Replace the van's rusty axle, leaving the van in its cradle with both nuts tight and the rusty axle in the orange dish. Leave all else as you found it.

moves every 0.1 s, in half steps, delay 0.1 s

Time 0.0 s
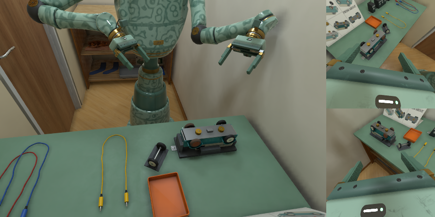C543 R483594413568556453451486414110e374560454 L574584398447561441435516575110e552580472

hold
B500499497
B501498490
B502495480
B502492470
B503490460
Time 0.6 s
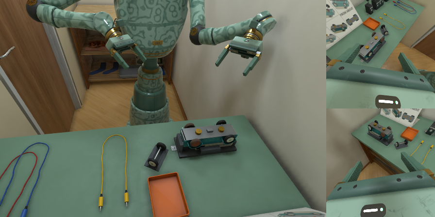C543 R475594412565556449446486417110e369560459 L566584393444561444439515578110e547580468

L496498501 B504488451
B504486443
B504484435
R499498502 B505482429
B505481425
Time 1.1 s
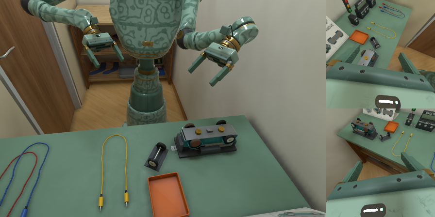C543 R444594414552556436429486430110e351560482 L528584375433561458458515589110e527580452

B505481421
B505480419
B505479418
B505479418
B505480419
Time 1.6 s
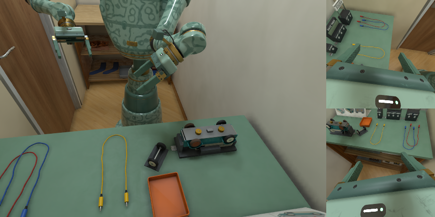C543 R404594426531556423412486454110e335560519 L473584364423561480486515598110e495580439

B505481423
B505482428
B505483434
B504485441
B504487448
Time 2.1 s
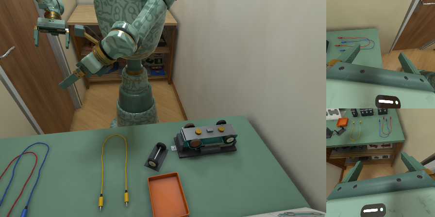C543 R374594446510556418403487478110e331560554 L424584369421561500512515598110e465580435

B503490457
B502492466
B502494477
B502497487
hold
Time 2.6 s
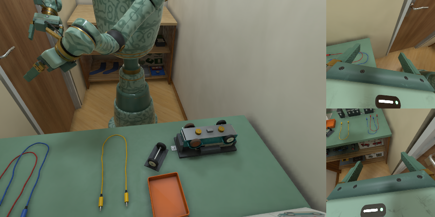C543 R363594458501556417401487489110e332560569 L404584375421561509523516596110e451580436

hold
hold
hold
hold
hold
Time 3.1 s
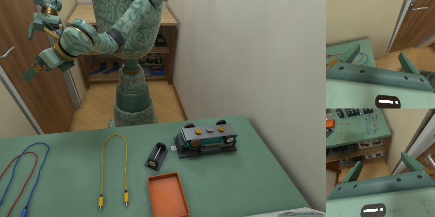C543 R363594457501556417401486490110e332560569 L404584375421561509523516596110e451580436

hold
hold
hold
hold
R500508500e498504499 L500508500e517520493
R500524500e493514496 L502524499e542552480
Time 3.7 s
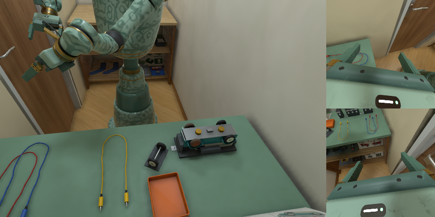C543 R363595457501556417401486490110e332560569 L404584375421561509523516596110e453581435

R500540500e490526494 L501542498e564576470
R502550499e493536496 L501552498e581582463
R500554500e495540495 L500554500e591576460
R501548502e495538495 L501548502e582562460
R501542502e495536495 L502540501e578550459
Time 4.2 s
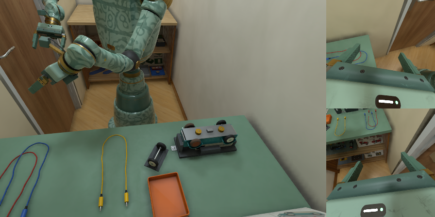C543 R363608457501556417401486490110e330569568 L404598374422562509523516596110e473601426

R500540500e495536495 L502536501e582538452
R500534500e493534496 L502532501e587526447
R502518501e491524496 L502518501e585508441
Le564488455
L502496501501500502500
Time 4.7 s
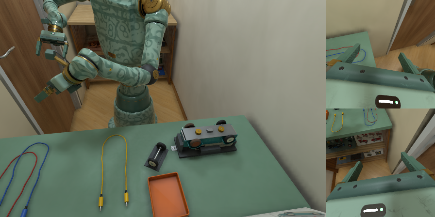C543 R363615457501556417402486490110e328576567 L404605375422562509523516596110e493606413

hold
hold
hold
L508500492494504500460
L520498482484508500460
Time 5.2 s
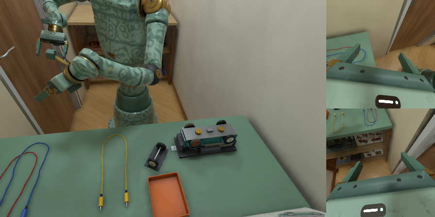C543 R363615457501556417401486490110e329576567 L405604374421561509524517596105e494605413

L539498468469516500460
L555500458454524500460
L568500446444530499500
L579502442437534497500e537496498
L584502443434536494500e537496500
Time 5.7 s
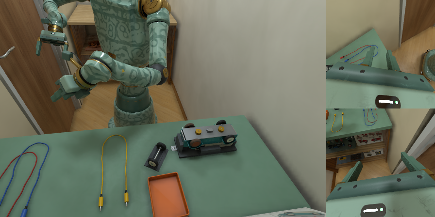C543 R363615457501556417402486489110e329576567 L420604362423564499544554572034e503603412

L587504447433538490500e539494499
L588506450434540487500e539494499
R500500500 L591508454436542485500e538494502
L591510460439544482500e538494504
L592510464440544479500e537492504
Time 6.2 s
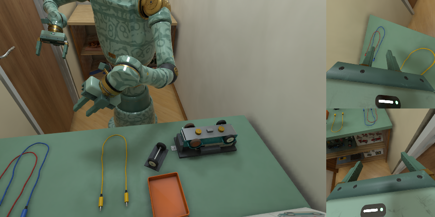C543 R363615457501556417402486489110e329576567 L444606350429569488568572510034e513602412

L593512468442546479500e537494506
L594512472444546476500e535494507
L595514475447548473500e535494507
L594514480449550473500e533492507
L593516484450552470500e534494509
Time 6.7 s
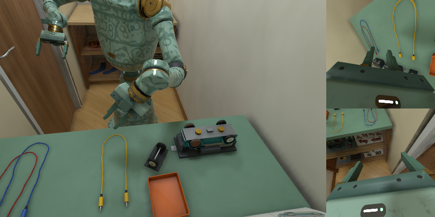C543 R363615457501556417402486489110e329576567 L469609343438576480572545447034e523600415

L594516488452554470500e532494510
L595514492456556469500e530494510
L596516496458558468500e528492511
L596516500459560466500e528492511
L594516503463560465500e526494511
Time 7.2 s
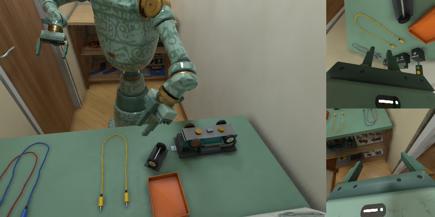C543 R363615457501556417402486489110e329576567 L494613341450584478538498407034e531599418

L595516505467562465500e526494509
L592514510469564465500e526492509
L591512512472566466500e524492510
L592512516476568465500e521492509
L591514520480570464500e521492509
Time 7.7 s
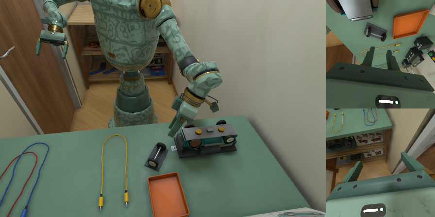C543 R363615457501556417402486489110e329576567 L519617344464591480474469408034e537597421

L591512522482572466500e519492509
L589510523487572468500e526486511
L586508526489574468500e535480515
L585506530493576469500e545474519
L586504532496578472500e540474518
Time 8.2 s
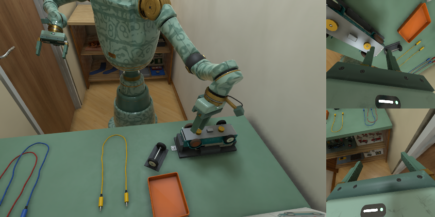C543 R363615457501556417402486489110e329576567 L543619351481597487416477451034e545593424

L584502534499578473500e540470518
L583500535503578474500e541466520
L574498533506572478500e531472514
L562498528508562483500e522478511
L541496520506542490500e515484508
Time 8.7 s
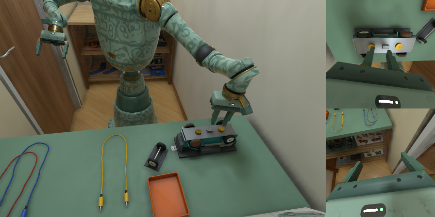C543 R363615457501556417402486489110e329576567 L563619359497600498401497515034e554586429

L522498512503524495500e512488505
L510498506501512498500
L505498503501506498500
L502498501
hold
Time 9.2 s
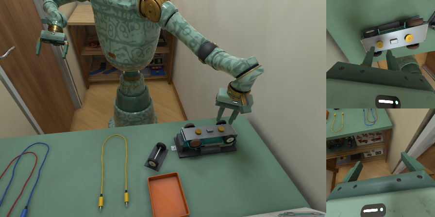C543 R363615457501556417402486490110e329576567 L566619361500600500404500528034e555584430

hold
L500500500e493508498
Le483518492
Le476524488
L500500500e476524488
Le483514492
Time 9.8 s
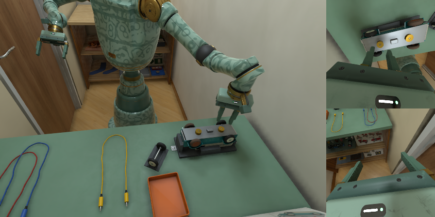C543 R363615457501556417402486490110e329576567 L566619361499600500404499527034e551588427

hold
hold
hold
hold
L500508500
L500516500e499506504
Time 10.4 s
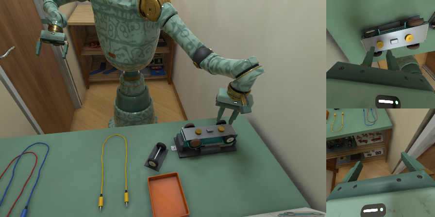C543 R363615457501556417402486489110e329576567 L566619361500600500404500527034e550589427

L499530498e498510507
L501538498499502498500e493516506
L501540498
L501536498
L500524500
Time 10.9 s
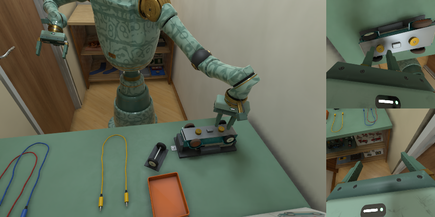C543 R363615457501556417402486490110e328576567 L566628360500600500404500528034e548593428

L501514502
hold
hold
hold
L500500500500500500466
hold
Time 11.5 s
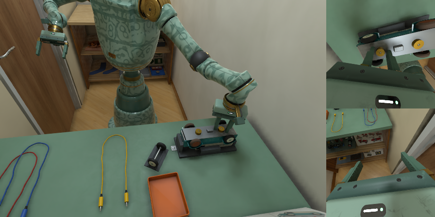C543 R363615457501556417402486490110e328576567 L566631360500600500404500528034e548594428

hold
L500498500
hold
hold
hold
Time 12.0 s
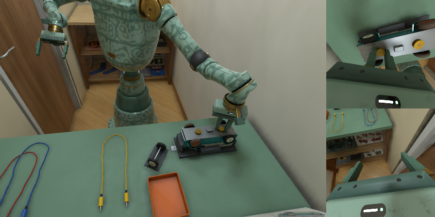C543 R363615457501556417402486489110e328576567 L566631360500600500404500528023e548594428

hold
L500496500
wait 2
L500496500500450500500
L501496502500400500500
L501496502500380500500e500500500
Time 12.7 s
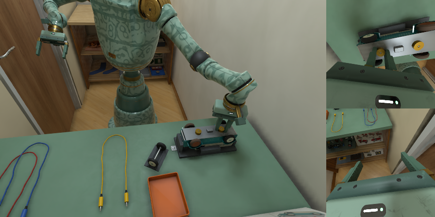C543 R363615457501556417402486489110e328576567 L566631360500600500400500504023e548593428

L501496502500380500500
L500496500500380500500
L500496500500380500500e499498498
L501496502500382500500
L501496502502382499500
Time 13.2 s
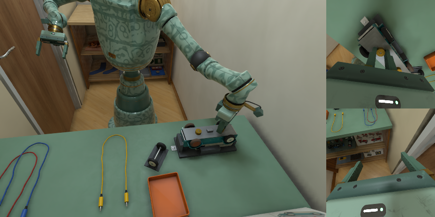C543 R363615457501556417402486490110e329576567 L567631360500600500451500413023e548593429

L501496502502380499500e499498498
L501496502500378500500
L501496502500380500500
L501496502502382499500
L501496502502380499500e499500498
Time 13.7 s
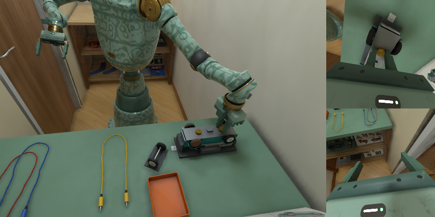C543 R363615457501556417402486489110e329576567 L567631360500600500556499417023e549593429

L501496502500380500500
L501496502500380500500
L501496502500380500500e502496499
L499496502500380500500
L499496502500380500500
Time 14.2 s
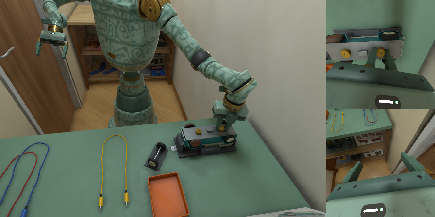C543 R363615457501556417402486490110e329576567 L567631360501600500599499513023e549593429

L499496502501382502500e501498498
L499496502502382501500
L498496501502380501500
L498496501500380500500e502498499
L499496502500380500500
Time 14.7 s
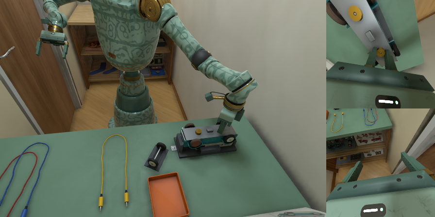C543 R363615457501556417402486489110e329576567 L567631360500600500533500594023e550592429

L500496500500386500500
L500498500500414500500
L501498502500446500500e498502499
L499496502500474500500
L498496501
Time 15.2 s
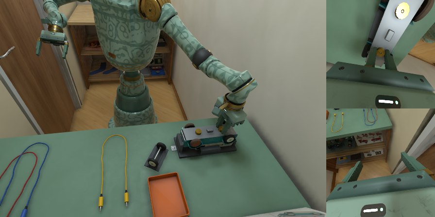C543 R363615457501556417402486490110e329576567 L567631360500600500458500591023e550592429

hold
hold
L500496500500500500510
hold
hold
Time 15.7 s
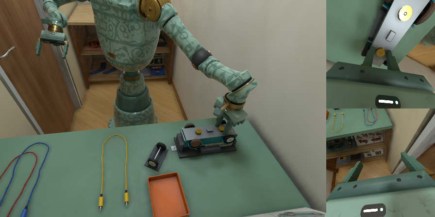C543 R363615457501556417402486490110e329576567 L566630360501600500456501590033e550592429

hold
L501502502500526500500
L501500502500574500500
L500500500500608500500
L500498500500620500500
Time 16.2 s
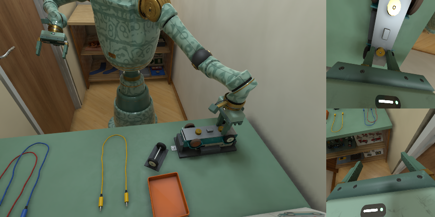C543 R363615457501556417402486490110e329576567 L566630360501600500501500600033e550592429

L500500500500620500500e495504497
L501500502500620500500
L501500502500620500500
L500498500500620500500e495502497
L500498500500620500500
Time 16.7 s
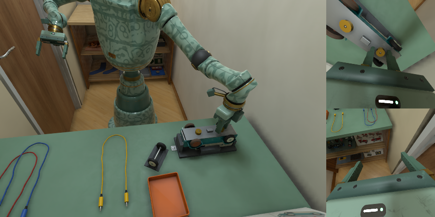C543 R363615457501556417402486490110e329576567 L567630360500600500590500544033e549593429

L500500500500622500500
L500500500500620500500
L500500500500620500500e496504499
L501498502498620501500
L500498500498620501500
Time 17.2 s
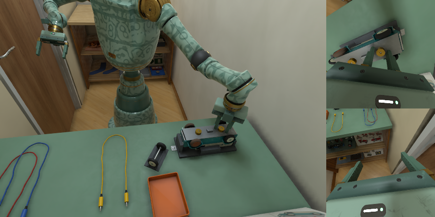C543 R363615457501556417402486489110e328576567 L566630360500600500579500439033e549593429

L500498500500622500500
L500500500500620500500e495502497
L500500500500620500500
L501500502498620501500
L501498502498620499500
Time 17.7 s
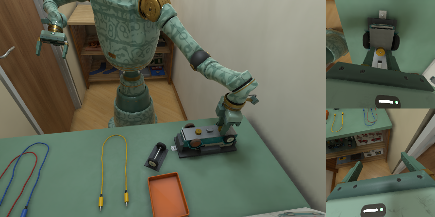C543 R363615457501556417402486490110e328576567 L566630360500600500480500402033e548593428

L500498500498620499500e496504499
L500500500500620500500
L500500500500622500500
L501500502500620500500
L501498502498620501500e498504499
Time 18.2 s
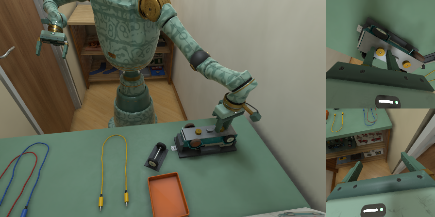C543 R363615457501556417402486489110e329576567 L566630360500600500403500475033e548593428

L500500500498602501500
L500500500500564500500
L500500500500530500467
L500498500500510500500
hold
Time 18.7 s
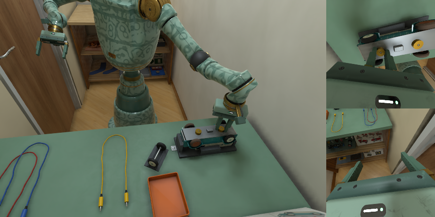C543 R363615457501556417402486489110e329576567 L566630360500600500404500528023e548593428

L500500500500500500500
L501500502500474500500
L501500502500426500500
L500500500500392500500e498502501
L500500500500382500500
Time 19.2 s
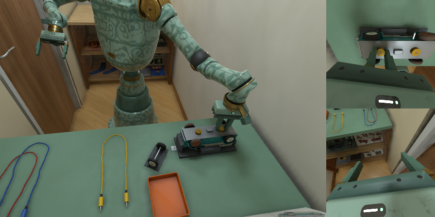C543 R363615457501556417402486490110e329576567 L566630360500600500402500482023e548593428

L500500500500382500500
L500500500500380500500e500500500
L501500502502380499500
L501500502502380499500
L501500502500382500500e499502498
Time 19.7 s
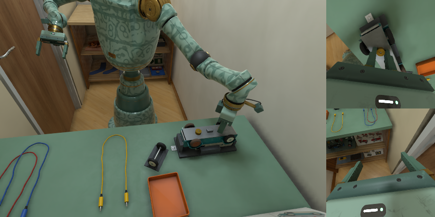C543 R363615457501556417402486489110e329576567 L566630360500600500471500404023e549593429

L500500500500380500500
L500500500501378502500
L501500502501380502500
L501500502502380499500e499500498
L501500502502380499500
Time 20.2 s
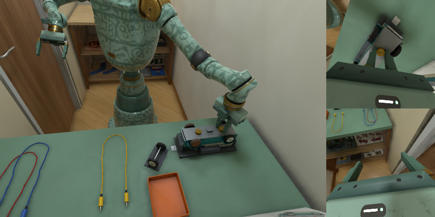C543 R363615457501556417402486490110e329576567 L566630360501600500573499431023e549593429

L500500500501380502500
L501500502501380502500
L501500502500380500500e499500498
L501500502502380499500
L501500502501382502500
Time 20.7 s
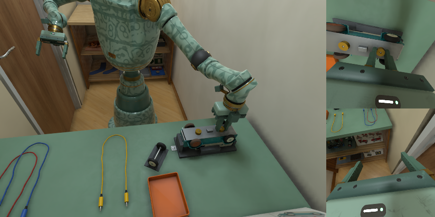C543 R363615457501556417402486490110e329576567 L566630360501600500594500535023e549593429

L501500502500382500500
L501500502500380500500e500502500
L501500502500380500500
L500500500501380502500
L501500502501382502500
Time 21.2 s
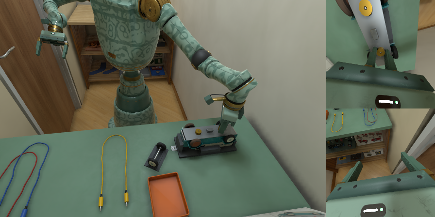C543 R363615457501556417401486489110e329576567 L566630360500600500512500599023e550592429

L501500502502398499500e500498500
L501500502502430499500
L501500502500462500500
L501500502500486500500
hold
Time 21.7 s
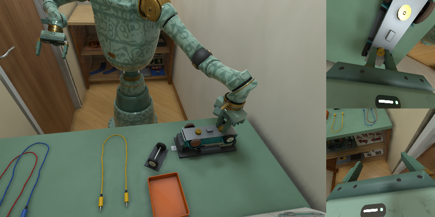C543 R363615457501556417402486489110e329576567 L566630360500600500457500590023e550592429

hold
L501500502500500500510
hold
L500498500
hold
L500498500500508500500
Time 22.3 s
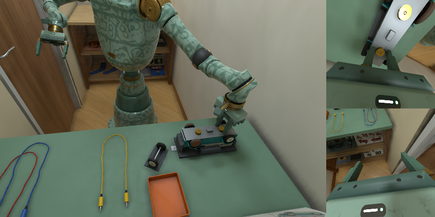C543 R363615457501556417402486489110e329576567 L566630360500600500456500590033e550592429

L500500500500550500500
L500500500500594500500
L500498500500616500500e495504497
L501498502500620500500
L500500500500620500500
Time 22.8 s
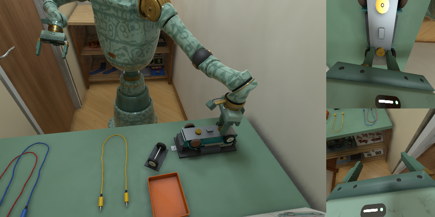C543 R363615457501556417402486489110e329576567 L566630360500600500523500597033e550592429

L500500500500620500500
L500500500498622501500e493506498
L501498502498620501500
L500498500500620500500
L500500500500620500500
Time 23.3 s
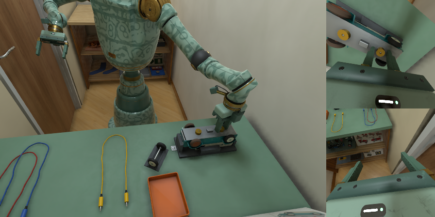C543 R363615457501556417402486489110e329576567 L566630360500600500597500522033e549593429

L500500500500620500500e495504497
L501500502500620500500
L500498500500620500500
L500498500498622499500
L500500500498620501500
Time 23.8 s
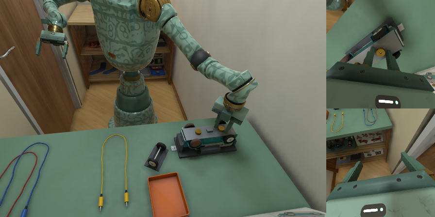C543 R363615457501556417402486490110e328576567 L566630360500600500563500422033e549593428

L501500502500620500500e495504497
L500498500500620500500
L500500500498620501500
L500500500498620501500
L501500502498620501500
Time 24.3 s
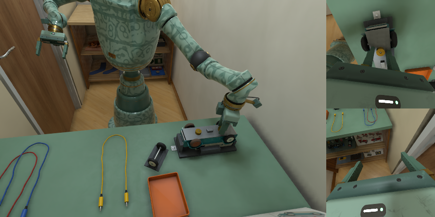C543 R363615457501556417402486489110e328576567 L566630360500600500458500409033e548593428

L500498500499620498500e496504499
L500498500499620498500
L500500500500620500500
L501500502500614500500
L500500500498582501500
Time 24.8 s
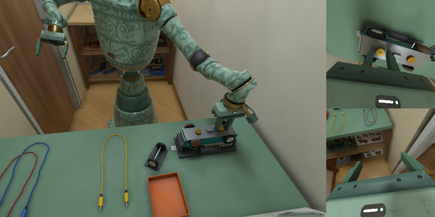C543 R363615457501556417402486490110e328576567 L566630360501600500400501497033e548593428

L500498500499546502467
L500498500500520500500
L500498500500506500500
hold
L500500500500492500500e493504498
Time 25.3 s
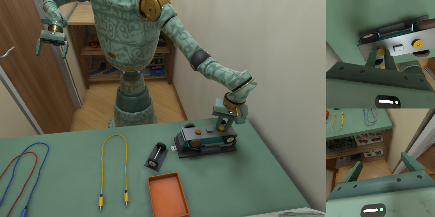C543 R363615457501556417402486489110e328576567 L566630360500600500404500528023e549593428

L500500500500450500500e495502497
L500498500500406500500
L500498500500384500500
L500500500500382500500e499502498
L500498500500382500500
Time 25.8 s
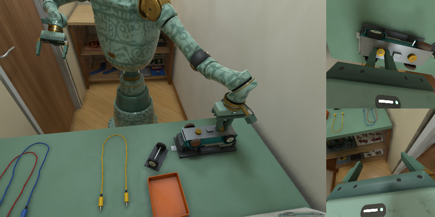C543 R363615457501556417402486489110e329576567 L566630360500600500408500462023e548593428

L500498500500380500500
L500500500500380500500e500498500
L501500502500380500500
L501500502501380502500
L501500502501380502500e501500498
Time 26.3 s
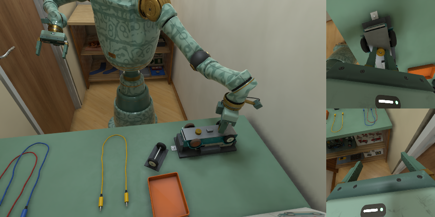C543 R363615457501556417402486490110e329576567 L566630360501600499493499400023e549593429

L500500500502380499500
L500500500502380499500
L501500502500380500500e499500498
L501498502500380500500
L501498502501380502500
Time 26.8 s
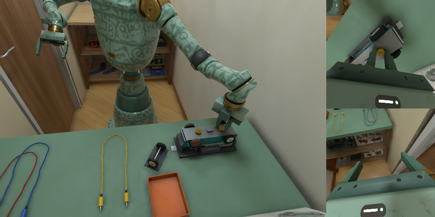C543 R363615457501556417402486490110e329576567 L566630360501600500586499449022e549593429

L501498502501380502500e502498499
L501498502502378499500
L501498502502380499500
L501498502500380500500e502498499
L501498502500380500500
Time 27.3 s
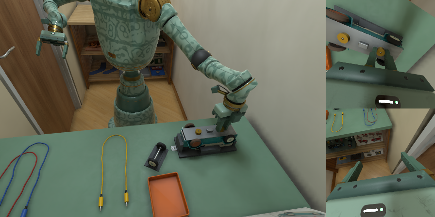C543 R363615457501556417402486489110e329576567 L566630360501600500584500554022e549592429

L501498502500380500500
L501498502500380500500e504498501
L501498502500380500500
L501498502500386500500
L501498502500414500500e502498499
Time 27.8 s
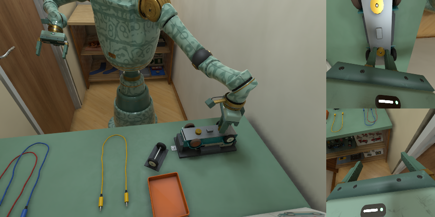C543 R363615457501556417402486490110e329576567 L566630360500600500490500599022e551591429

L501498502500446500500
L500498500500474500500
hold
hold
hold
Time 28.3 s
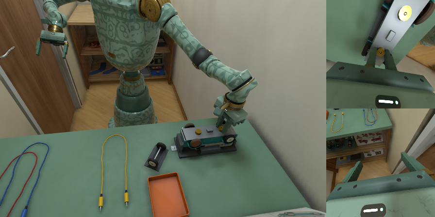C543 R363615457501556417402486489110e329576567 L566630360500600500456500590022e551591429

L501500502500500500511
hold
hold
L500498500
L500498500500528500500
L500498500500574500500
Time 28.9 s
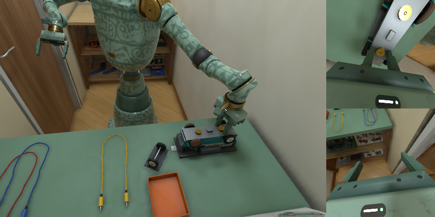C543 R363615457501556417402486489110e329576567 L567630360500600500458500591033e551591429

L500500500500608500500e495504497
L500500500500620500500
L500500500500620500500
L501500502500620500500e495504497
L501500502500620500500
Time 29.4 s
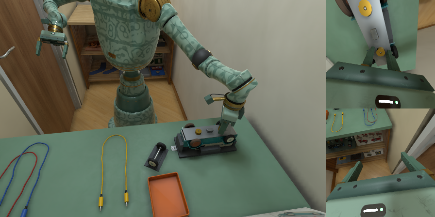C543 R363615457501556417402486489110e329576567 L567630360501600500553500585033e550592429

L500500500500622500500
L500498500500620500500e495502497
L500498500500620500500
L500500500500620500500
L500500500500622500500
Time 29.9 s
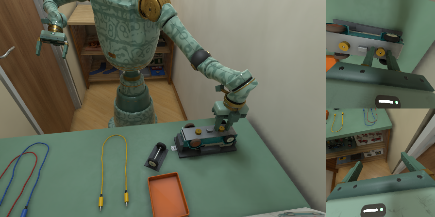C543 R363615457501556417402486489110e329576567 L566630360500600500599500489033e549592428

L500498500498622501500e496504499
L500498500498620501500
L501500502500620500500
L501500502500620500500
L500500500500620500500e496504499
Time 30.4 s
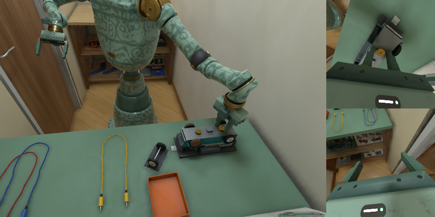C543 R363615457501556417402486489110e329576567 L567630360500600500534500406033e549593428

L500498500498620501500
L500498500498620501500
L500498500498620499500
L500500500499620498500e496504499
L501500502500622500500
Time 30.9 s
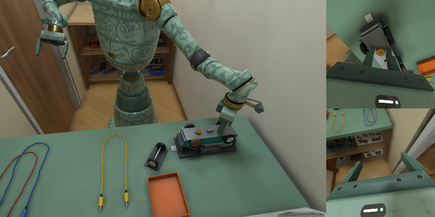C543 R363615457501556417402486490110e329576567 L566630360500600500431500427033e548593428

L500500500500622500500
L500500500498620501500
L500500500498600501500e496504499
L501500502500564500500
L501500502500532500467
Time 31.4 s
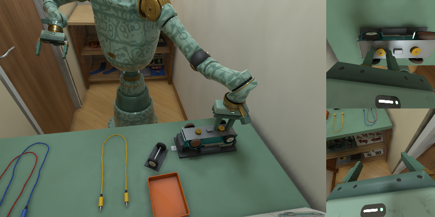C543 R363615457501556417402486490110e329576567 L566630360500600500402500519033e548594428

L500498500500512500500
L500498500
hold
L500498500500472500500
L500498500500426500500
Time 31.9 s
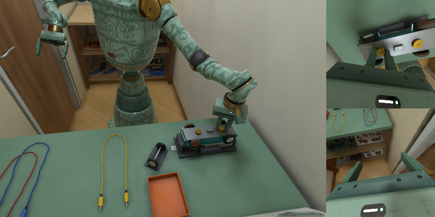C543 R363615457501556417402486489110e329576567 L567630360500600500404500526023e548594428

L500498500500392500500e499500498
L500498500500382500500
L500498500500380500500
L500498500500380500500e500500500
L500498500500380500500
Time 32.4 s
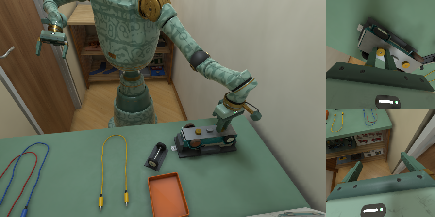C543 R363615457501556417402486489110e329576567 L566630360500600500425500434023e548593428

L500498500500380500500
L501498502500380500500e500500500
L501498502501380502500
L500498500501382502500
L500498500502380499500
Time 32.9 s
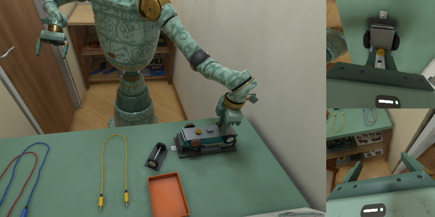C543 R363615457501556417402486490110e329576567 L566630360500600499526499403023e549593429

L501498502502380499500e499498498
L501498502500380500500
L501498502501382502500
L501498502501382502500e502498499
L501498502502380499500
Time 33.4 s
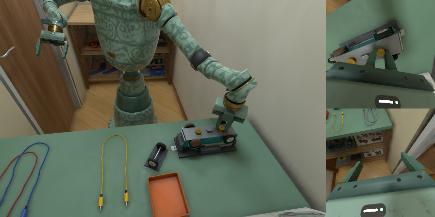C543 R363615457501556417402486489110e329576567 L566630360500600500598500479023e549593429

L501498502502378499500
L501498502500380500500e502498501
L501498502500380500500
L501498502500382500500
L501498502500382500500e502500501
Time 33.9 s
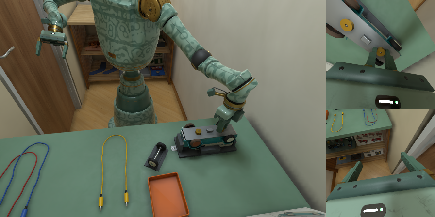C543 R363615457501556417402486489110e329576567 L567630360501600500562500579023e550592429

L501498502500380500500
L498498501500380500500
L500498500500398500500
L500498500501430502500e498500501
L500498500500462500500
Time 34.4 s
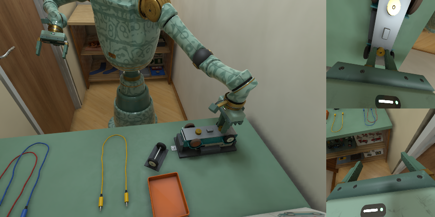C543 R363615457501556417402486489110e329576567 L567630360501600500467500594023e551591429

L500498500500484500500
hold
hold
L499498502500502500510
hold
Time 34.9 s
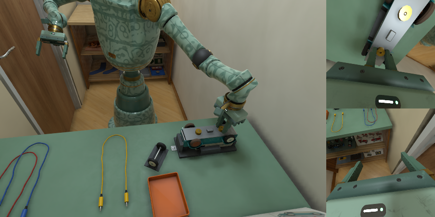C543 R363615457501556417402486490110e329576567 L567630360500600500456500590023e551591429

hold
L500500500
L500500500500508500500
L500500500500548500500
L500500500500594500500
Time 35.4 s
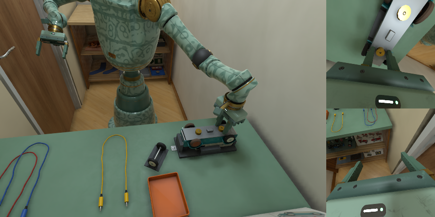C543 R363615457501556417402486490110e329576567 L566630360501600500462500593033e551591429

L500498500500616500500
L500498500500620500500e493504498
L501500502500620500500
L501500502500620500500
L500500500500622500500e495504497
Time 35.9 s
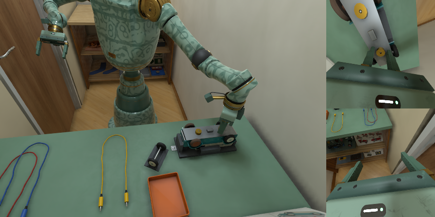C543 R363615457501556417402486489110e329576567 L566630360500600500562500578033e550592429

L500498500500622500500
L500500500500620500500
L502498499500620500500
L501500502500620500500e495504497
L500500500498620501500
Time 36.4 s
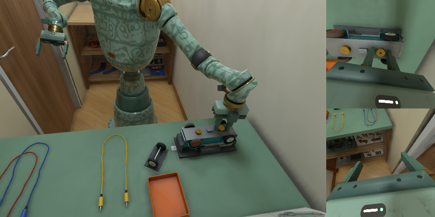C543 R363615457501556417402486489110e329576567 L567630360500600500598500478033e549592428

L500500500498622501500
L500498500500622500500
L501498502499620498500e495504497
L500498500500620500500
L500500500500620500500
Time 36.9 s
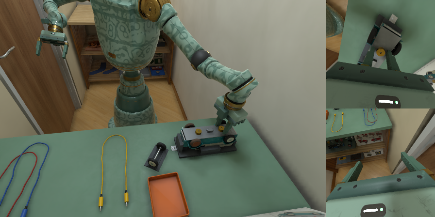C543 R363615457501556417402486490110e329576567 L566630360500600500523500403033e548593428

L500500500498620501500
L501500502498622501500e496506501
L501500502498620501500
L500500500500620500500
L500500500499620498500
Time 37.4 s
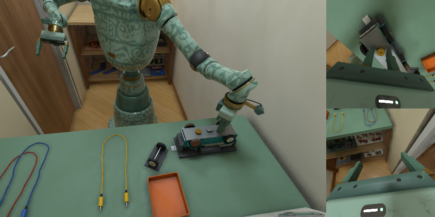C543 R363615457501556417402486489110e329576567 L566630360500600500423500436033e548593428

L500498500498620501500e498504499
L500498500498614501500
L500500500500582500500
L501500502500546500467
L501500502500520500500
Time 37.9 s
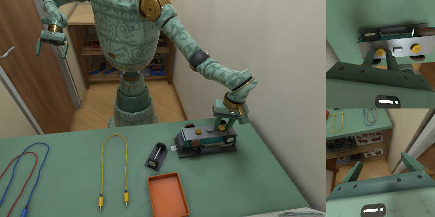C543 R363615457501556417402486490110e328576567 L566630360500600500403500523033e548594428

hold
hold
L500500500500492500500
L500500500500452500500
L500498500500408500500e498500499
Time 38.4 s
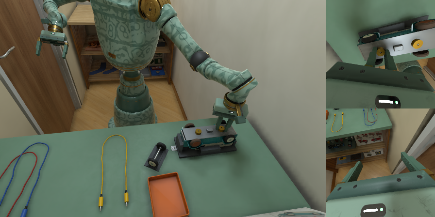C543 R363615457501556417402486490110e328576567 L566630360500600500402500522023e548593428

L500498500500388500500
L500498500500384500500
L500498500500384500500e500500500
L500498500502382499500
L500498500502382499500
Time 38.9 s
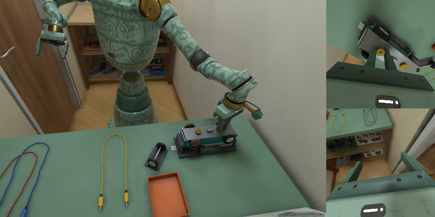C543 R363615457501556417402486489110e329576567 L566630360500600500431500428023e548593428

L501500502500382500500e502500499
L501500502500384500500
L501500502500384500500
L500500500500384500500e499500498
L500500500502384501500
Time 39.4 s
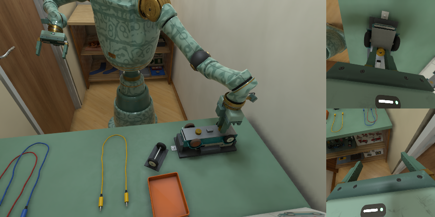C543 R363615457501556417402486490110e329576567 L566630360501600499532499405022e548593428

L501500502501384502500
L501498502500382500500e502498501
L501498502502382499500
L501500502502384499500
L501498502500384500500e502500499
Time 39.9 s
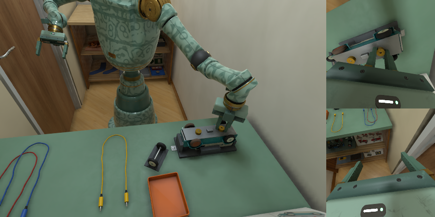C543 R363615457501556417402486489110e329576567 L566630360501600500599499483022e549592429

L501498502500382500500
L500500500500382500500
L500500500501384502500
L501498502501384502500e500500500
L501498502500388500500
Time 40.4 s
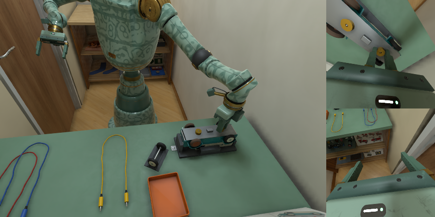C543 R363615457501556417402486489110e329576567 L567630360500600500562500579022e550592429

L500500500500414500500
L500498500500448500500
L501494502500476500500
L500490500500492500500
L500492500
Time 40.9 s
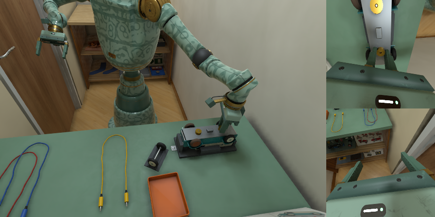C543 R363615457501556417402486489110e328576567 L567629360500600500511500599022e551591429

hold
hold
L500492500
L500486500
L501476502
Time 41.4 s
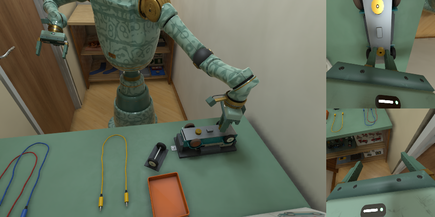C543 R363615457501556417402486490110e328576567 L566627360500600500511500599023e551590429

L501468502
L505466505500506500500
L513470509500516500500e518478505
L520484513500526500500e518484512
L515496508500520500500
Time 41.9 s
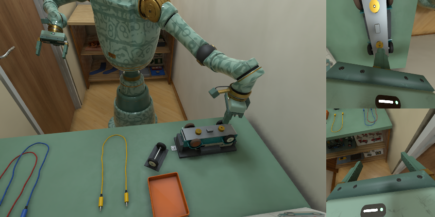C543 R363615457501556417402486489110e329576567 L569620362501600500522500598000e555586430

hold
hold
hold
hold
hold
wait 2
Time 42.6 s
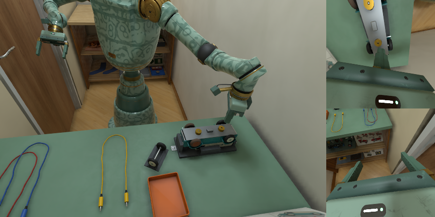C543 R363615457501556417402486489110e329576567 L569620362500600500525500597000e555586431

L500498500500500500534
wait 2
L501500502
hold
L498504499500502500500
L495510497500504500500
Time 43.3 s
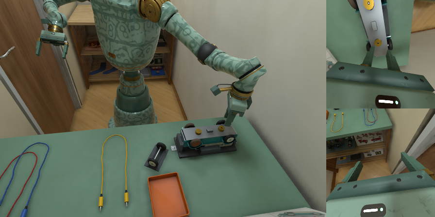C543 R363615457501556417402486489110e329576567 L570620362501600500525500597034e555586430

L490518494500508500500
L488524493500510500500
L488528495500508500500
L491528496501506502500
L495524497
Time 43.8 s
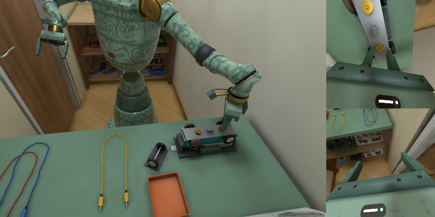C543 R363615457501556417402486490110e329576567 L567626361500600500531500595034e553589430

L499516498498502501500
L500510500
hold
hold
L500500500
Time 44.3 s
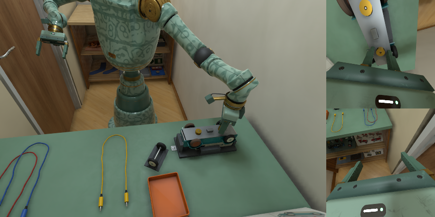C543 R363615457501556417402486490110e329576567 L567630360500600500533501594034e552590430

hold
L501500502500500500466
L501500502
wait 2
L501500502500494500500
L501500502500470500500
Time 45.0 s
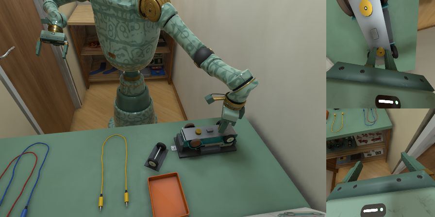C543 R363615457501556417402486490110e329576567 L567630360500600500532501595023e552590430

L501500502502444499500
L501500502502442499500e499500498
L501498502500456500500
L501494502500474500500
L501490502
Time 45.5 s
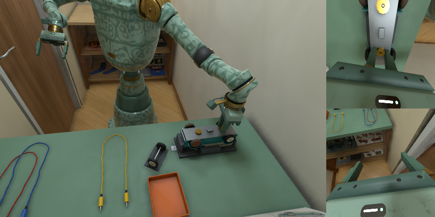C543 R363615457501556417402486490110e328576567 L566630360500600500494500600023e552590430

L501488502
hold
hold
hold
L500494500
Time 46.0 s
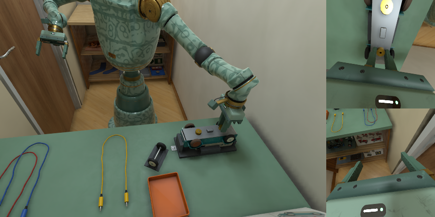C543 R363615457501556417402486490110e328576567 L566628360500600500491500600023e553589430

L500486500
L500474500
L502466501500502500500
L507466504500510500500
L515472510500522500500
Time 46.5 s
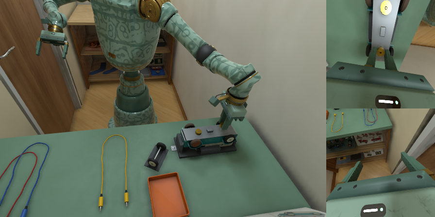C543 R363615457501556417402486489110e328576567 L567623361500600500493500600023e555586430

L530488519500544500500e514492515
L545504529500564500500e509506518
L563514538500586500500e499522519
L575518545500602500500
L581518550499608498500
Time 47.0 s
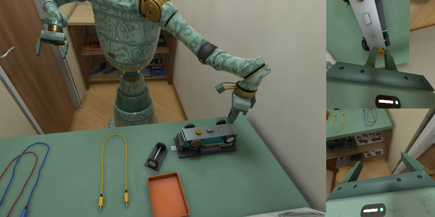C543 R363615457501556417402486489110e329576567 L578622368499600499547501588023e556588434

L581518550499610498500
L571532545499610498500
L560550537499610498500
L550570532499608498500
L540580524499604498500
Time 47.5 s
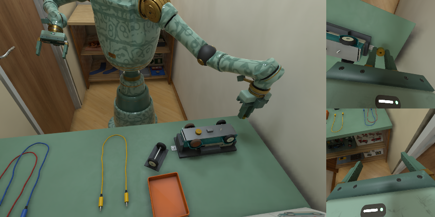C543 R363615457501556417402486489110e329576567 L597631379499600500600501506023e557590438

L530582519497590497500
L523576514497574497500
L515562510498548499500
L510546506499526498500
L504528501499512498500
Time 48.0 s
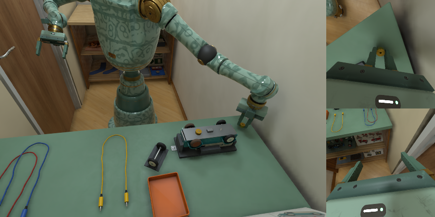C543 R363615457501556417402486489110e329576567 L603650383499600500583501444023e557591439

L500516500
hold
hold
hold
L500504500
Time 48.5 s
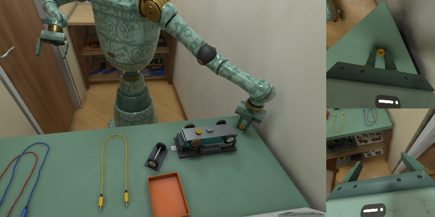C543 R363615457501556417402486489110e329576567 L604653383501600500580499441023e557591439

L500502500501498502511
hold
L500500500500500500500
L498498501
L498496501
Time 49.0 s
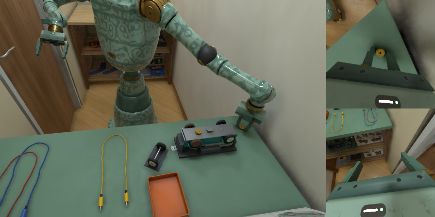C543 R363615457501556417402486490110e329576567 L603653383500600500581500441034e557591439

L500492500
L500486500
L496474499500508500500
L489462497500518500500
L475454492500538500500
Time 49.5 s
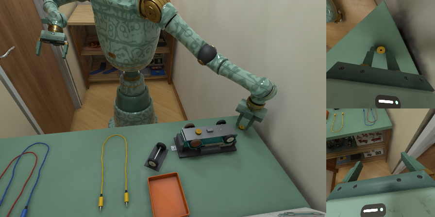C543 R363615457501556417402486490110e329576567 L602648383500600500577500436034e558591440

L461450488500558500500
L445450482500580500500
L436450479501596502500
L431450476501606502500
L429450476501608502500
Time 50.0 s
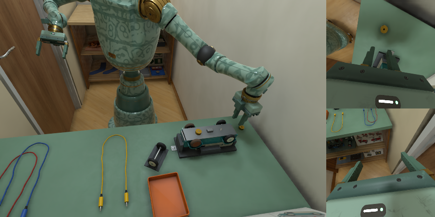C543 R363615457501556417402486490110e329576567 L588634378501600500513500401034e557593442

L429454476501606502500
L428456474499606502500
L425464471499606502500e507478488
L423472470501608502500
L420484468500606500500e497484476
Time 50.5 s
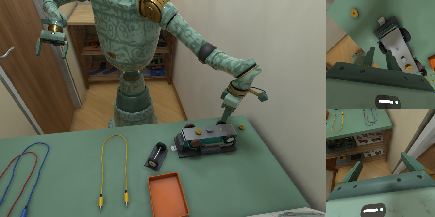C543 R363615457501556417402486490110e329576567 L569624371501600500425501434034e558589440

L419492464499606502500e492488471
L421490462499608502500
L425486461501606502500
L433484461501596502500
L444486464499582502500
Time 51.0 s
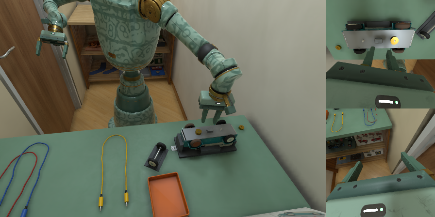C543 R363615457501556417402486490110e329576567 L549621360501600501403500523034e555585430

L461496473498560501500
L476504482498540501500
L489508491499520502500e483514490
L495508497
hold
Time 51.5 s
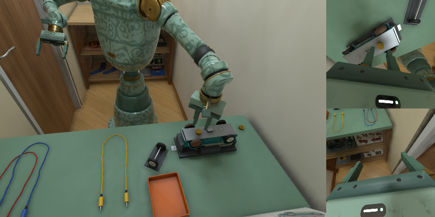C543 R363615457501556417402486489110e329576567 L543622356500600500415500553034e550587426

L500502500
hold
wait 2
L500506500
L500512500
L499522498
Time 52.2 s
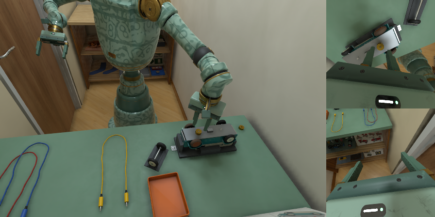C543 R363615457501556417402486490110e329576567 L543624356500600500415500553034e550588426

L499528498
L501528498
L500524500
L500516500
L500510500
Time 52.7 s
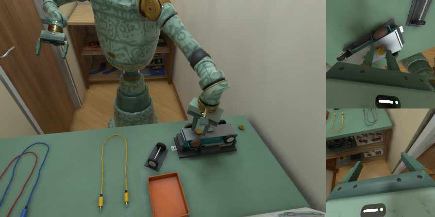C543 R363615457501556417402486489110e329576567 L543630356500600500415500553034e547592426

hold
hold
hold
L501500502500500500466
hold
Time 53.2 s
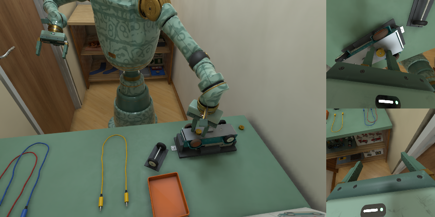C543 R363615457501556417402486490110e329576567 L543631356500600500415500553029e547593426

hold
hold
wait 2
L500498500502452499500e501496498
L502498499502402499500
L502498499502380499500
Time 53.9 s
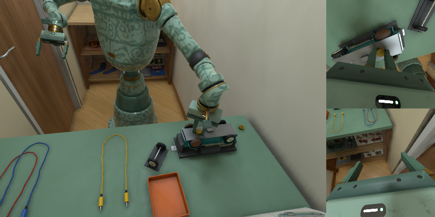C543 R363615457501556417402486489110e329576567 L543631356500600500402500521022e547592426

L502498501500380500500e513486503
L502498501499380498500
L502498501502380499500
L502498501502380499500e513484501
L502498501502380499500
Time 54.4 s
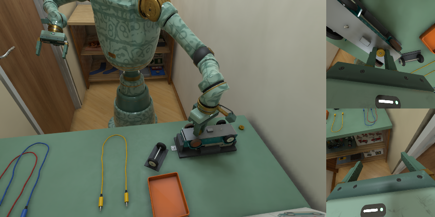C543 R363615457501556417401486489110e329576567 L543631356500600500438500422022e551588427

L502498501501380498500
L503498503502380499500e511482501
L503498503502380499500
L503498503502380499500
L503498503502380499500e510482499
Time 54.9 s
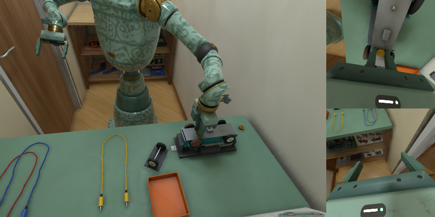C543 R363615457501556417401486490110e329576567 L543631356500600499542500409022e554583427

L501498504502382499500
L501498504502382499500
L501498504502382499500
L501498504502380499500e508480498
L501498502502380499500
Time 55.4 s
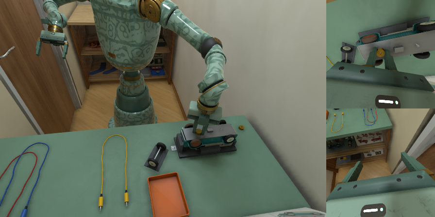C543 R363615457501556417401486490110e329576567 L543631356500600500600500496022e557577427

L501498502502380499500
L501498502502380499500
L501498502500378500500
L502498499500380500500e505478496
L502498499502380499500
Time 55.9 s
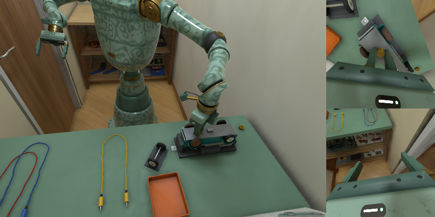C543 R363615457501556417402486489110e329576567 L543631356500600500548500588022e559570426

L502498499500386500500
L502498499500414500500
L502498499500448500500
L502498499500474500500
hold
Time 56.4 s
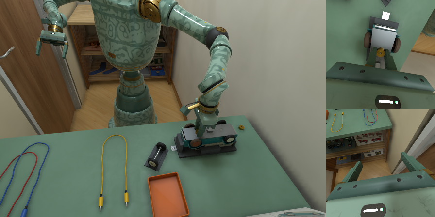C543 R363615457501556417402486490110e328576567 L543631356500600500483500598022e559567426

hold
L502498501502502499511
hold
hold
hold
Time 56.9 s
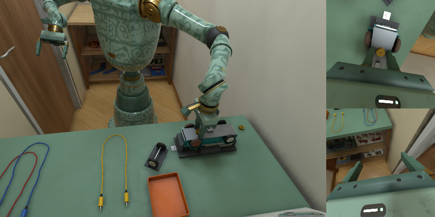C543 R363615457501556417402486489110e329576567 L543631356500600500482500598033e559566425

L498500501500508500500
L500500500498550501500
L500498500498594501500e497526505
L500498500500616500500
L500500500500620500500
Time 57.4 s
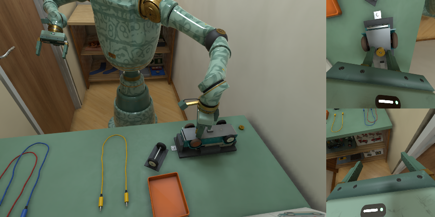C543 R363615457501556417402486489110e329576567 L543631356500600500538500592033e559570426

L501500502500622500500
L499500502500620500500
L501500502500620500500e493526504
L500500500500620500500
L500500500500620500500
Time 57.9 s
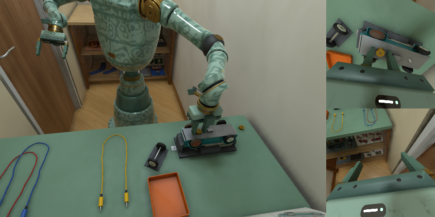C543 R363615457501556417402486489110e329576567 L543631356500600500600500506033e557576427

L500500500498620501500e490526501
L500500500498622501500
L500498500500622500500
L500498500500620500500e489520499
L501500502500620500500
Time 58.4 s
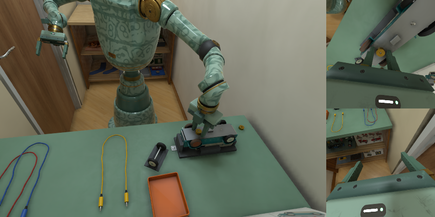C543 R363615457501556417402486489110e329576567 L543631356500600500550500413033e554582427

L501500502498620501500
L500500500498620501500e487522499
L500500500500620500500
L500500500499620498500
L500500500498622501500e485520500
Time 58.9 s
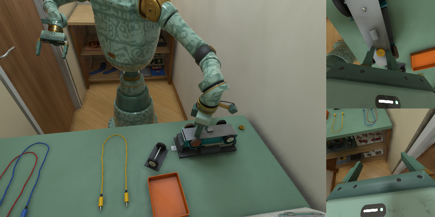C543 R363615457501556417402486490110e328576567 L543631356500600500444501417033e552587427

L501498502498620501500
L501500502498620501500
L500500500500620500500e485518498
L500500500500620500500
L500500500498614501500
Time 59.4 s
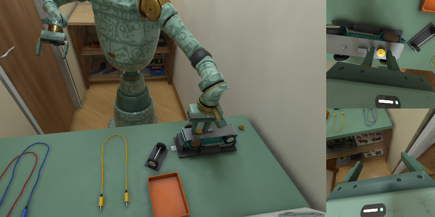C543 R363615457501556417401486490110e329576567 L543631356500600500401500514033e548592426

L500498500498582501500
L500498500500546500467
L500500500500520500500
hold
hold
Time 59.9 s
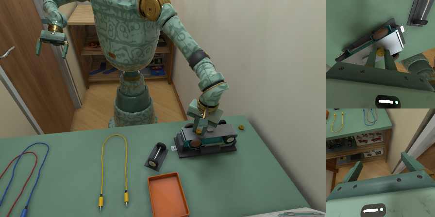C543 R363615457501556417402486490110e329576567 L543631356500600500415500553023e547593426

L500500500500492500500
L500500500500452500500e500498500
L500500500500406500500
L501500502502384499500
L501500502502382499500e513486501
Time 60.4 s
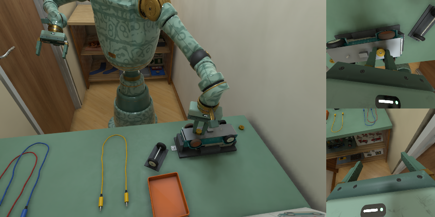C543 R363615457501556417402486489110e329576567 L543631356500600500400500499023e549591426

L501500502502380499500
L500500500502380499500
L501500502502380499500e511486501
L501500502502380499500
L501500502502380499500
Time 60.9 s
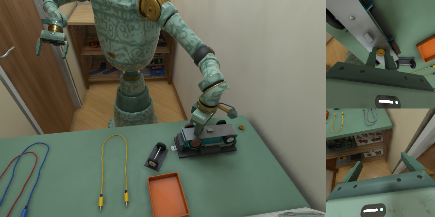C543 R363615457501556417402486490110e329576567 L543631356500600500456500410023e552587427

L501500502502380499500e510482499
L502500501502380499500
L502500501502382499500
L502500501502380499500e510480499
L502500501502382499500
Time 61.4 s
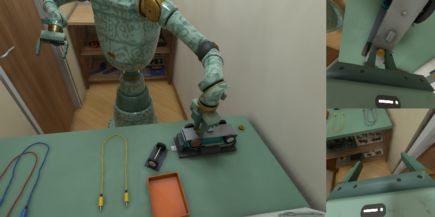C543 R363615457501556417401486490110e329576567 L543631356500600499561500421023e555582427

L502500501502382499500
L502500501502380499500
L502500501502380499500e507480496
L502500501502380499500
L502500499502380499500
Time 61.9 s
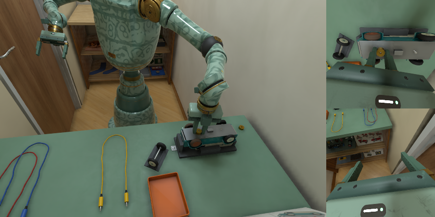C543 R363615457501556417401486490110e329576567 L543631356500600500598500519023e557576427

L502500501500380500500
L502500501500380500500e506482500
L502500499500380500500
L502500499500380500500
L502500501502384499500
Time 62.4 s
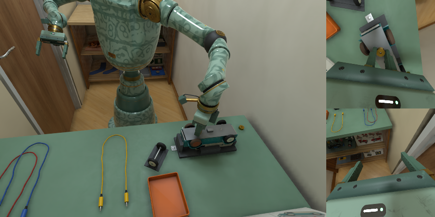C543 R363615457501556417402486490110e329576567 L543631356500600500528500596023e559569426

L502500501502414499500
L502500501500446500500
L502500499500474500500
hold
hold
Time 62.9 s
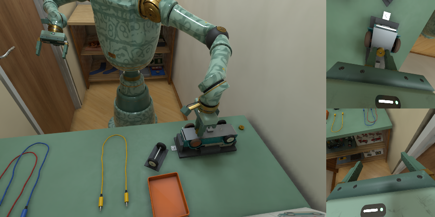C543 R363615457501556417401486489110e329576567 L543631356500600500482500598023e559567426

hold
L502500501499502498510
hold
L502498499500500500500
hold
L498498501500528500500
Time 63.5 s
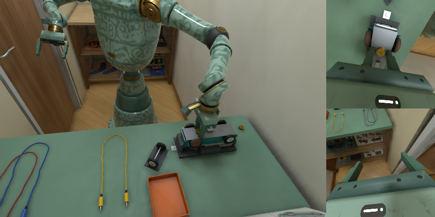C543 R363615457501556417402486489110e329576567 L543631356500600500482500598033e559567426

L498500501500574500500e496518501
L500500500500608500500
L500500500500618500500
L501500502500620500500
L501500502500622500500
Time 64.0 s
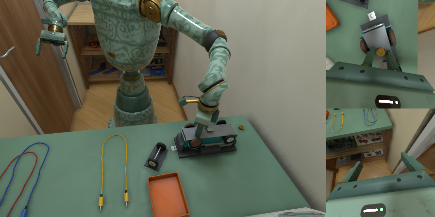C543 R363615457501556417402486489110e329576567 L543631356500600500558500582033e558572426

L500498500500622500500e492528502
L500500500500620500500
L500500500500620500500
L500498500500622500500
L500500500500620500500
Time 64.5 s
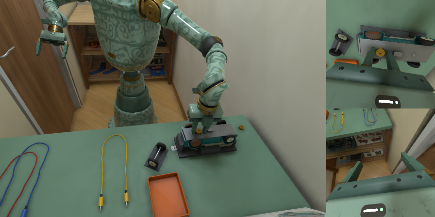C543 R363615457501556417402486490110e328576567 L543631356500600500599500484033e556578427

L501500502500620500500e488526501
L501500502498620501500
L500500500498620501500
L500500500500620500500
L498500501500620500500e487520497
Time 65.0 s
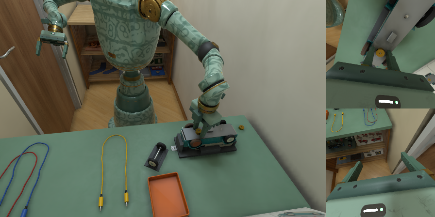C543 R363615457501556417402486489110e329576567 L543631356500600500529500404033e554583427

L498500501500620500500
L500498500498620501500
L502498501498620501500e487520499
L500500500498620501500
L498500501500620500500
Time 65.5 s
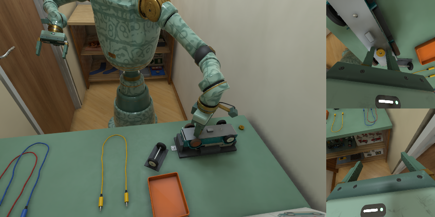C543 R363615457501556417402486489110e329576567 L543631356500600500427500431033e550589427

L500500500499620498500e485518498
L501500502498620501500
L500500500498622501500
L500500500500600500500
L500500500500564500500e489510497
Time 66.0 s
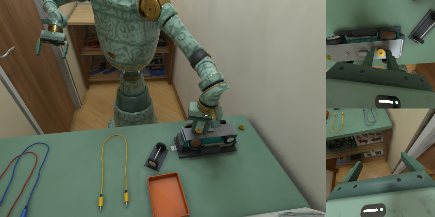C543 R363615457501556417402486490110e329576567 L543631356500600500406500534033e547592426

L500498500500530500467
L500498500500512500500
hold
hold
L501498502500472500500
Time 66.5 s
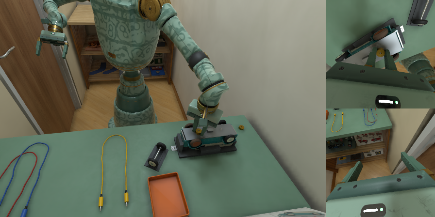C543 R363615457501556417402486490110e329576567 L543631356500600500415500553023e546593426

L501498502500426500500
L501498502500392500500e511490503
L501498502500382500500
L500498500502380499500
L500498500502380499500e513482501
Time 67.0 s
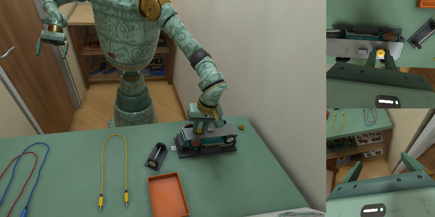C543 R363615457501556417402486489110e329576567 L543631356500600500403500477023e550590427

L501498502502380499500
L501498502502380499500
L500498500502380499500e511484501
L500498500502380499500
L500498500502380499500
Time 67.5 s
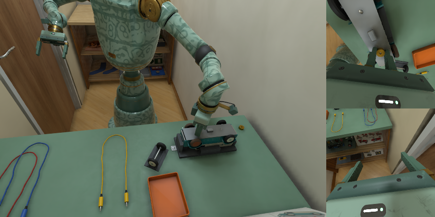C543 R363615457501556417402486489110e329576567 L543631356500600500477500403023e553585427

L501498502502380499500e511480501
L501498502502380499500
L500498500502380499500
L500498500502380499500e510478497
L502498499500380500500
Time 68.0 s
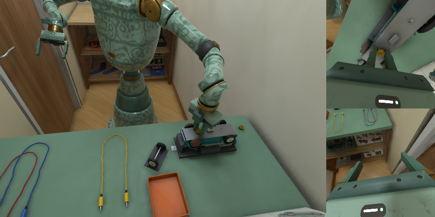C543 R363615457501556417402486489110e329576567 L543631356500600500577500436023e556580427

L502498499500380500500
L502498501502380499500
L502498501502380499500e506480498
L502498499500380500500
L502498499500380500500
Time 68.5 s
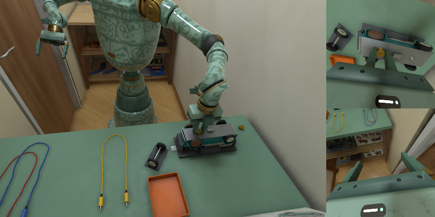C543 R363615457501556417401486490110e329576567 L543631356500600500592500540023e558574427

L502498501500380500500
L504498501502380499500
L504498501502380499500e503482495
L504498501501398498500
L504498501499430498500
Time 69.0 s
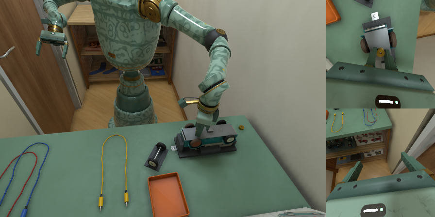C543 R363615457501556417401486490110e329576567 L543631356499600500507500600023e559568426

L504498501499462498500
hold
hold
hold
L504498501499500498510
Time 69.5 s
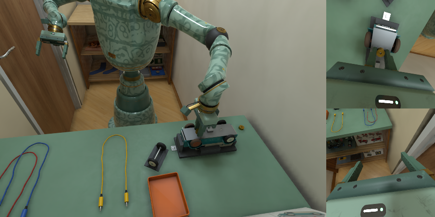C543 R363615457501556417401486490110e329576567 L542631356500600500482500598023e559567426

hold
hold
hold
L500500500500528500500
L501500502500576500500
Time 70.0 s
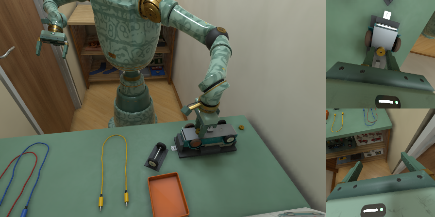C543 R363615457501556417402486489110e329576567 L543630356500600500489500599033e559568426

L501500502500608500500
L498500501500618500500
L498498501500620500500
L500500500500622500500e492528502
L500500500500620500500
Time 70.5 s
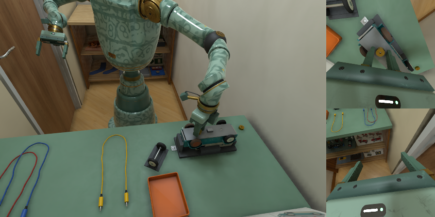C543 R363615457501556417402486489110e329576567 L543630356500600500582500558033e558573427

L500500500500620500500
L500498500500620500500
L500498500500620500500
L501500502498620501500e490528503
L501500502498620501500
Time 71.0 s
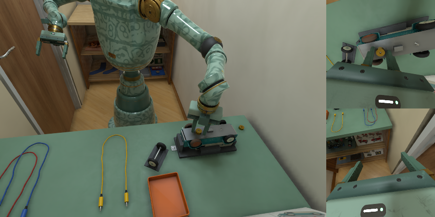C543 R363615457501556417402486490110e329576567 L543630356500600500588500452033e556579427

L500500500500620500500
L500500500500620500500e487522497
L500500500500620500500
L500500500498620501500
L501500502498622501500
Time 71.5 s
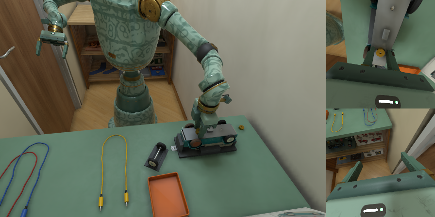C543 R363615457501556417402486489110e329576567 L543631356500600500496500400033e553585427

L500498500498620501500e485522500
L500500500499620498500
L500500500499622498500
L501500502500622500500e487518499
L500498500498620501500
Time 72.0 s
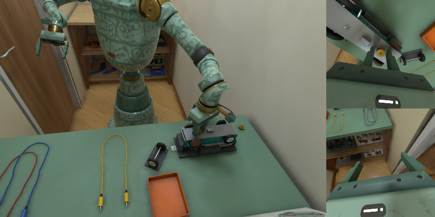C543 R363615457501556417402486489110e329576567 L543630356500600500408500460033e550589426

L500500500498620501500
L500498500498618501500e485516498
L500500500500600500500
L500500500500564500500
L501500502500532500467
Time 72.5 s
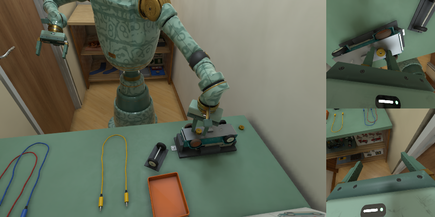C543 R363615457501556417402486489110e329576567 L543631356500600500413500549033e547593426

hold
hold
hold
L500500500500474500500
L501500502500426500500e506494500
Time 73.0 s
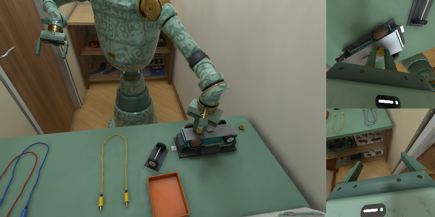C543 R363615457501556417401486489110e329576567 L543631356500600500412500547022e547593426

L501500502502392499500
L501500502502382499500
L501500502502380499500e513486501
L500500500500380500500
L500500500502380499500
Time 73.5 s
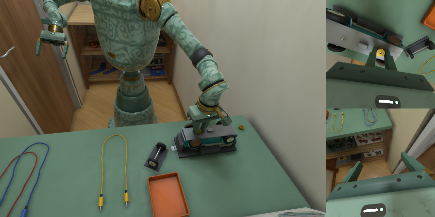C543 R363615457501556417402486489110e329576567 L543630356500600500415500447022e550589427

L502500501502380499500e511482501
L502500501502380499500
L502500499502380499500
L500500500502380499500e513482501
L502500501502380499500
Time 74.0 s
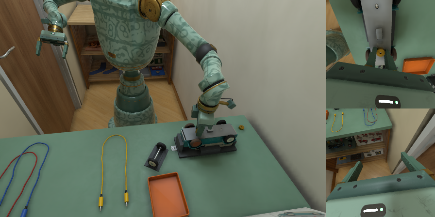C543 R363615457501556417402486489110e329576567 L543630356500600500510500400022e553584427

L502498501502380499500
L502498501502382499500e508480500
L502498499502382499500
L502498499502380499500
L502498501502380499500e510478497
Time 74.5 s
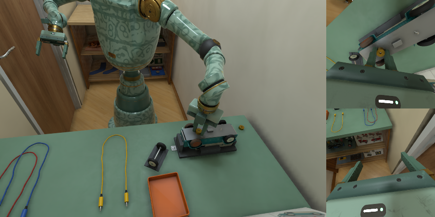C543 R363615457501556417401486489110e329576567 L543630356500600500593500464022e556578427

L502498501502380499500
L502498501502380499500
L502498501500382500500e508476498
L502498501500382500500
L502498499502380499500e503480497
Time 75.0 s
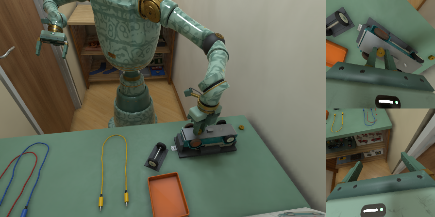C543 R363615457501556417401486490110e329576567 L543630356500600500574500567022e558572427

L502498499502378499500
L502498499501380498500
L502498501501398498500
L502498501499430498500
L502498501500462500500
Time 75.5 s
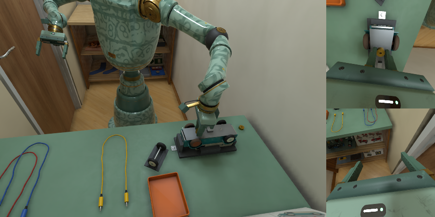C543 R363615457501556417401486489110e329576567 L543630356500600500489500599022e559567426

hold
hold
hold
L502498501500500500511
hold
hold
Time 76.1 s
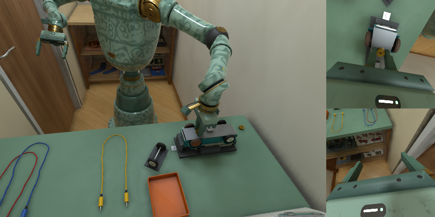C543 R363615457501556417402486489110e329576567 L543630356500600500482500598033e560567426

hold
L500500500499528498500
L500500500499574498500
L500500500500608500500
L500498500501620502500e494526502
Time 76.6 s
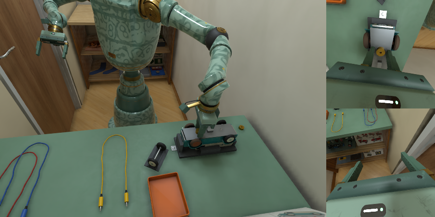C543 R363615457501556417402486489110e329576567 L543630356501600500517500599033e559569426

L500498500500622500500
L500500500498620501500
L500500500498620501500
L501500502500620500500
L498498501500620500500e489524499
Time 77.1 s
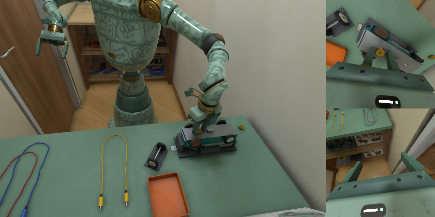C543 R363615457501556417402486490110e329576567 L543630356500600500596500528033e558575427

L498500501500620500500
L500500500500622500500
L502500501500622500500
L501500502498622501500e488528501
L500500500498620501500
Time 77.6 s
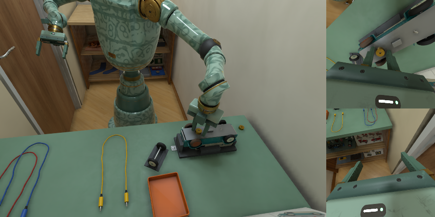C543 R363615457501556417402486489110e329576567 L543630356500600501567501426033e555581427

L500500500498620501500
L500500500499620498500
L500500500499620498500e487520499
L500498500498620501500
L500500500498618501500
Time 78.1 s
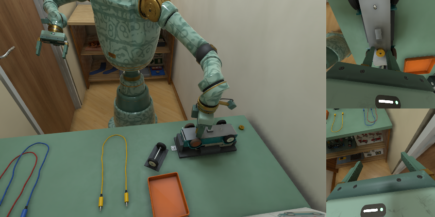C543 R363615457501556417402486489110e329576567 L543630356500600500464500407033e552587427

L500498500498620501500e485520498
L498500501500622500500
L500500500500622500500
L501500502500620500500e485518498
L500498500498620501500
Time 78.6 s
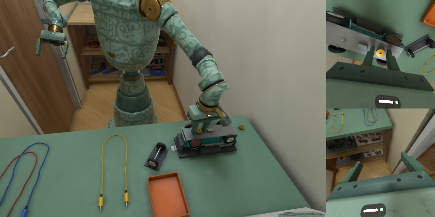C543 R363615457501556417402486490110e329576567 L543630356500600500400500492033e548591426

L500500500498600501500
L500500500500564500500
L501500502500532500467
hold
hold
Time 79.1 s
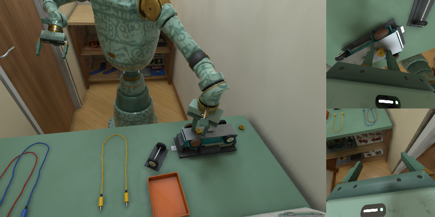C543 R363615457501556417402486490110e329576567 L543630356500600500415500553023e546593426

hold
L500498500500474500500
L500498500500428500500e504494501
L500498500502396499500
L501498502502384499500
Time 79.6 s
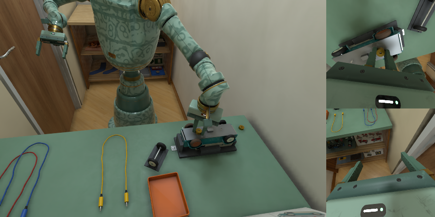C543 R363615457501556417402486490110e329576567 L543630356500600500402500521023e548591426

L501498502502382499500e513486503
L501498502502384499500
L500498500502384499500
L500498500501382498500e511484501
L502498499499384498500
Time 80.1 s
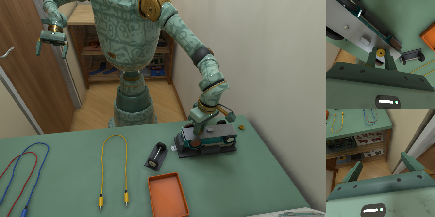C543 R363615457501556417402486489110e329576567 L543630356500600500435500424023e551587427

L500498500500384500500
L501498502502384499500
L501498502502384499500e510482499
L501498502502382499500
L501498502502382499500
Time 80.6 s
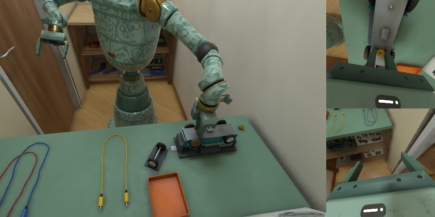C543 R363615457501556417402486490110e329576567 L543630356500600500536500407023e554582427

L501498502502384499500
L502498501502384499500e508480498
L502498501500384500500
L502498499500382500500
L500498500500382500500
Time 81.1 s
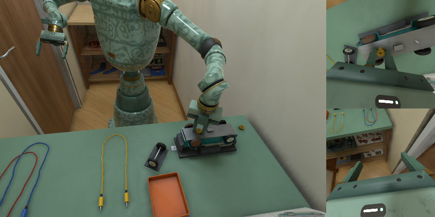C543 R363615457501556417401486490110e329576567 L543630356500600500599499487023e557576427

L501500502500382500500e508478498
L502498499500384500500
L502498499500384500500e503484497
L502498501500402500500
L502500501500432500500
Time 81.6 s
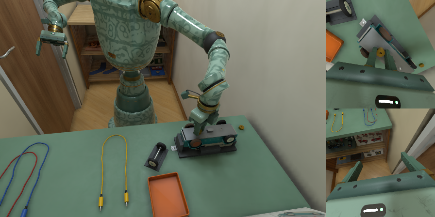C543 R363615457501556417401486490110e329576567 L543630356500600500559500581023e559571427

L502496501500462500500
L502490501
L502490501
hold
hold
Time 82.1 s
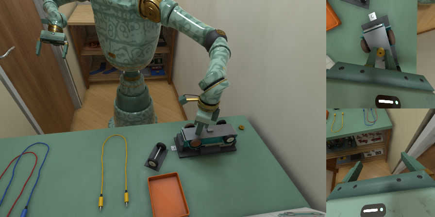C543 R363615457501556417401486489110e329576567 L543629356500600500537500593023e559570427

L502492499
L502486499
L502476501
L499468502
L493464504500508500500
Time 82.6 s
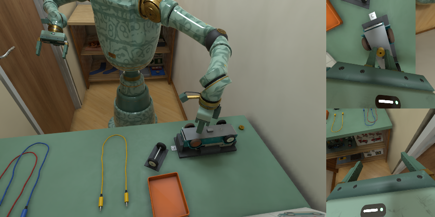C543 R363615457501556417402486489110e329576567 L543625356500600500537500593023e560569427

L485470506502518499500
L468486513502538499500
L450502520500558500500
L427512529501580502500
L414514533501594502500
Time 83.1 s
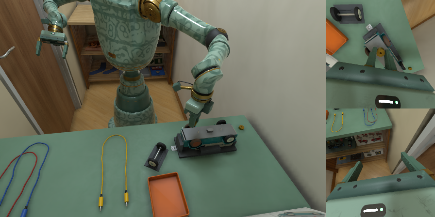C543 R363615457501556417402486490110e329576567 L532622360501600500573499569023e560569427

L406512535501600502500e492510492
L406512537501602502500e488508487
L414524534501604502500e484518486
L429542528501602502500e477546492
L445566520499600502500
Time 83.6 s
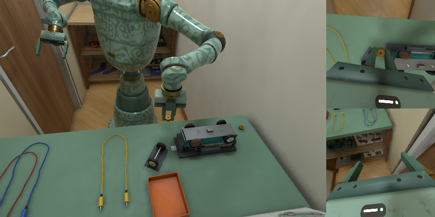C543 R363615457501556417402486490110e329576567 L510629369501600501598499482023e556574424

L458584514499598502500
L472586510500582500500
L479580508500566500500e468572519
L487564506498542501500
L495548505498522501500
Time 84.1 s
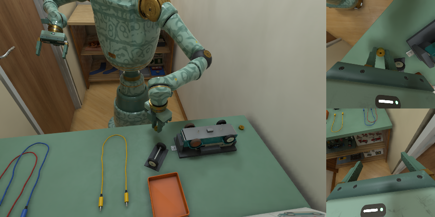C543 R363615457501556417401486490110e329576567 L502649371500600501565500424023e547593427

L501528502
L501516502500502500500
L500506500
hold
hold
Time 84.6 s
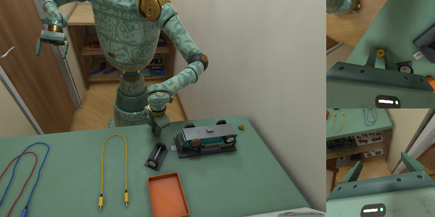C543 R363615457501556417402486490110e329576567 L502654371500600500562500421023e546596428

L500500500500500500511
hold
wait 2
L501498502
L501492502
L502484499
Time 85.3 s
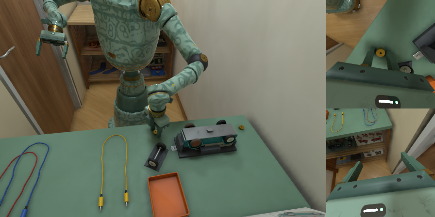C543 R363615457501556417402486489110e329576567 L502654371500600500562500421034e546596428

L504472499498506499500
L506458498496514499508
L514442498489528497500e526470503
L524428495484544494500e534466511
L533422493478562489500e539466520
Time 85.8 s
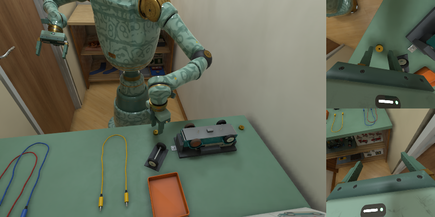C543 R363615457501556417402486489110e329576567 L504643371502600494549494413042e552589429

L539422491475574486500e536478531
L549430490474580480500e529500546
L562442491472580475500e520524557
L576462489472578468500e511544570
L586478488473576464500e501554579
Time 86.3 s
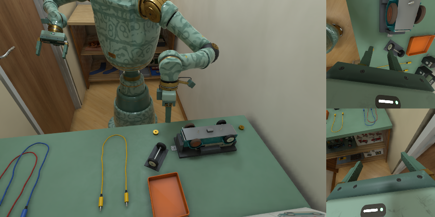C543 R363615457501556417401486489110e328576567 L517625368505595468480470407042e559591442

L594488488476574459500
L597488489475572455500
L597480489475570449500
L591472491475568447500
L578472490480558452500
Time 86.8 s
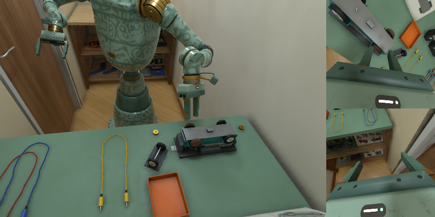C543 R363615457501556417402486489110e329576567 L541619365511582443417476450042e559599462

L566474490484546457500
L546486487487532468500
L530500488490518480500
L514508492495508491500
L505508496
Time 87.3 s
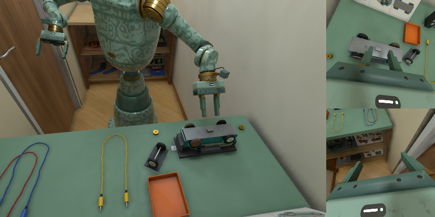C543 R363615457501556417402486489110e329576567 L554616363513571431402500481042e561598469

L501506498
hold
hold
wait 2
L499508498
L500518492
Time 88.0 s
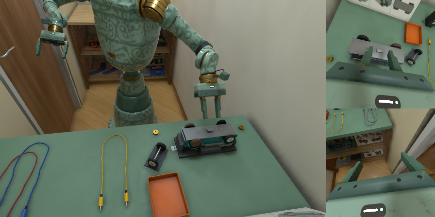C543 R363615457501556417402486489110e329576567 L554617362513571431402500481042e560598469

L502530485499502498500e490514493
L505540480e487516489
L504542478e487514489
L503536482
L501526489
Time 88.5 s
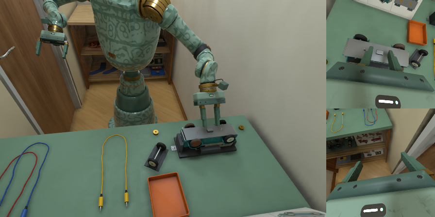C543 R363615457501556417402486489110e329576567 L555626357513571430402501482042e558601466

L500514494
hold
L500500500
L500500500500500500460
L500500500500500500460
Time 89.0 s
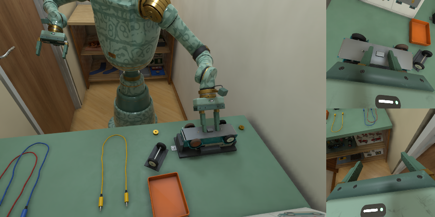C543 R363615457501556417402486489110e329576567 L555629356513571430402501482042e557602465

L500498500500500500467
hold
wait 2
L501494502
L501486502
L500474500
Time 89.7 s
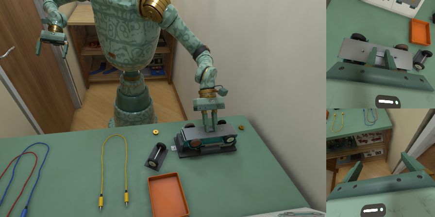C543 R363615457501556417402486489110e329576567 L555629356513571431402501482023e558601465

L500466500
L499462504
L497462513
L495474533e503502524
L492488552
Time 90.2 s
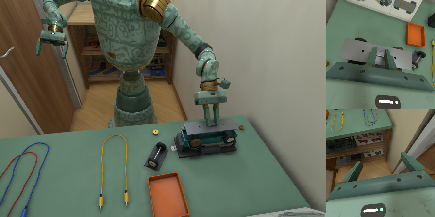C543 R363615457501556417402486489110e329576567 L554620358513571430402501482023e560599467

L488502574
L485514587
L485532581
L489550563e464524572
L492572538e456532552
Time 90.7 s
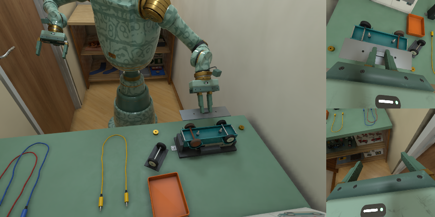C543 R363615457501556417402486490110e329576567 L551624377513571430402501482023e554603487

L497586518e457532533
L500588506500498500500
L499580504
L499562502
L499544502
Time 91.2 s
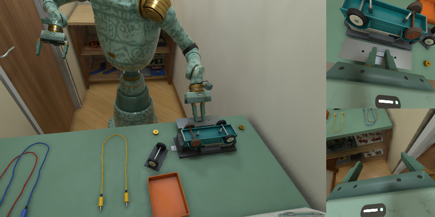C543 R363615457501556417402486489110e329576567 L550645381514571431402501481023e546610492

L501528502e488510501
L501516502
hold
L500500500
hold
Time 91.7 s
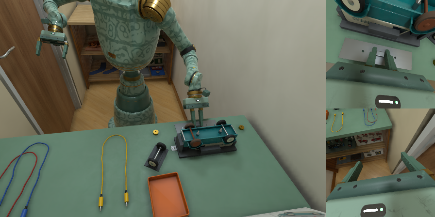C543 R363615457501556417402486490110e329576567 L550651381514571431402501481023e544611492

hold
L500500500500500500521
hold
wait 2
L501496502
L499492504
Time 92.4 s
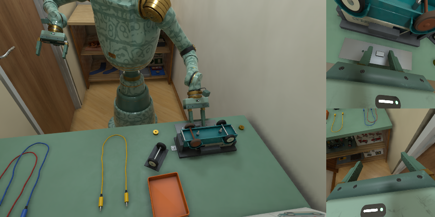C543 R363615457501556417402486490110e329576567 L550651381514571430402501481044e544611492

L498480509
L497466511
L493452506500500500482e509490504
L487436497e514492490
L481424483e523492471
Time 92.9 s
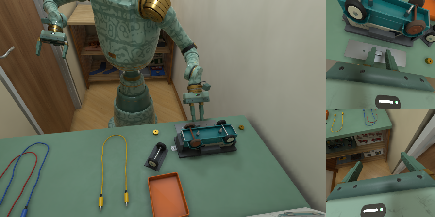C543 R363615457501556417402486490110e329576567 L549640383514570430402501481026e546609493

L476418465e529492446
L469422448500502500500e528492422
L463432436e524494406
L462448432e516494402
L462466432e508492409
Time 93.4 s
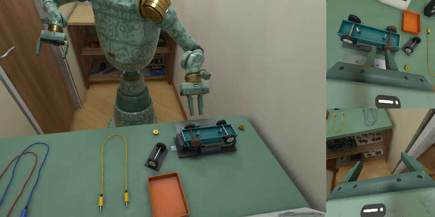C543 R363615457501556417402486490110e329576567 L540622369513571430402501482026e553607473

L469480442e502494427
L480492458e498496449
L491500474e499498473
L496504487e497500490
L499506496
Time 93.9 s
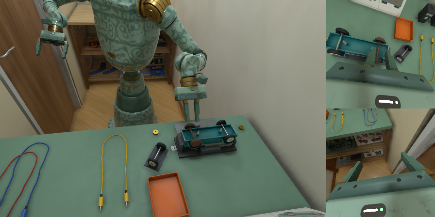C543 R363615457501556417402486490110e329576567 L535620358513571430402501482026e553606460

L500506500
hold
hold
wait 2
L501508496500502500487
L504518491
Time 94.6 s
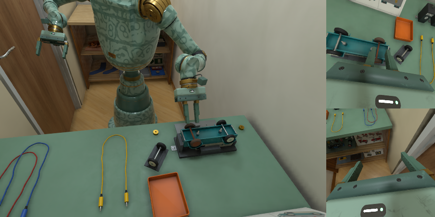C543 R363615457501556417402486490110e329576567 L535621358513570430402501482026e552606460

L504528484
L505538480501498502500
L502540479
L503536481
L503524489e491508496
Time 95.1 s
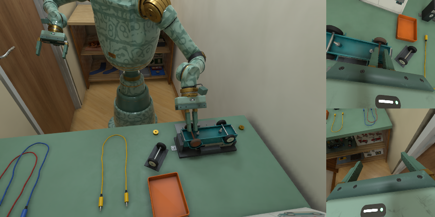C543 R363615457501556417402486490110e329576567 L536630353512571431402500482013e551607458

L501514496e494508500
L504506499e498504501
L506500500
hold
hold
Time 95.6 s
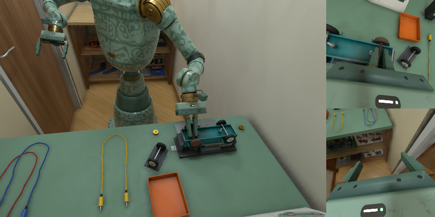C543 R363615457501556417402486490110e328576567 L537632352513571431402500482013e550608459

hold
L500498500500500500487
hold
L500500500
hold
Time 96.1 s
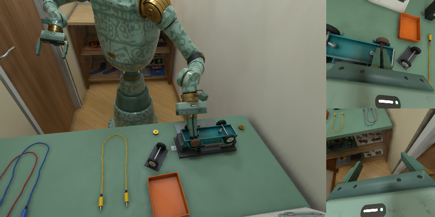C543 R363615457501556417402486490110e328576567 L538632352512571431402500482004e550608459

hold
hold
hold
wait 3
L501494502
L501488502
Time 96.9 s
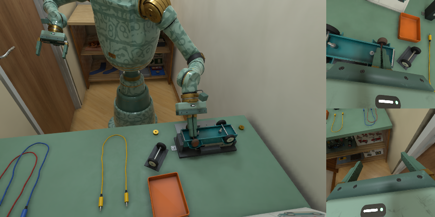C543 R363615457501556417402486490110e328576567 L538632352512571431402500482003e550608459

L500476500
L499466498
L498454494
L495450489
L486454471e500484454
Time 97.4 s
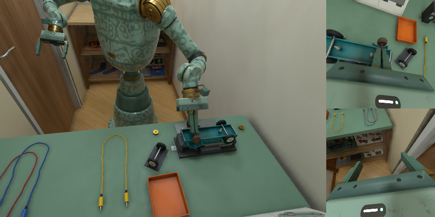C543 R363615457501556417402486490110e328576567 L537624352512571430402500482003e553605455

L475466449e490482436
L464480425e484478419
L456490410e477472409
L452496401e465470406
L449496400e454472409
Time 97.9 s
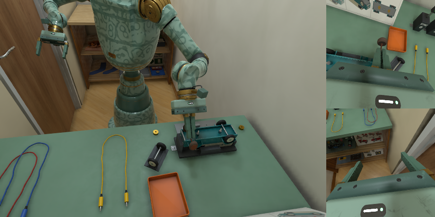C543 R363615457501556417402486490110e329576567 L529618334513571431402500482003e548598433

L449496400e440478413
L450500402e428482421
L452510410e422486430
L458524423e424490444
L468546445e436498464
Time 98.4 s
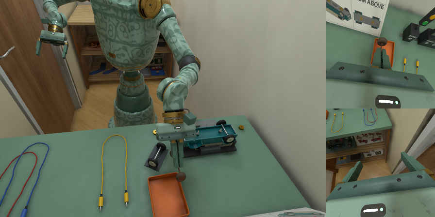C543 R363615457501556417402486490110e329576567 L517620308513572431402500481003e529593412

L477564463
L486568479
L491560490
L495542497
L498522501
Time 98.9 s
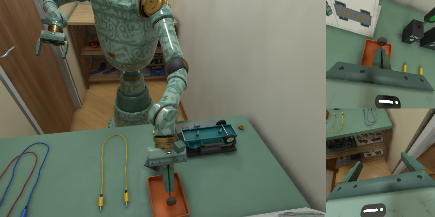C543 R363615457501556417402486490110e329576567 L513635300513571431402500482003e520594409

L499508502
L499504502
hold
hold
hold
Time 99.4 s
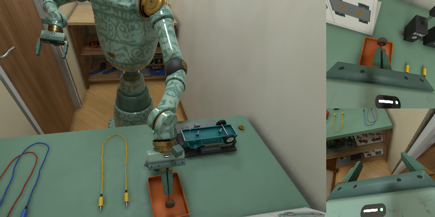C543 R363615457501556417402486490110e329576567 L513637300513571431402500482003e520595409

L502506501
L502516501
L503528503
L503534503
L504536505499500498500
L503530503
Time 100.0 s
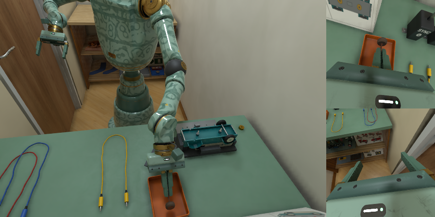C543 R363615457501556417402486489110e329576567 L514643301513571431402500482003e519596410

L501522502
L501512502
hold
hold
hold
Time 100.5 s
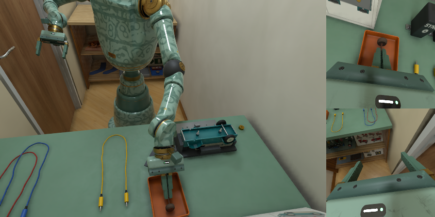C543 R363615457501556417402486490110e329576567 L514647301513570430402500482003e518596410

L500504500500500500537
hold
hold
hold
L501496504
L500490506
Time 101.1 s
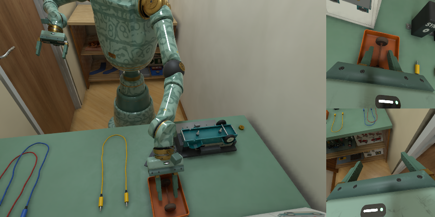C543 R363615457501556417402486489110e329576567 L514648301513571430402500482040e518596410

L501480510
L498470515
L496462524500502500500
L492458538501508496500
L488462555502516491500e556512538
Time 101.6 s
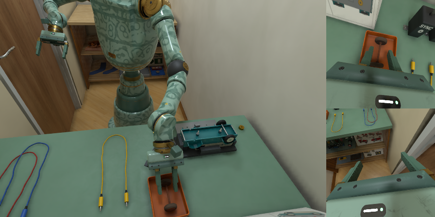C543 R363615457501556417402486489110e329576567 L513641305513570430401501483040e526598415

L485468571500524485500e567510548
L480476585499532482500e575500554
L475480596500536479500e580488556
L474482601500538479500e577478553
L472484601498538478500
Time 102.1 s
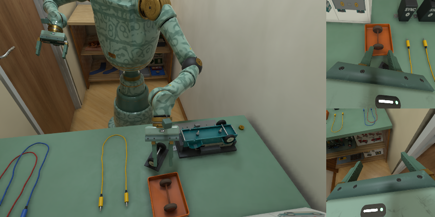C543 R363615457501556417402486489110e329576567 L507633327505569428402516509040e545597429

L474486592497536480500
L479490581497532480500
L485496558498524484500
L489506534499516490500
L494510514498510494500
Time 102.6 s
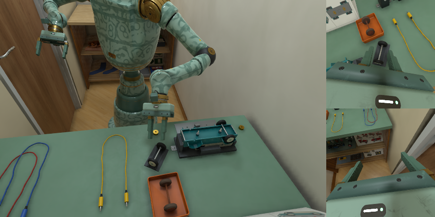C543 R363615457501556417402486489110e329576567 L501631347496567425412533534040e556591438

L499510502499504498500
L501508498
hold
hold
hold
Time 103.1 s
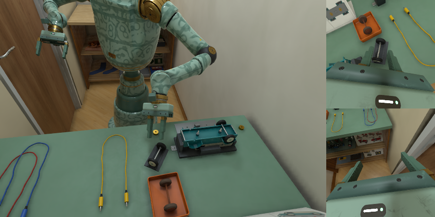C543 R363615457501556417402486489110e328576567 L501633348495566425413534536040e557591438

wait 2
L501506496500500500474e494508502
L502514491
L504526484
L504536478
L505542474500502500500
L505544474
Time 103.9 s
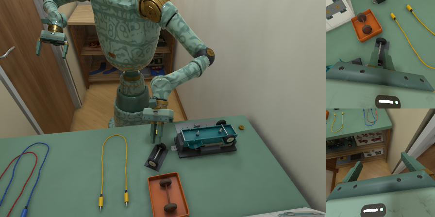C543 R363615457501556417402486490110e329576567 L502639344495567426413534537014e553594436

L504538476
L503528482
L503516489
L501508496
hold
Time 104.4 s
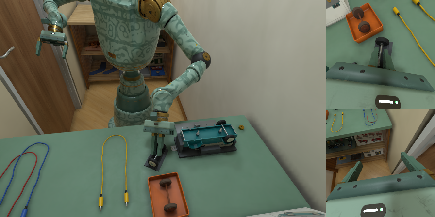C543 R363615457501556417402486489110e329576567 L503647338494567426414534537014e550597435

L500500500
L500500500500500500486
hold
hold
hold
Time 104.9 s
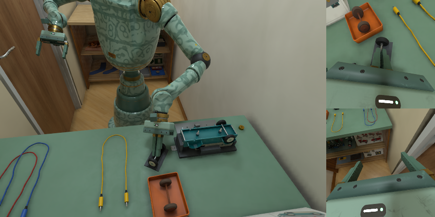C543 R363615457501556417402486490110e329576567 L503648338494567426414534537003e550597435

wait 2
L502492499
L502486499e502498501
L501476502e506494500
L501466502e510486497
L500452500501498502500
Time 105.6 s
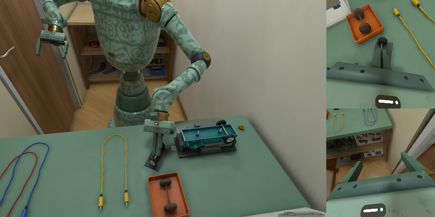C543 R363615457501556417402486489110e329576567 L503644338494566425414534537003e552595434

L500442500501494504500
L502430501502488508500
L507420502503482512500e507478490
L519422507504476515500e510484497
L535432513505470517500e513490509
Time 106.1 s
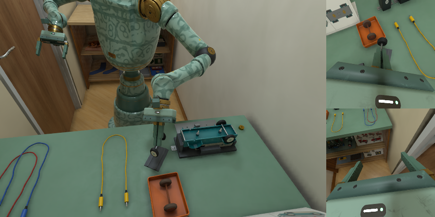C543 R363615457501556417402486489110e329576567 L504626339497567426408527528003e555589433

L560454523505468517500e516502529
L581474529503468518500e518518551
L595490536503466518500e516530566
L600498538501466518500
L593508536500468516500
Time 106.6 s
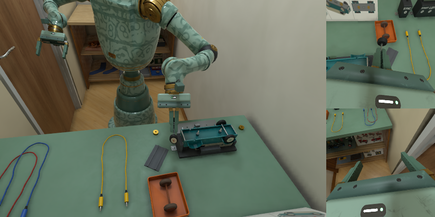C543 R363615457501556417402486489110e329576567 L522617346506570429401510502003e559593446

L580516532501472512500
L556522522500480508500
L535526513500486506500
L516520506
L507514502
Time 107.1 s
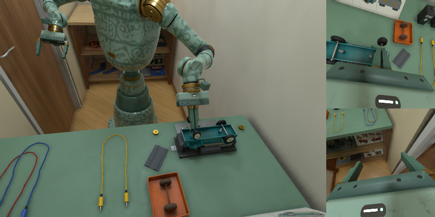C543 R363615457501556417402486489110e329576567 L537622352512571430401500483003e559598456

hold
hold
L500500500
hold
L500500500
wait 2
L501504502
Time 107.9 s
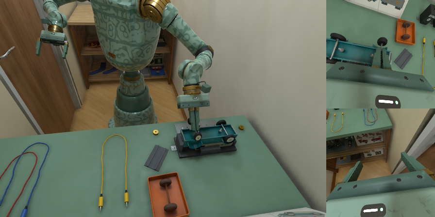C543 R363615457501556417402486489110e329576567 L538623352512571430402500483003e559598456

L501510502
L499520502
L498526501e491514507
L498528501e490516507
L500526500
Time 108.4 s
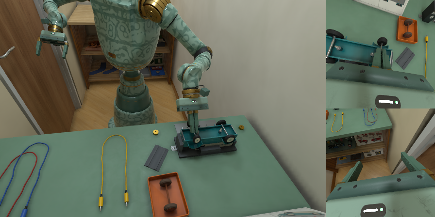C543 R363615457501556417402486489110e329576567 L538629352512571430402500483003e557600457

L501522502
L501516502
L498510501
L500506500
hold
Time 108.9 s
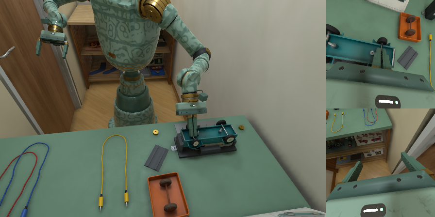C543 R363615457501556417402486490110e329576567 L537633352512571430401500483003e556602458

hold
L501500502500500500510
hold
hold
hold
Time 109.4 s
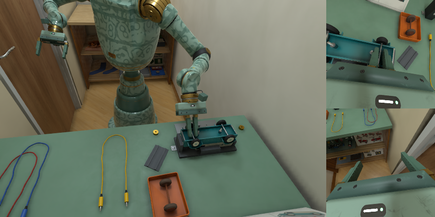C543 R363615457501556417401486490110e329576567 L537633353512571430401500483013e556602458

L501496502
L497490505
L496480509
L496468516
L501460525
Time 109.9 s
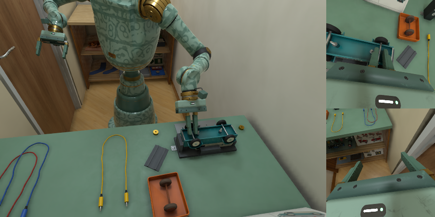C543 R363615457501556417402486489110e329576567 L537629355512571430402500483013e557601459

L507458540
L516468558500500500529e508498552
L525482576e503504578
L533502586500498500500e498502596
L536524592e490500611
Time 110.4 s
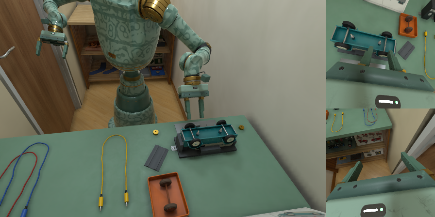C543 R363615457501556417402486489110e329576567 L541623371513571430402500483042e559600476

L536542583e480500607
L532552570e474502592
L525554551
L517548533
L510534514500498500500
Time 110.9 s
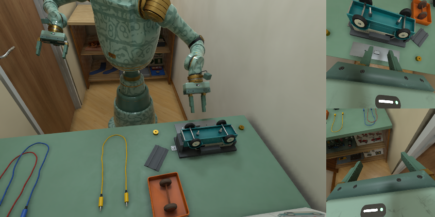C543 R363615457501556417402486490110e328576567 L549635387513570430402500482042e553600497

L505520503
L501510498
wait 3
L500500500
hold
hold
L501508496
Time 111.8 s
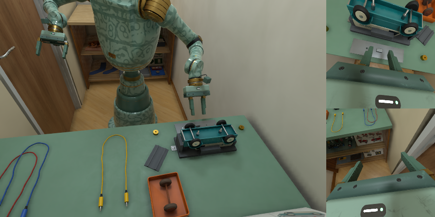C543 R363615457501556417402486490110e328576567 L549638388513570430402500481042e552601498

L502518491
L502532485501502502500
L502542479e490518480
L502542479
L503538481
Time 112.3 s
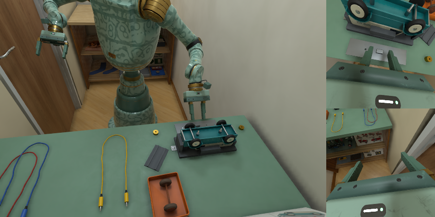C543 R363615457501556417402486489110e329576567 L550646384512571430402499482042e551605493

L503526487
L502514493
hold
hold
L500500500500500500460
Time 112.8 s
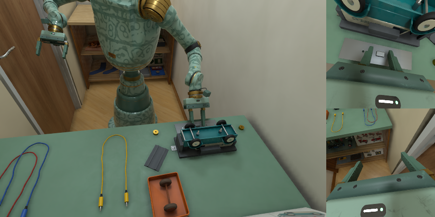C543 R363615457501556417402486489110e329576567 L550651381512571430402500482042e550606491

L500500500500500500460
L498500501500500500460
hold
L500500500
hold
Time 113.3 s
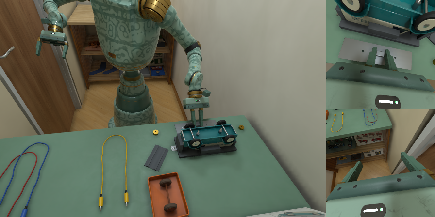C543 R363615457501556417402486490110e329576567 L550651381512571430402500482023e550606491

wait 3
L500494500
L500488500
L500474500
L500460500e512488499
L500440500e518482497
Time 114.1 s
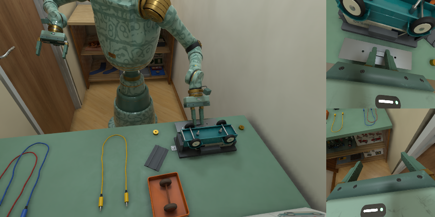C543 R363615457501556417402486490110e329576567 L550646381512571430402500482023e552604491

L502426499e526474495
L503414495e532468487
L503410489e535464478
L505422474e535466461
L507438459500502500500e529474448
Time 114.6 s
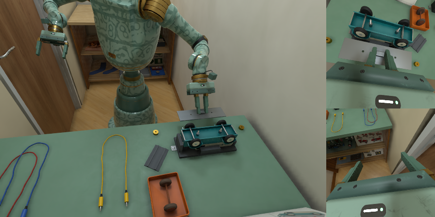C543 R363615457501556417402486490110e329576567 L551625379512571431402500482023e560596487

L507462452
L508482454
L506496469
L502500485
hold
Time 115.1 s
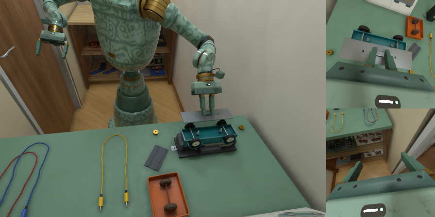C543 R363615457501556417402486489110e329576567 L552620369512571431401500483023e563594477

hold
L500500500
hold
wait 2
L502498493
L503498482
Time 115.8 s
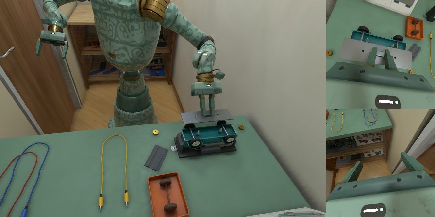C543 R363615457501556417402486489110e329576567 L552621369512571430401500483023e563594476

L506498469
L507500459
L507504457
L507508459
L505514472500500500500
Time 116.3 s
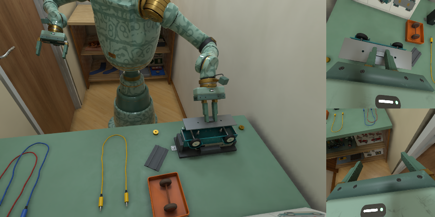C543 R363615457501556417402486489110e329576567 L554621359512571431401500483023e564592466

L502518485
L501520496
L500518500
L501514502
L500508500
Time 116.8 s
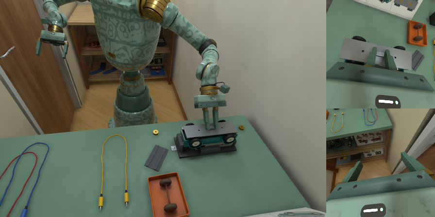C543 R363615457501556417402486489110e329576567 L555626356512571431401500483023e563594465

L500504500
Le496506501
hold
hold
L500502500
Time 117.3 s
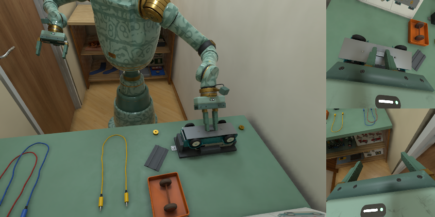C543 R363615457501556417402486490110e329576567 L555628356512571431401500483023e563595465

L500508500
L500510500
L500510500
hold
L501504502
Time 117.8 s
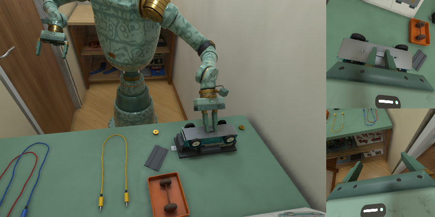C543 R363615457501556417402486489110e329576567 L555629356512571430401499483023e562595465

hold
hold
L500502500
L500500500502500501517
hold
hold
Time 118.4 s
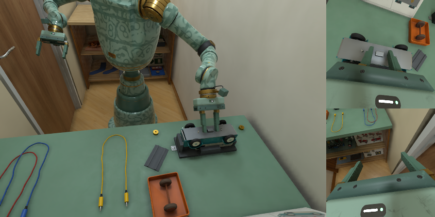C543 R363615457501556417401486490110e329576567 L555629356511571431401499483040e562595465

hold
L501500502
L501494504
L500488506
L497476511501498502500
L492468517500494506500
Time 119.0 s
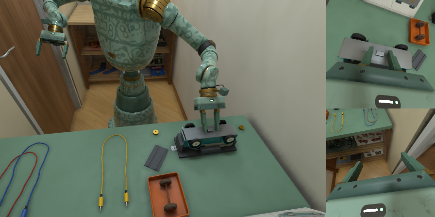C543 R363615457501556417402486489110e329576567 L555628357511572431401499483040e563594466

L485470519500484516500
L476476517504470530494
L464488514509450545500e486520479
L453496511509436556500
L447500511509426562500
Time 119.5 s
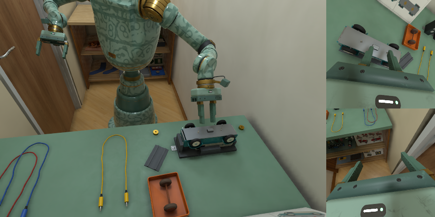C543 R363615457501556417402486490110e329576567 L548622361511576436414475455040e561597463

L445502511511420561500
L443502512512418559500
L443502510512416557500
L444502509513412554500e485502452
L444502509514410550500e486496450
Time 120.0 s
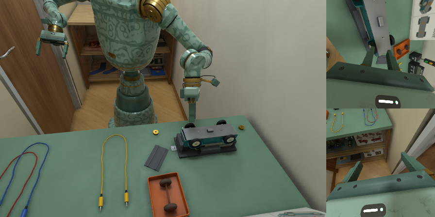C543 R363615457501556417402486490110e329576567 L533623364508587451489451413034e556600452

L445502511515410546500
L445502511514408544500
L445502511514406542500
L447504513515404537500
L451510512516402535500e502462454
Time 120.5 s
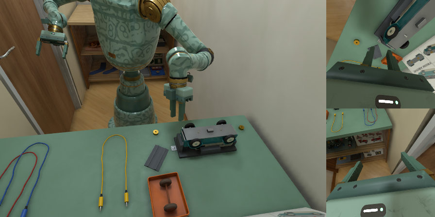C543 R363615457501556417402486490110e329576567 L519623367506594467574474438034e556592439

L455520510515402531500e497468459
L461530509516402527500e492476465
L467538509517402524500e489482470
L469544509516400520500e489490474
L471546508517400516500e485498475
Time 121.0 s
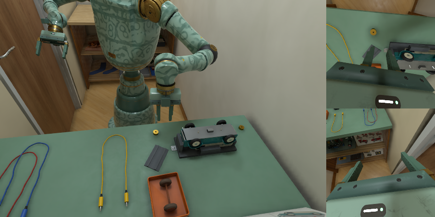C543 R363615457501556417402486490110e329576567 L508631369504599486598500521034e554586429

L473546508516410512500e480506481
L477546508513422509500e480514487
L483542507510442506500e481518493
L488534503507462504500e485520498
L494522502502480501500
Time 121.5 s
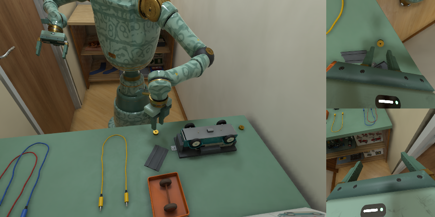C543 R363615457501556417402486489110e329576567 L502643371501600499561500579034e549589426

L499512502
L501506502
L500502500
hold
hold
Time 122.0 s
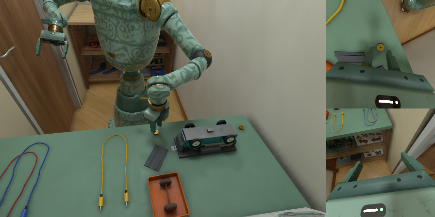C543 R363615457501556417402486490110e329576567 L502646371500600500557500582034e548591426

hold
L500506500
L500512500
L500520500
L499526502
L499526502
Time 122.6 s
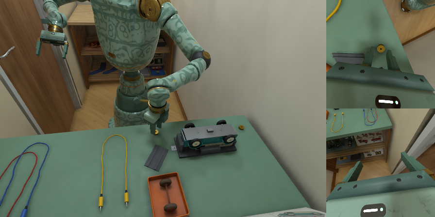C543 R363615457501556417402486489110e329576567 L502650371500600500557500582034e547593427

L500522500
L500516500501502502500
L500510500
L500504500500500500500
hold
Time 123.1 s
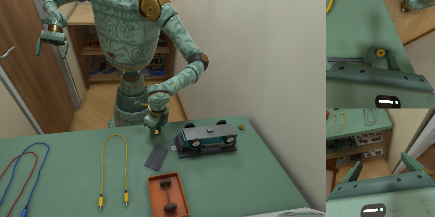C543 R363615457501556417402486489110e329576567 L502654371500600500558500582034e546595428

hold
L500498500500500500466
hold
hold
hold
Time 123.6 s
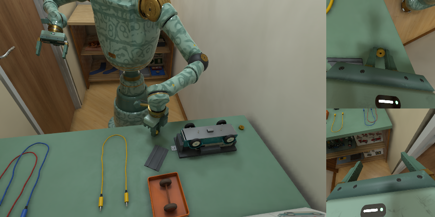C543 R363615457501556417402486489110e329576567 L502654371500600501557500582022e546595428

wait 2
L501494502
L502486501
L502474499500498500500e508490498
L504460499500496500500e510480493
L508442498500488500500e518464489
L515426496500480500500e525448487
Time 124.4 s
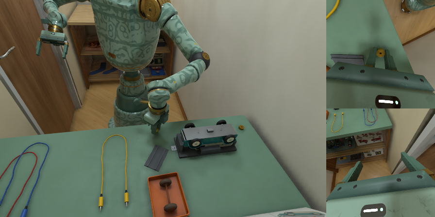C543 R363615457501556417402486490110e329576567 L502647371500600500555500583022e549590426

L524416491500472500500e531432485
L536412488502466499500e532424487
L551426482502462499500e528432494
L564444476502460499500e524452506
L581466469500460500500e518478512
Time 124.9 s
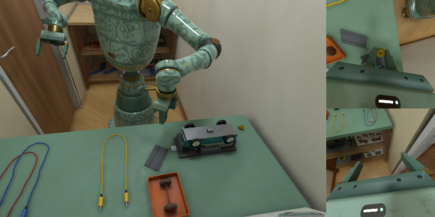C543 R363615457501556417402486489110e329576567 L512627367500600500529500596022e556574425

L594484465500460500500e513496515
L598492464500460500500e507502510
L596494465499460498500e503500503
L581498471499466498500e499500496
L562504476499474498500
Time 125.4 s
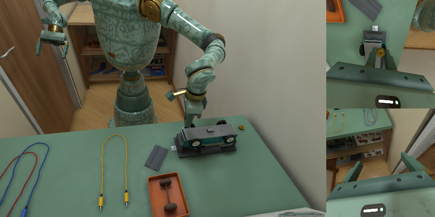C543 R363615457501556417402486489110e329576567 L536623358499600500493500600022e558574427

L537512485499484498500
L521518492
L508516498499498498500
L502510499
L500506500
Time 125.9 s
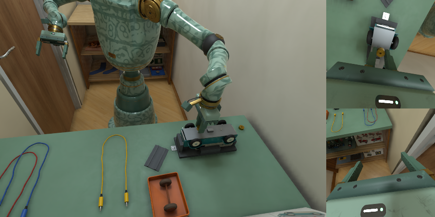C543 R363615457501556417402486490110e329576567 L543626356500600500483500598022e558574427

hold
hold
L499500502
hold
hold
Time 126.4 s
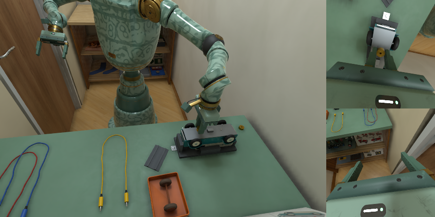C543 R363615457501556417402486489110e329576567 L543627356500600500483500598022e558575427

hold
L500500500
L500502500
L500504500
L500506500
L500508500
L501508502
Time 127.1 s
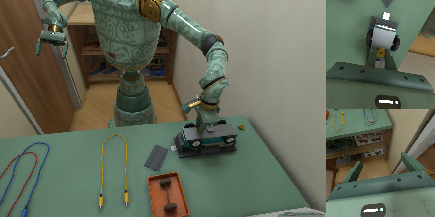C543 R363615457501556417402486489110e329576567 L543628356500600500483500598022e557575427

L501506502
L500504500
L500502500
hold
hold
L498504501
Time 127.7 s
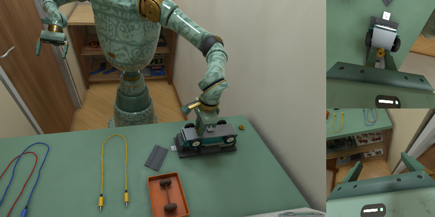C543 R363615457501556417402486489110e329576567 L543630356500600500483500598022e557576427

L498508501500508500500
L501506502501548502500
L501502502499592502500e492524502
L501502502498616501500
L501502502498620501500
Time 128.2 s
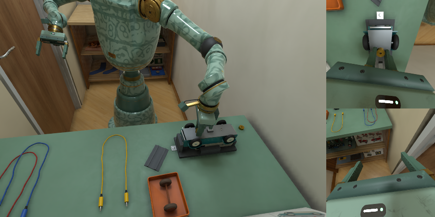C543 R363615457501556417401486490110e329576567 L543630356500600500527500596022e556580427

L501502502500620500500e488526501
L501502502500622500500
L501502502498622501500
L501502502498622501500e488522501
L502502501498620501500
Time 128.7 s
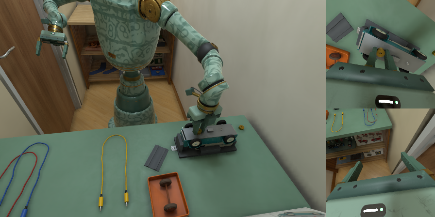C543 R363615457501556417402486490110e329576567 L543631356500600500598500519022e553585427

L502502501500620500500e485522500
L502502501500620500500
L502502501500620500500
L502502501500620500500e485520498
L502502499498622501500
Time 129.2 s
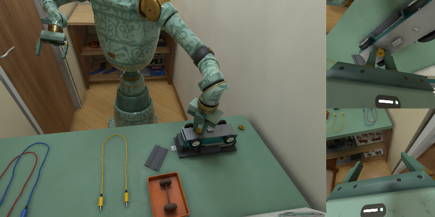C543 R363615457501556417401486490110e329576567 L543631356500600500561500421022e550590427

L502502499498620501500
L502502499498620501500e482516497
L502502499498620501500
L502502499498620501500e482516497
L501502498498620501500
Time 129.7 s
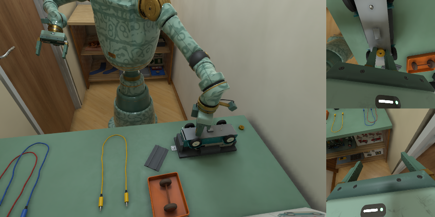C543 R363615457501556417402486489110e329576567 L543631356499600500456500410022e546593426

L501502498498620501500
L500502500498620501500e501502502
L500502500498620501500
L500502500498620501500
L500502500498614501500
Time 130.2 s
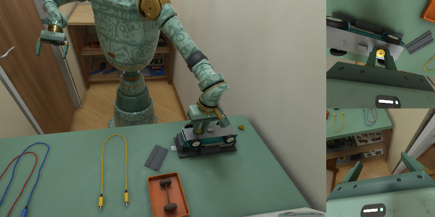C543 R363615457501556417402486489110e329576567 L543631356500600501400500499022e544594425

L500502500499586502500e487514499
L500502500499554502500
L500496500498524501500
L500492500
L500490500
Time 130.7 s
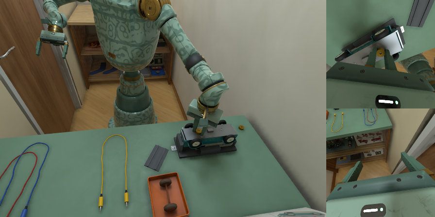C543 R363615457501556417402486489110e328576567 L543631356500600500415500553022e543596425

L500490500500500500500
hold
hold
hold
L500496500500500500511
hold
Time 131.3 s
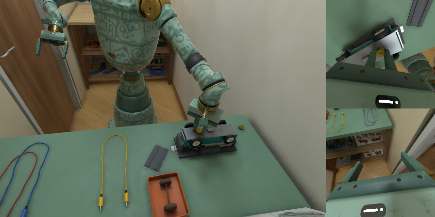C543 R363615457501556417402486489110e328576567 L543630356500600500415499553022e543595425

hold
hold
L501500502500492500500
L501500502500450500500e522482506
L501500502500406500500
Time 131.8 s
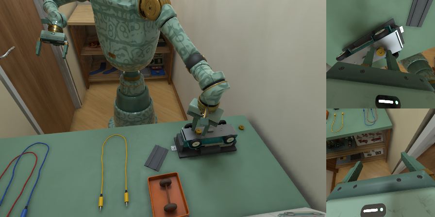C543 R363615457501556417402486490110e329576567 L543630356499600500412499547033e545594425

L501500502502384499500
L500500500502380499500
L500500500502378499500e513484503
L501500502500380500500
L501500502500380500500e511486503
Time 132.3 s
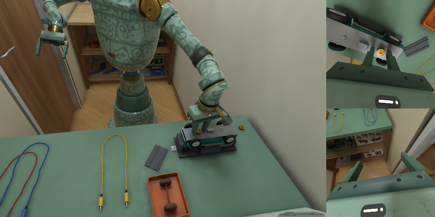C543 R363615457501556417402486490110e329576567 L543630356500600500416500445033e550588426

L500500500502380499500
L500498500502380499500
L501500502502380499500e513484501
L501498502500380500500
L500498500500380500500
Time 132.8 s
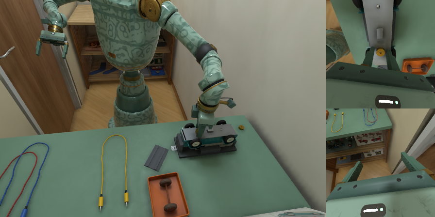C543 R363615457501556417402486489110e328576567 L543630356500600500512500401033e554584427

L502498499500380500500e510480499
L502500501502380499500
L501500502502380501500
L500500500500380500500e508480500
L500500500500378500500
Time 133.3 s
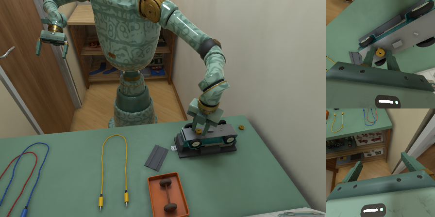C543 R363615457501556417402486489110e329576567 L543630356500600500594500466033e557578427

L501500502500380500500
L501500502502380499500e506482498
L500498500502378501500
L500498500501380502500
L501500502500380500500
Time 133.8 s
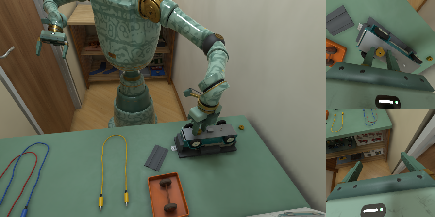C543 R363615457501556417401486489110e329576567 L543630356500600500572500570033e558572426

L501500502500380500500
L500498500502386499500
L500500500502416499500
L500500500500452500467
L500498500498480501500
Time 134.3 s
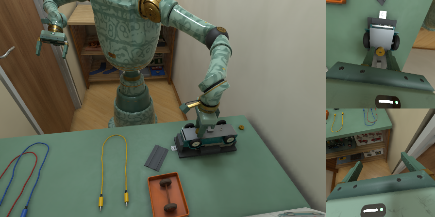C543 R363615457501556417402486490110e329576567 L543631356500600501487499599031e559567426

hold
hold
L500498500500510500500
L500498500500550500500
L501498502498594501500e497524503
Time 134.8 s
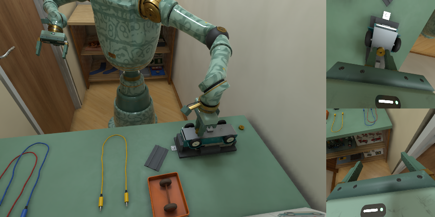C543 R363615457501556417402486489110e329576567 L543631356500600500489500599023e559567426

L501498502498616501500
L500498500498620501500
L500498500500620500500
L501498502500618500500e492526502
L501498502498620501500
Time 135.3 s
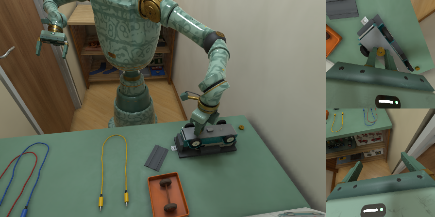C543 R363615457501556417402486490110e329576567 L543630356500600500581500559023e558574427

L501500502498620501500
L501500502498620501500
L501500502500620500500e490524501
L501500502500620500500
L502500501500620500500
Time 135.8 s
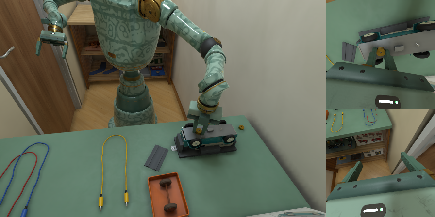C543 R363615457501556417401486490110e329576567 L543630356500600500589500454023e555580427

L502500501500620500500
L502500501498620501500e488526501
L502500501498620501500
L502500501500620500500
L504500501500620500500e487518499
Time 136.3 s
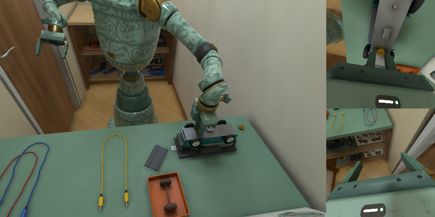C543 R363615457501556417401486490110e329576567 L543631356499600500499500400023e553585427

L504500501498620501500
L504500499498620501500
L502500499498618499500e485520500
L502500499496618501500
L502500499498620501500
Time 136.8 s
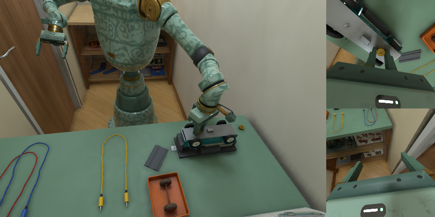C543 R363615457501556417402486489110e329576567 L543631356500600501410500456023e549590426

L502498499498620501500e485518498
L500498500498614501500
L500498500498586501500
L500498500499554502500
L500498500499524502500
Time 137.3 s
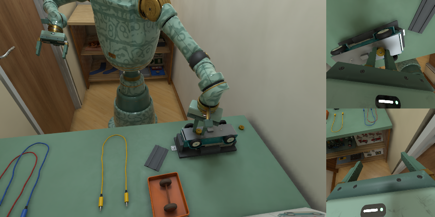C543 R363615457501556417402486489110e329576567 L543631356500600500412500547023e546593426

L500498500500508500500
hold
hold
L498498501500500500510
hold
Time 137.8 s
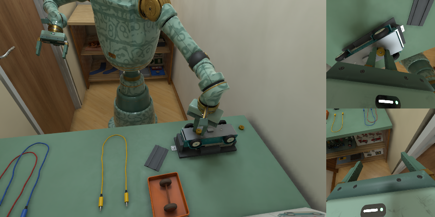C543 R363615457501556417402486489110e328576567 L543631356500600500415500553023e546593426

hold
L500500500
L502500499500490500500
L501500502500450500500e502498501
L501500502500406500500
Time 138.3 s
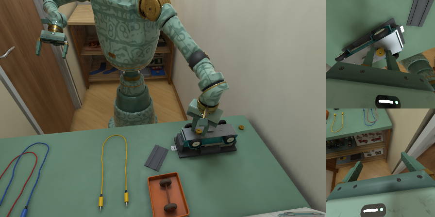C543 R363615457501556417402486490110e329576567 L543630356500600500412500547033e547593426

L501500502500384500500
L500500500500380500500e513486501
L500498500502378499500
L500498500502378499500e511486501
L502498501500378500500
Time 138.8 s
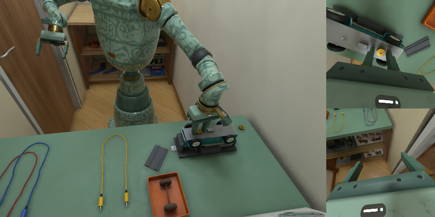C543 R363615457501556417402486489110e329576567 L543630356500600500416500446033e550589427

L501500502500380500500
L500498500502380499500e513480501
L500498500502380501500
L500500500500378500500
L501500502500380500500e511484501
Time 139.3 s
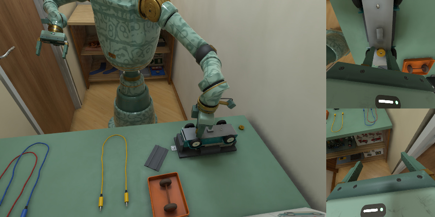C543 R363615457501556417402486489110e328576567 L543631356500600500512500401033e554584427

L501498502502382499500
L500498500502380499500
L500498500502380499500e508480500
L500498500500380500500
L501500502500378500500
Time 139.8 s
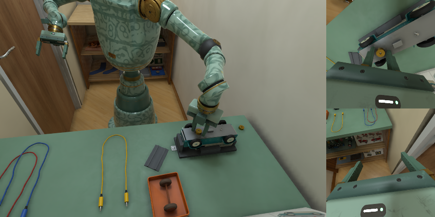C543 R363615457501556417402486490110e329576567 L543630356500600500594500466033e556578427

L501500502500380500500
L500498500500380500500e506482498
L500498500501380502500
L500500500501380502500
L502498499502380499500
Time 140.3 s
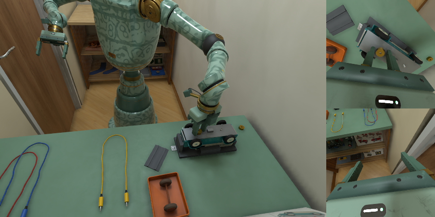C543 R363615457501556417402486489110e329576567 L543631356500600500572500570033e558572427

L502498499502380499500
L501498502500386500500
L501498502500418500500e502494501
L500498500500452500467
L500500500500480500500
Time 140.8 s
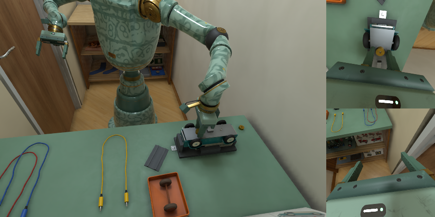C543 R363615457501556417402486489110e329576567 L543630356500600500488500599033e559568426

hold
L501500502500500500500
L501500502500508500500
L500500500500550500500
L500500500498594501500
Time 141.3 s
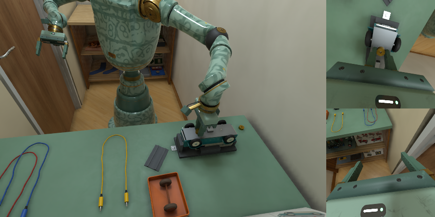C543 R363615457501556417402486490110e329576567 L543630356500600500489500599023e559568426

L499500502498614501500
L501500502500618500500
L500502500500620500500e492526502
L501502502501622502500
L501500502499620502500
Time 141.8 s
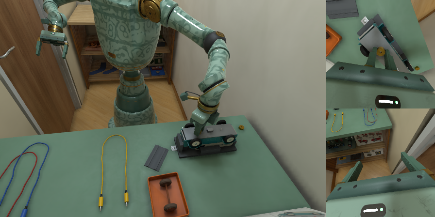C543 R363615457501556417401486490110e329576567 L543630356500600500581500559023e558574427

L501500502498620501500
L501500502498620501500e492526502
L501500502500620500500
L501500502500620500500
L503500503500620500500e488524501
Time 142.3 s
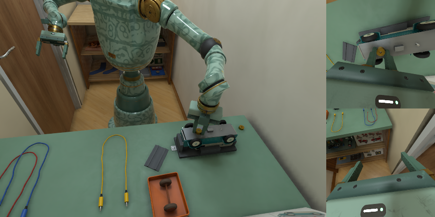C543 R363615457501556417401486490110e328576567 L543630356499600500589501454023e556580427

L503500503498620501500
L502500501498620501500
L502500501498620499500
L504500501498620499500e487522499
L504500501498620499500
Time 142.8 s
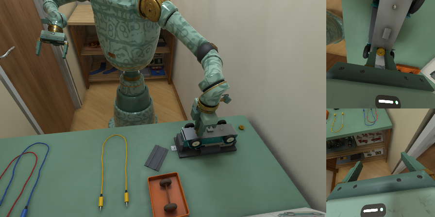C543 R363615457501556417401486490110e329576567 L543630356499600500499500400023e553585427

L504500499498620499500
L504500499498620501500e485520498
L502502499498618501500
L502502499498618501500
L502500499498620501500e485520500
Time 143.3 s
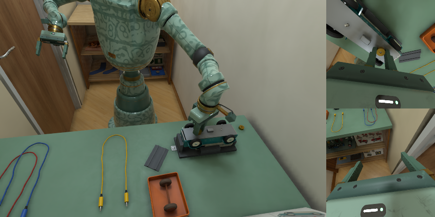C543 R363615457501556417402486489110e329576567 L543631356500600501410500456023e549590426

L502500499498620501500
L502500499498614501500
L500500500499586502500
L500500500499554502500
L500500500498524501500
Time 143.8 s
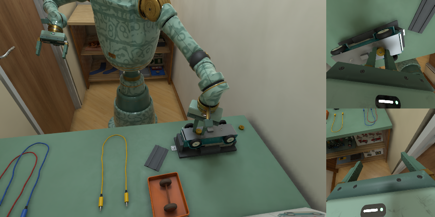C543 R363615457501556417402486489110e328576567 L543631356500600500412500547023e547593426

L500500500500508500500
hold
hold
L500500500500500500510
hold
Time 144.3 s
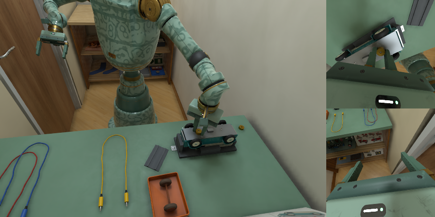C543 R363615457501556417402486489110e328576567 L543631356500600500415500553024e547593426

hold
L500500500
L500500500500492500500e494504500
L500500500500450500500e500498500
L500498500500406500500
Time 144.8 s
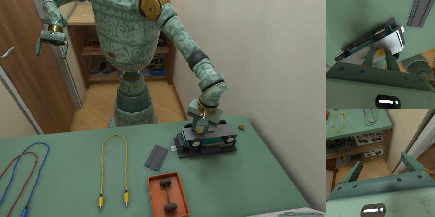C543 R363615457501556417402486490110e329576567 L543631356500600500408500540033e546593426

L501498502502384499500e515484502
L501500502502380499500
L500500500500380500500e513486503
L500498500500378500500
L501498502500378500500e513484501
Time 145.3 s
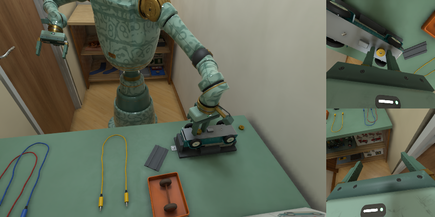C543 R363615457501556417402486489110e329576567 L543631356500600500422500437033e550589427

L501500502502380499500
L500500500502380499500
L500498500500380500500e510484499
L500498500500378500500
L501498502500380500500
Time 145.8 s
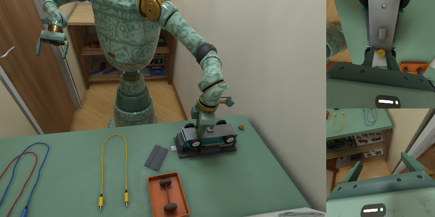C543 R363615457501556417402486489110e329576567 L543631356500600500523500403033e553584427

L502498501502380499500e510480499
L500500500502380501500
L500500500501380502500
L501498502500380500500e511480501
L501498502502380499500
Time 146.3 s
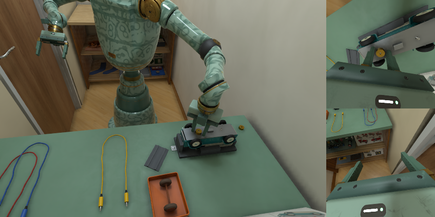C543 R363615457501556417402486489110e329576567 L543631356500600500597500477033e556578427

L500500500502380499500
L502498499500380500500e508480498
L500498500500378500500
L501498502500378500500
L500498500500380500500
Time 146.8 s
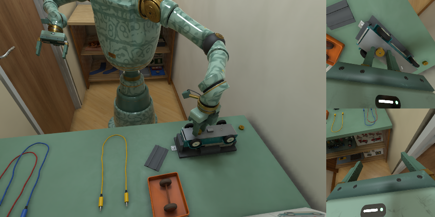C543 R363615457501556417402486489110e329576567 L543631356500600500564500577033e558572427

L500500500500380500500e503484497
L500500500501386502500
L501500502501416502500
L501498502500454500467
L500498500500480500500
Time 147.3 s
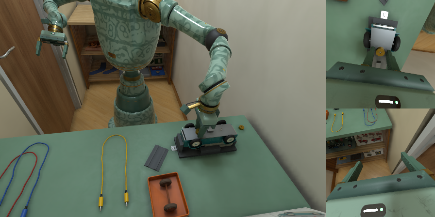C543 R363615457501556417402486489110e329576567 L543631356500600500485500599023e559568426

hold
hold
L500498500500510500500
L500498500500550500500
L500498500500594500500
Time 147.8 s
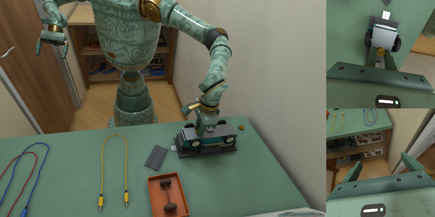C543 R363615457501556417402486489110e329576567 L543631356500600500497500600022e559568426

L500498500500616500500
L501498502498620501500
L501500502498620501500e495528504
L501500502498618501500
L501500502500620500500
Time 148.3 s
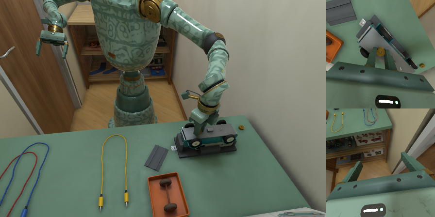C543 R363615457501556417401486490110e329576567 L543631356500600500587500549022e558574427

L501500502500620500500e490526501
L501500502498620501500
L501500502498620501500
L501500502500618500500
L502500501500620500500e487524499
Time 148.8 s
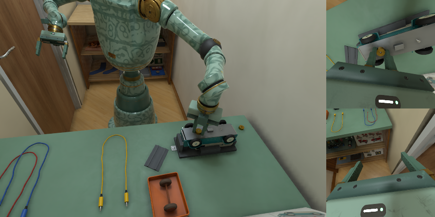C543 R363615457501556417401486490110e329576567 L543631356500600500583500445022e556580427

L502500501500620500500
L502500501498620501500
L502500501498620501500e488522501
L502500501500620500500
L504500501498620499500
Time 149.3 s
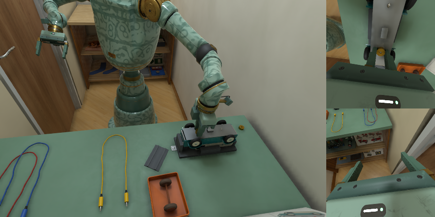C543 R363615457501556417402486489110e329576567 L543631356499600501487500401022e552586427

L504500501498620501500e487520499
L504500499498620501500
L502500499498620501500
L502500499498620501500e485520500
L502500499498618501500
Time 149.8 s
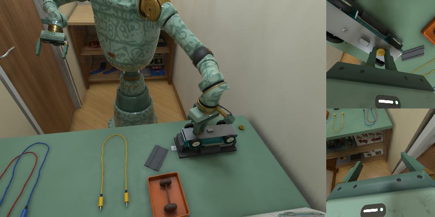C543 R363615457501556417402486489110e329576567 L543631356500600501406500467022e549590426

L502500499496618501500
L500500500496614501500e485518500
L500500500498586501500
L500500500500554500500
L500500500500526500500
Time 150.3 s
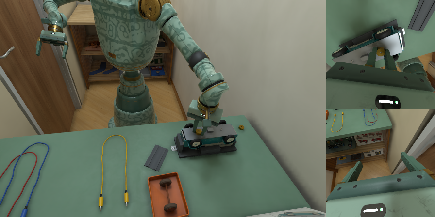C543 R363615457501556417402486489110e329576567 L543631356500600500413500550022e546593426

hold
hold
L500500500500500500511
hold
hold
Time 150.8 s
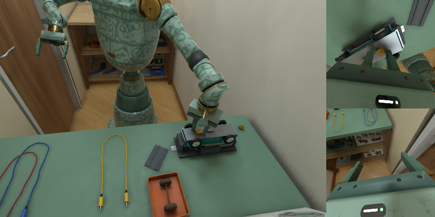C543 R363615457501556417401486490110e329576567 L543631356500600500415500553033e546593426

hold
L500498500500492500500
L500498500500450500500
L501498502500406500500e509492504
L501500502500384500500
L500500500500378500500
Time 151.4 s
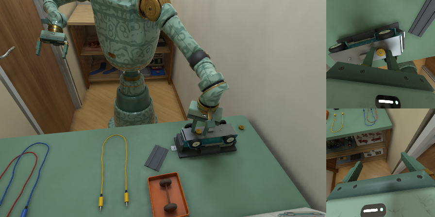C543 R363615457501556417402486490110e329576567 L543631356500600500400500510033e548592427

L500500500502380499500e513486501
L500498500502380499500
L501498502500380500500
L501498502500378500500e511484503
L501498502500378500500
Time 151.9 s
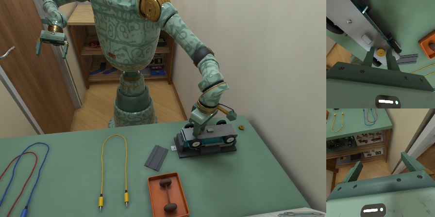C543 R363615457501556417402486490110e329576567 L543631356500600500447500415033e552587427

L500498500500380500500
L500500500502380501500e512480499
L500500500502380501500
L500500500502378499500e508484500
L501498502502378499500
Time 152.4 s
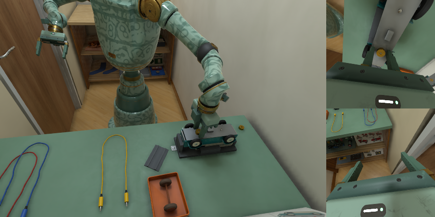C543 R363615457501556417402486489110e329576567 L543631356500600500553500415033e555582427

L501498502500380500500
L502498499500380500500
L500498500500380500500e508480498
L500500500502380499500
L500500500502380499500
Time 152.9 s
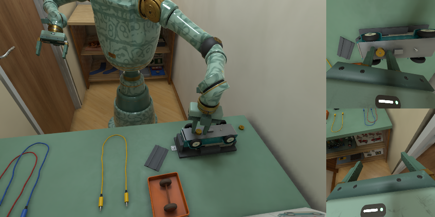C543 R363615457501556417402486490110e329576567 L543631356500600500600500510033e557576427

L501498502500380500500e508482500
L501498502500378500500
L500498500500380500500
L500498500500380500500
L501500502501386502500
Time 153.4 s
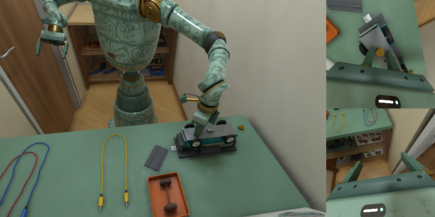C543 R363615457501556417402486490110e328576567 L543631356500600500535500594033e559570426

L500500500501416502500
L500498500500454500467
L500498500500482500500
L500498500500494500500
hold
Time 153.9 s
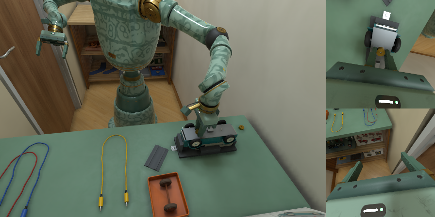C543 R363615457501556417402486490110e328576567 L543631356500600500482500598023e559567426

L501500502500508500500
L501500502500550500500e497518503
L501500502500594500500
L500500500498616501500
L500500500498620501500
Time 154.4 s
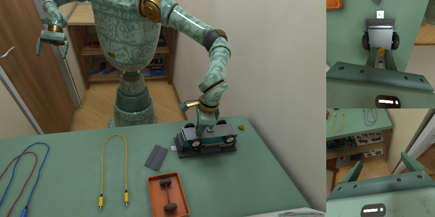C543 R363615457501556417402486489110e329576567 L543631356500600500528500596023e559571426

L501500502498620501500
L501500502498620501500
L501500502500620500500e492526502
L501500502500618500500
L501500502500620500500
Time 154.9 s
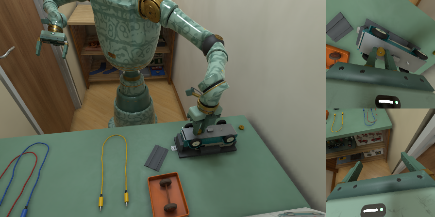C543 R363615457501556417401486490110e328576567 L543631356500600500598500518023e557577427

L501500502499620502500
L501500502499620502500e488526501
L502500501500620500500
L502500501500620500500
L502500501498618501500e488524501
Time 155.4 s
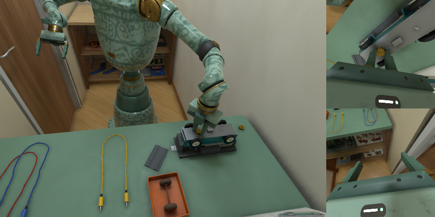C543 R363615457501556417402486489110e329576567 L543631356500600500560500420023e554582427

L502500501498620501500
L502500501498620501500
L502500501498620499500e487522499
L502500499498618499500
L502500499498620501500
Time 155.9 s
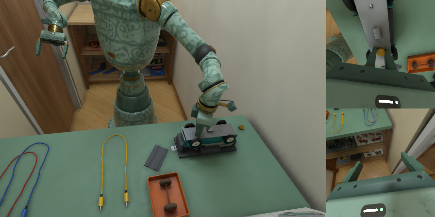C543 R363615457501556417401486489110e329576567 L543631356500600500456500410023e551588427

L500500500498622501500e487518497
L500500500498622501500
L501500502498620501500
L501500502498620501500e485516498
L500500500500614500500
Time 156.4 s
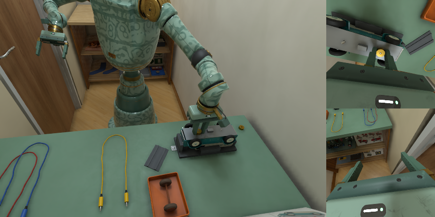C543 R363615457501556417401486490110e329576567 L543631356500600500400500498023e548592427

L500500500500588500500
L501500502500554500500
L502500501499526502500
hold
L502500499500504500500
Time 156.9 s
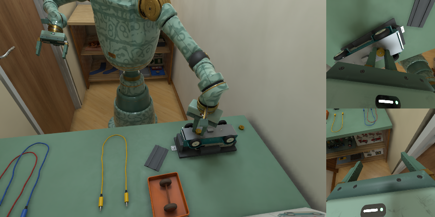C543 R363615457501556417401486489110e329576567 L543631356499600500415500552023e546593426

hold
hold
L500500500500500500511
hold
hold
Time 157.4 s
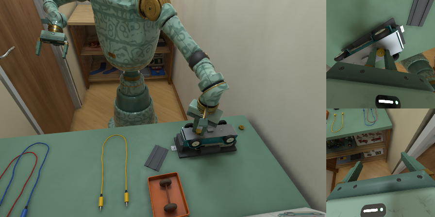C543 R363615457501556417402486489110e329576567 L543631356500600500415500553034e546593426

hold
L500498500
L500492500e498502499
L502484501500498500500
L505476503500492500500
L512470505500480500500
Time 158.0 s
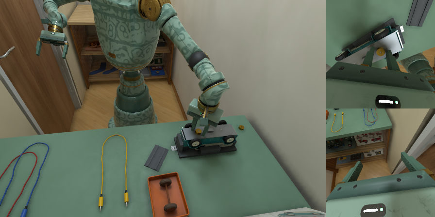C543 R363615457501556417402486490110e329576567 L543629356500600500414500552034e547592426

L522472511500456500500
L533478516502434499500
L545488521502412499500e528482519
L552496523502396499500e525488524
L555498524502390499500e524490526
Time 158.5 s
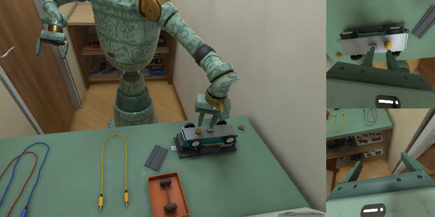C543 R363615457501556417402486489110e329576567 L551624360500600500400500497034e554587430

L555498524502390499500
L555500524502390499500
L555500524501390498500
L555500524501388498500
L555500526502388499500e514496521
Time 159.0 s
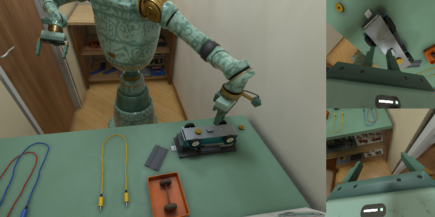C543 R363615457501556417402486489110e329576567 L566624366500600500450500413034e560583437

L555500526502388499500
L555500524502390499500
L555500524501390498500
L555500524501388498500
L553500525502390499500
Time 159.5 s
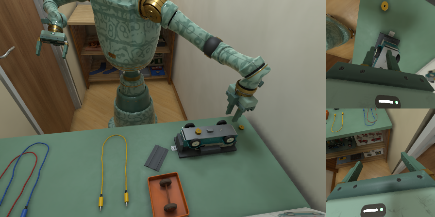C543 R363615457501556417402486489110e328576567 L580624373500600500549500413034e564581443

L553500525502390499500
L552506523502388499500e505494511
L548512522502388499500e502500508
L540524518500390500500
L536536517501388498500
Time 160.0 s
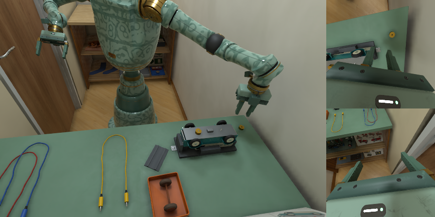C543 R363615457501556417402486489110e328576567 L594626379499600500600501497034e566580445

L531544514501388498500
L529548513502390499500
L526548511500398500500
L522546511499412498500
L515542508499434498500
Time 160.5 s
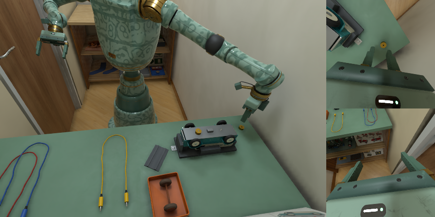C543 R363615457501556417402486489110e328576567 L602638382499600500557500582034e565581445

L510536506500458500500
L507526502500480500500
L502514501
L500506500
L500502500500500500500
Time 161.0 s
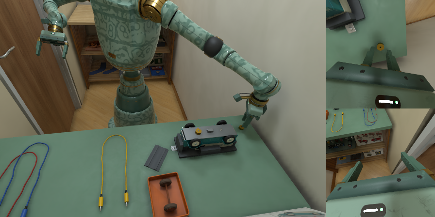C543 R363615457501556417402486489110e328576567 L604645383500600500533500594034e564583443

L500500500
hold
hold
L501504502
L498512501
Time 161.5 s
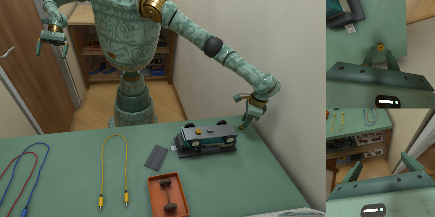C543 R363615457501556417402486490110e328576567 L604646383500600500533500594034e564583443

L498520501
L499526498498500499500
L499526498
L500522500
L500514500
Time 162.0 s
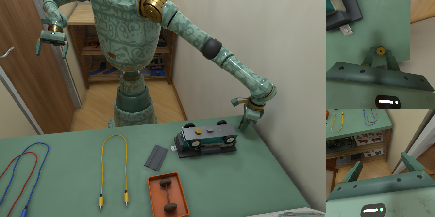C543 R363615457501556417402486489110e328576567 L603652383500600500533500594034e562585442

L500508500
L500504500
hold
hold
L500498500500500500466
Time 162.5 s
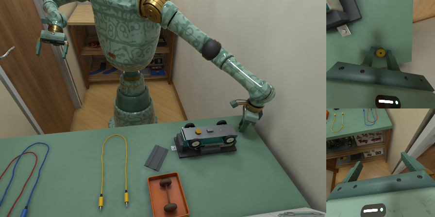C543 R363615457501556417402486490110e328576567 L603653383500600499533500594034e562585441

hold
hold
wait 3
L501494502
L501488502
L498476501500498500500
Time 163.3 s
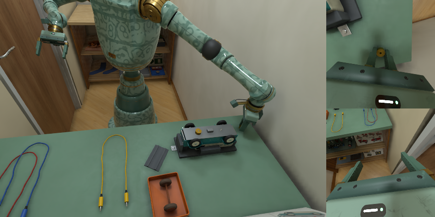C543 R363615457501556417402486490110e328576567 L603652383500600499533500594022e562585442

L495462497500496500500
L490446494500488500500
L483432490502480499500
L473420485502472501500
L463414479501466502500
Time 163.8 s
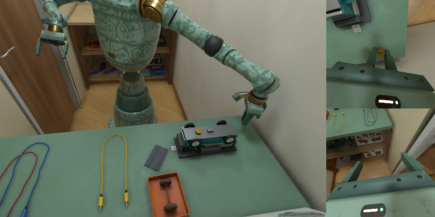C543 R363615457501556417402486490110e328576567 L600637381501600500519500598022e565581445

L453424472501462502500
L442442464501460502500
L427464456501458502500
L420480452501458502500
L415486449501460502500
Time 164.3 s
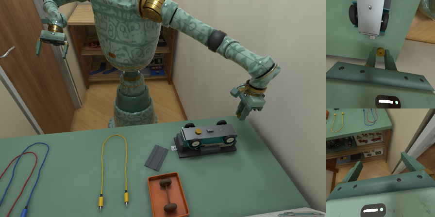C543 R363615457501556417402486490110e328576567 L583624371501600500483500598022e566574441

L418488450500462500500
L430492459500466500500
L448498469499474502500
L469508480499484502500
L485516490
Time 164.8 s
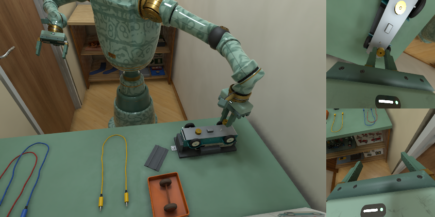C543 R363615457501556417402486490110e328576567 L567623361500600500457500590022e564568433

L495516495500496500500
L498512501
hold
L500502500
hold
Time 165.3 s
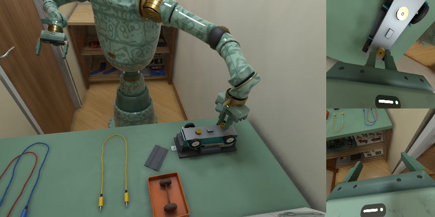C543 R363615457501556417402486490110e328576567 L566626360500600500456500590022e564568433

L500500500
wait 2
L500500500
L499502498
L499504498
L499506498500502500500
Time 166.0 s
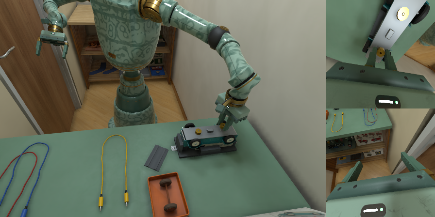C543 R363615457501556417402486490110e328576567 L566627360500600500456500590022e563568432

L499508498
L499510498
L499508498
L498506501
L498504501498500501500
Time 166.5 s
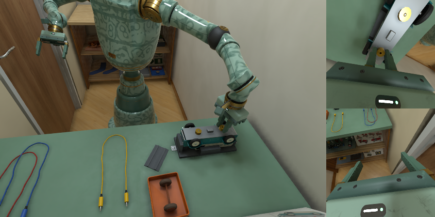C543 R363615457501556417402486489110e328576567 L566629360500600500457500590022e563568432

hold
hold
hold
L500504500
L499508498501508502500
L499506498500548500500
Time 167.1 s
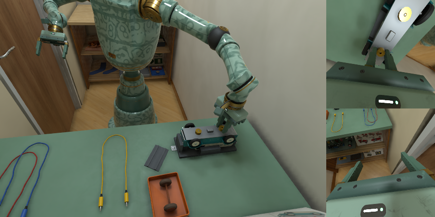C543 R363615457501556417402486489110e328576567 L566630360500600500457500590022e563568432

L498502499498592501500
L498500501498616501500
L498500501498622501500
L498500501498622501500
L498500501498620501500
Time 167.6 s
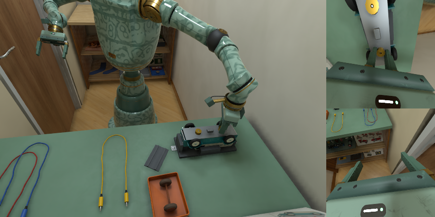C543 R363615457501556417402486489110e328576567 L566630360500600500544500590022e562572432

L498500501498620501500
L498500501500620500500
L498500501500620500500
L500500500498620501500
L500500500498620501500
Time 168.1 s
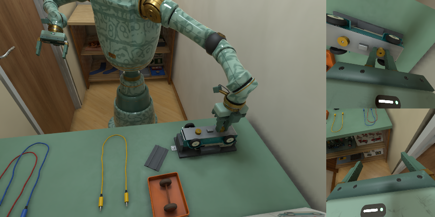C543 R363615457501556417402486490110e328576567 L566630360500600500600500502022e561576432

L500500500498620501500
L500502500500620500500
L500502500500620500500
L500502500498620501500
L500502500498620501500
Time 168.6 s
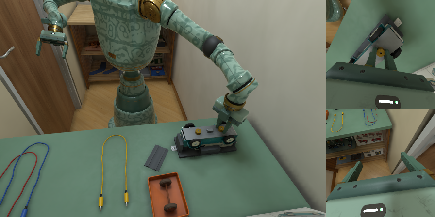C543 R363615457501556417402486490110e328576567 L566630360500600500546500411022e559579432

L500502500498620501500
L501502498498618501500
L501502498498618501500
L501502498498620501500
L499502498496620501500
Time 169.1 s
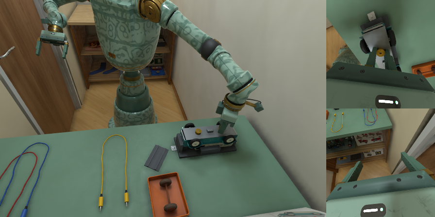C543 R363615457501556417401486490110e328576567 L566630360500600501442500419022e558582431

L499502498496620501500
L499502498496620501500
L499502496498614501500
L499502496498586501500
L499500496498554501500
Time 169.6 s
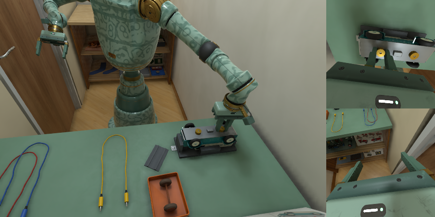C543 R363615457501556417402486489110e328576567 L566630360500600500401500511022e556584431

L499496498498526501500
L499490498
hold
hold
L499492498
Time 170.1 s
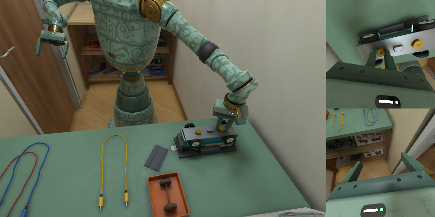C543 R363615457501556417402486490110e328576567 L566630360500600500404500528022e556584431

hold
L499494498500500500511
hold
L500494500498500501500
hold
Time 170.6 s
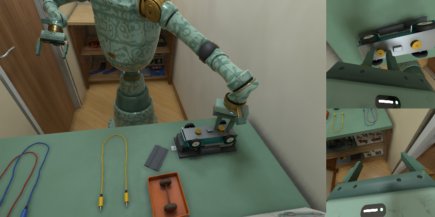C543 R363615457501556417402486490110e328576567 L566629359500600500404500528033e556584431

L501502502500492500500
L501500502500450500500
L501500502502406499500
L501500502502384501500
L500500500501380502500e502494501
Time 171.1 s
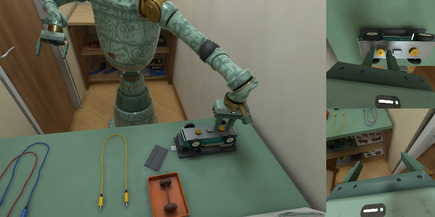C543 R363615457501556417402486490110e328576567 L566629360500600500402500482033e557582431

L500500500500380500500
L498500501502378499500
L501500502502378499500
L501500502502378499500
L500498500500380500500
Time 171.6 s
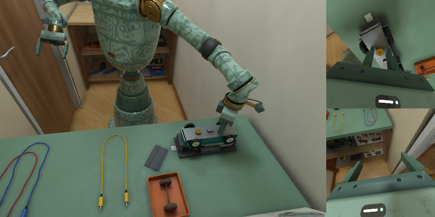C543 R363615457501556417402486489110e329576567 L566630360500600500473500404033e559579432

L500498500500380500500
L501500502502380501500
L501500502502380501500
L500500500500380500500
L500500500500380500500
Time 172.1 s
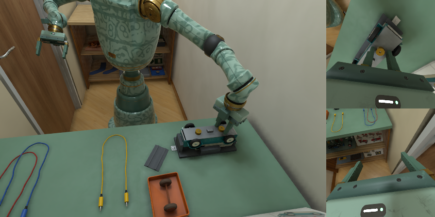C543 R363615457501556417402486489110e329576567 L566630360500600500574500432033e561576432

L500498500502378499500
L500498500502380501500
L501500502501380502500
L501500502500380500500
L500500500502380499500
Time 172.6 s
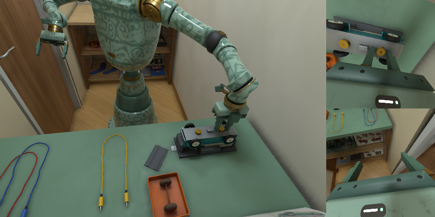C543 R363615457501556417402486489110e329576567 L566630360500600500593500536033e562572432

L500500500500380500500
L501500502500380500500
L501498502501380502500
L500498500501380502500
L500500500502386499500
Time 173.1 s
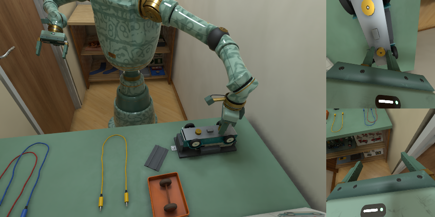C543 R363615457501556417402486489110e329576567 L566630360500600500508500600033e563568432

L500500500502418499500
L500498500500452500467
hold
L502500501500494500500
L502500499500500500500
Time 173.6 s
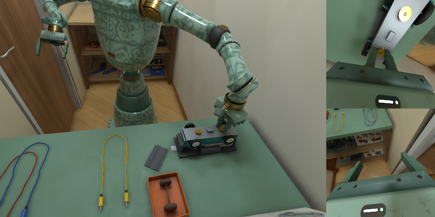C543 R363615457501556417402486490110e329576567 L566630360500600500457500590023e563567432

L500500500500508500500
L500500500500550500500
L500500500500594500500
L500500500498616501500
L500500500498622501500
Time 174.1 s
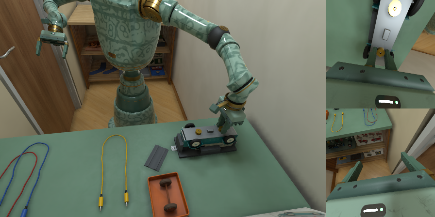C543 R363615457501556417402486489110e329576567 L566630360500600500500500600023e563569432

L502500499498620501500
L501500498498620501500
L499500498498622499500
L499500498498622499500
L499500498498622501500
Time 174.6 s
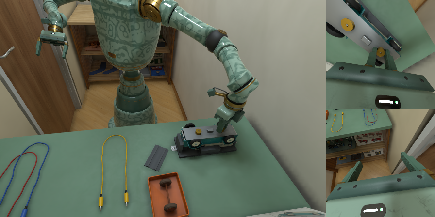C543 R363615457501556417402486489110e329576567 L566630360500600500590500544023e562573432

L499500498498620501500
L499500498498620501500
L499500498498622501500
L499500498498620501500
L498500499498620501500
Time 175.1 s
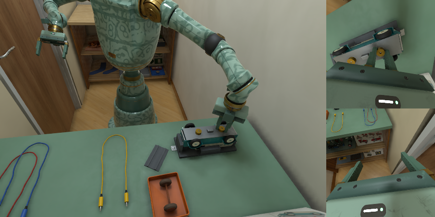C543 R363615457501556417402486489110e329576567 L566630360500600500580500440023e560577432

L498500499498620501500
L498500499498620501500
L498500499498622501500
L498500499498622501500
L498500499498620501500
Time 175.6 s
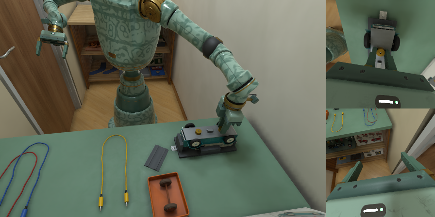C543 R363615457501556417402486489110e329576567 L566630360500600500482500402023e559580432

L498500499499620502500
L498500499499620502500
L498500499498622501500
L498500499496622501500
L498500499499616502500
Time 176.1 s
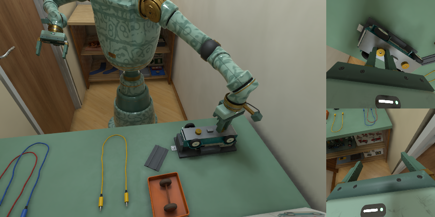C543 R363615457501556417402486490110e329576567 L566630360501600500404501472023e557583431

L498500499499588502500
L498500499499554502500
L498500499498526501500
hold
hold
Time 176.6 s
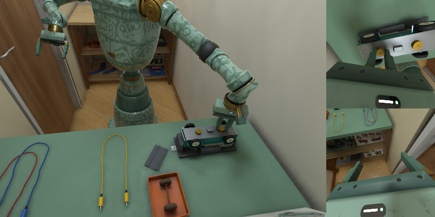C543 R363615457501556417402486489110e329576567 L566630360500600500404500528023e556584431

L498500499501500502510
hold
hold
L501500502
L501500502500492500500
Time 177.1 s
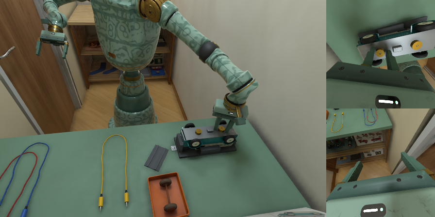C543 R363615457501556417401486490110e329576567 L566630359500600500404500528033e556584431

L500500500500450500500e500502500
L500500500500406500500
L500498500500384500500
L501498502502380499500
L501500502502380499500
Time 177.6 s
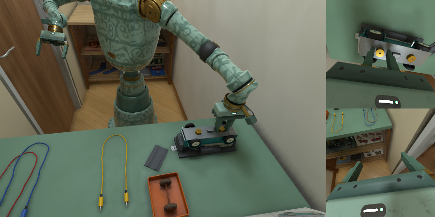C543 R363615457501556417402486490110e329576567 L566630360500600499408499461033e558582431

L500500500502378499500
L500498500500378500500
L501498502500380500500e506492498
L501498502502380499500
L500498500502378501500
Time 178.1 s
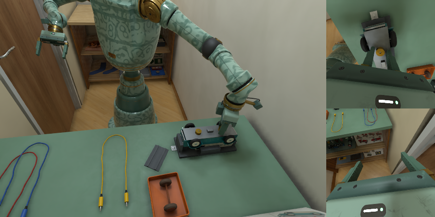C543 R363615457501556417402486490110e329576567 L566630360500600500494500400033e559579432

L502500499500380500500
L500500500500380500500
L501498502500380500500
L501498502502380501500
L500498500502378501500
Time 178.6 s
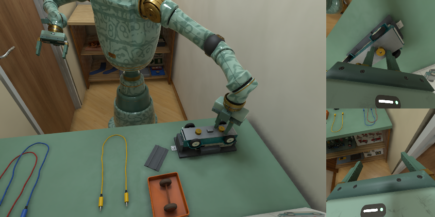C543 R363615457501556417402486489110e329576567 L566630360500600499587500451033e561575432

L500498500500380500500
L501500502500380500500
L500500500501380502500
L500498500502380501500
L500498500502382499500
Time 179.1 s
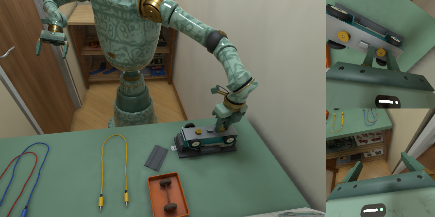C543 R363615457501556417402486490110e329576567 L566630360500600500583501556033e562571432

L501498502500380500500
L501498502500378500500
L501500502500380500500
L502500499500386500500
L500500500500416500500
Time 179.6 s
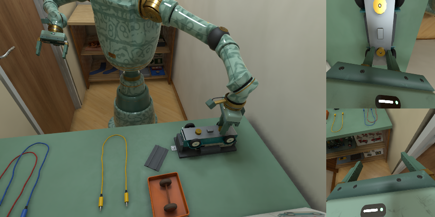C543 R363615457501556417402486490110e329576567 L566630360500600500487500599033e563568432

L500498500500454500467
L500498500500482500500
L500500500500494500500
hold
L500498500500508500500
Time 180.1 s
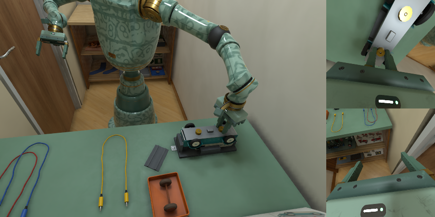C543 R363615457501556417402486489110e329576567 L566630360500600500456500590023e563567432

L500498500500550500500
L500500500500594500500
L500500500500614500500
L500500500498620501500
L500500500498620501500
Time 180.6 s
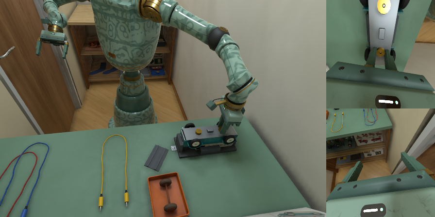C543 R363615457501556417402486490110e329576567 L566630360500600500522500597023e563570432

L499500498500620500500
L499500498500620500500
L499500498498620501500
L499500498498620501500
L499500498498620501500
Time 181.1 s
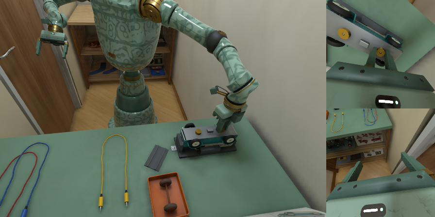C543 R363615457501556417402486489110e329576567 L566630360500600500597500524023e561574432

L499500498498620501500
L499500498498620501500
L498500499498618501500
L498500499498620501500
L498500499499620502500
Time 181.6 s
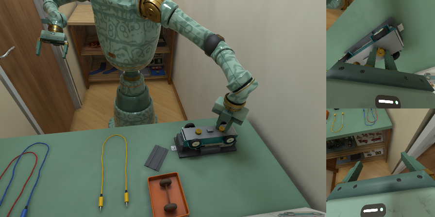C543 R363615457501556417402486489110e329576567 L566630360500600500565500424023e560577432

L498500499499620502500
L498500499498620501500
L498500499498620501500
L498500499498620501500
L498500499498620501500
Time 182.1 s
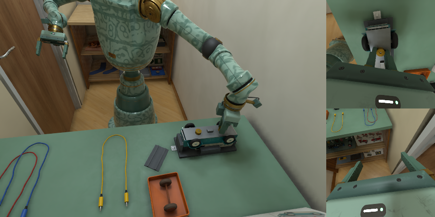C543 R363615457501556417402486489110e329576567 L566630360500600501461501408023e558581431

L498500499497620503500
L498500499497618503500
L498500499499618502500
L498500499498614501500
L498500499498588501500
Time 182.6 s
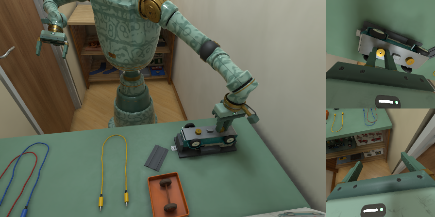C543 R363615457501556417402486490110e329576567 L566630360500600500400500493023e557583431

L498500499499554502500
L499500498499526502500
hold
hold
L498500499500498500510
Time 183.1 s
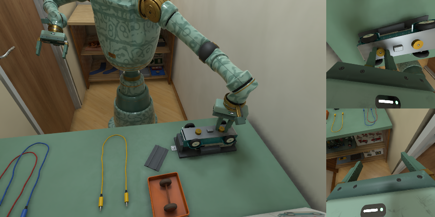C543 R363615457501556417402486490110e329576567 L566630360500600500404500529023e556584431

hold
hold
hold
L501500502498492501500
L501500502500450500500
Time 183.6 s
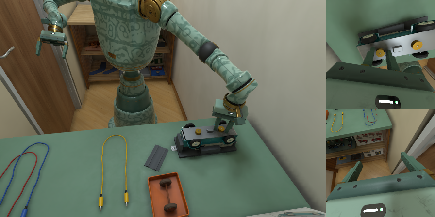C543 R363615457501556417402486490110e329576567 L566630360500600500404500527033e556584431

L500500500501406502500e502496499
L502498499502384501500
L501500502502380499500
L501498502502380499500
L500498500500380500500
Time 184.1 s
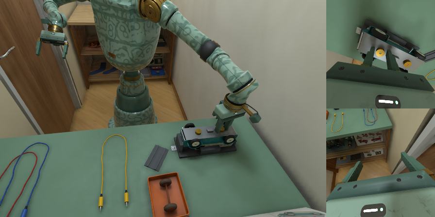C543 R363615457501556417402486489110e329576567 L566631360500600500419500442033e558582431

L500498500500378500500
L501500502502380499500
L500498500502380499500
L500498500502380499500e504490499
L501500502500380500500
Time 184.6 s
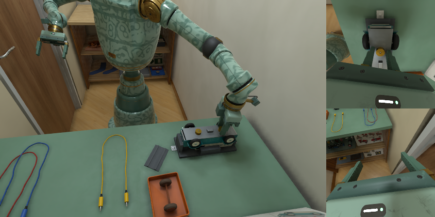C543 R363615457501556417402486489110e329576567 L566630360500600500516500401033e560578432

L500500500500378500500
L500498500501380502500
L500498500501380502500
L501500502502380501500
L501498502502378499500
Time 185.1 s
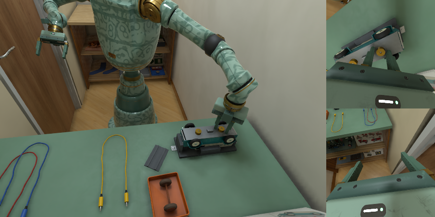C543 R363615457501556417402486490110e329576567 L566631360500600499596500471033e561575432

L502498499502380499500
L500498500500380500500
L500498500500378500500
L501500502501380502500
L501500502501380502500
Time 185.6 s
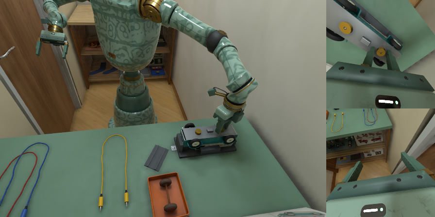C543 R363615457501556417402486490110e329576567 L566630359500600500568500573033e562571432

L500498500500380500500
L500498500502378499500
L500498500502386499500
L501500502500418500500
L500500500498454501467
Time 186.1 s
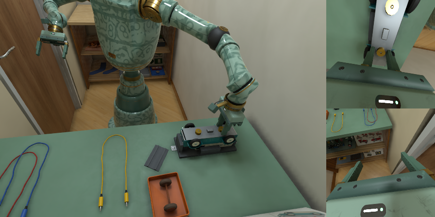C543 R363615457501556417402486490110e329576567 L566630360500600500469500595033e563568432

L501500502500480500500
L500498500
hold
L500498500500508500500
L500498500500550500500
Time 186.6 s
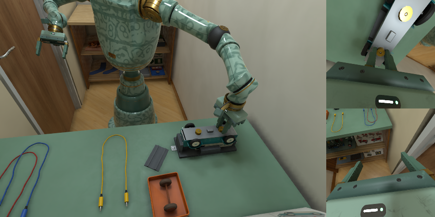C543 R363615457501556417402486489110e328576567 L566631360500600500457500590022e563568432

L500498500498594501500
L500498500498616501500
L500498500498620501500
L499498498498620501500
L499498498498620501500
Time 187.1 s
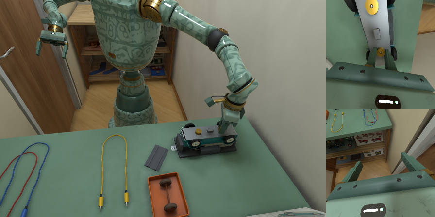C543 R363615457501556417402486490110e329576567 L566631360500600500544500590022e562571432

L499500498498618501500
L499500498498620501500
L499500498498620501500
L499500498498618501500
L499500498498620501500
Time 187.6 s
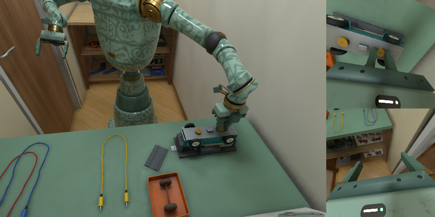C543 R363615457501556417402486489110e328576567 L566631360500600500600500501022e561575432

L499500498498620501500
L499500498498620501500
L499500498498618501500
L499500498498620501500
L499500498499620502500
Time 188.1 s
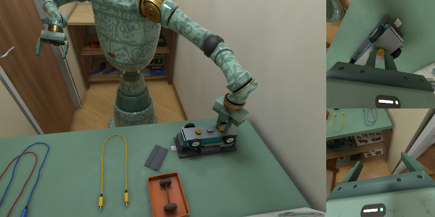C543 R363615457501556417402486490110e329576567 L566631360500600500546500411022e560578432

L499500498499620502500
L499500498496620501500
L499500498496620501500
L499500498498620501500
L498500499498618501500
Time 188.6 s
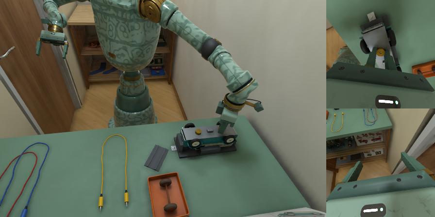C543 R363615457501556417402486490110e329576567 L566631360500600501441500419022e558581431

L498500499496618501500
L498500499496620501500
L498500499499614502500
L498500499499586502500
L498500499498556501500
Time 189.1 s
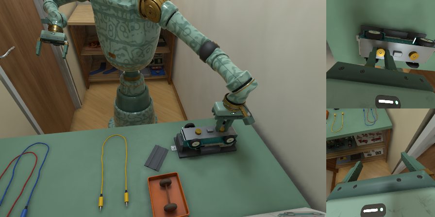C543 R363615457501556417402486489110e329576567 L566631360500600500401500511022e556584431

L498500499498526501500
hold
hold
L499500498501500502511
hold
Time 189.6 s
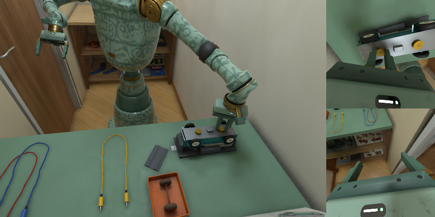C543 R363615457501556417402486489110e329576567 L566631360500600500404500528022e556584431

hold
hold
L501500502500490500500
L501500502500450500500
L500498500500406500500
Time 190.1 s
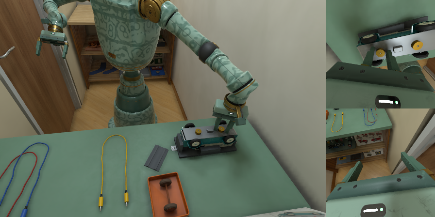C543 R363615457501556417402486490110e329576567 L566631360500600500402500522033e556584431

L500498500500382500500e503496503
L501500502502380499500
L500500500502380499500
L500500500502380499500
L500498500500378500500
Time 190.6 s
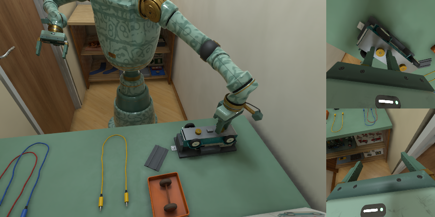C543 R363615457501556417402486489110e329576567 L566631360500600500434500425033e558581431

L501498502500380500500
L501498502502378499500
L500498500502380499500
L500498500500380500500
L501500502501380502500
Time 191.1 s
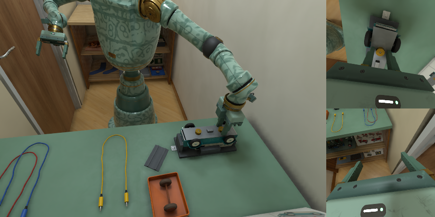C543 R363615457501556417402486489110e329576567 L566631360500600500538500407033e560578432

L501500502501380502500
L500498500502380501500
L500498500502380499500
L500498500502378499500
L501500502500380500500
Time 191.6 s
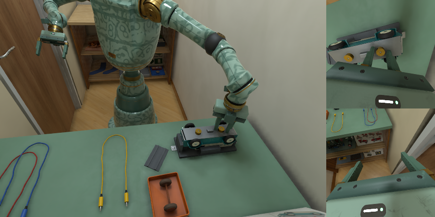C543 R363615457501556417402486489110e329576567 L566631360500600500600500493033e562573432

L501500502500380500500
L500498500501380502500
L500498500501380502500
L500498500500380500500
L500498500502380499500
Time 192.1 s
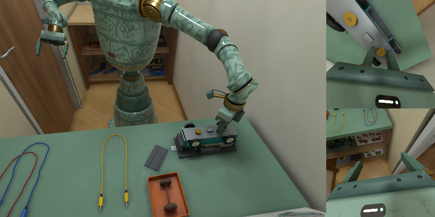C543 R363615457501556417402486489110e329576567 L566631360500600500551500586033e563570432

L500498500502378499500
L501500502500386500500
L501500502500418500500
L501500502500454500467
L500498500500480500500
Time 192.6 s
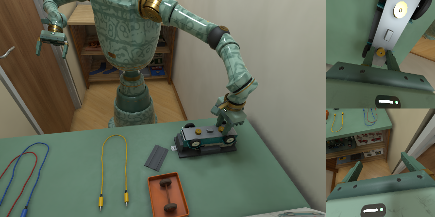C543 R363615457501556417402486490110e329576567 L566631360500600500462500592033e563567432

hold
hold
L499498498500508500500
L499498498498548501500
L500498500498594501500
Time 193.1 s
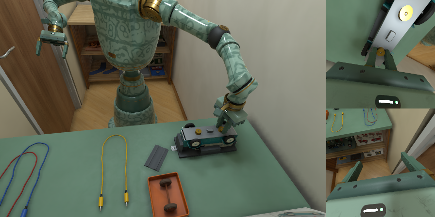C543 R363615457501556417402486489110e329576567 L566631360500600500462500593023e563568432

L500498500498616501500
L499498498498620501500
L499498498498620501500
L499500498498620501500
L500500500498620501500
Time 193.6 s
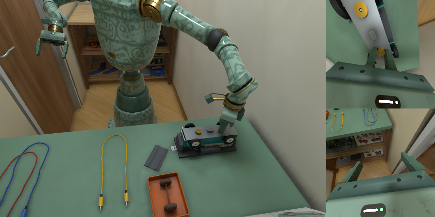C543 R363615457501556417402486489110e329576567 L566631360500600500562500578023e562571432

L500500500498620501500
L500500500498620501500
L500500500498620501500
L500500500498618501500
L500500500498620501500
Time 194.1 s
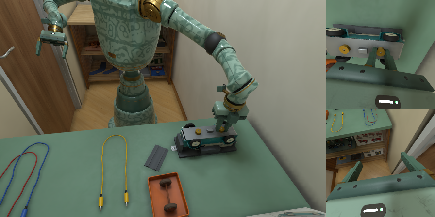C543 R363615457501556417402486490110e329576567 L566631360500600500598500479023e561575432

L500500500498620501500
L500500500498620501500
L499500498498618501500
L499500498498620499500
L499500498498620499500
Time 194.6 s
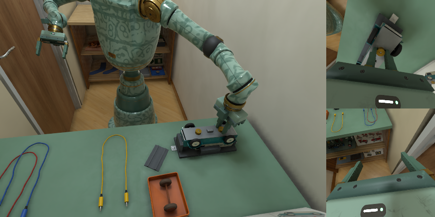C543 R363615457501556417402486489110e329576567 L566631360499600500526500403023e559579432

L499500498498620501500
L499500498498620501500
L499500498498620501500
L499500498498620501500
L499500498498622501500
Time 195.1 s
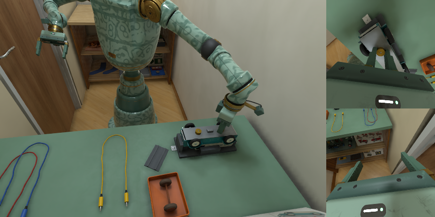C543 R363615457501556417402486489110e329576567 L566631360500600501426500433024e558582431

L498500499496622501500
L498500501498614501500
L498500501498588501500e493514498
L498500501498554501500
L498500501501526502500
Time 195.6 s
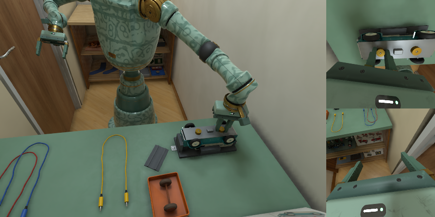C543 R363615457501556417402486490110e329576567 L566631360500600500402500521023e556585431

L498500501501510502500
hold
hold
L498500501500500500511
hold
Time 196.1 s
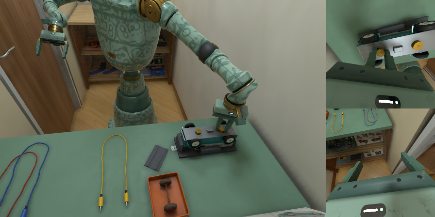C543 R363615457501556417402486490110e329576567 L566631360500600500404500528023e556585431

hold
hold
L502496499
L502490499
L500480500
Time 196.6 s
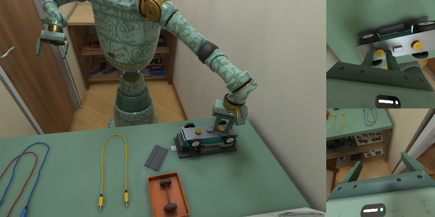C543 R363615457501556417402486490110e329576567 L566630359500600500404500528034e556584431

L501468502498496499500
L501458504494486500540
L500450506487472499540
L500444506479458500532
L500440508472444504500
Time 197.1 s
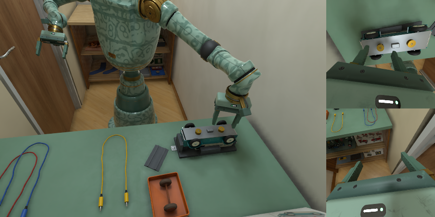C543 R363615457501556417402486489110e329576567 L566620360501600492401502513080e559584435

L500440508469438507500
L500446508469440509500e503526532
L499458504476452509500
L499474502483468507500
L501486502491484505500
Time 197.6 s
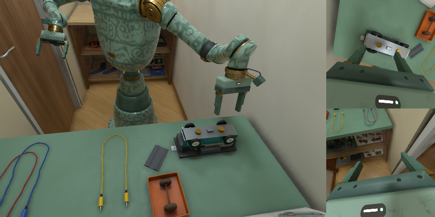C543 R363615457501556417402486490110e329576567 L566606362505595468406493465080e560589444

hold
hold
hold
hold
hold
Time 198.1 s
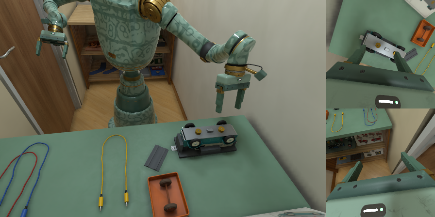C543 R363615457501556417402486489110e329576567 L566605362505594466408491462080e560589444

hold
hold
hold
hold
hold
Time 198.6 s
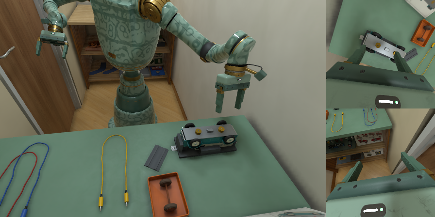C543 R363615457501556417402486490110e329576567 L566605362505594466408491462080e560589444

done
